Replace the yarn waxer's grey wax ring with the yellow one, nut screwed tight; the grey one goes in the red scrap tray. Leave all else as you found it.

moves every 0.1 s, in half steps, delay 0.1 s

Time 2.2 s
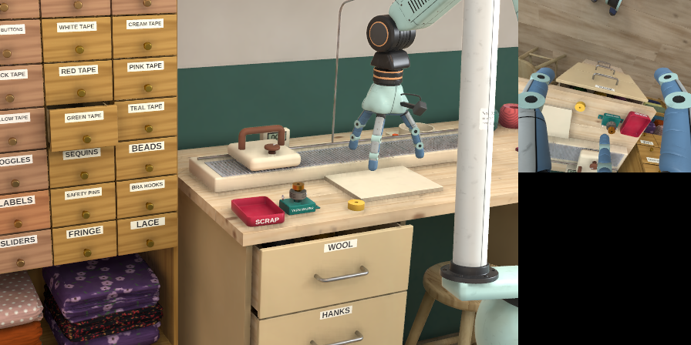C519 R570636678500600500401500484142t500418647i571541647m429541647e615523623

hold
B504502500
B514508500
B522513500
B523514500
B514508499
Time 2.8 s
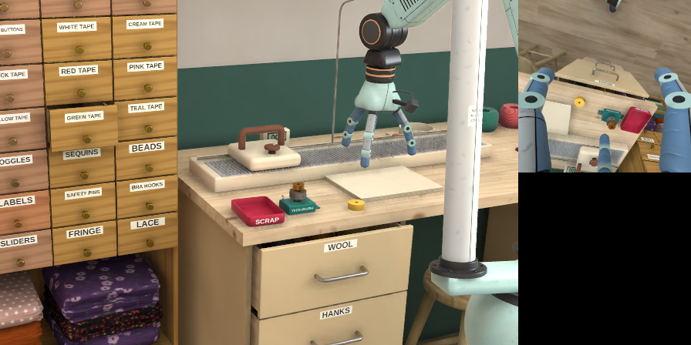C519 R565636684500600500401500484142t500418647i571541647m429541647e611523628

hold
hold
hold
hold
hold
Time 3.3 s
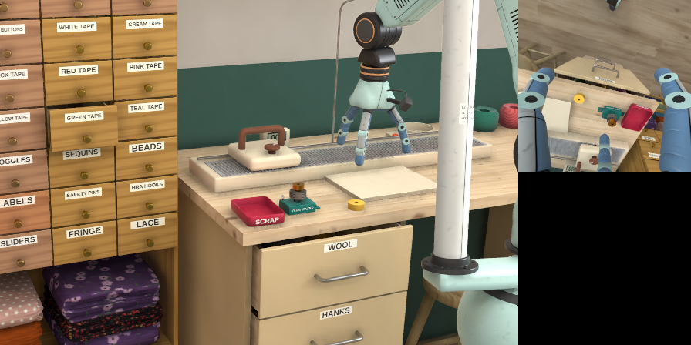C519 R564636686500600500401500484142t500418647i571541647m429541647e609523631

hold
hold
hold
hold
R488506509500512500500t500509500i492495500m508495500
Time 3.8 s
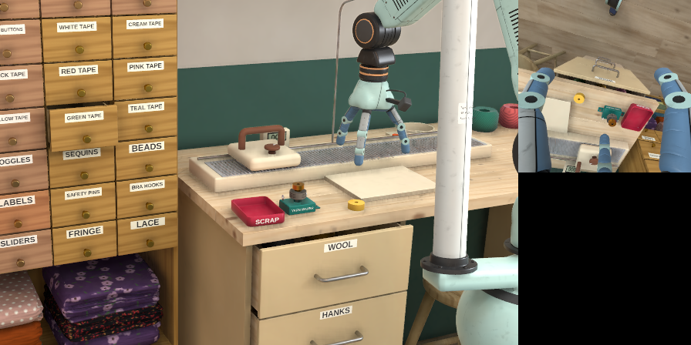C519 R564636686500600500401500484142t500418647i571541647m429541647e609523631

R479510520500526500500t500512500i490494500m510494500
R472514526500532500500t500511500i490495500m510495500
R470516527500534500500t500508499i491495499m509495499
R470514527500534500500t500506500i491495500m509495500
R472514526500532500500t500505500i491494500m509494500
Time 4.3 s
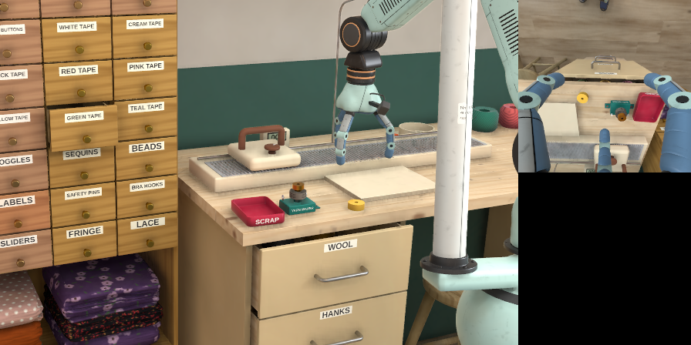C519 R558639692501600499400501509117t500433647i557533647m443533647e604527636

R470516527501534502500t500506500i490494500m510494500
R470516527501534502500t500507500i490494500m510494500
R470514529502534499500t500508500i490495500m510495500
R470514529502534499500t500508500i490494500m510494500
R470514527501534502500t500508500i490494500m510494500
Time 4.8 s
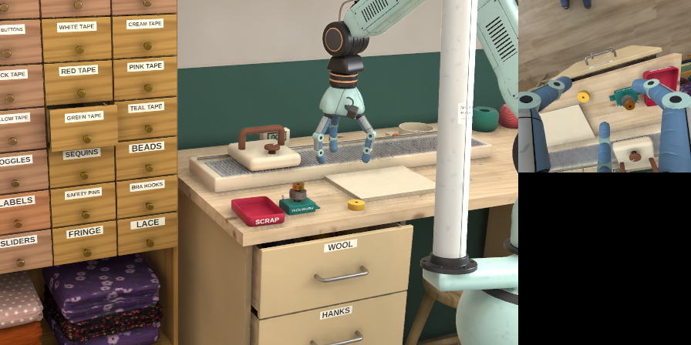C519 R549643699501600500409501541088t500443647i543525647m457525647e598534643

R470514527501534502500t500508500i495497500m505497500
R470516527500534500500t500508500i495497500m505497500
R470516527500534500500t500511500
R470514529501534502500t500503500i495497499m505497499
R472514528502534501500t500513497i481489494m519489494
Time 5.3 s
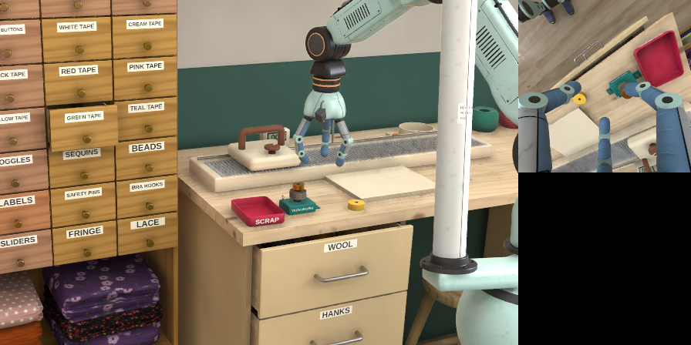C519 R541647707500600499426501568066t500457647i534520647m466520647e591542649

R472516528502534499500t500503499i496498499m504498499
R470516527500534500500t500516497i486492495m514492495
R471514524500530500500t500499502i509506503m491506503
R477510521501526502500
R487506512501514502500t500494502i511506503m489506503
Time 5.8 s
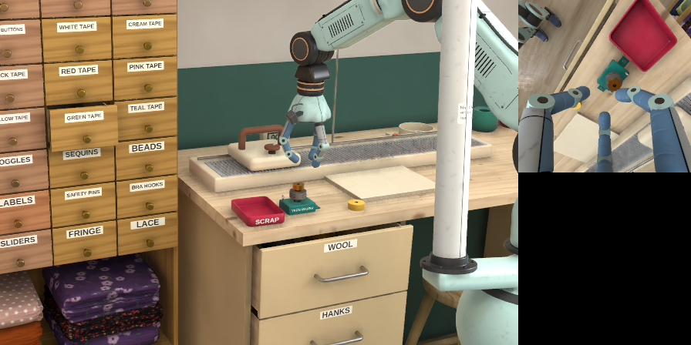C519 R534651714501600500450501587045t500466646i525515645m475515645e585551654

R497502503500504500500
hold
hold
R500502500500540500500t500506500i496498500m504498500
R500502500500580500500
R500504500500596500500t500506500i496498500m504498500
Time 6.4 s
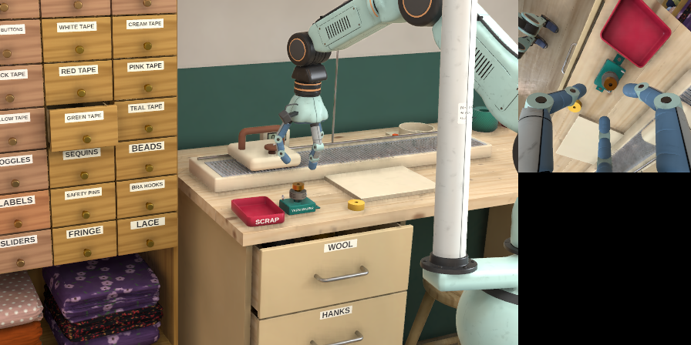C519 R533651715500600499465501594058t500464647i532518647m468518647e584553655

R500504500500598500500t500505500i496498500m504498500
R500504500500596500500i496498500m504498500
R500504500500596500500t500505499i495497499m505497499
R500504500500596500500t500513495i485491494m515491494
R500504500500596500500t500499500i499499500m501499500
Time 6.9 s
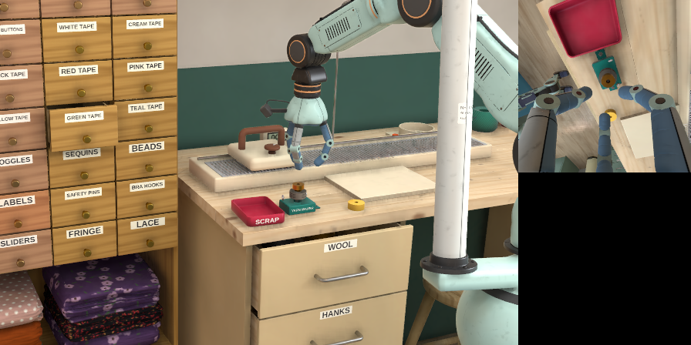C519 R532652715500600499552500586042t500472647i526515646m474515646e584553656

R500504500500596500500t500496501
R500504500500592500500
R497508503500572500500
R493512504500548500500
R491516505500538500500
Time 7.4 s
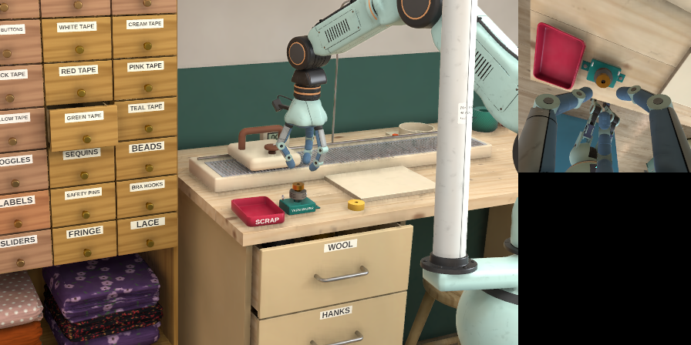C519 R532654715500600499598500519040t500472646i524514646m476514646e584554656

R493516504502538499500
R495518503502538499500
R495518503501536502500
R497518503501536502500
R499516502500534500500
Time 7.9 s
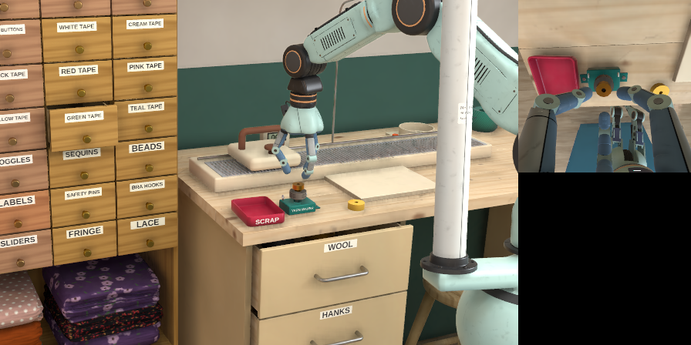C519 R530659716500600500599500483040t500472646i524514646m476514646e582558658

R500510500500520500500
R500504500500506500500
hold
hold
R498508499500510500500
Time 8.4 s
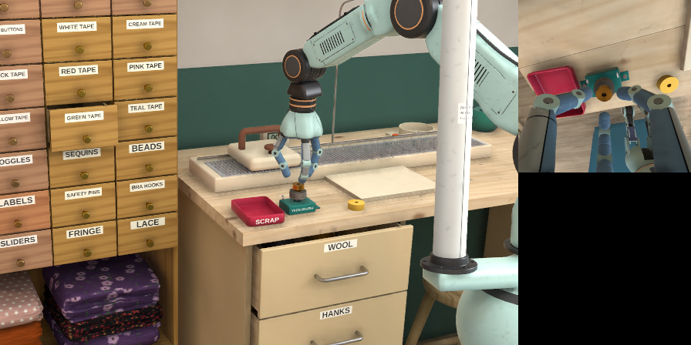C519 R530661717500600500595500468040t500472646i524514646m476514646e581559658

R498518499500520500500
R500522500500524500500
R500520500500526500500
R500520500500524500500
R500518500500522500500
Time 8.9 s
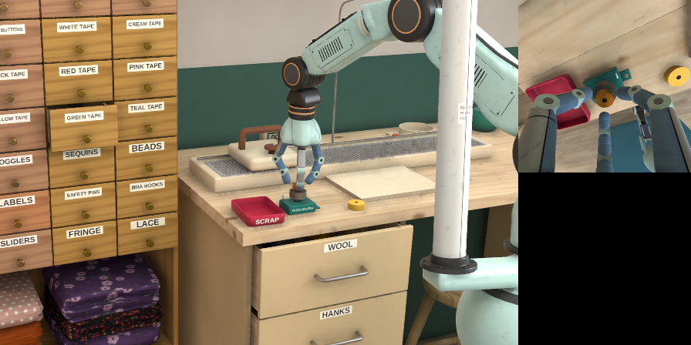C519 R530665717500600500587500450040t500472646i524514646m476514646e580561659

R500512500
R500504500500504500500
hold
hold
R498498501500498500500t500512500i490494500m510495500
R498498501500494500500
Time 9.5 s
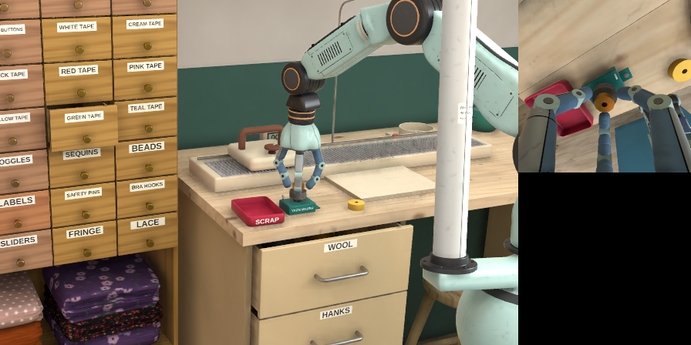C519 R530668717500600500582500443040t500472646i524514646m476514646e580563660

R500500500500490500500t500501499i498499499m502499499
R500500500500480500500t500505497i492495496m508495496
R500500500500452500500t500511494i485491491m514492492
R500500500500424500500t500516493i480488489m519489489
R500500500500406500500t500509497i487492494m512493494
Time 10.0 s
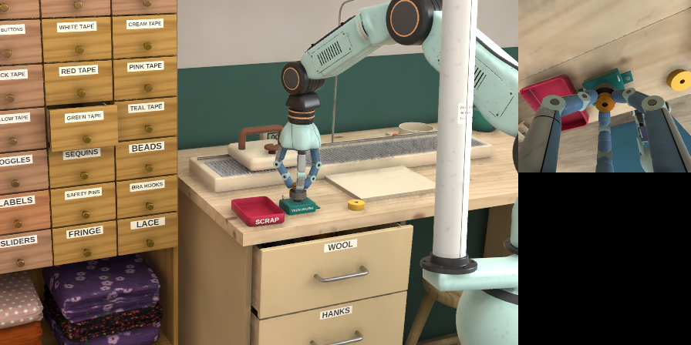C519 R530667717500600500592500461022t500481645i517510645m484509645e580563660

R500498500500396500500t500510496i486492493m514492493
R500498500500390500500t500512495i484491492m517491492
R500500500500388500500t500514494i482490490m519490490
R500500500500388500500
R500500500500388500500
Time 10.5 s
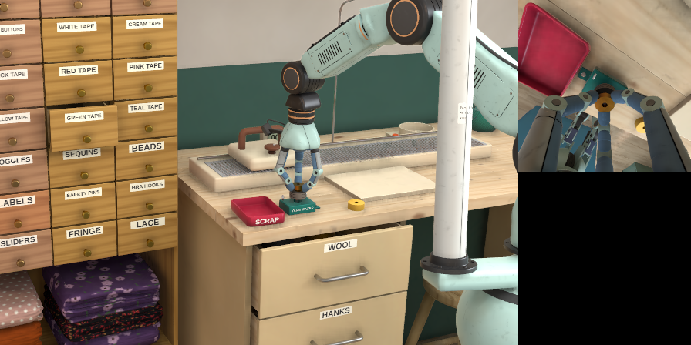C519 R530667717500600500584500554021t500482645i516509645m484509645e580563660

R500500500500390500500
R500500500500390500500
R500500500502390499500
R501500502502388499500
R501500502500388500500
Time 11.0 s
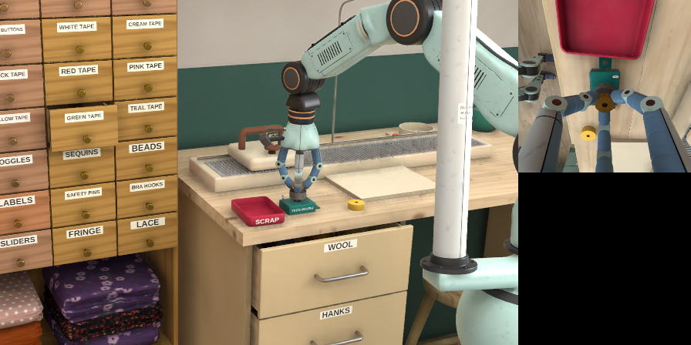C519 R530667717500600500497500600021t500482646i516509645m484509645e580562659

R501500502500388500500
R500500500500388500500
R498500501500390500500
R499500502500390500500
R498500501502390499500
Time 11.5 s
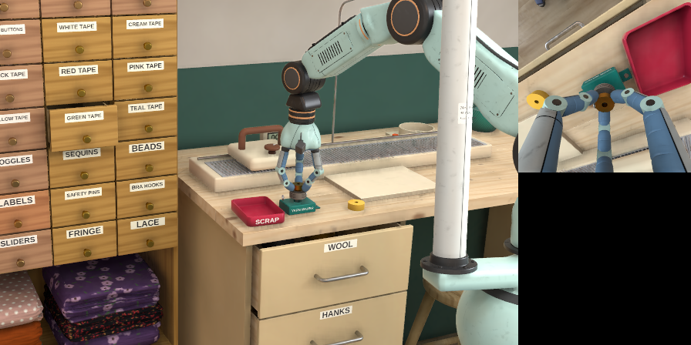C519 R530667717500600500412500547021t500482646i516509645m484509645e580562660

R498500501502390499500
R498500501500388500500
R498500501500388500500
R498500501500390500500
R498500501500388500500
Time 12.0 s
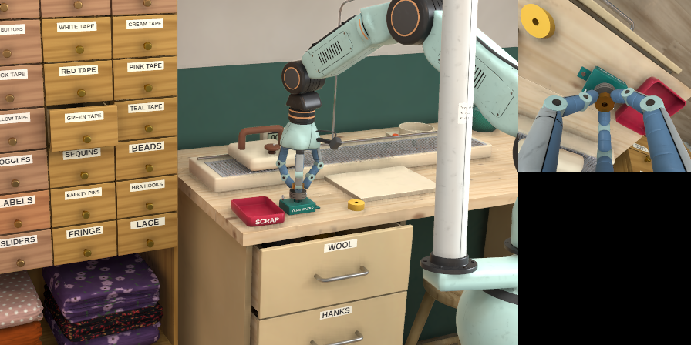C519 R530667717500600500415500447021t500482646i516509645m484509645e580562660

R498500501500388500500
R498500501502388499500
R500500500502388499500t500511495i486493493m514493493
R499500498500390500500t500503499i495498498m505497498
R500500500500398500500t500499500i501500500m499500500
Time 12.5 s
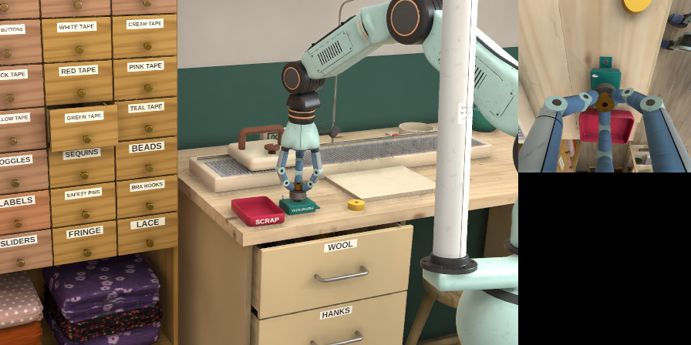C519 R530667717500600500504500400021t500482646i516509646m484509645e580562659

R500500500500436500500t500497500i503501500m497501500
R500500500500478500500t500497500i503501500m498502500
hold
R500500500500500500500m499501500
R500500500500508500500t500498500i501501500m498501500
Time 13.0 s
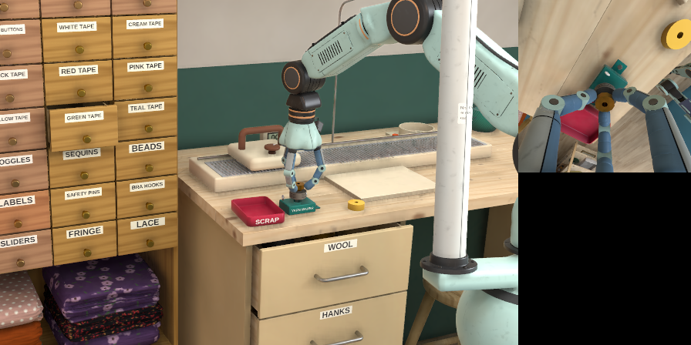C519 R530667717500600500550500414028t500478646i520510646m481511646e580562659

R500500500500546500500i501501500
R500500500500588500500t500498500
R500500500500606500500i501501501m499501501
R498500501500612500500
R498500501498612501500
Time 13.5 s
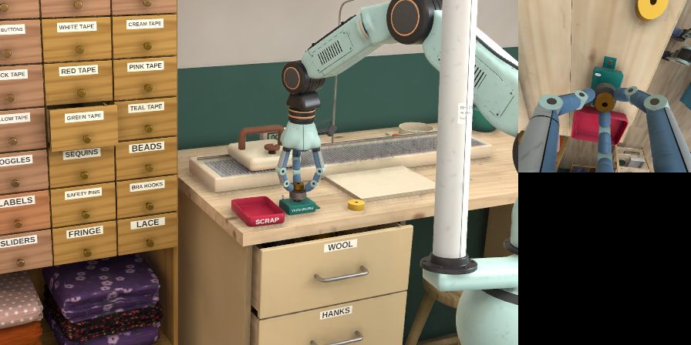C519 R530667717500600500498500400032t500476646i521511646m479512646e580562659

R500500500498610501500
R502500499500610500500
R500500500500610500500
R500500500500612500500
R500500500500612500500
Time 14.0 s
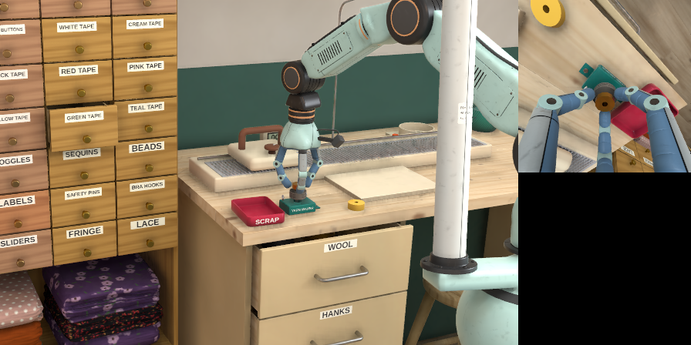C519 R530667717500600500413500451033t500476646i521512647m479512647e580562660

R500500500500610500500
R500500500500612500500
R500500500501610502500
R500500500501612502500
R500500500498612501500
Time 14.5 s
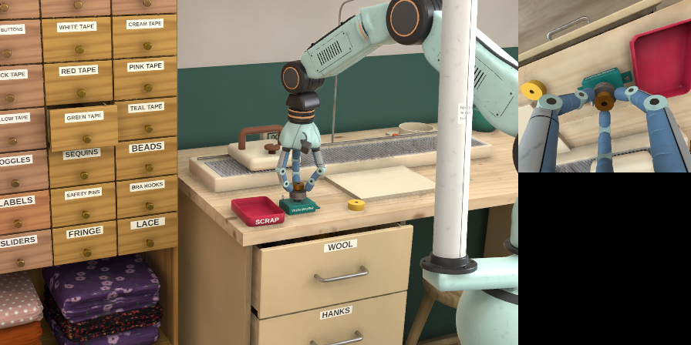C519 R530667717500600500414500552033t500476646i521512647m479512647e580562659

R500500500498610501500
R500500500500612500500
R500500500500610500500
R500500500500610500500
R500500500500612500500
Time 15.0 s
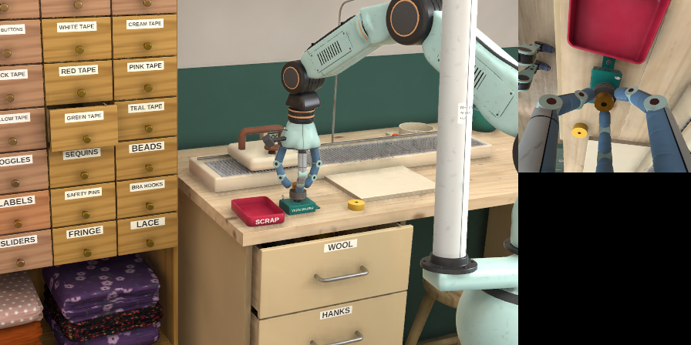C519 R530667717500600500502500600033t500476646i521512647m479512647e580563660

R500500500500612500500
R499500498501610502500
R500500500501610502500
R500500500500612500500
R500500500500610500500
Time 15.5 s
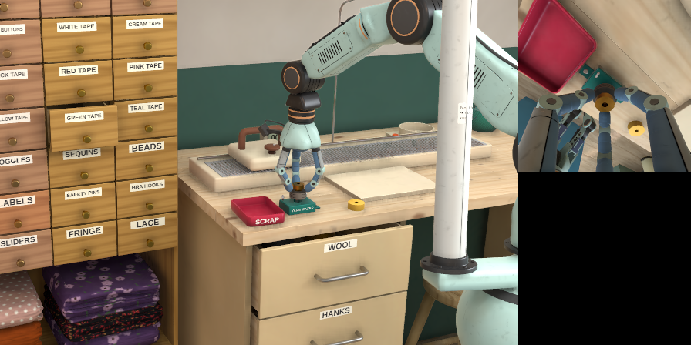C519 R530667717500600500588500548033t500476646i521512647m479512647e580562659

R500500500500612500500t500504501i495497500m505497500
R500500500500610500500
R500500500500602500500t500504500i495497499
R500500500500564500500t500501499i498499499m501499499
R500500500500524500500t500505498i493497497m506496497
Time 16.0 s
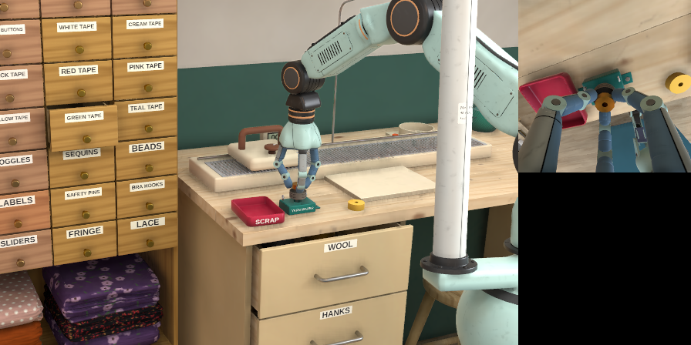C519 R530667717500600500587500451025t500479647i518509647m483511647e580562659

Rt500510496i486493493m513492493
Rt500515493i479489488m520488488
R500498500500492500500t500514493
R499498498500452500500
R499498498500412500500i480491489
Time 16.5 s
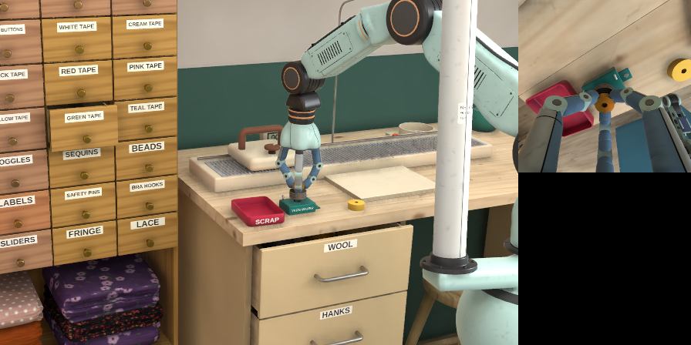C519 R530667717500600500582500443021t500482646i516508646m484510646e580562660

R499498498500392500500
R499498498500390500500
R500498500500390500500
R500498500500388500500
R500498500500388500500
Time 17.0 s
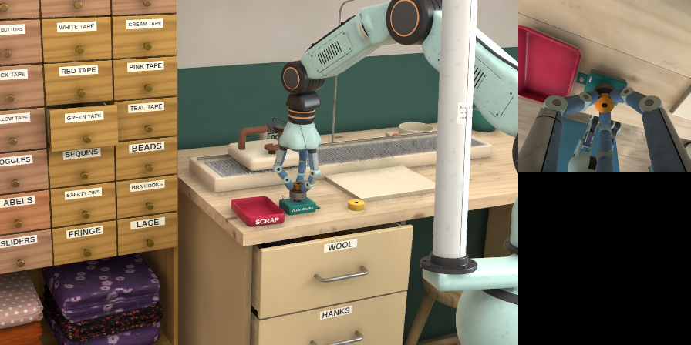C519 R530667717500600500594500534020t500482645i516508646m484510646e580562660

R500498500500388500500
R500498500500390500500
R502498499500388500500
R502498499500388500500
R500498500502388499500
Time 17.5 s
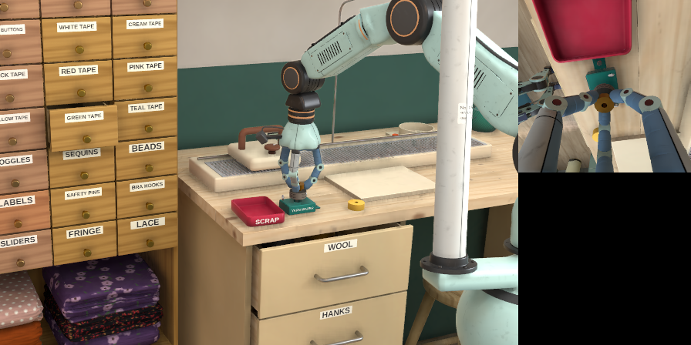C519 R530667717500600500518500598020t500482646i516508646m484509646e580562660

R500498500502388499500
R501498502500390500500
R501498502500388500500
R501498502500388500500
R501498502500390500500
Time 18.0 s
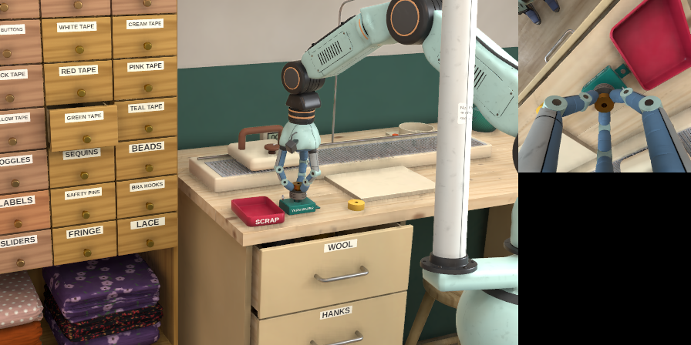C519 R530667716500600500424500565020t500482646i516508646m484509646e580562659

R501498502502388499500
R499498502502388499500
R499498502500388500500
R499498502500390500500
R499498502502388499500
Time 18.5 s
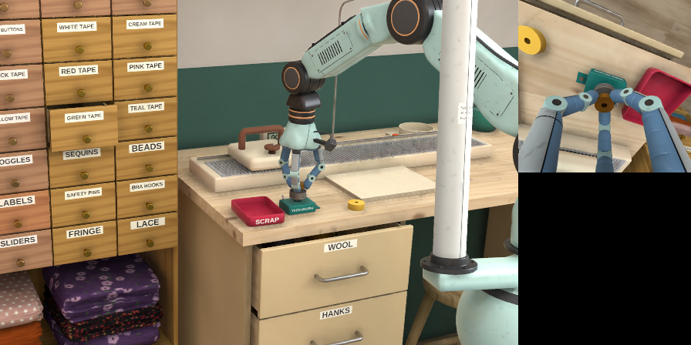C519 R530667716500600500406500467020t500482646i516508646m484509646e580562660

R499498502502388499500
R498498501500390500500
R498498501500390500500i481492489m520490488
R498498501500388500500t500510495i485494492m516492492
R498498501500388500500t500503499i495498498m505497498
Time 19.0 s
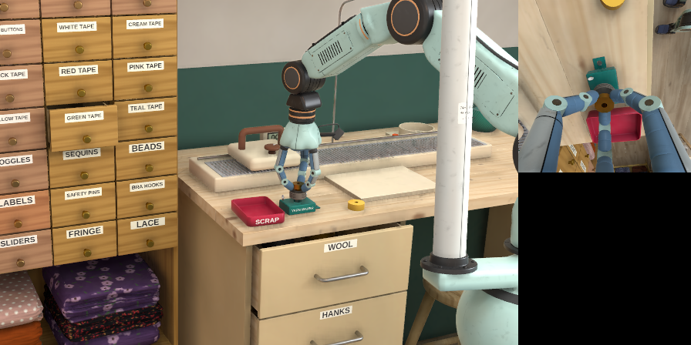C519 R530667717500600500482500402020t500482645i516508646m484510646e580562660

R498498501500398500500t500499500i501500500m499500500
R498498499500436500500t500497500i502501500m497501500
R498500499500476500500t500496500i503501500m497501500
R500500500
Rt500499500i501500499
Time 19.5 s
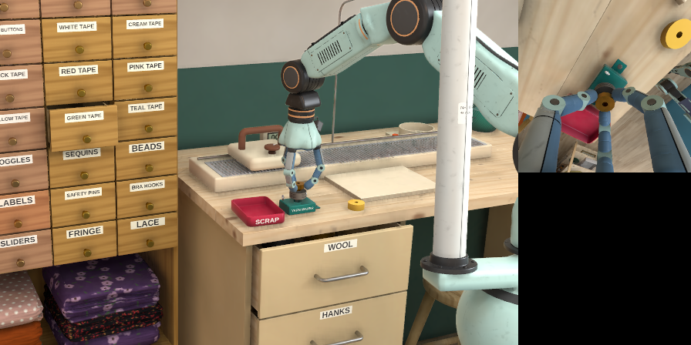C519 R530667717500600500550500414027t500479646i519510647m481511646e580562660

Ri501501500m499501500
Rt500499500i501502500m499501500
R500500500500524500500
R500500500500570500500t500498501
R500500500500600500500i501501500m499500500
R500500500500610500500
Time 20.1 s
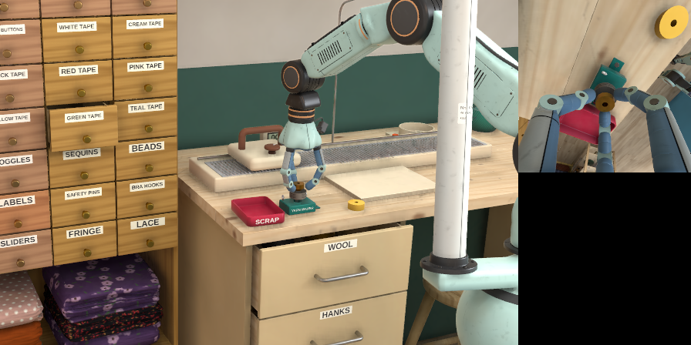C519 R530667717500600500529500404031t500477646i521511646m479512647e580562660

R500500500500612500500
R500500500500610500500
R500500500500610500500
R500500500500612500500
R500500500500612500500
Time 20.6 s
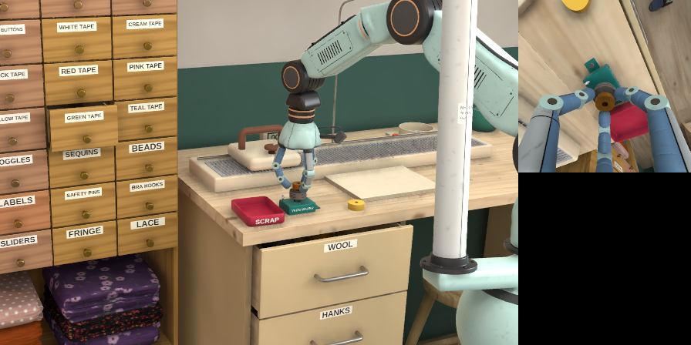C519 R530667717500600500432500427033t500476647i522512646m479512647e580562659

R500500500500610500500
R500500500500610500500
R500500500501610502500
R500500500501610502500
R500500500500612500500
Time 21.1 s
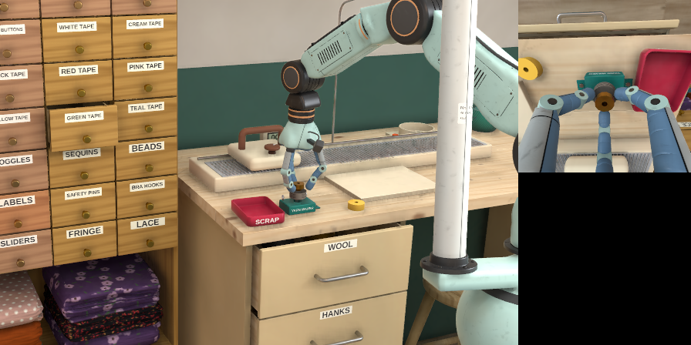C519 R530667717500600500403500523033t500476647i522512646m479512647e580562659

R500500500498612501500
R500500500498610501500
R500500500500610500500
R500500500500610500500
R500500500500612500500
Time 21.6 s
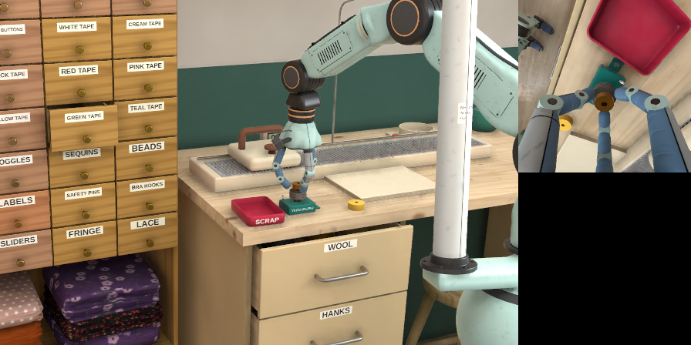C519 R530667717500600500471500596033t500476647i522512646m479512647e580562660

R500500500500610500500
R500500500501610502500
R500500500501612502500
R500500500500612500500
R500500500500610500500
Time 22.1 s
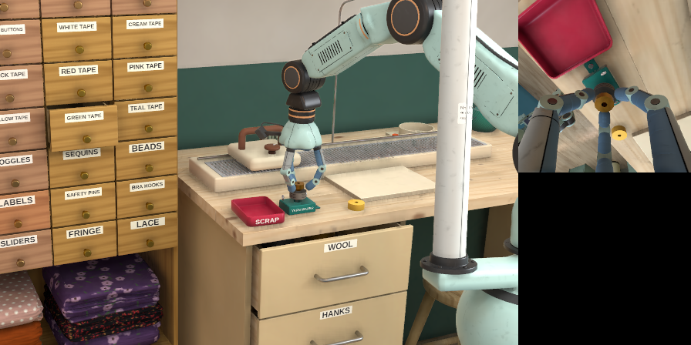C519 R530667717500600500569500573033t500476647i522512646m479512647e580562659

R500500500500610500500
R500500500500610500500
R500500500500612500500t500505500i496498500m504498500
R500500500500612500500
R500500500500586500500t500505500i496498500m504498500
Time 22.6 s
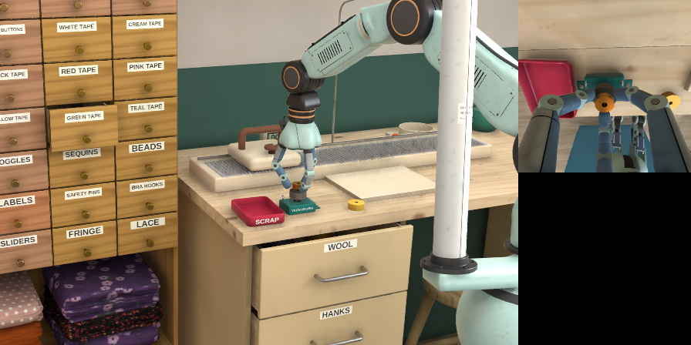C519 R530667717500600500597500477032t500477647i521512646m479512647e580562659

R500500500500540500500t500504500i496498500m504498500
R500500500500510500500t500501500i499500500m501499500
Rt500506497i494497497m507495496
R500500500t500510495i489494494m512492493
R500500500500474500500t500512494i486492492m514490492
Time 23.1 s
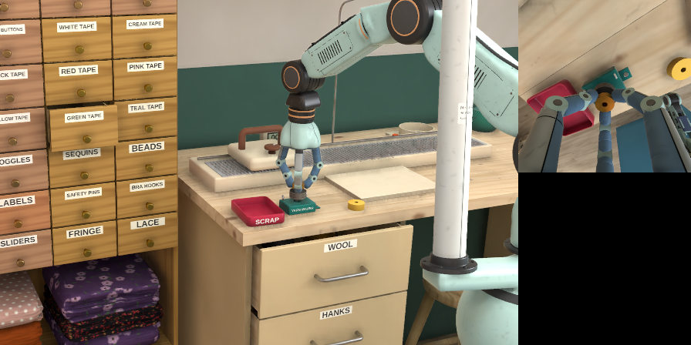C519 R530667717500600500581500442024t500481647i517510647m483511647e580562659

R500498500500430500500i487493493
R500498500500400500500i488492494m513491493
R500498500500390500500i488491493m514491492
R500498500500390500500t500513494i486490492m516490491
R500498500500388500500t500515493i484489491m518489490
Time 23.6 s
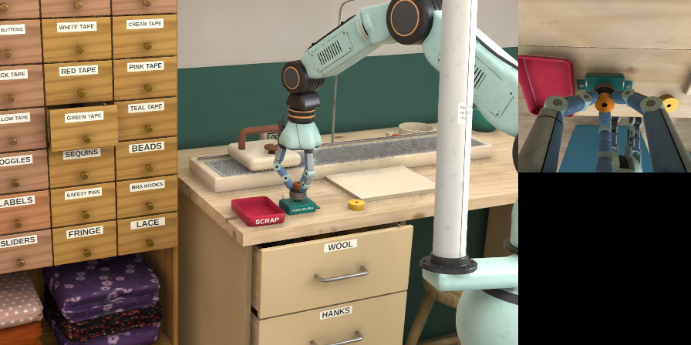C519 R530667717500600500600500503021t500482646i515510646m483510646e580562659

R500498500500388500500t500515492i484488490m519488489
R500498500500388500500
R500498500500390500500
R500498500500390500500
R500498500500388500500
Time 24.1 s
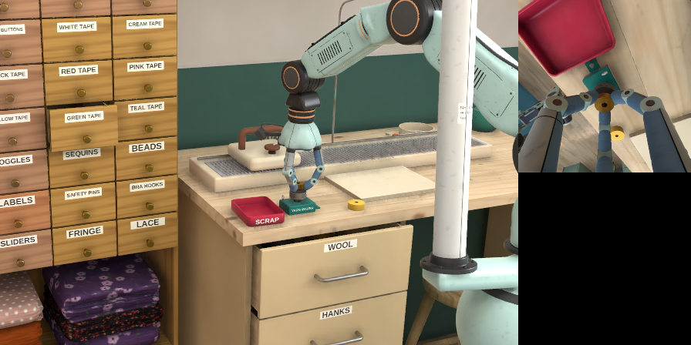C519 R530667717500600500556500583021t500482646i515510645m484510646e580562660

R500498500500388500500
R500498500500388500500
R500498500500390500500
R500498500500390500500
R500498500502388499500
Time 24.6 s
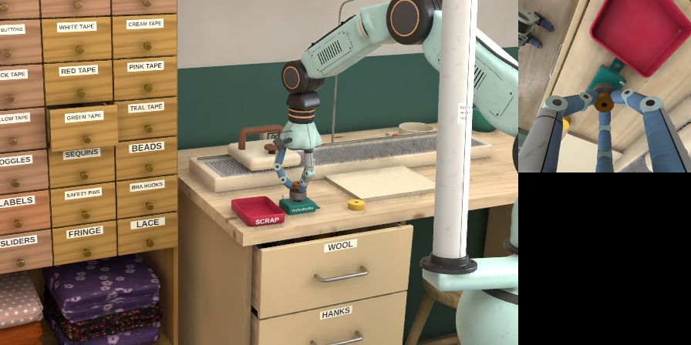C519 R530667717500600500448500585021t500482646i515509645m484510646e580562660

R500498500502390499500
R500498500500388500500
R500498500500388500500
R500498500500390500500
R500498500500388500500t500516492i485488490
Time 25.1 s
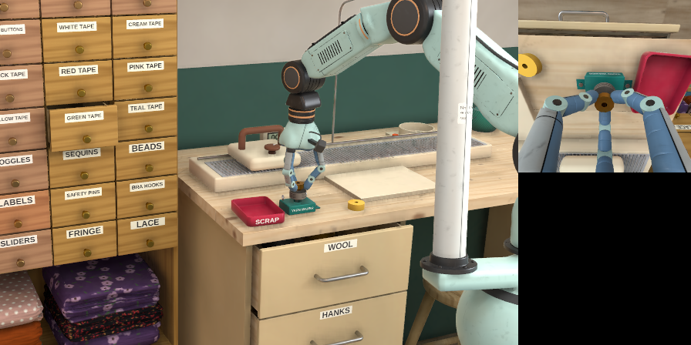C519 R530667717500600500400500497021t500482646i515509645m484510646e580562659

R500498500500388500500
R500498500502390499500
R500498500502388499500
R500496500500388500500
R499496502500388500500
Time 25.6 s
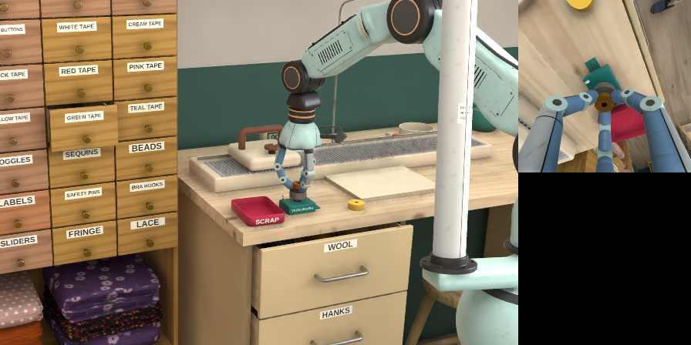C519 R530667717500600500452500412021t500482646i516509645m484510646e580562659

R499496502500390500500
R500494500502390499500
R500494500502414499500i484487490m517487489
R500494500500456500500
hold
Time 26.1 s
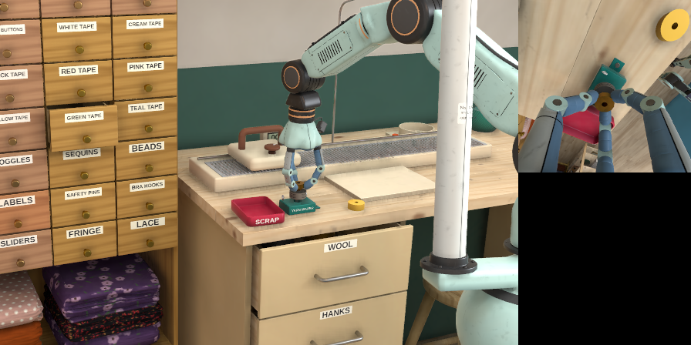C519 R530667717500600500546500411021t500482646i516509646m484510646e580562659

hold
R500500500500500500500
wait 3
R500496500500502500500t500513494i486489492m514488491
R500496500500506500500t500506498i494495497m506495497
R500496500500512500500t500499500i501500500m499500500
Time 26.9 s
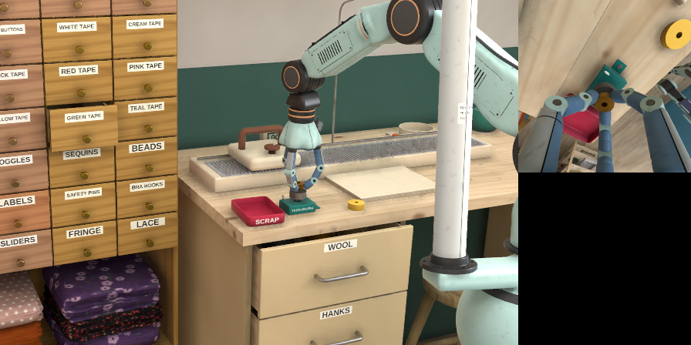C519 R530667717500600500550500414021t500482646i516509646m484510646e580562659

R500498500500520500500t500497500i502502500m498501500
R500500500500546500500t500496500i503502500m497502500
R500500500500576500500t500498499
R500500500500596500500t500498500i501501500
R500502500500606500500i501501500m498500500
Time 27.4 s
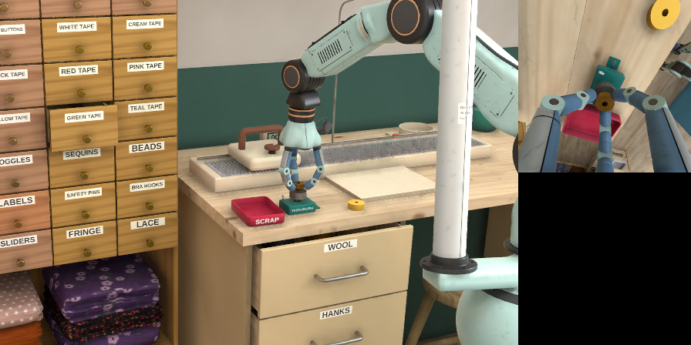C519 R530666717500600500517500401029t500478646i519511646m481512646e580562659

R500502500500610500500t500498500i501501500
R500500500500612500500
R500500500500610500500t500499500m499500500
R500500500500610500500
R500500500500610500500
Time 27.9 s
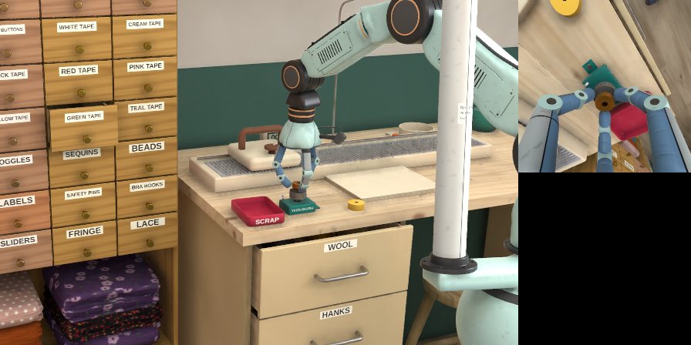C519 R530667717500600500424500435032t500476646i521512646m479512646e580562659

R500500500501612502500
R500500500501612502500
R500500500498610501500
R500500500498612501500i501501500
R500500500500610500500
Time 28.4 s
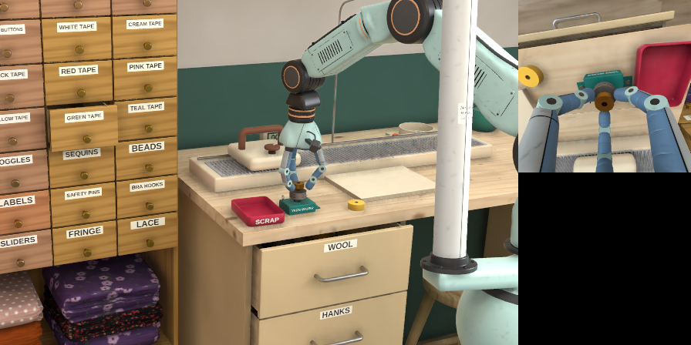C519 R530667717500600500406500533032t500476646i521512646m479512646e580562659

R500500500500610500500
R500500500500612500500
R500500500501612502500
R500500500501612502500
R500500500500612500500
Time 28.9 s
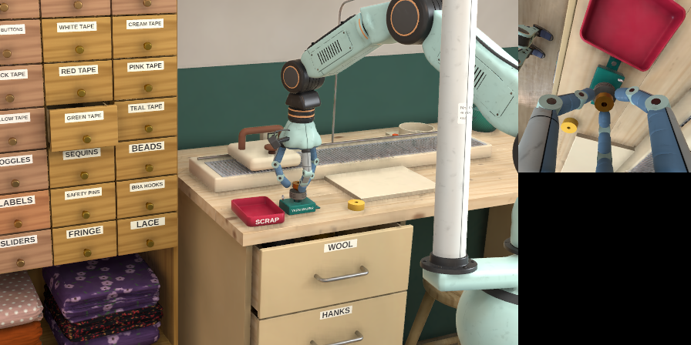C519 R530667717500600500481500598033t500476646i522513646m479512646e580562659

R500500500500612500500
R500500500500610500500
R500500500500610500500
R500500500501610502500
R500500500501612502500
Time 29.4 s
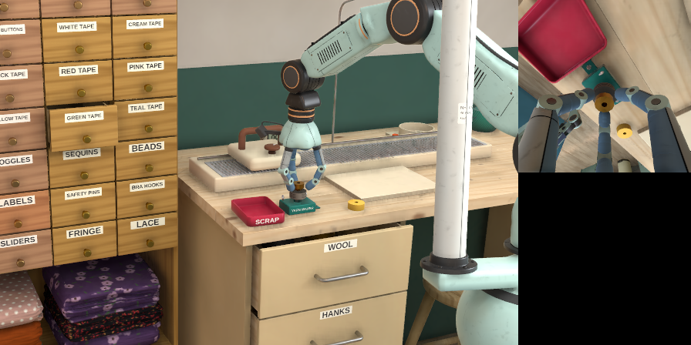C519 R530667717501600500575500566033t500476646i522513646m479512646e580562659

R500498500500610500500
R500500500500610500500t500504500i497498500m504498500
R500500500500612500500
R500500500500604500500t500504500i497498500m504498500
R500500500500564500500t500504500i497498500m504498500
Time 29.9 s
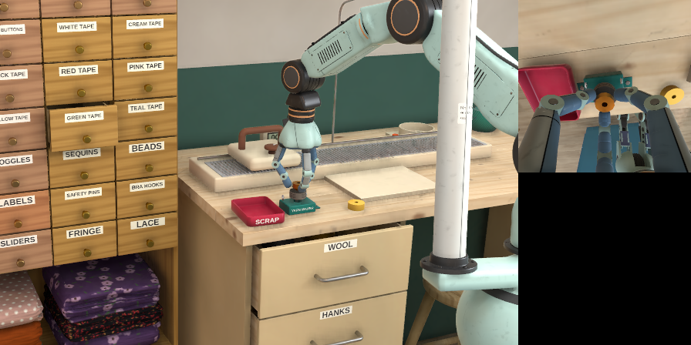C519 R530667717500600500595500467028t500478646i520511646m481511647e580562659

R500500500500522500500t500499500i497498500m499500500
R500500500500504500500t500499500i497498500m499500500
Rt500503499i497499499m504497498
Rt500509497i491495496m511493495
R500500500500492500500
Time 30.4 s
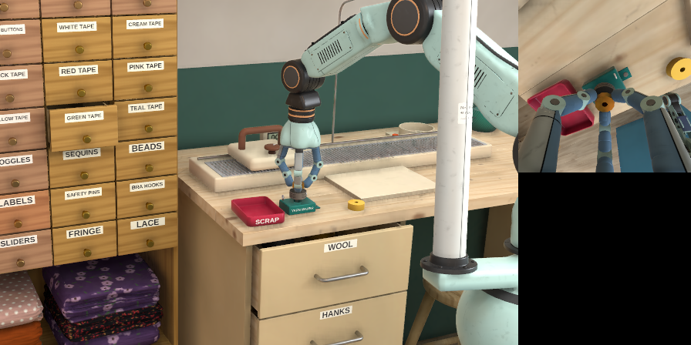C519 R530666717500600500581500442025t500479646i517510647m482511647e580562659

R500500500500454500500t500509496i490494494m512493494
R500500500500412500500t500510495i488493493m513492493
R500500500500392500500t500512495i486492493m515491492
R500498500500390500500t500513494i485491491m517490490
R500498500500390500500t500514493i483490490m519489489
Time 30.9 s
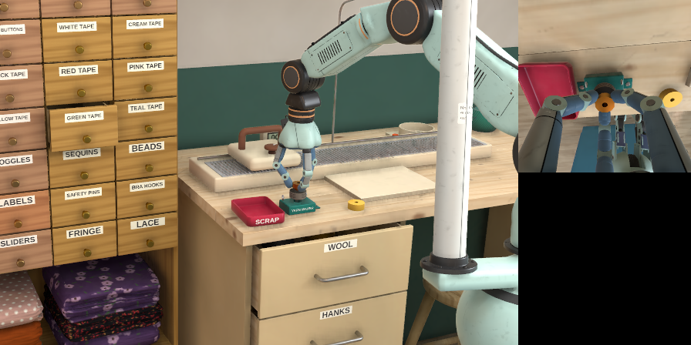C519 R530667717500600500600500493021t500481646i516509646m484509646e580562659

R500500500500388500500t500515493i482490490m520489489
R500498500500388500500
R500498500500388500500
R500498500500390500500
R500498500500390500500
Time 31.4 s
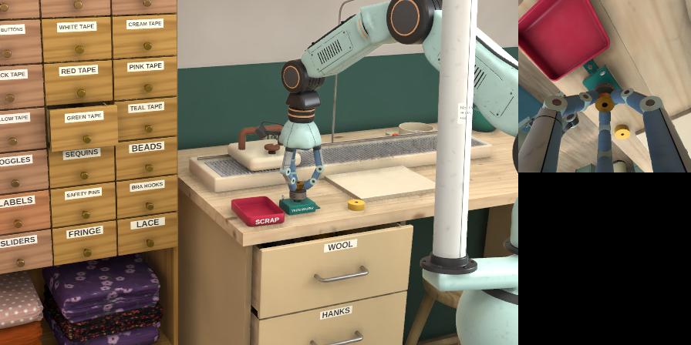C519 R530667717500600500556500583021t500482646i516509645m484510646e580562659

R500498500500390500500
R501498502500388500500
R501498502502388499500
R500498500502388499500
R500500500500390500500
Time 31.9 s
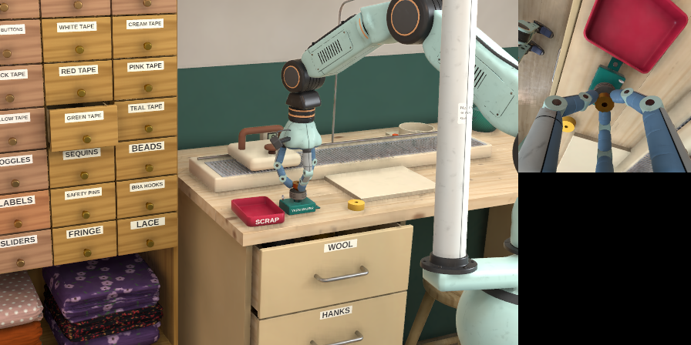C519 R530666717500600500456500590021t500481646i516508646m484509646e580562659

R501500502500388500500
R498498501500388500500
R498498501500388500500
R498500501500388500500
R500500500502388499500
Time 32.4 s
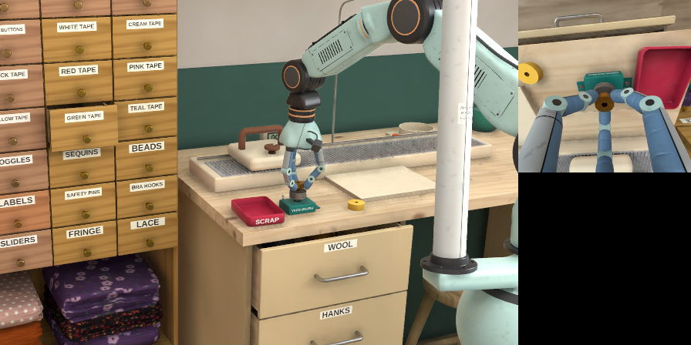C519 R530666717500600500400500508021t500481646i516508646m484509646e580562659

R498498501502388499500
R498498501500390500500i482492490m520489488
R498500501500388500500
R498498501500390500500
R500498500502388499500
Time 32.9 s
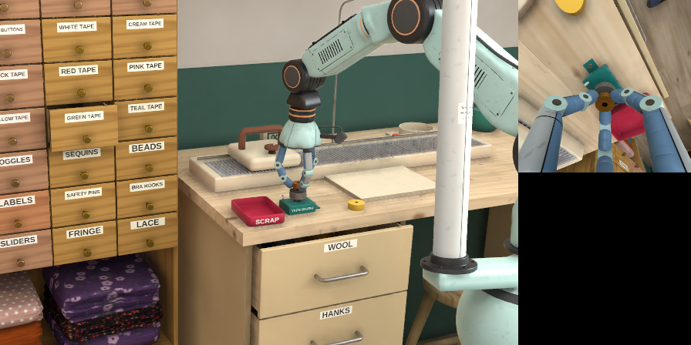C519 R530666717500600500444500417021t500482646i516508646m485510646e580562659

R500498500502388499500
R499496498500388500500
R499494498499396498500
R500496500500436500500i481493490
R500496500500478500500
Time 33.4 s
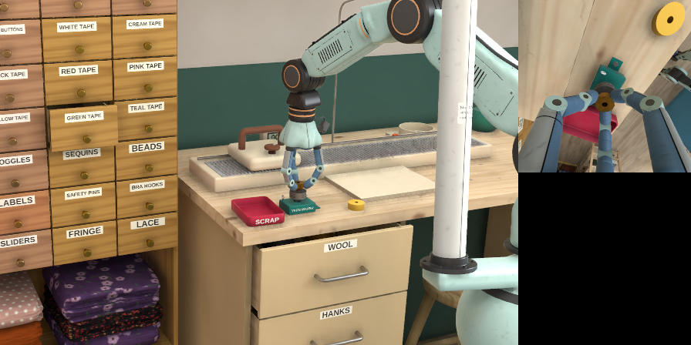C519 R530666717500600500542500409021t500482646i516508646m485510646e580562659

hold
hold
R499496498500502500500t500508497i490496496m510494495
R499496498500504500500t500499500i500499500m501500500
R500498500500510500500t500498500i502501500m498501500
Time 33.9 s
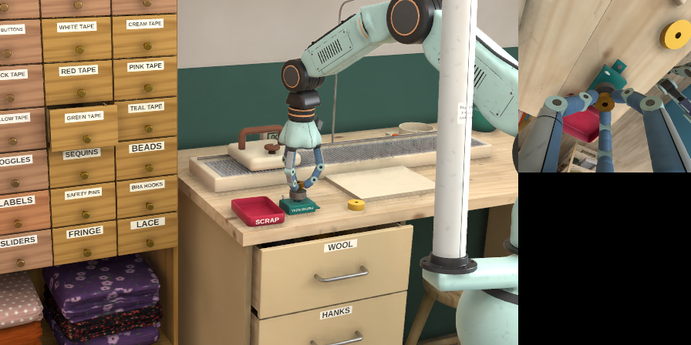C519 R530666717500600500550500413021t500482646i516509646m485510646e580562659

R500500500500522500500t500496500i503502500m497502500
R500502500500548500500i502502499m497501499
R500502500500574500500
R499502498500596500500
R499500498500608500500m498501500
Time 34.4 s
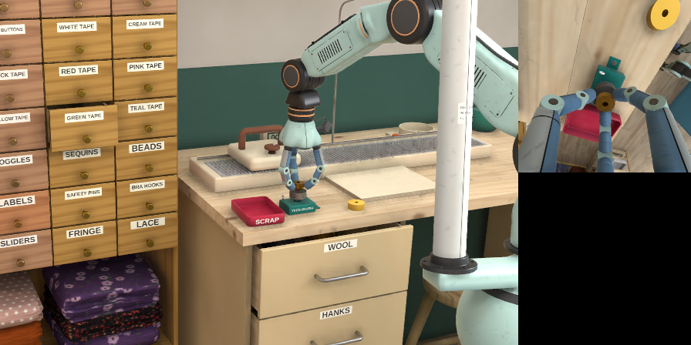C519 R530666717500600500517500401029t500477646i520511646m481512646e580562659

R500500500500610500500t500499500i501501501
R500500500500610500500
R502500499500610500500t500499500
R500500500501612502500t500499500
R500500500501610502500
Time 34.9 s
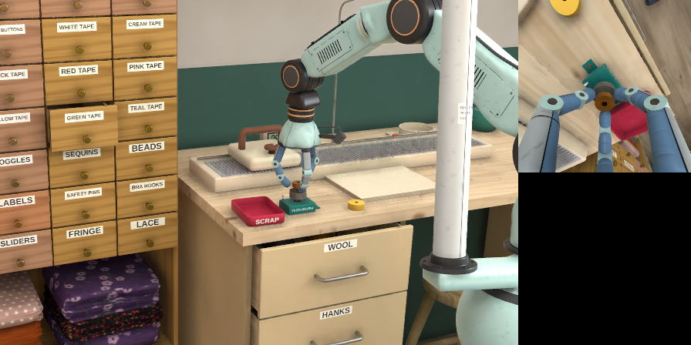C519 R530666717500600500431500427032t500476646i521512647m479513646e580562659

R500500500498612501500
R501500502498612501500
R501500502500612500500
R500500500500612500500
R499500498500612500500
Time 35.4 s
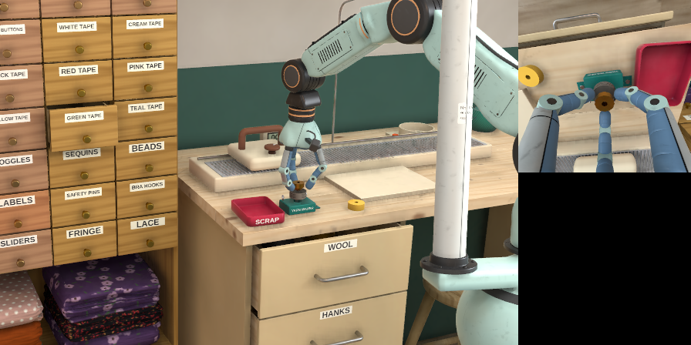C519 R530666717500600500406500533033t500475646i521512647m479513646e580562659

R500500500500612500500
R500500500500610500500
R500500500501610502500
R500500500501610502500
R500500500500612500500
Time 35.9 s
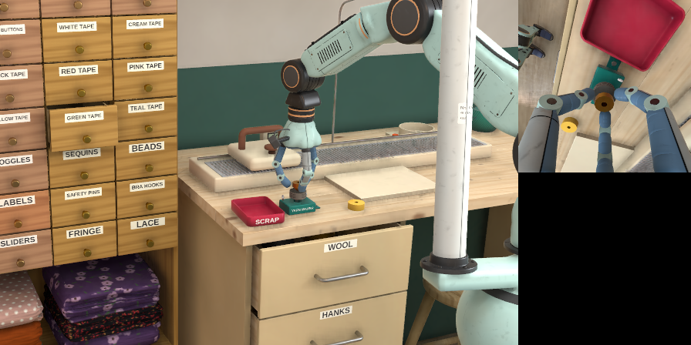C519 R530666717500600500481500598033t500475646i521512647m479513646e580562659

R500500500498612501500
R500500500500610500500
R500500500500612500500
R500500500501612502500
R500500500501612502500
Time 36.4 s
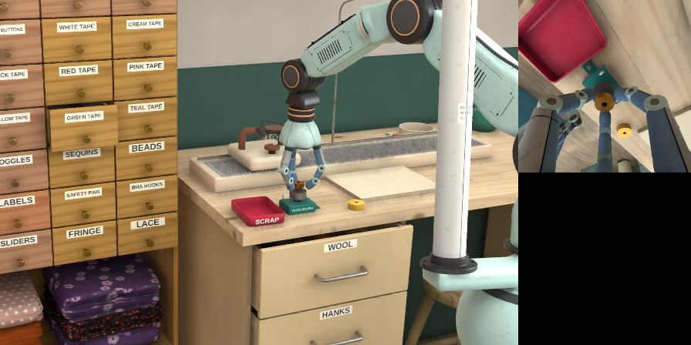C519 R530666717500600500575500566033t500475646i521512647m479513646e580562659

R500500500500610500500
R500500500500610500500t500505500i496498500m503497500
R500500500500610500500
R500500500500604500500t500505500i495498500
R500500500500566500500t500505500i495497500m503498500
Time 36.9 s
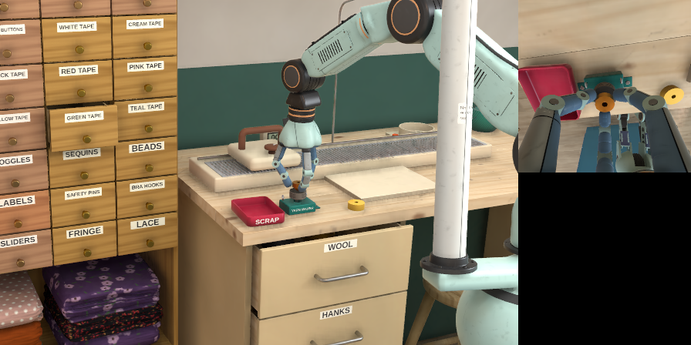C519 R530666717500600500595500468027t500479646i519511647m481511646e580562659

Ri499500500m501499501
Rt500505498i492496496m507496497
Rt500511494i484492491m514491492
R500500500500492500500t500513493i481490489m517490490
R500500500500454500500t500510495i485492492m512492493
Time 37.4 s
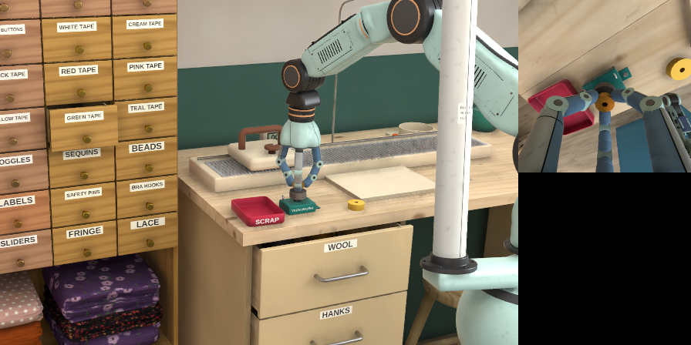C519 R530666717500600500581500442022t500482646i517509647m483510646e580562659

R499498498500412500500i486492493
R499498498500392500500t500510495i486491492m513492493
R500498500500390500500t500512494i484490491m515492492
R500498500500388500500t500514493i482489489m517491490
R500498500500388500500i481489489m518490490
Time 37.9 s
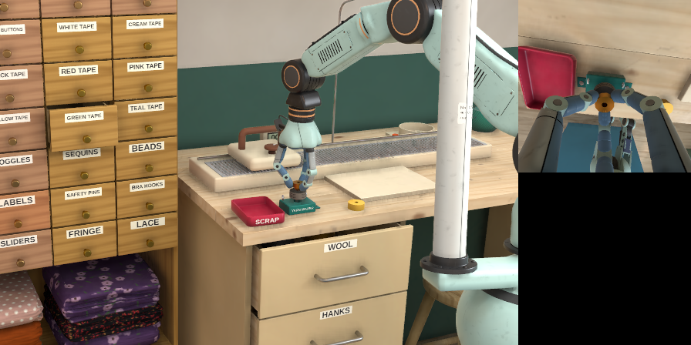C519 R530666717500600500599500513021t500482646i516509646m483509646e580562659

R500498500500388500500t500514493
R500498500500390500500
R500498500500388500500
R500498500502390499500
R502498499502390499500
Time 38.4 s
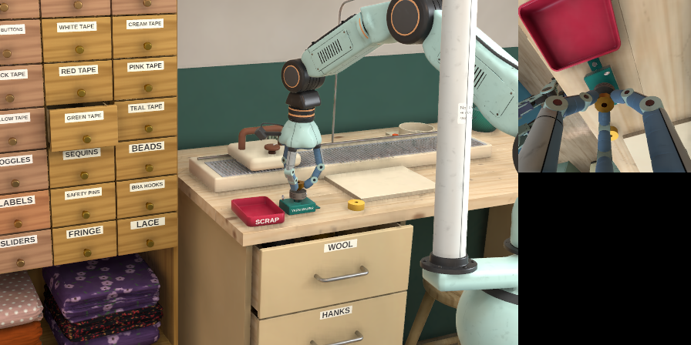C519 R530666717500600500537500593021t500482646i516509646m483509646e580562659

R500498500500388500500
R500498500499390498500
R501498502500388500500
R501498502500388500500
R501498502500388500500
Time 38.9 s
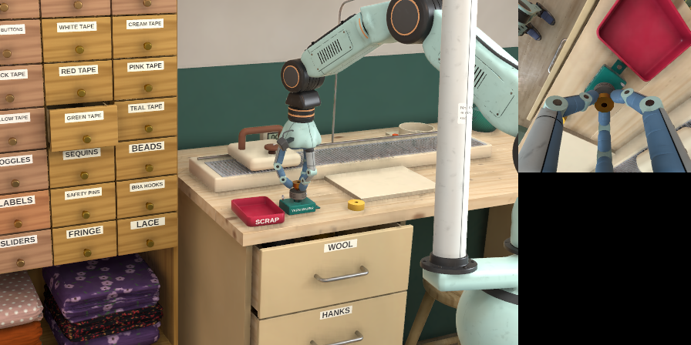C519 R530666717500600500439500579021t500482646i516509646m483509646e580562659

R500498500502388499500
R501498502502390499500
R501498502500388500500
R501498502500388500500
R499498502500390500500
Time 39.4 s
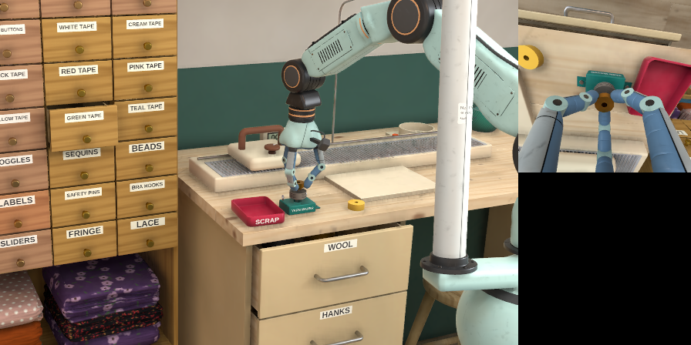C519 R530666716500600500401500486021t500482646i516509646m484509646e580562659

R498498501502390499500
R498498501502388499500
R498498501500388500500
R498498501500390500500
R498496501500390500500
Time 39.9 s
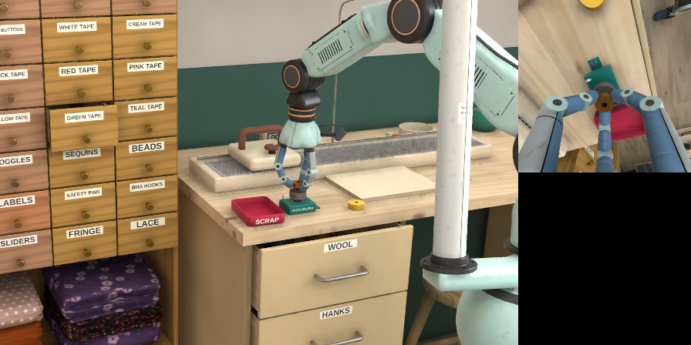C519 R530666717500600500462500407021t500482646i516509646m484509646e580562659

R498494501500388500500
R498494501500396500500
R498494501502436499500
hold
R499498498500496500500
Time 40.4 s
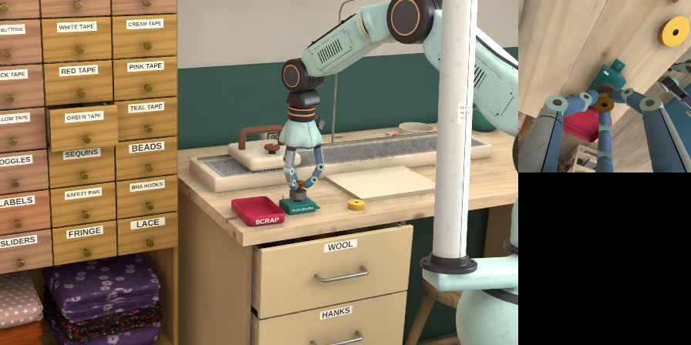C519 R530666717501600500549500413021t500482646i516509646m484510646e580562659

Rt500510495i488492493m512493493
hold
R500498500
R502486501500504500500
R508474506501510502500
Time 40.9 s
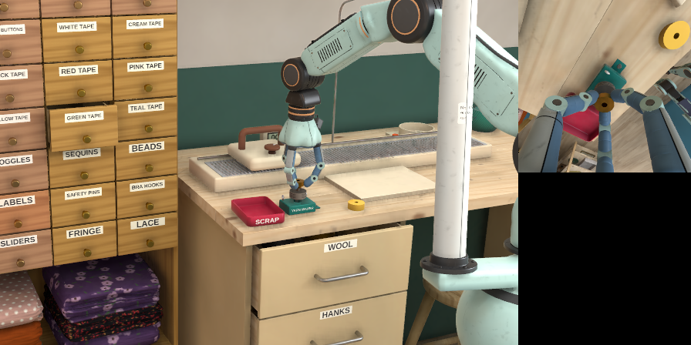C519 R530665717501600500551500414021t500482646i517509646m484510645e580562659

R522476521501522502500
R535486536500532500500
R543494542500536500500
R544500542500536500500
R543504542500536500500
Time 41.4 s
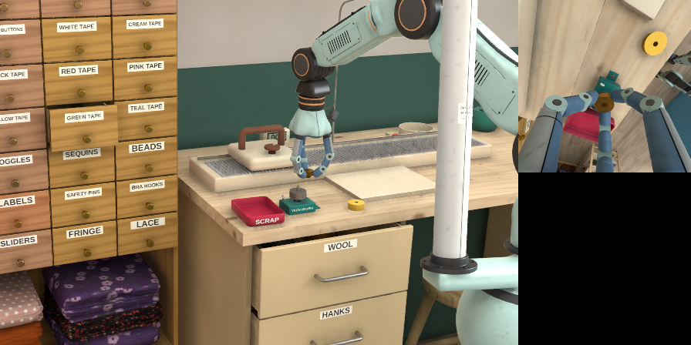C519 R537661723500600500530500405021t500482646i517509646m484510645e584560661

R542512540500536500500
R536526534500536500500
R528538528500536500500
R517550518500536500500
R508556508500534500500
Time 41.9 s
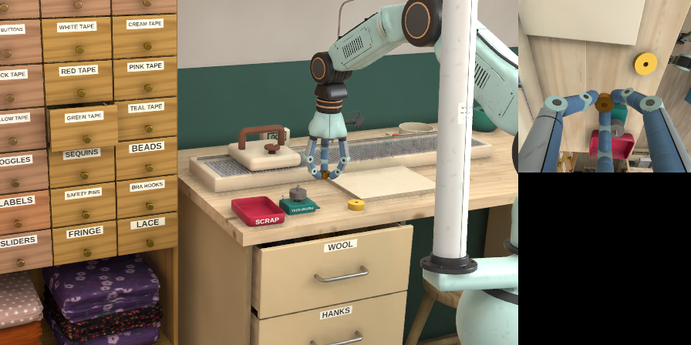C519 R547666733500600500496500400021t500482646i517509646m484510645e589565667

R503552503500528500500
R500540500500518500500
R499524498500508500500
R500508500502502499500
Rm512492494
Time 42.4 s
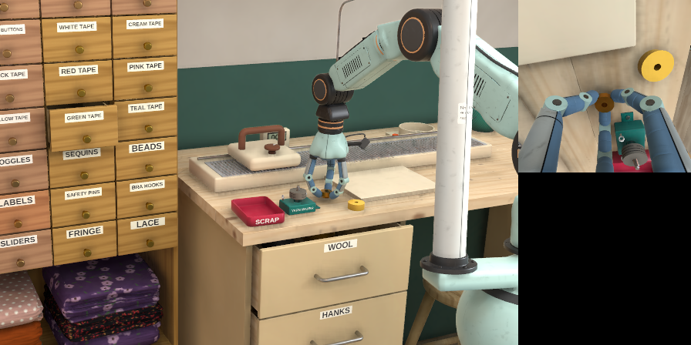C519 R548678734500600500475500403021t500482646i517509646m484510645e588572670

R500498500500500500500
R500500500
R500504500
R500506500
R500508500
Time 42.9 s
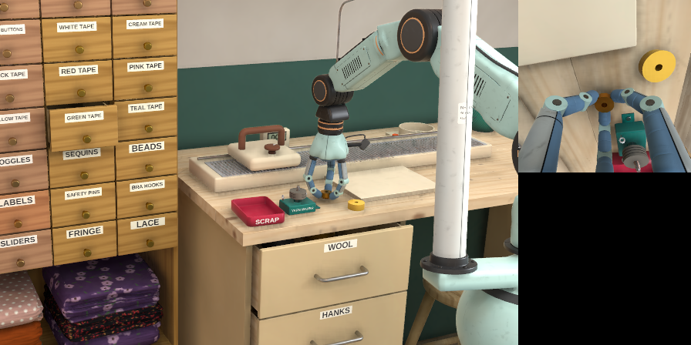C519 R548678734500600500475500403021t500482646i516509646m483510645e588572670

R500510500
R500510500
R500500500t500511495i486493493m513491493
Rt500512495i486492493m514491492
hold
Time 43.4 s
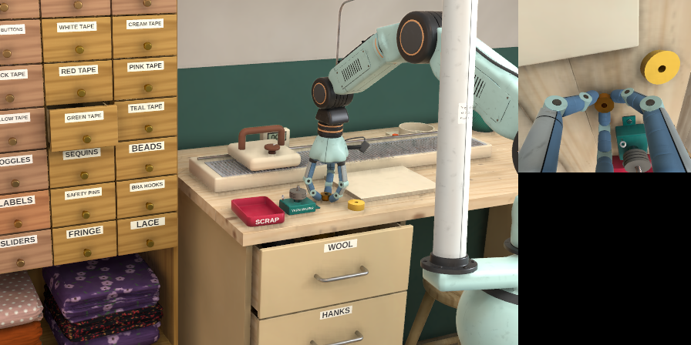C519 R548680734500600500475500403021t500482646i516509646m483509645e587573670

hold
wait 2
R500500500500502500500t500510495i488493494m513493493
Rt500504498i495497498m505497498
Rt500499500i501500500m499500500
R500496500t500497500i502501500m498501500
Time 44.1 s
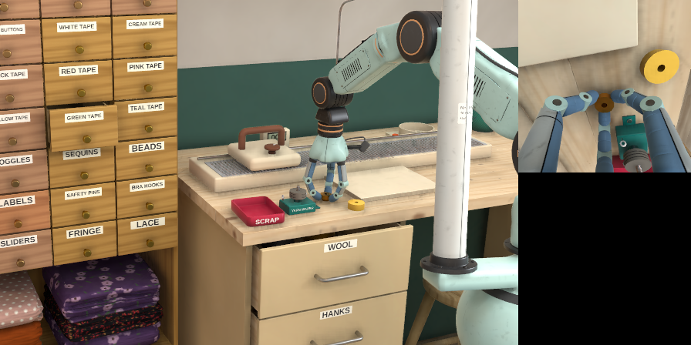C519 R548680734500600500474500403022t500482646i516509646m483509646e587573670

R500484500t500496500i504502500m496502500
R500470500500506500500
R499462498500518500500t500497500m498501500
R499460498500528500500t500494500i505503500m496503500
R498460499500534500500t500491500i508505500m493505500
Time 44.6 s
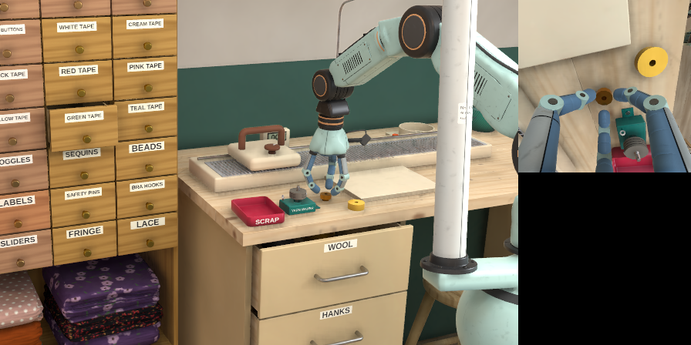C519 R548674734500600500468500405031t500477646i520511646m479511646e588570669

R495458495498536501500m494504501
R489462491498534501500t500495501
R483468484500534500500m498501501
R478476479500534500500t500499500
R475482476500534500500m499501500
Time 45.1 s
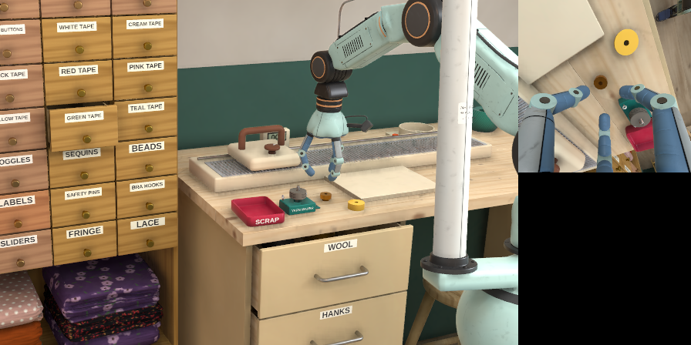C519 R546664732500600500439500421048t500467647i528516646m473516647e588564666

R472488474500534500500
R472494472500534500500
R472498472498534501500
R471500470498534501500
R471504470500534500500
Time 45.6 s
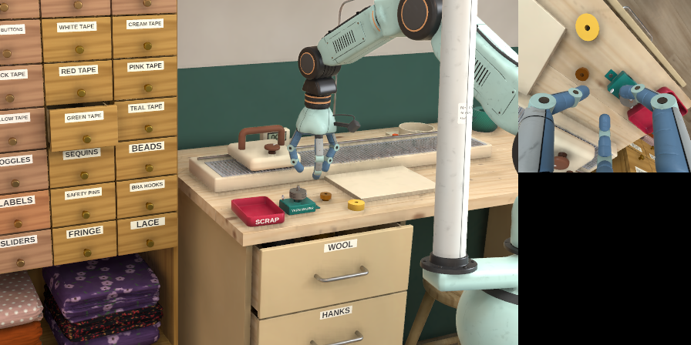C519 R538661725500600500417500444049t500467646i528516646m472516647e585560662

R470506473500534500500
R472510474500536500500
R475518476500534500500
R483528484500526500500
R494536493498518501500
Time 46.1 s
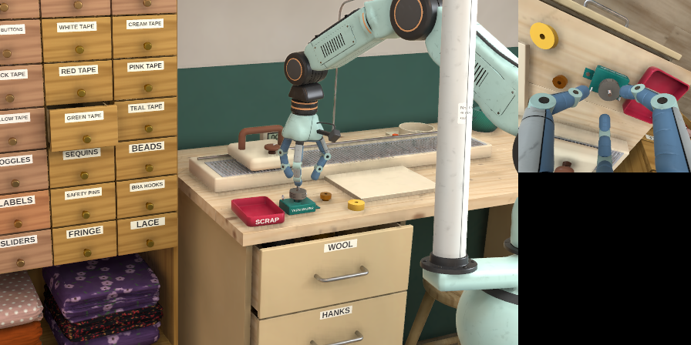C519 R531663717500600500403500475049t500467646i528516646m472517647e581560659

R499536498498510501500
R500528500
R500514500
hold
hold
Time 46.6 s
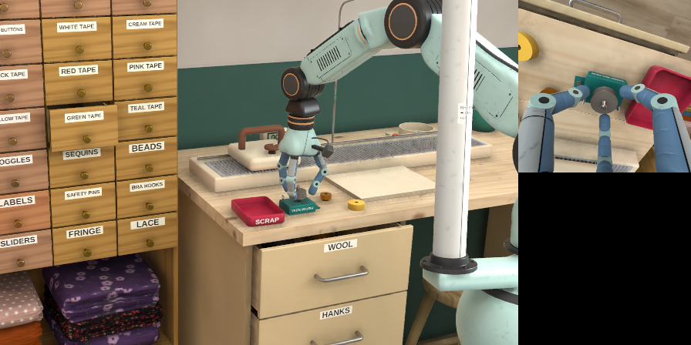C519 R530671717500600500401500483049t500467646i528516646m472517647e579564660

Rt500505500i496497500m505497500
Rt500501500i499499500m502499499
Rt500505499i493496498m507496498
Rt500504500i496498500m504497500
Rm503498501
Rt500503501i498499501m502499501
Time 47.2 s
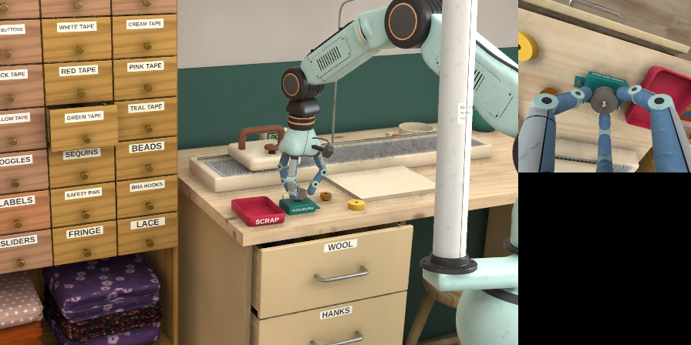C519 R530671717500600500401500483038t500472646i523513645m477513646e579564660

Rt500504500i497499500m503498500
R500502500t500502499i497498499m504498498
Rt500507497i491495496m510494495
Rt500511495i485491493m516491492
R500498500t500512495
R500484500
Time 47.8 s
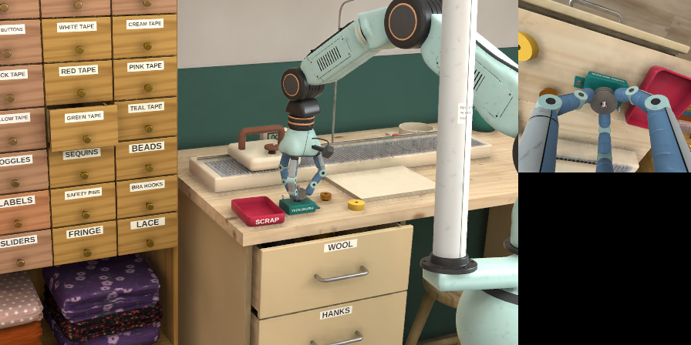C519 R530671717500600499401500483032t500476646i521512646m480512646e579564660

R500468500
R498460501500498500500
R493458496500496500500t500511496
R466466480500492500500
R439478465500488500500
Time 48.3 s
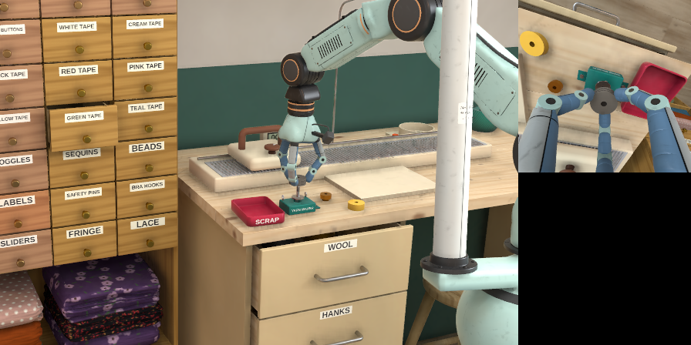C519 R528662716500600500402500481032t500476646i521512646m480512646e580560659

R422494457500486500500
R417506454500486500500
R427530460500486500500
R444550470500486500500
R469552484501488502500
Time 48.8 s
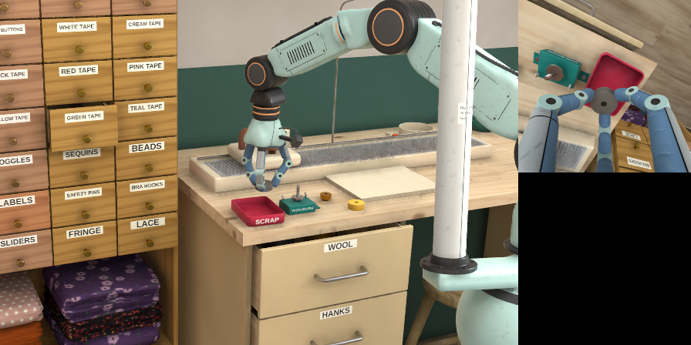C519 R510663706500600500405500470032t500476646i521512646m480512646e570566653

R490540492501492502500
R499520498
hold
hold
hold
R500512500
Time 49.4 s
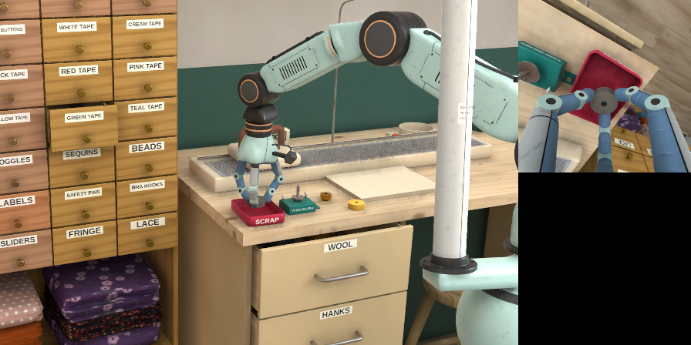C519 R506671703500600500407500464032t500476646i521512646m480512646e567572653

R500522500m514491493
R500526500
R500524500
R500520500
R500514500
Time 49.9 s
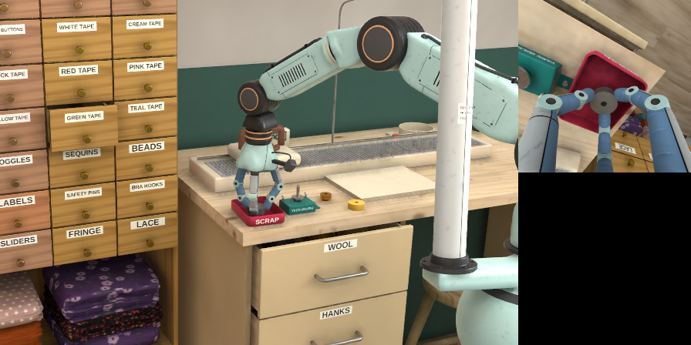C519 R506677703500600500407500464032t500476646i521512646m480512646e566574654

hold
R500502500
hold
hold
Rt500508497i489494495m510493496
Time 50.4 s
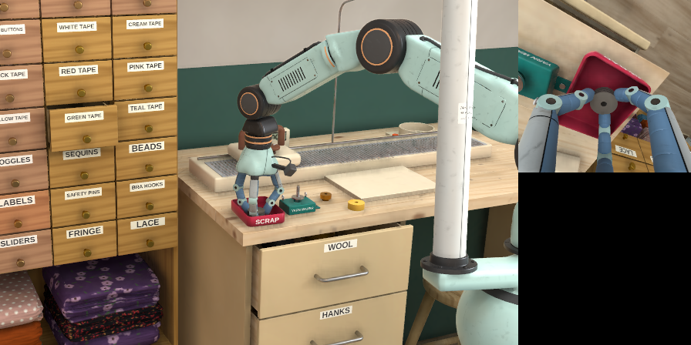C519 R506678703500600500407500464032t500476646i521512646m480512646e566575654

Rt500503499i496498499m504498499
Rt500499500i501500500m499501500
R500498500t500497500i503501500m498501500
R500482500i502501500
R501462502
R509438504500502500500m499501500
R522428506500504500500t500495500i505503500m494503500
R550440516500506500500i505504501
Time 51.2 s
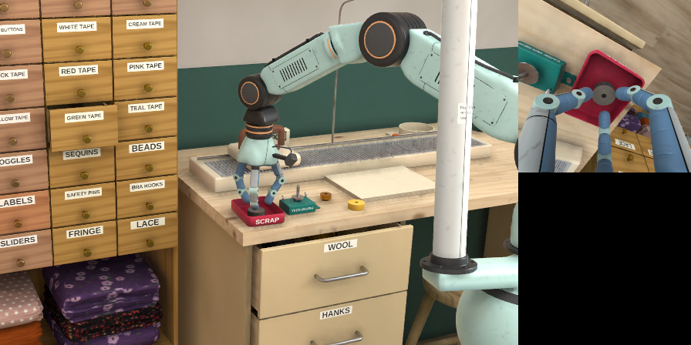C519 R507671704500600500407500464038t500472646i523513646m477513646e567571654

R575462525499508498500t500495501i505503501m495503501
R589482532499508498500
R592494533500508500500
R593500531500508500500
R593500531499508498500
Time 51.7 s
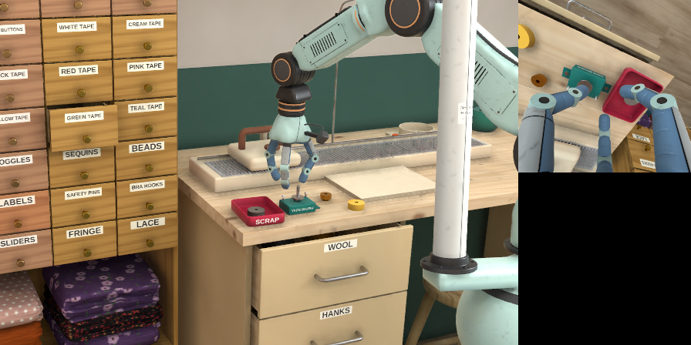C519 R526661710500600500404500471050t500466647i529516647m471516647e580557655

R593500531499508498500
R594500533500508500500
R593504531500506500500
R589510530499506498500
R573530526499508498500
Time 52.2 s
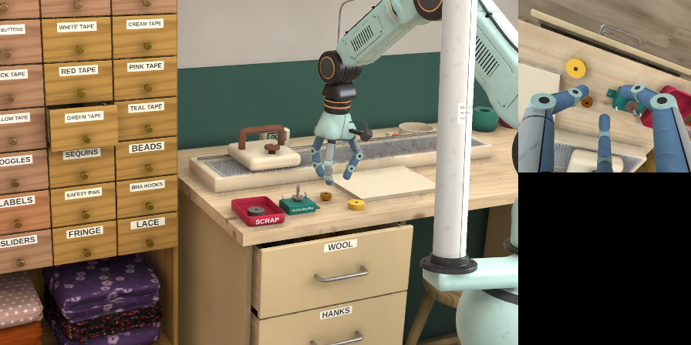C519 R552662718499600500403499477051t500466647i529516647m471516647e593550659

R555552518500506500500
R532554510500504500500
R511540503499504498500
R500520500
hold
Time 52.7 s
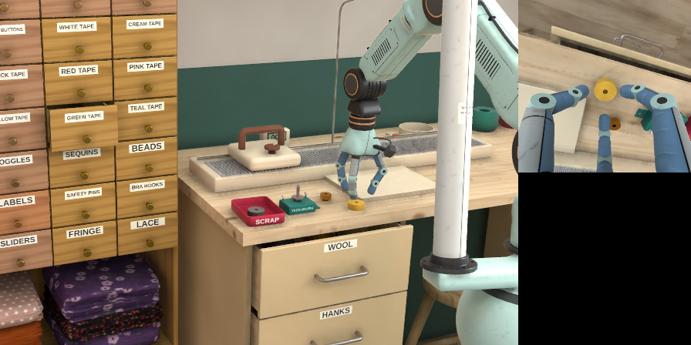C519 R565672723500600499402500483051t500466647i529516647m471516647e597554664

R500500500
hold
R500502500
R499514498
R501526496
R499530496
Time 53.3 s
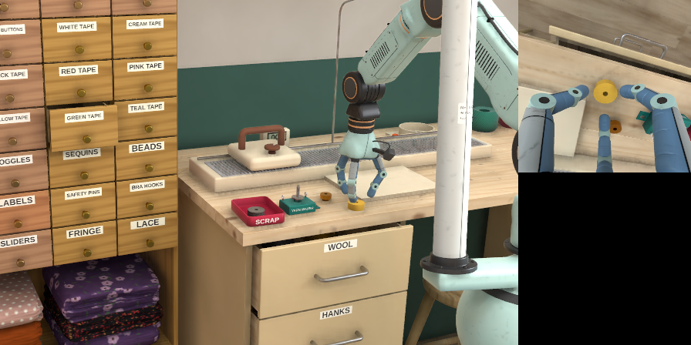C519 R565674723500600499401500483051t500466647i529516647m471516647e596555665

R499524498
R500514500
R501506502502500501500
hold
R500500500500500500500
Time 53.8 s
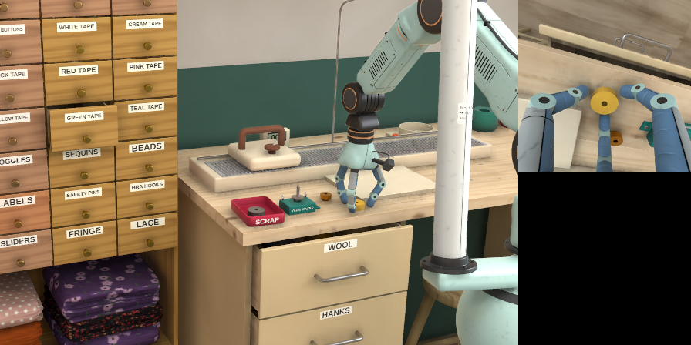C519 R564679722500600500401500483051t500466647i529516647m471516647e595558666

Ri500501500
hold
Rt500507500i494497500m505497500
Rt500511500i491495500
Rt500506500i495497500m505497500
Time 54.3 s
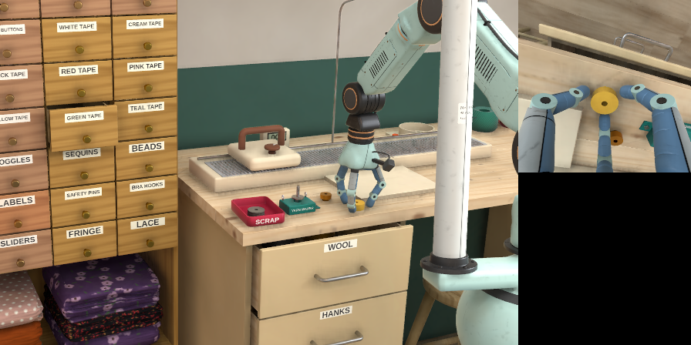C519 R565679722500600500401500483045t500470647i527516647m473515647e595558666

Rt500505500i495497500m505497500
Rt500502499i498499499m502499499
Rt500507498i493496497m506496497
Rt500509496i489493495m510494495
Rt500510496i487492494m512493495
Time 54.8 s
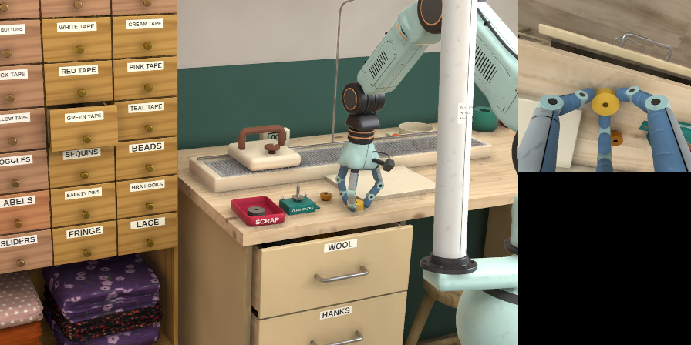C519 R565679722500600500401500483033t500476647i521513646m478513646e595558666

R500496500t500510496
R500480500m512493495
R499462498
R493438498
R482424496
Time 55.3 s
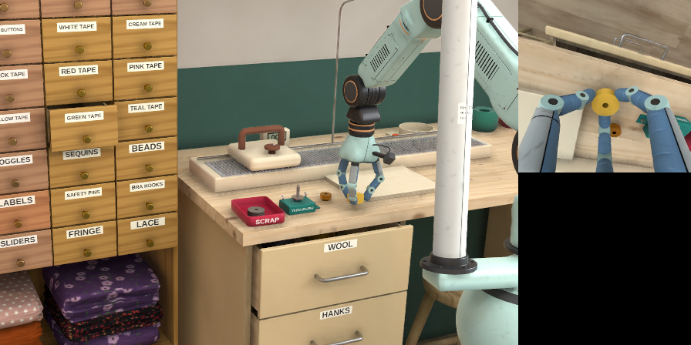C519 R564674722500600500401500483032t500477646i521512646m479512646e596555664

R455434494
R427456489
R409478485
R405494484
R407502486
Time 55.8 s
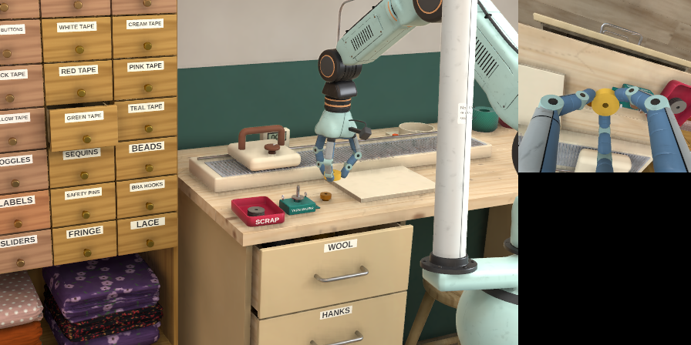C519 R547661719500600500401500483032t500477646i521512646m479512646e592552659

R416504488
R437510490
R461514494
R482510496
hold
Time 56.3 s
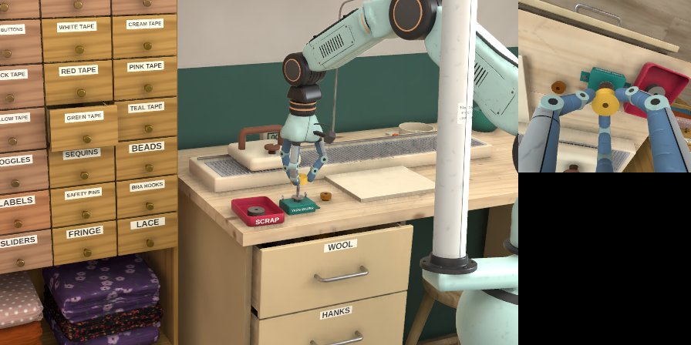C519 R530663717500600500401500483032t500477646i521512646m479512646e581560659

hold
hold
hold
R502502501
R504506501
R502508499
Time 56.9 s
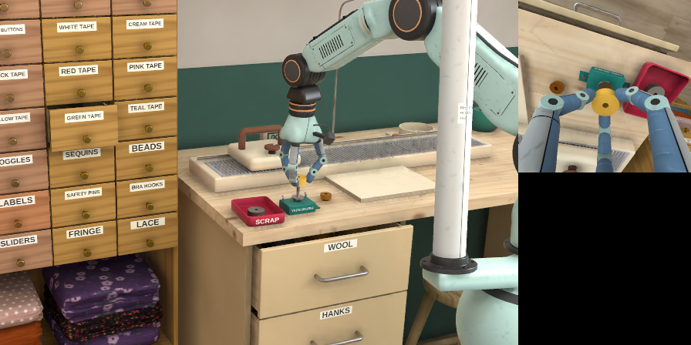C519 R530663717500600500401500483032t500477646i521512646m479512646e581560659

R500510500
R500510500
R502510499
R502510499
R500512500
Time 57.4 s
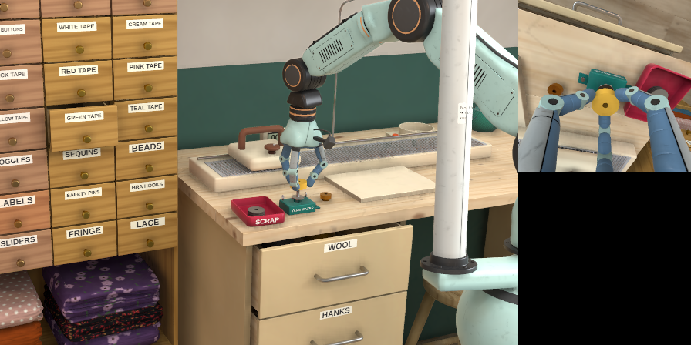C519 R531666717500600500401500483032t500477646i521512646m479512646e581561659

R498512501
R500510500
R500510500
R500510500
R500510500
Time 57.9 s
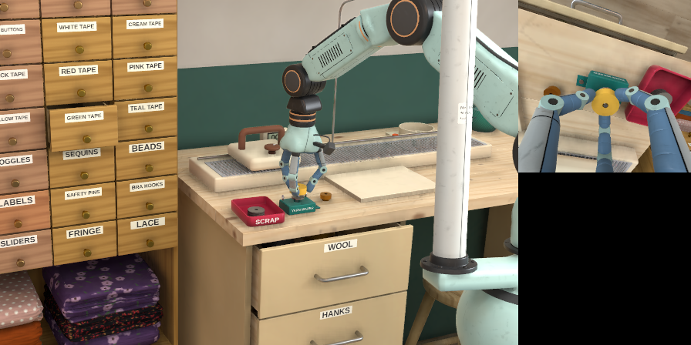C519 R530669717500600500401500483032t500477646i521512646m479512646e580563660

R500510500
R500510500
R500510500
hold
hold
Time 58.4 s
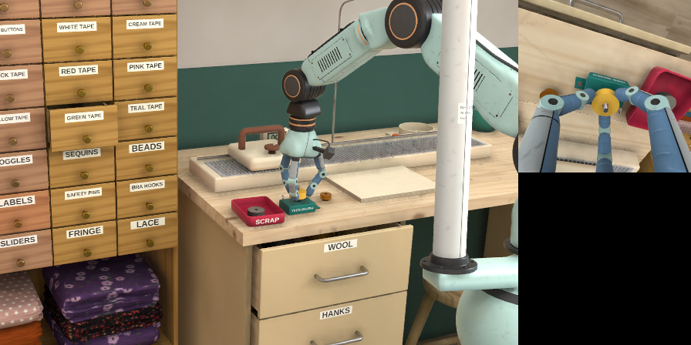C519 R530672717500600500401500483032t500477646i521512646m479512646e580564660

R500500500t500511495i485493493m514493494
hold
hold
Ri485492494
hold
hold
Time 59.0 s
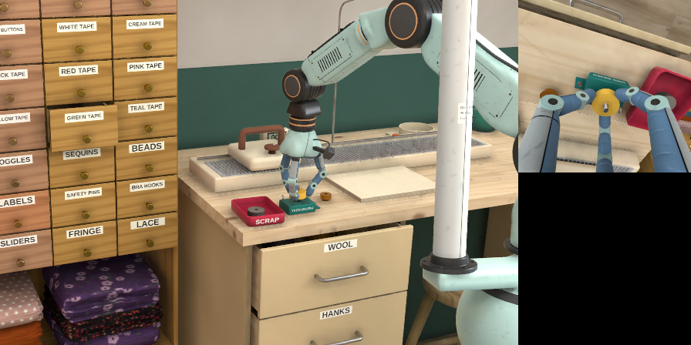C519 R530672717500600500401500483031t500478646i520513646m479513646e580564660

R500500500500502500500t500506498i491495496m508495497
Rt500501500i498499500m502499500
Rt500498500i501501500m499501500
R500496500500498500500t500496500i503502500m497502500
R500480500i504502499m497502499
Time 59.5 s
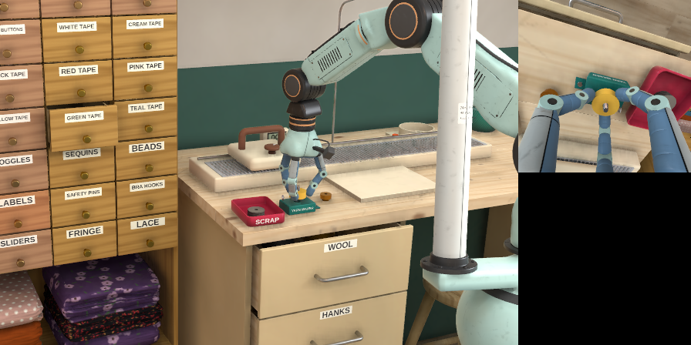C519 R531671717500600500401500484035t500476646i522514647m477513646e580564660

R503462503500498500500t500497500
R514456513500488500500t500497500i502501500m499501500
R526460526500474500500t500499501m499501501
R537476538500468500500t500504499i496497499m504497499
R546490546500466500500t500501500i499498500m502499500
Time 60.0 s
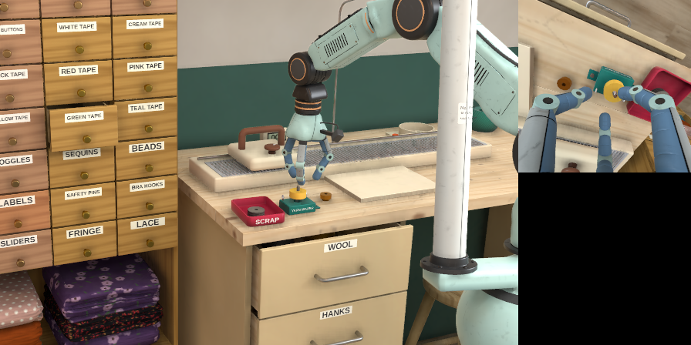C519 R534662721500600500405500470042t500472647i525515646m474515646e583560660

R549502551499464498500t500505498i494496498m506496498
R547510550499464498500t500498501i501500501m500500501
R540530541500464500500
R531546531502464499500
R518548520502470499500
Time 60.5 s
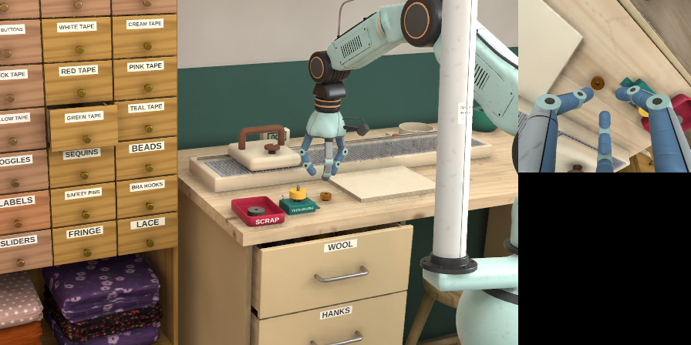C519 R546666733500600499420500440037t500473647i523513646m477513646e588564666

R508540508500478500500
R502524501500488500500m499500500
R500508500
hold
hold
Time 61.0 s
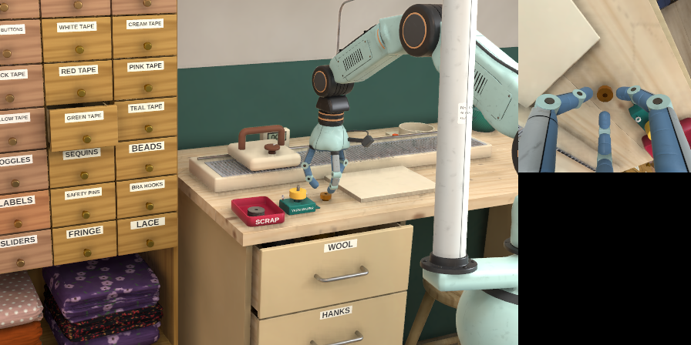C519 R548673735500600500429500429039t500473647i524513646m476513647e588570669

R498514499
R498528499
R498532501
R500526500
R500514500
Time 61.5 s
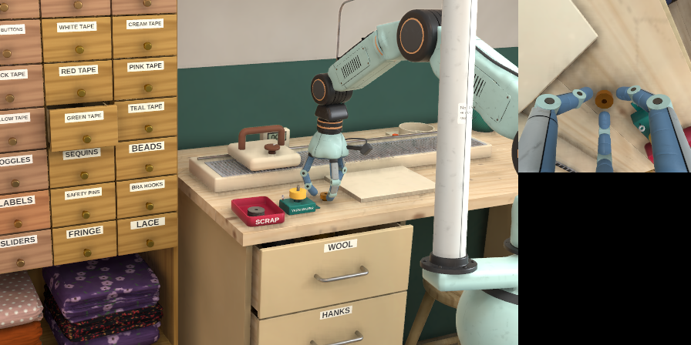C519 R548678734500600500429500430039t500473647i524513646m476513647e587572670

R500504500
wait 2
Rt500511500i490495500m510495500
Rt500504499i496498499m505498499
Rt500504500i497498500m503498500
Rt500505500i496497500m504497500
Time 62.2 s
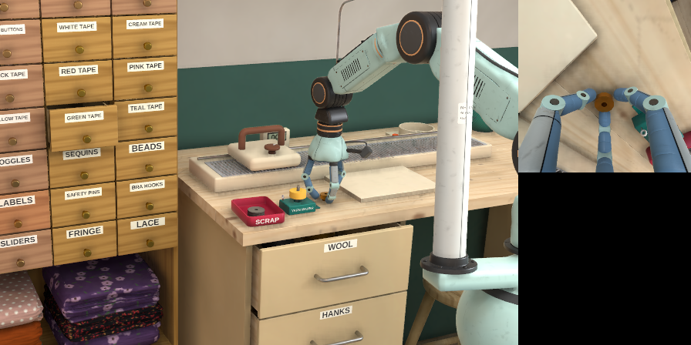C519 R548679734500600500429500430027t500479647i519511647m481511647e587573670

Rt500505500i497498500m503498500
Ri496498500m504498500
Rt500505497i494497497m506497497
Rt500510495i487493493m513492493
Rt500515492i481489488m519488488
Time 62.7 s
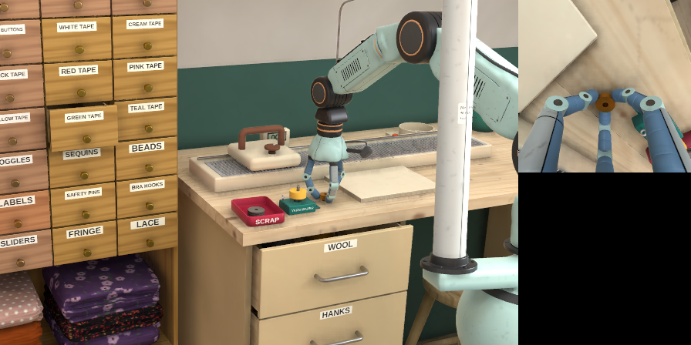C519 R548679734500600500429500430023t500481647i517510647m483510647e587573670

Ri482490489
R500490500500496500500
R500474500500492500500
R499454498500484500500i483491491
R497438497500474500500
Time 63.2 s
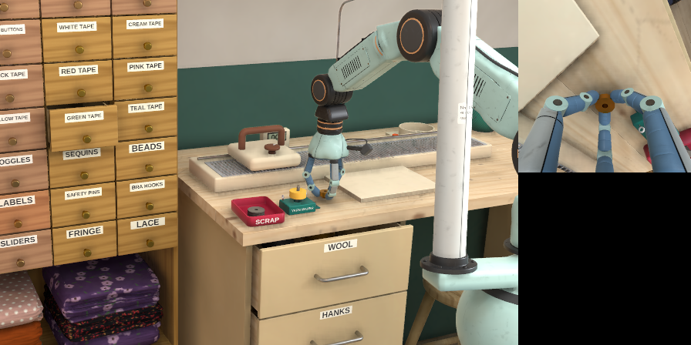C519 R548677734500600500431500428020t500482646i516508645m484509646e587572670

R489432489500470500500
R475442476500468500500
R463460464500466500500
R454478454500466500500
R449492450500468500500
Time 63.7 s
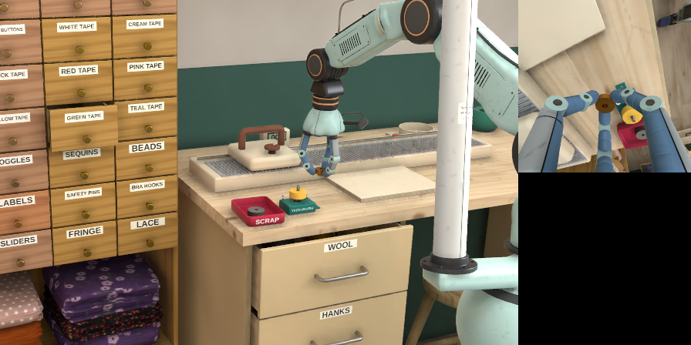C519 R543662730500600500454500411020t500482646i516508645m484509646e587562664

R449500450500468500500i482492491
R457506458498472501500
R469512469498478501500
R483514482500486500500
R494506493500494500500
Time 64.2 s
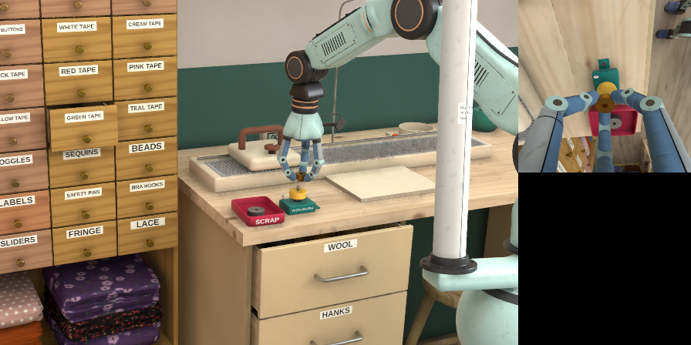C519 R531662718500600500480500402021t500483646i516509646m484509646e581560659

hold
R500500500
hold
R500502500
R501502502
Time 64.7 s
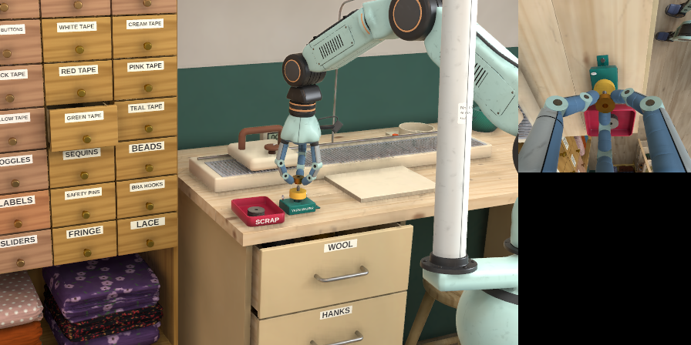C519 R530663717500600500482500402021t500483646i516509646m484509646e581560659

R503506503
R502508501
R500510500
R500510500
R500510500
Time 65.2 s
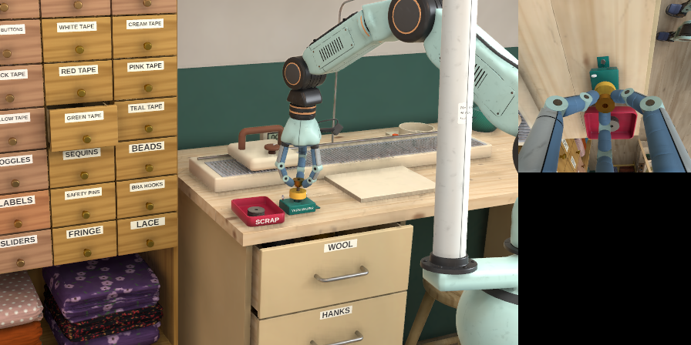C519 R530665717500600500482500402021t500483646i516509646m484509646e581561659

R500510500
R500508500
R500500500
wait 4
Rt500513494i482493491
hold
R500500500500514500500
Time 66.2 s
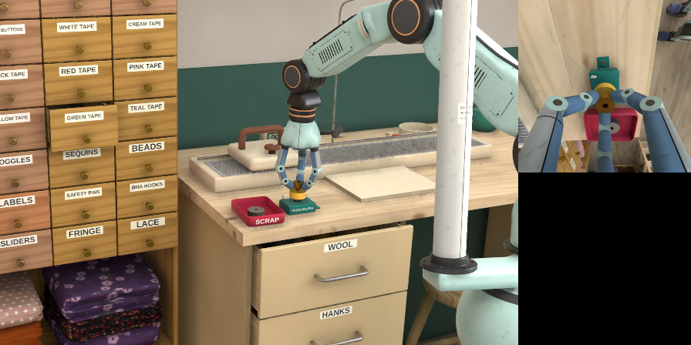C519 R530666717500600500482500402020t500483646i516509646m484509646e580562660

R500500500500534500500
R502502499500562500500
R502502499500590500500
R500502500500606500500
R500502500500610500500
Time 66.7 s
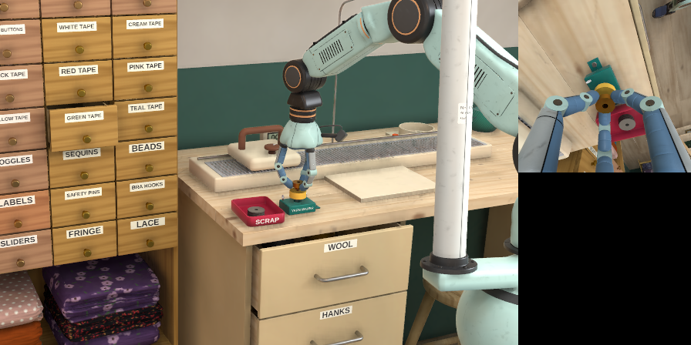C519 R530667717500600500441500419021t500483646i516509646m483510646e581562659

R500502500500610500500
R500502500498610501500
R500502500498610501500
R500502500500610500500
R500502500500612500500
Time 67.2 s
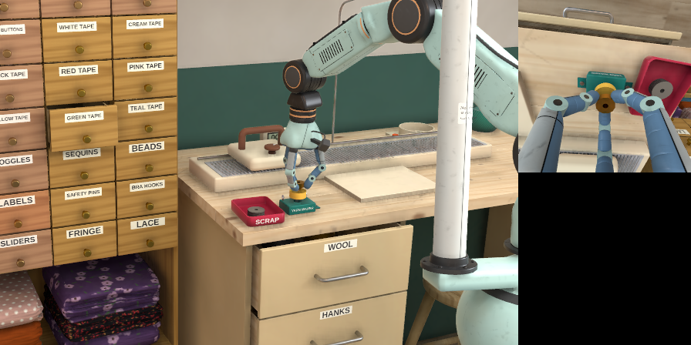C519 R530667717500600500400500509021t500483646i516509646m484510646e580562659

R500502500500610500500
R498502501498610501500
R498502501498610501500
R498502501500612500500
R500502500500612500500
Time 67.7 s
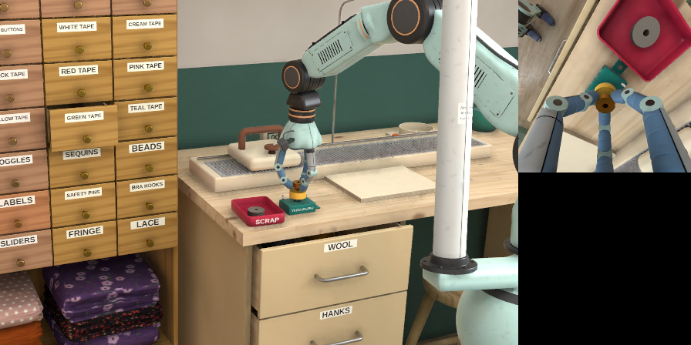C519 R530667716500600500458500591021t500483646i516509646m484509646e580562659

R501502502501612502500
R501502502500610500500
R501502502500610500500
R501502502500610500500
R501502502500610500500
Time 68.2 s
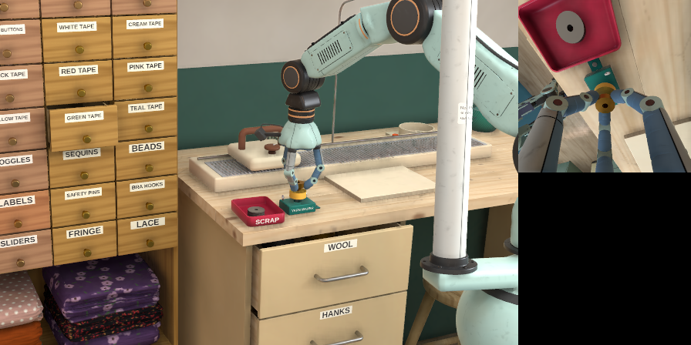C519 R530667716500600500557500582020t500482646i516509646m484509646e580562659

R501502502500610500500
R501502502501610502500
R501502502501610502500t500512495i483494491m517490490
R501502502500610500500t500505498i492497497m508495496
R501502502500610500500t500499500i501500500m499500500
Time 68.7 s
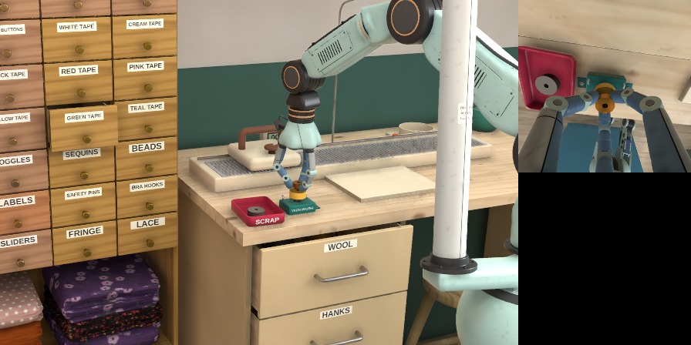C519 R530667717500600500600500503020t500482646i516509646m484509646e580562659

R501502502500578500500t500497500i502501500m498501500
R500502500500534500500t500496500i504502500m497502500
R500502500t500496500
Rm498501500
R500500500500498500500
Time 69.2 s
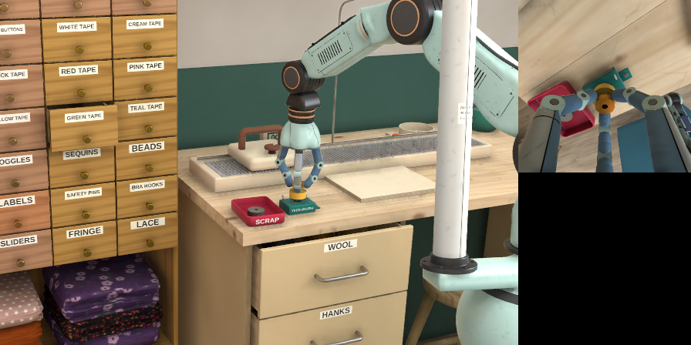C519 R530667717500600500580500441029t500478646i519510646m480512646e580562660

R500498500500466500500t500499500i501501500
R500498500500422500500t500499500
R499498498500396500500
R501498498500390500500
R501498498500390500500
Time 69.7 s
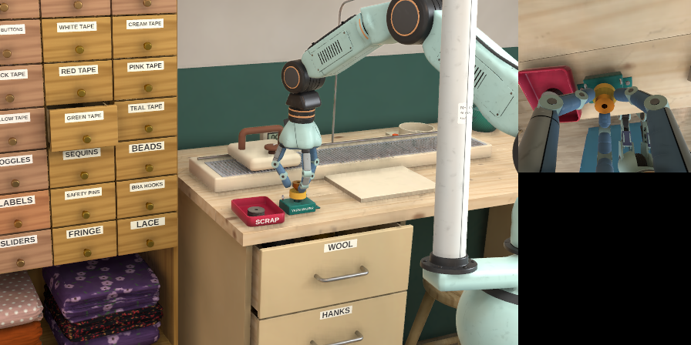C519 R530667717500600500599500486032t500476646i521512646m479512646e580562659

R500498500500390500500
R500500500500388500500
R500500500500390500500
R500500500502388499500
R500500500502388499500
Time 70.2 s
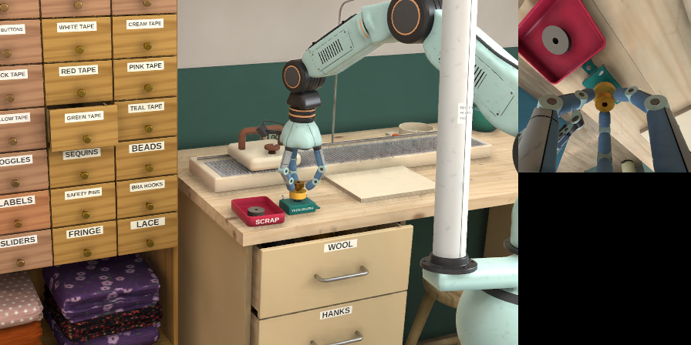C519 R530666717500600500562500578032t500476646i521512646m479512646e580562659

R500500500500388500500
R500500500499390498500
R500500500499390498500
R500500500500390500500
R500500500500388500500
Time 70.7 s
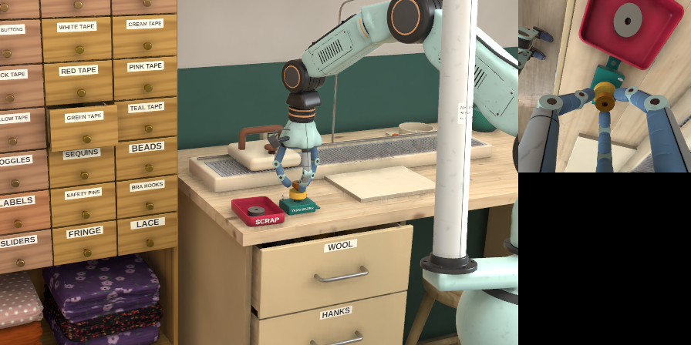C519 R530666717500600500464500593032t500476646i521512646m479512646e580562659

R500500500500390500500
R500500500500390500500
R500500500502388499500
R500500500502388499500
R500500500500388500500
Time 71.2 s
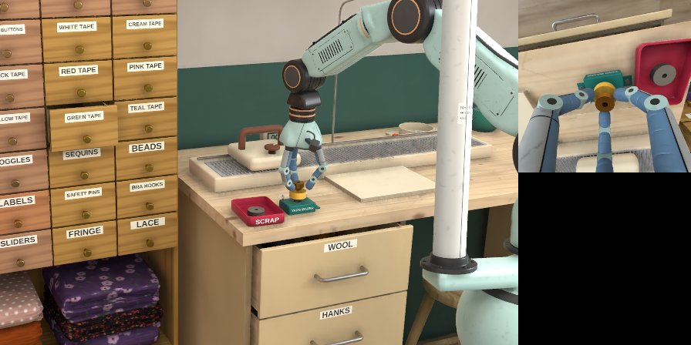C519 R530666717500600500401500515032t500476646i521512646m479512646e580562659

R500500500499390498500
R500500500502388499500
R500500500500388500500
R500500500500390500500
R500502500500388500500
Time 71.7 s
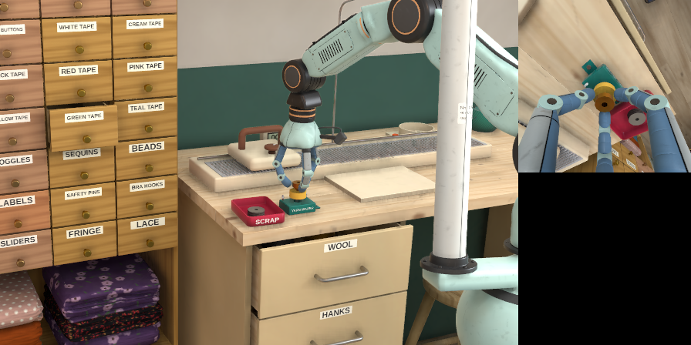C519 R530666717500600500430500429032t500476646i521512646m479512646e580562659

R500500500502390499500t500502500i499500500m501499500
R500500500502390499500t500504500i497498500m503498500
R500500500500390500500t500504500
R500500500500422500500t500504500i497498500m504498500
R500500500500466500500t500499500i497498500m504498500
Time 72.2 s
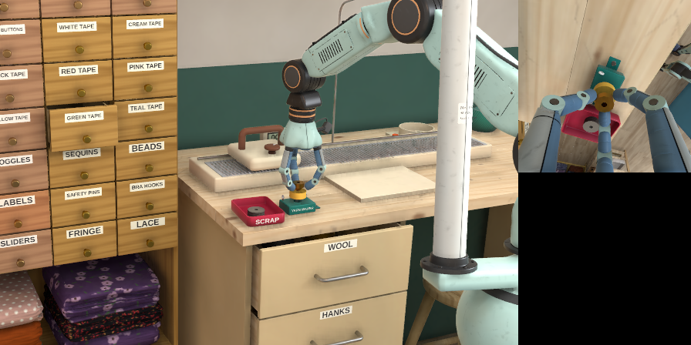C519 R530666717500600500536500407027t500479646i519511646m481511646e580562659

Rt500499500i497498500m500501500
R500500500t500502499i499500499m502499499
R500500500500502500500t500509497i491495496m510495495
R500500500500534500500t500513495i487493493m515492493
R500500500500578500500
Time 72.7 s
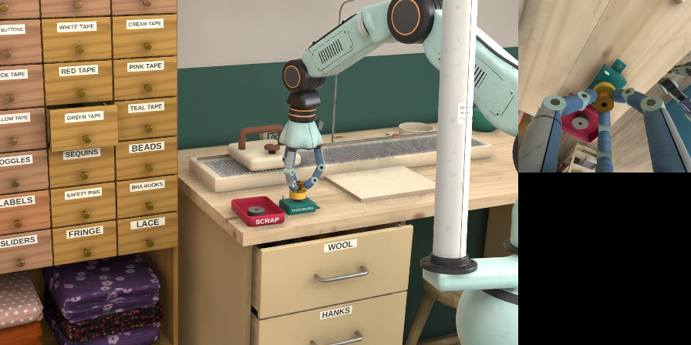C519 R530666717500600500550500413025t500480646i517510646m482510646e580562659

R500500500500604500500i486493493m514492493
R500500500500610500500t500512494i484492491m515491491
R500500500500612500500t500514493i482491490m517490490
R500500500500612500500t500515493i481490489m519490489
R500498500500612500500t500514493
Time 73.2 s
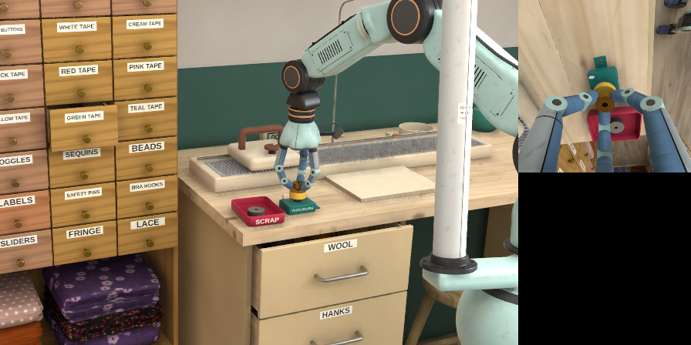C519 R530667717500600500473500404021t500482646i516509646m484509646e580562659

R500498500498612501500
R500500500499612502500
R500500500500610500500
R499498498500610500500
R499498498500612500500
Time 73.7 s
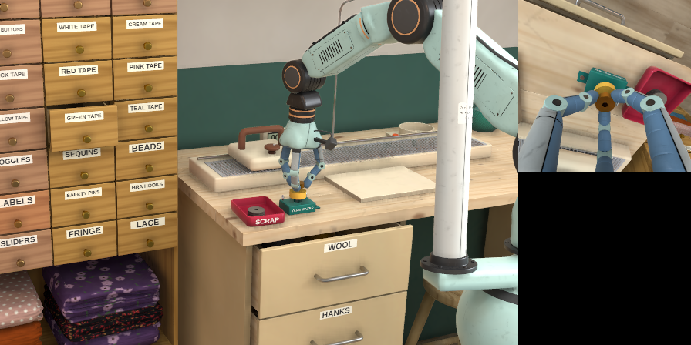C519 R530667717500600500401500486021t500482646i516509646m484509646e580562659

R500500500500612500500
R500500500501612502500
R500498500501610502500
R500498500498612501500
R498500501498610501500
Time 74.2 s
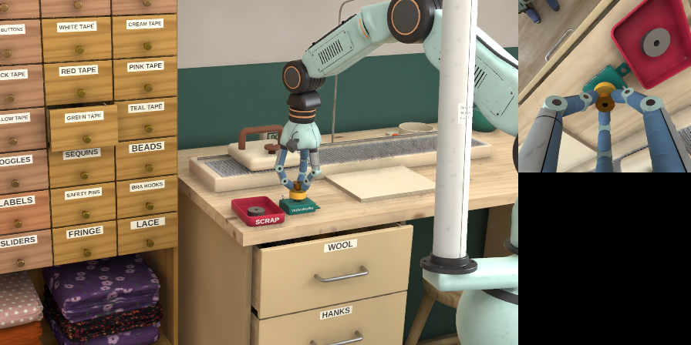C519 R530667717500600500439500579021t500482646i516509646m484509646e580562659

R498500501500612500500
R500498500500612500500
R500500500501610502500
R500500500501610502500
R500498500500612500500
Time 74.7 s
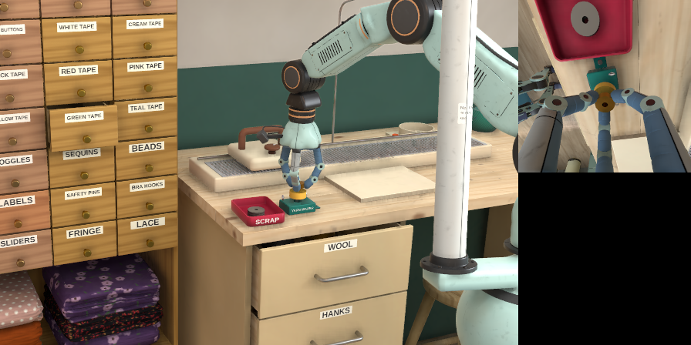C519 R530667717500600500538500593021t500482646i516509646m484509646e580562659

R501500502500612500500
R501500502500610500500
R501498502500610500500
R501500502500612500500t500513494i482491490m517492491
R500500500500612500500t500506497i492496496m508496496
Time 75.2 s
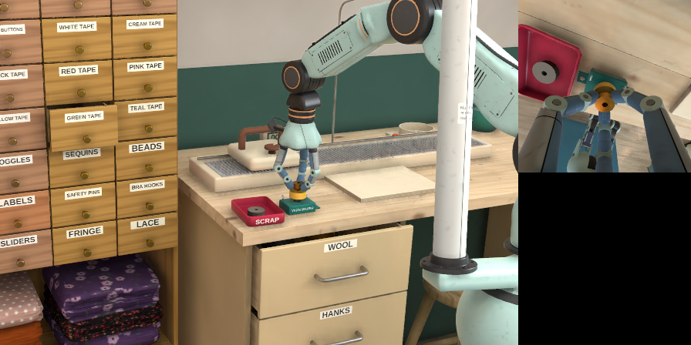C519 R530667717500600500599500514021t500482646i516509646m484509646e580562659

R500498500500610500500t500499500i501500500m499500500
R501500502500576500500t500497500i502501500m498501500
R501500502500532500500t500497500i503502500m497501500
hold
hold
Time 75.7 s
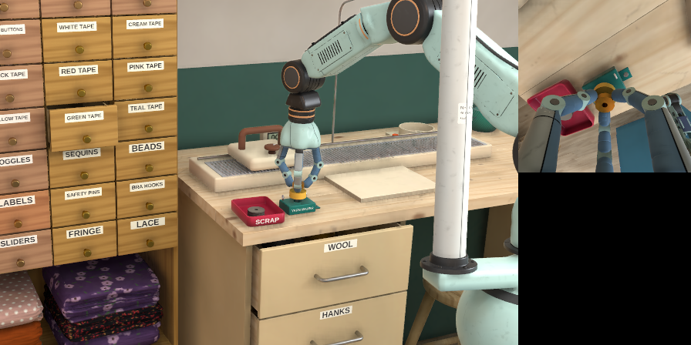C519 R530667717500600500581500442025t500479646i518510646m482510646e580562659

R499500498500454500500
R499500498500406500500t500499500m500501500
R500500500500390500500m499501500
R500500500500388500500t500498500i501501500
R502500499500388500500t500498501i501501501m499501501
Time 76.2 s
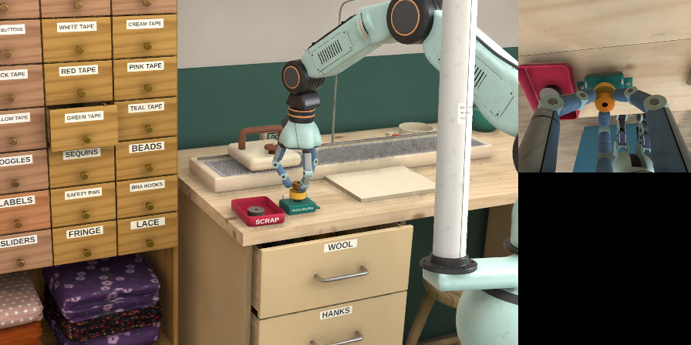C519 R530667717500600500600500491029t500477646i520511646m480511646e580562659

R500500500500390500500
R500500500500390500500
R500500500500390500500m499500500
R500500500502390499500
R500500500502388499500
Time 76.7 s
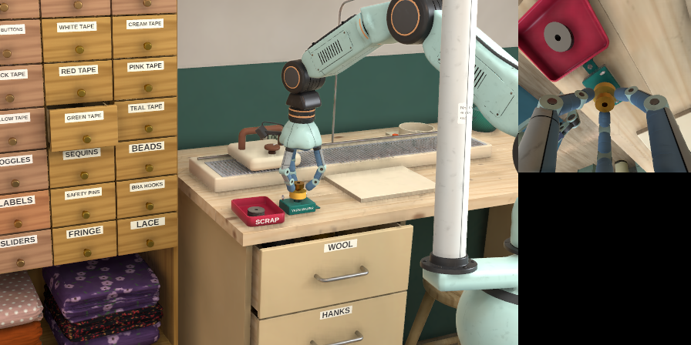C519 R530667717500600500558500582033t500475647i521512647m479512647e580562659

R500500500500388500500
R500500500500390500500
R500500500500390500500
R500500500499388498500
R500500500499390498500
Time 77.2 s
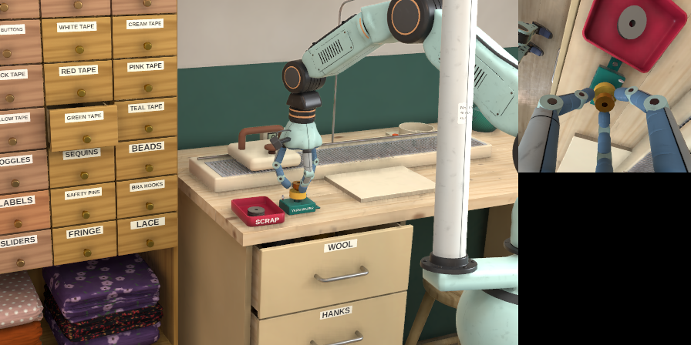C519 R530667717500600500458500591033t500475647i521512647m478512647e580562659

R500500500500390500500
R500500500500388500500
R500500500500390500500
R500500500502388499500
R500500500502388499500
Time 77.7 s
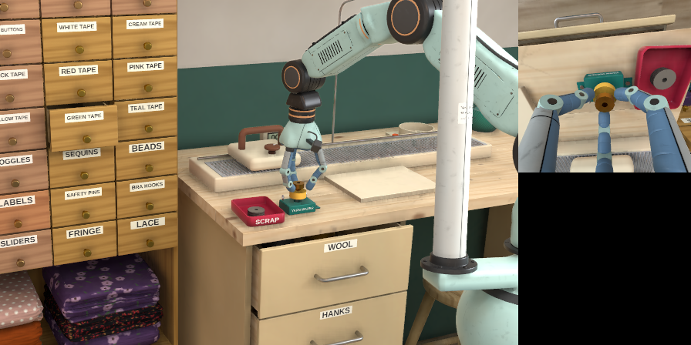C519 R530667717500600500400500509033t500475647i521512647m478512647e580562659

R500500500500388500500
R500500500500388500500
R500500500500388500500
R500500500502388499500
R500500500502388499500
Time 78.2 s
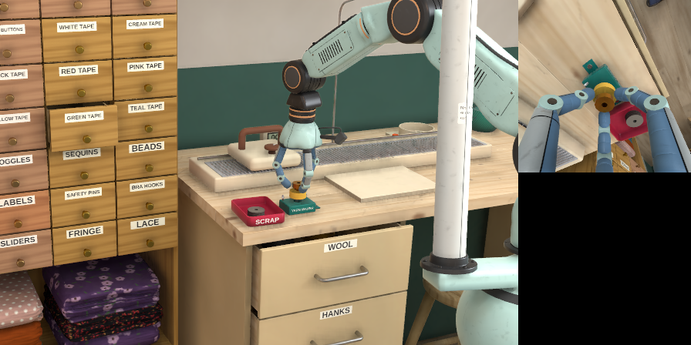C519 R530667717500600500434500425033t500475647i521512647m478512647e580562659

R500498500500390500500t500505500i495497500m505498500
R500500500499390498500
R500500500502396499500t500506500i495497500m505498500
R500500500500434500500t500503500i498499500
Rt500506497i492495496m508496496
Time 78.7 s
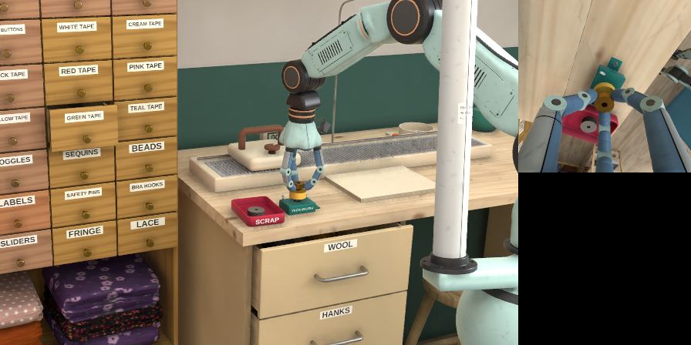C519 R530667717500600500540500408025t500480647i517510647m482510647e580562659

Rt500512494i484491491m516491491
R500500500500500500500t500516491i480488487m521489487
Rt500515492m519489488
R500498500500508500500i482488489m519489489
R500498500500546500500t500514493m518489489
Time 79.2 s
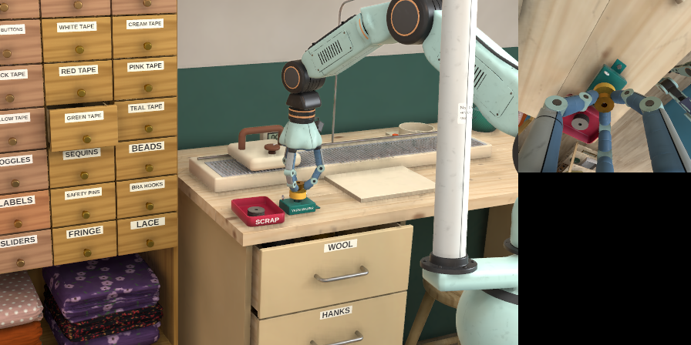C519 R530667717500600500549500413021t500482646i515510646m484510646e580562659

R500498500500588500500
R500498500500608500500
R500498500500610500500
R500498500500612500500
R500498500500612500500
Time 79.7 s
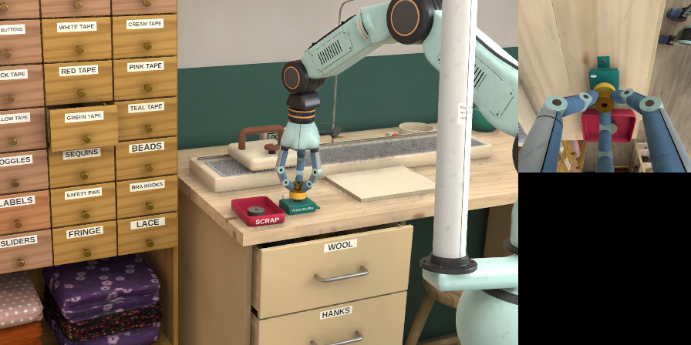C519 R530667717500600500477500403021t500482646i515509646m484510646e580562659

R500498500500610500500
R500498500500610500500
R500498500501612502500m517488490
R500498500501610502500
R501498502500612500500
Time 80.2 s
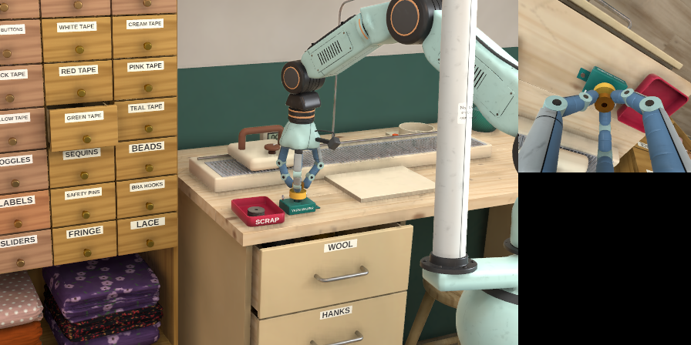C519 R530667717500600500404500472021t500482646i515509646m484510646e580562659

R500498500498612501500
R500498500498610501500
R502498499500610500500
R502498499500610500500
R500498500501610502500
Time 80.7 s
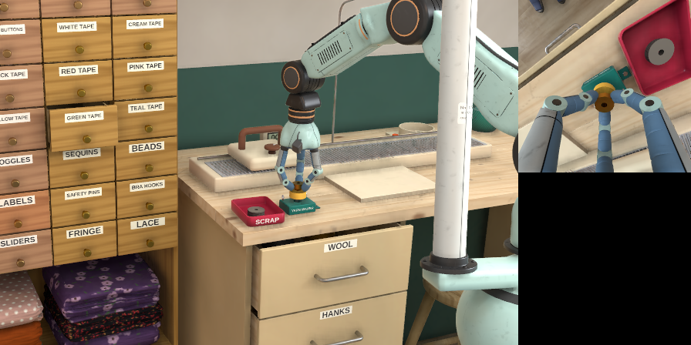C519 R530667717500600500428500569021t500482646i515509646m484510646e580562659

R500498500500612500500
R500498500500612500500
R500498500500612500500
R502498499501610502500
R500498500501610502500
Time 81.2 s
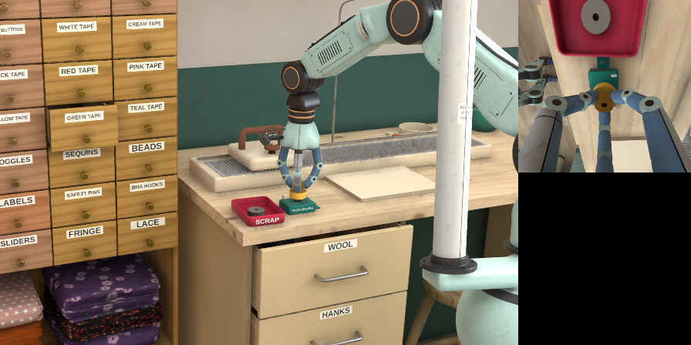C519 R530667717500600500524500597021t500482646i515509646m484509646e580562659

R500498500500612500500
R500498500500612500500
R500498500500610500500
R500498500501612502500
R500498500501612502500t500511495i487491492m513490493
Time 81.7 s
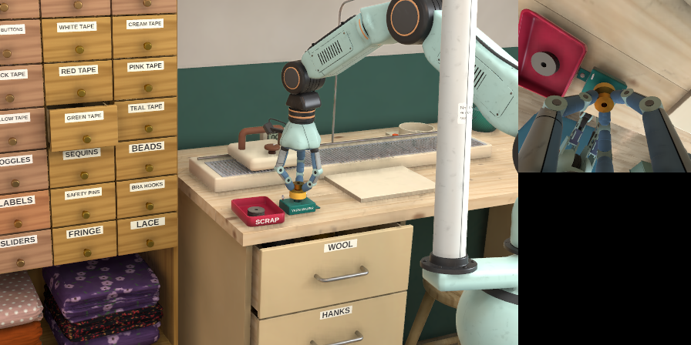C519 R530667717500600500596500529021t500482646i515509646m484509646e580562659

R500498500500612500500t500504499i495497498m505497498
R500498500498604501500t500499500i501500500m499501500
R500498500500564500500t500497500i503502500m498502500
R500500500500522500500t500496500i503502500m497501500
hold
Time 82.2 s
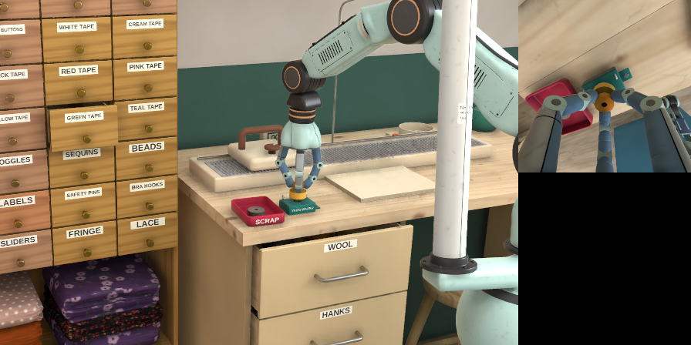C519 R530667717500600500582500443025t500479646i517510646m482511646e580562659

hold
R500500500500454500500i502501500m499501500
R500500500500406500500t500499500m499501500
R500500500502388499500m499501500
R500500500502388499500t500499500
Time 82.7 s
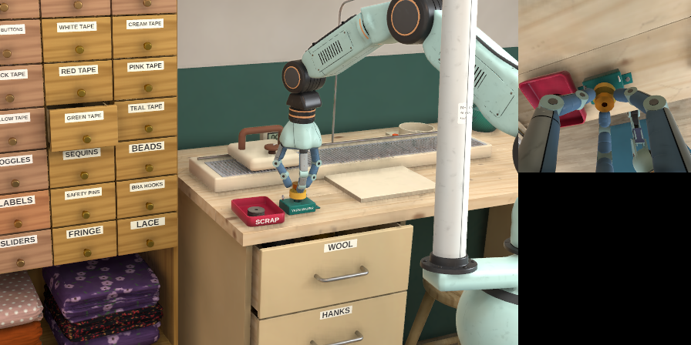C519 R530667717500600500596500471031t500477646i520512646m480512646e580562659

R500500500500390500500i501500500
R500500500500390500500
R500500500500390500500
R500500500500388500500
R500500500500388500500
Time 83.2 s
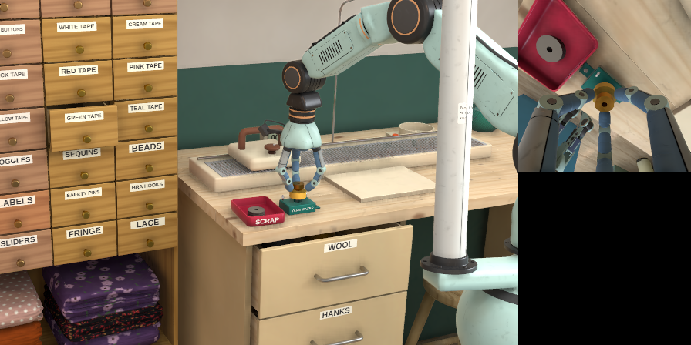C519 R530667717500600500573500568033t500476646i521512646m479512646e580562659

R500500500502388499500
R500500500502388499500
R500500500499390498500
R500500500499390498500
R500500500500388500500
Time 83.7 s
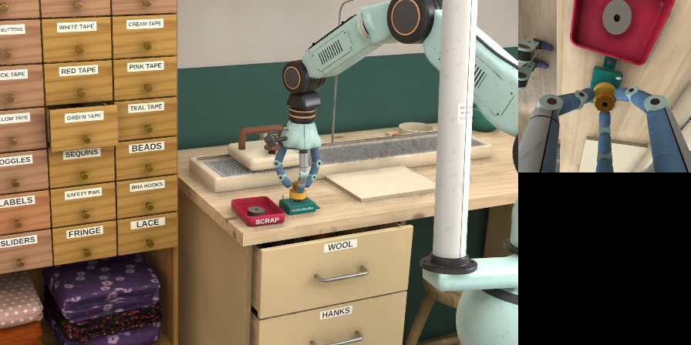C519 R530667717500600500477500597033t500476646i521512646m479512646e580562659

R500500500500388500500
R500500500500388500500
R500500500500390500500
R500500500502388499500
R500500500502388499500
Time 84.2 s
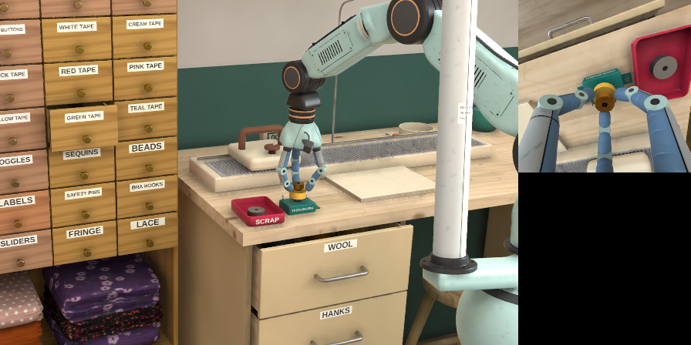C519 R530667717500600500404500529033t500476646i521512646m479512646e580562660

R500500500500390500500
R500500500500390500500
R500500500500390500500
R500500500502388499500
R500500500502388499500
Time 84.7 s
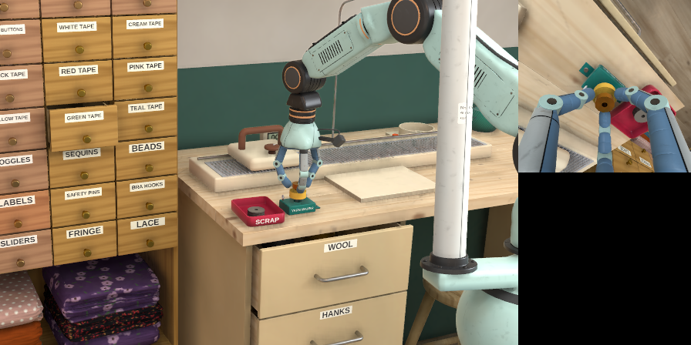C519 R530667717499600500427499432033t500476646i521512646m479512646e580562660

R500498500502388499500
R500500500499390498500t500505500i496498500m504498500
R500500500499390498500
R500500500500398500500t500505500i496498500m504497500
R500500500500434500500t500504500i496498500m504497500
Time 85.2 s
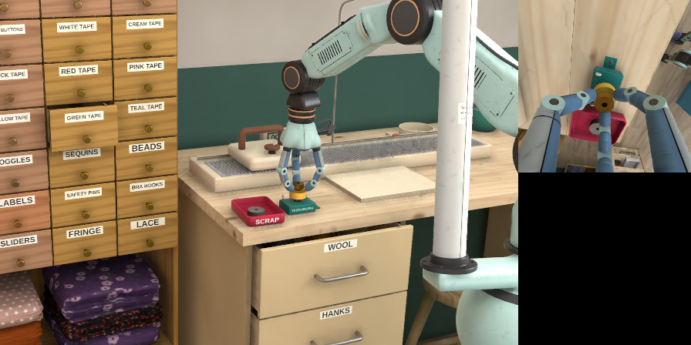C519 R530667717500600500523500403027t500479647i519511647m481511647e580562660

Rt500503499i497498499m503498499
Rt500508496i490493494m511494494
Rt500514492i483489489m518490489
R500500500501508502500t500515492i481488488m520489488
R500498500501546502500i482489490m519490489
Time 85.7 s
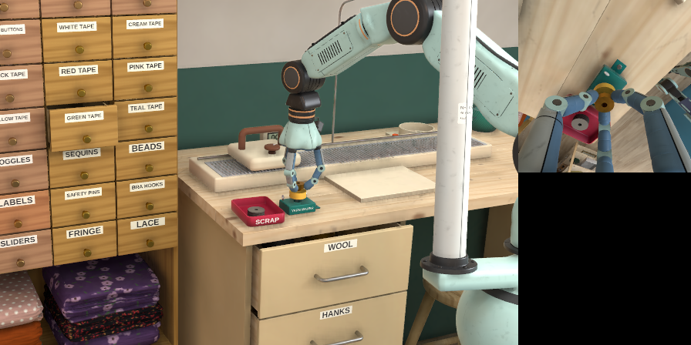C519 R530667717500600500550500413021t500482646i516510646m484509646e580562660

R500498500500588500500
R500498500500608500500m518489489
R500498500500610500500
R500498500500612500500
R500498500500612500500
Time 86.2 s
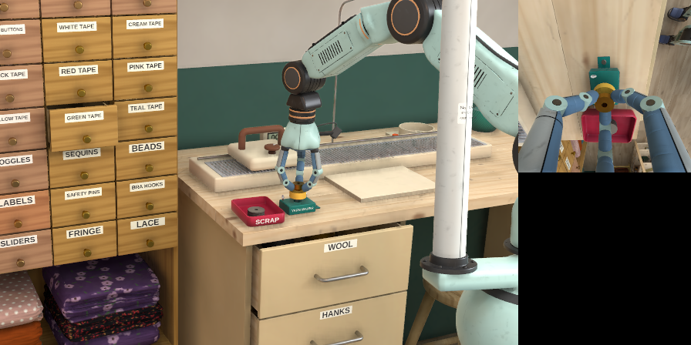C519 R530667717500600500487500401021t500482646i516509646m484510646e580562659

R500498500500610500500
R500498500498610501500
R500498500499612502500
R500498500500612500500i481490489m517488489
R500498500500612500500
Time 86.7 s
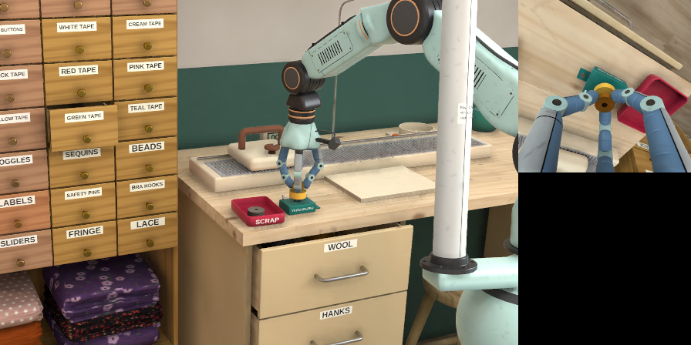C519 R530667717500600500404500471021t500482646i516509646m485510646e580562659

R500498500500612500500
R500498500500612500500
R500498500500610500500
R500498500501610502500
R500498500501612502500
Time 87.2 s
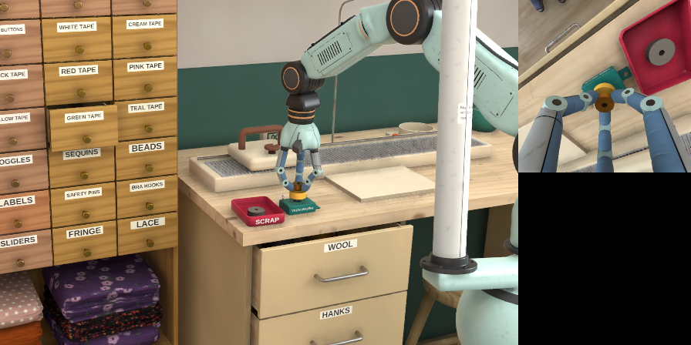C519 R530667717500600500427500569021t500482646i516509646m484510646e580562659

R500498500500612500500
R500498500498612501500
R500498500501610502500
R502498499500612500500
R500498500500612500500
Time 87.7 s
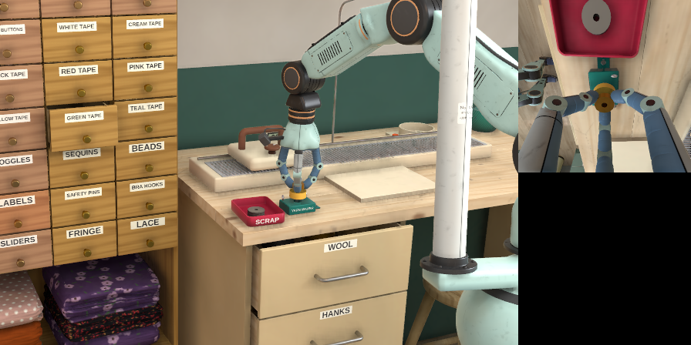C519 R530667717500600500523500597021t500482646i516509646m484509646e580562659

R500498500500610500500
R502498499500610500500
R500498500501612502500
R500498500501610502500m517488490
R500498500500610500500t500511495i486492493m513490493
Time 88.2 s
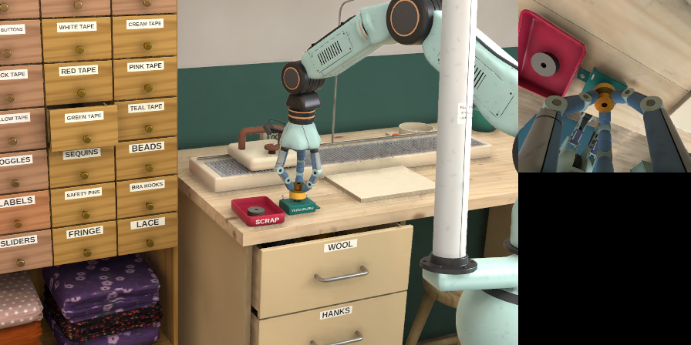C519 R530667717500600500596500528021t500482646i516509646m484510646e580562659

R500498500500612500500t500504499i495497498m505497498
R500498500500604500500t500499500i501500500m499501500
R500500500500564500500t500497500i503501500m498502500
R500500500500524500500t500497499i503502499m497501499
hold
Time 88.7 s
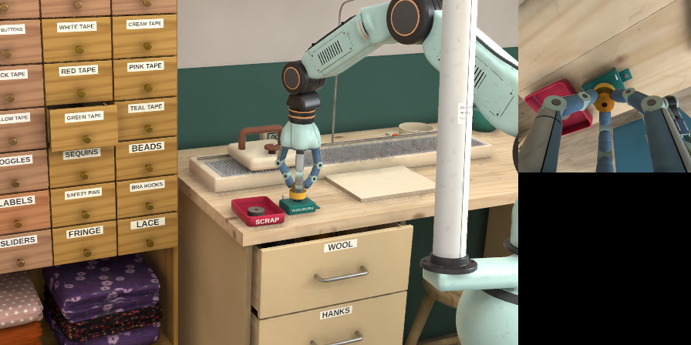C519 R530667717500600500582500443025t500480646i518510646m483511646e580562659

Ri501501500m499500500
R500500500500492500500t500499501m499501501
R500500500500452500500t500498501i501501501m499501501
R500500500500412500500m498501501
R500500500500394500500
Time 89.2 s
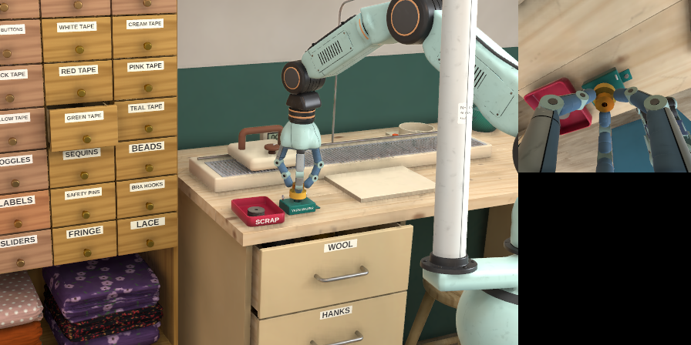C519 R530667717500600500589500454030t500477646i520512646m480512646e580562659

R500498500500390500500t500499500i501500500m499500500
R500498500500388500500
R500500500500388500500
R500500500500388500500
R500500500500388500500
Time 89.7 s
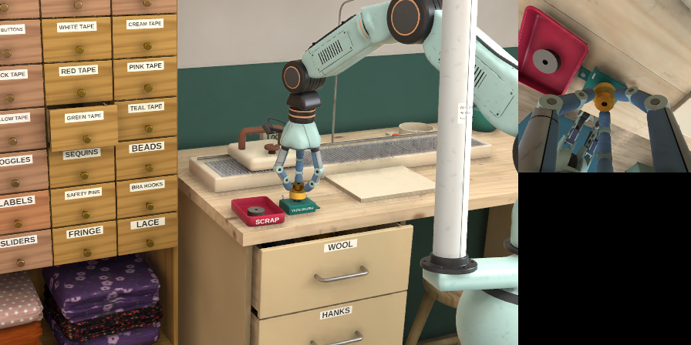C519 R530667717500600500591500542033t500476646i521512646m479512647e580562659

R500500500502390499500
R500500500502390499500
R500500500500388500500
R500500500499388498500
R500500500499388498500
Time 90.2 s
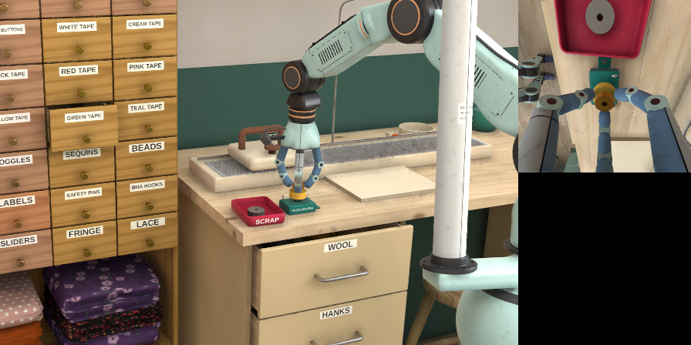C519 R530667717500600500498500600033t500476646i521512646m479512647e580562659

R500500500500388500500
R500500500500390500500
R500500500500390500500
R500500500500390500500
R500500500502388499500
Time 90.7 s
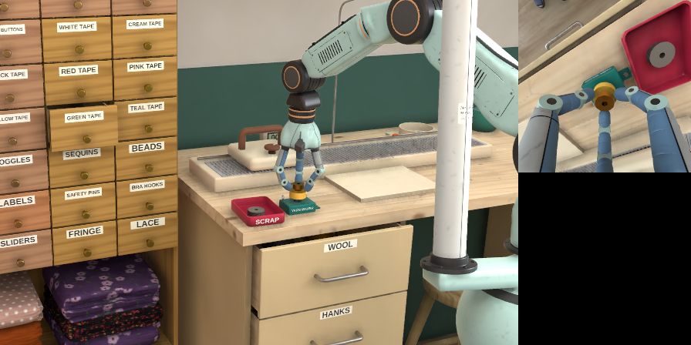C519 R530667717500600500412500548033t500476646i521512646m479512647e580562659

R500500500502388499500
R500500500500388500500
R500500500500390500500
R500500500500390500500
R500500500502388499500
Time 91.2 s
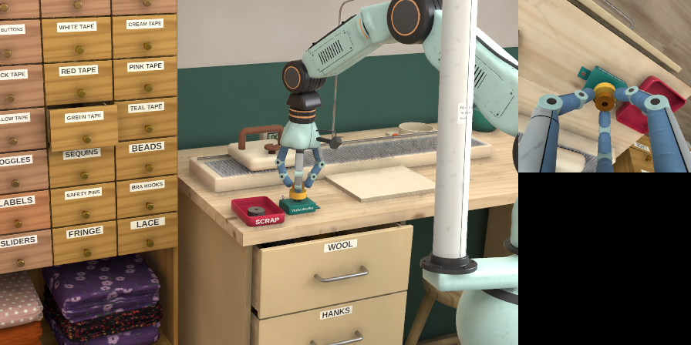C519 R530667717500600500410500457033t500476646i521512646m479512647e580562659

R500500500502388499500
R500500500502388499500
R500500500499388498500t500504500i496498500m504498500
R500500500499390498500
R500500500500398500500t500504500m504498500
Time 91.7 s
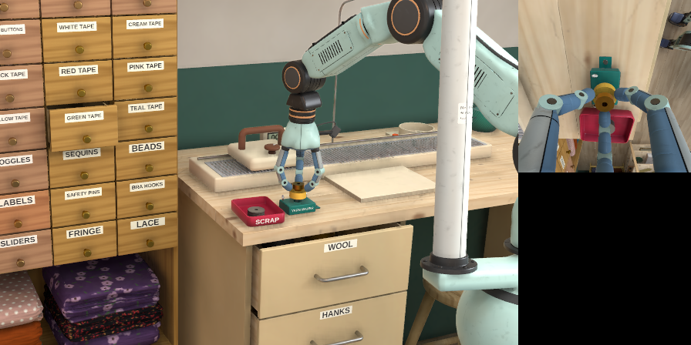C519 R530667717500600500503500400031t500476646i521512646m479512647e580562659

R500500500500434500500t500504500i496498500m504497500
Rt500502500i496498500
Rt500504498i494497497m507496496
Rt500509495i489493493m514493492
R499500498500508500500t500511495i487492493m515492492
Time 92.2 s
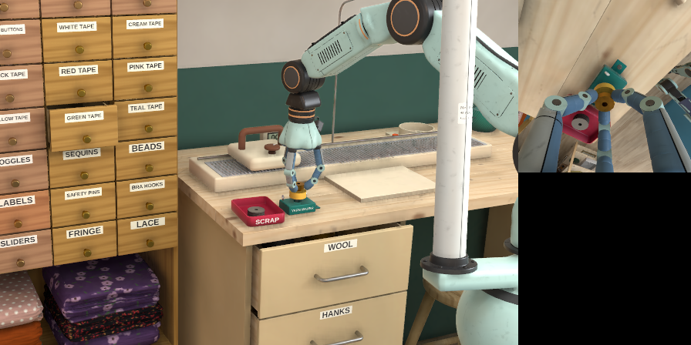C519 R530667717500600500550500413023t500480647i517510647m483509647e580562660

R500498500501546502500m514493493
R500498500501588502500i488494494
R500498500500608500500i486494493m514491492
R500498500500612500500t500512495i484494492m516490491
R500498500500610500500t500513493i482493490m517489489
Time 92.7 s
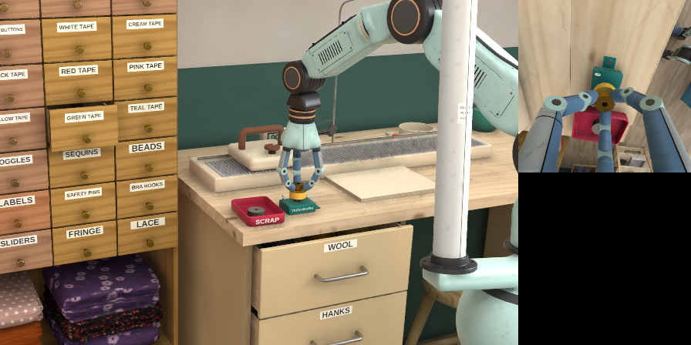C519 R530667717500600500497500400021t500481646i517508646m484510646e580562659

R500498500500612500500t500514493i481492489m518488489
R500498500498612501500
R500498500498610501500
R500498500500612500500
R500498500500612500500
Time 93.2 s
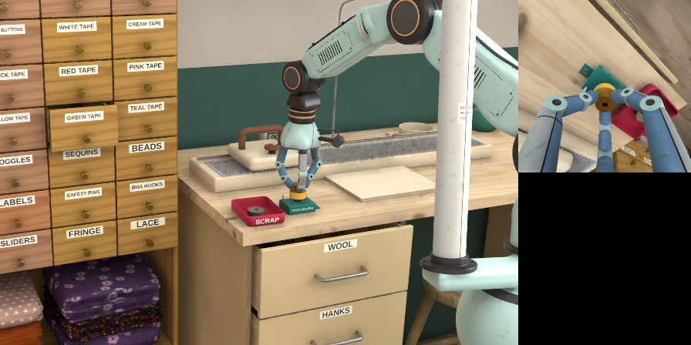C519 R530667717500600499412500452020t500482645i516508645m484510646e580562660

R500498500501610502500
R500498500500612500500i481493490
R498498501500610500500
R498498501500610500500
R501498502501612502500
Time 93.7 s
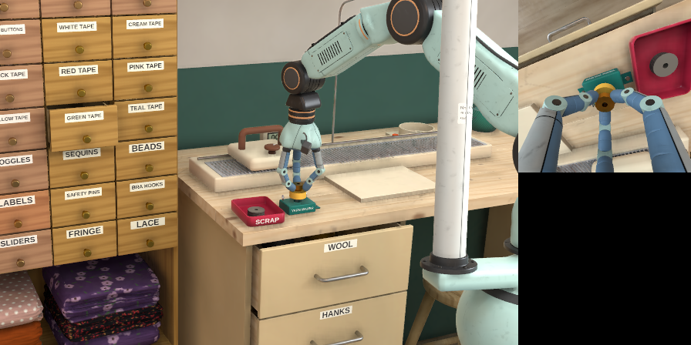C519 R530667717500600500415500552020t500482646i516508645m484510646e580562659

R501498502501612502500
R501498502500610500500
R501498502498612501500
R501498502501612502500i480494490m518487489
R500498500500610500500
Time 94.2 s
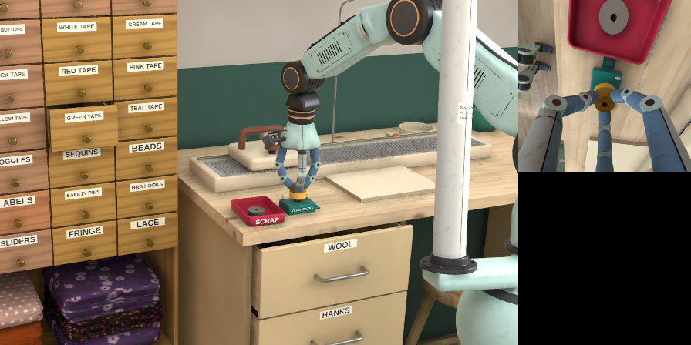C519 R530667717500600500503500600021t500482646i516508645m484509646e580562660

R502498499500610500500
R502498499500612500500
R502498499500612500500
R502498499501612502500
R502498499501610502500
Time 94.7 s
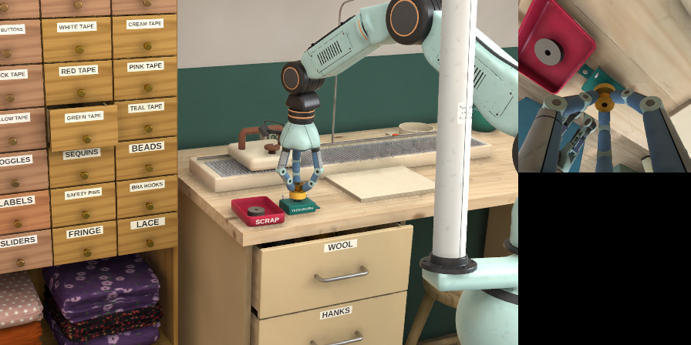C519 R530667717500600500588500548021t500482646i516509645m484509646e580562660

R502498499500610500500t500510495i485495493m515491492
R502498499500610500500t500504499i495498498m505497498
R499498498500604500500t500499500i501501500m499501500
R499498498500566500500t500497500i503502500m497501500
R500500500t500497500m497501500
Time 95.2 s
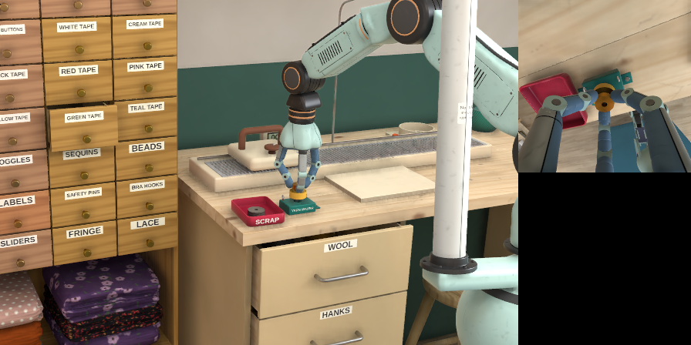C519 R530667717500600500586500450023t500480646i517509646m483510647e580562659

hold
Rt500499500
R500500500500492500500t500499500i502501500m499501500
R500500500500456500500t500498500i502501501m499501500
R500500500500418500500i502501501
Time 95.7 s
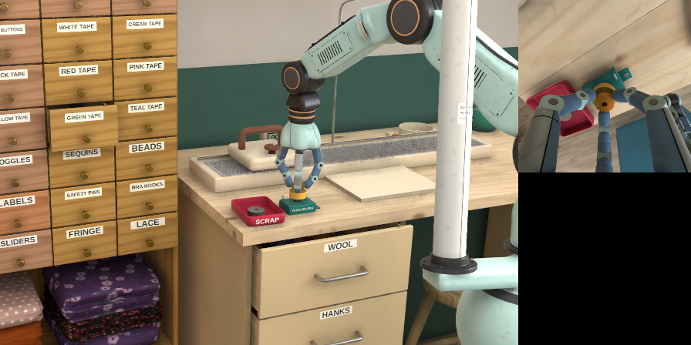C519 R530667717500600500582500443029t500478646i519511646m480511647e580562659

R500502500500400500500m499501500
R500502500500398500500i501501500
R500500500500396500500
R500500500500396500500
R500500500500394500500
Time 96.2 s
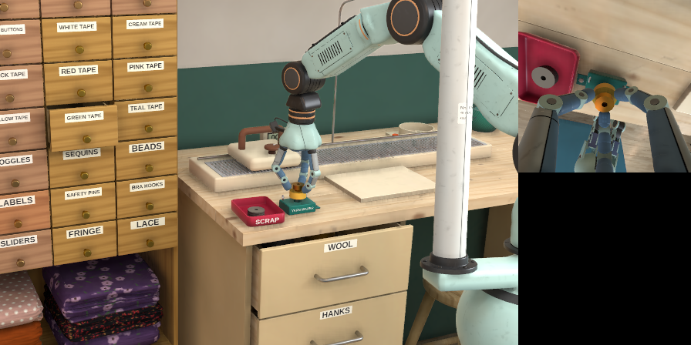C519 R530667717500600500596500527033t500476646i521512646m479512647e580562659

R500500500500396500500
R500500500500396500500
R500500500502396499500
R500500500502396499500
R500500500500396500500
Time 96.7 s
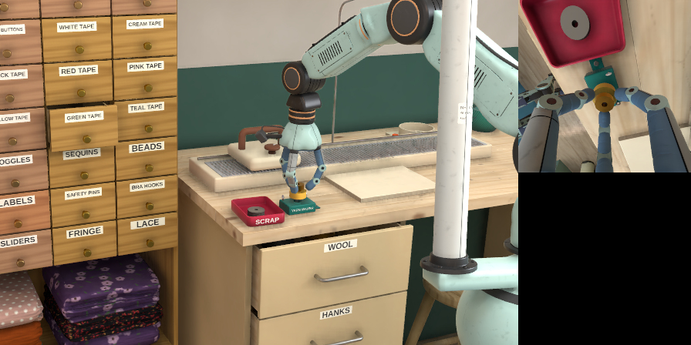C519 R530667717500600500531500595033t500476646i521512646m479512647e580562659

R500500500499396498500
R500500500499396498500
R500500500500396500500
R500500500500396500500t500504500i496498500m504498500
R500500500500396500500
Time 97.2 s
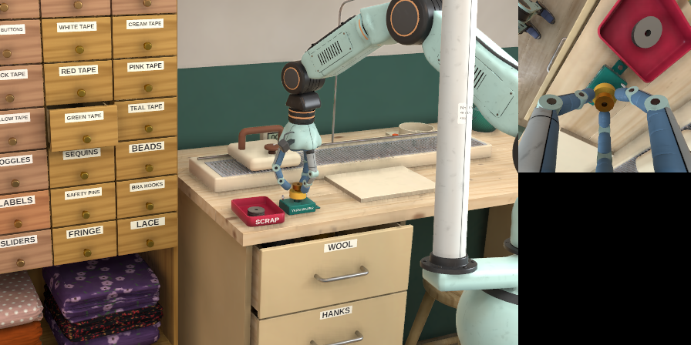C519 R530667717500600500438500578033t500476646i521512646m479512647e580562660

R500500500500404500500t500504500i496498500m504498500
R500500500500440500500t500504500i496497500m504498500
R500500500500478500500t500501500i499499500m502499500
Rt500505498i493495496m509496496
Rt500509496i487493493m514493493
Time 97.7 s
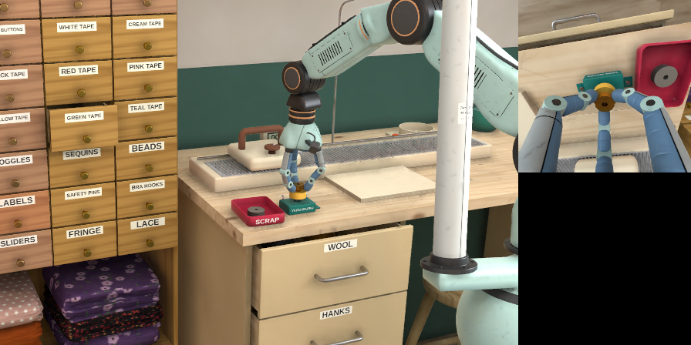C519 R530667717500600500403500524024t500480647i517510647m482510647e580562660

R500500500500508500500t500511495i486492492m515492491
R500500500500544500500m515493492
R500498500500582500500
R500498500500602500500t500510495i485492492m515493492
R500498500500604500500t500512494i483491491m517491491
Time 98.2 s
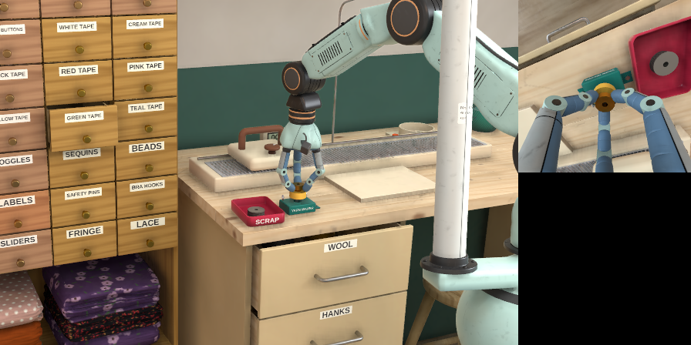C519 R530668717500600500415500553021t500482646i516509646m484509646e580562660

R500498500500604500500t500514493i481490489m518490489
R500498500500604500500t500511495i484492492m515491492
R498498501500606500500t500513494i482491490m517490490
R498498501501606502500t500514493i481491489
R500498500501604502500t500512494i482493491m515491491
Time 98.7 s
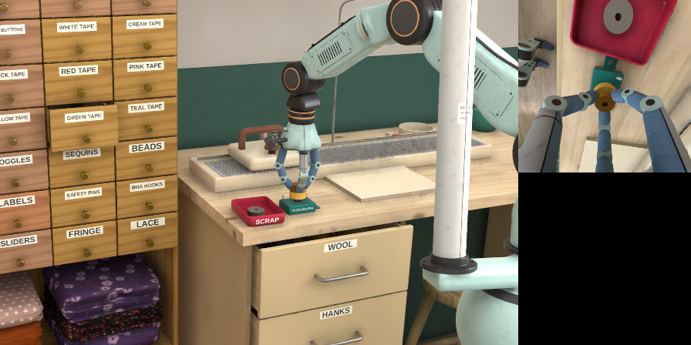C519 R530668717500600500497500600021t500481646i517508646m484509646e580563660

R498498501500604500500t500514493i480492489m517489490
R498498501500606500500m515488490
R499498502500600500500i478495489m514485490
R501498502500576500500i477499490m512482490
R500500500500492500500i476501490m511480490
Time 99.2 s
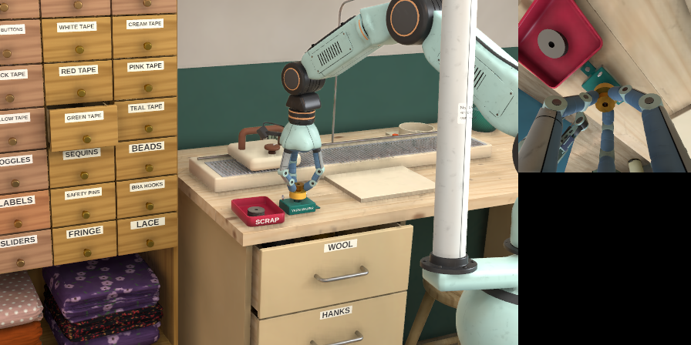C519 R530668716500600500580500560020t500482645i518503645m488514645e580563660

Ri476503490m510479490
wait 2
Ri477502490m512479489
Rt501511495i479502492m511482491
R502500499500502500500t500505498i492499497m505493497
R502500499500504500500t500499500i501500500m500501500
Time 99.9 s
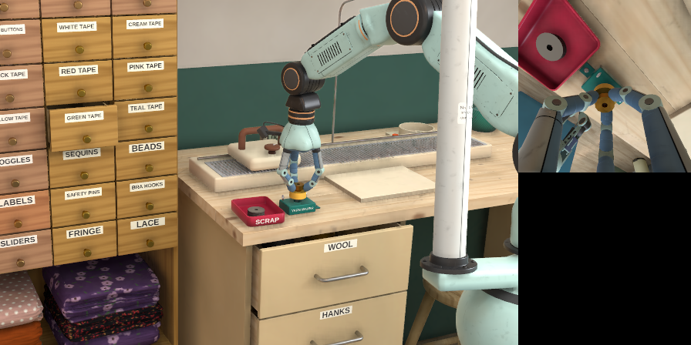C519 R530668717500600500578500563020t500482645i517505645m486512646e580563660

Rt500497500i502502500m498501500
R500498500500500500500t500496500i503503500m495502500
R500486500t500493500i505507500m491502500
R500472500t500495501i503507501m494500501
R503452495t500485501i511511501m486505501
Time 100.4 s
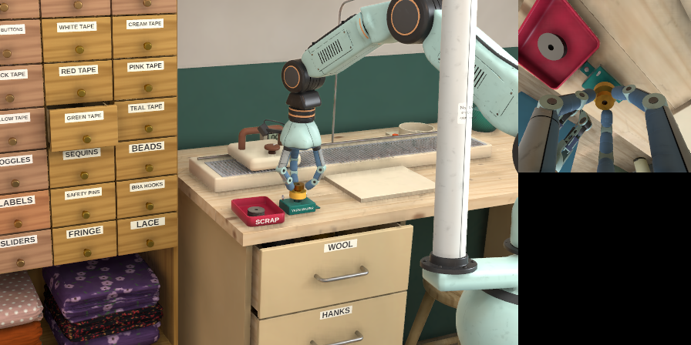C519 R530666717500600500578500563033t500476646i522509646m480515646e580562659

R509436489t500483501i514511501m484507501
R520436476
R531448463
R530464465t500497500i503503500
R522478473
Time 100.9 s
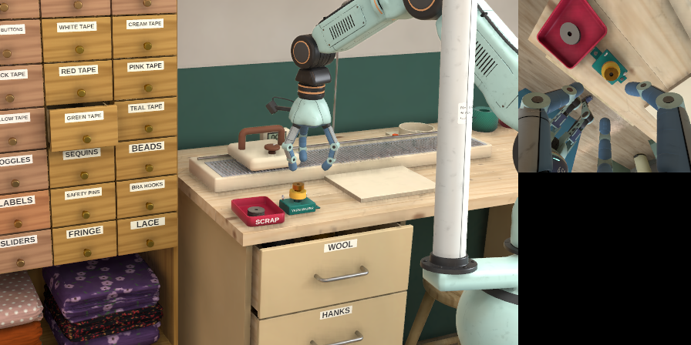C519 R535651711500600500578500562067t500458647i536520647m464521647e586550653

R511490487i501501500m499500500
hold
R502500499
hold
R500500500
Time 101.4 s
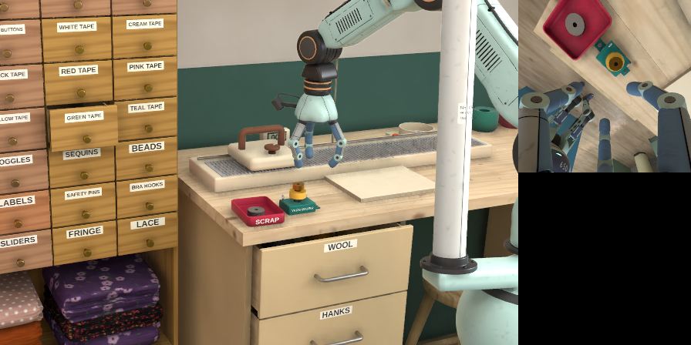C519 R537649708500600500578500562069t500457647i537521647m463521647e588545651

hold
hold
hold
hold
hold
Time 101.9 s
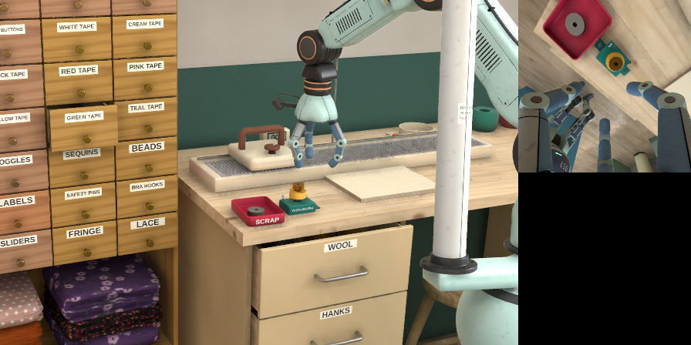C519 R537649708500600500578500562070t500457647i537521647m463521647e588545651

done
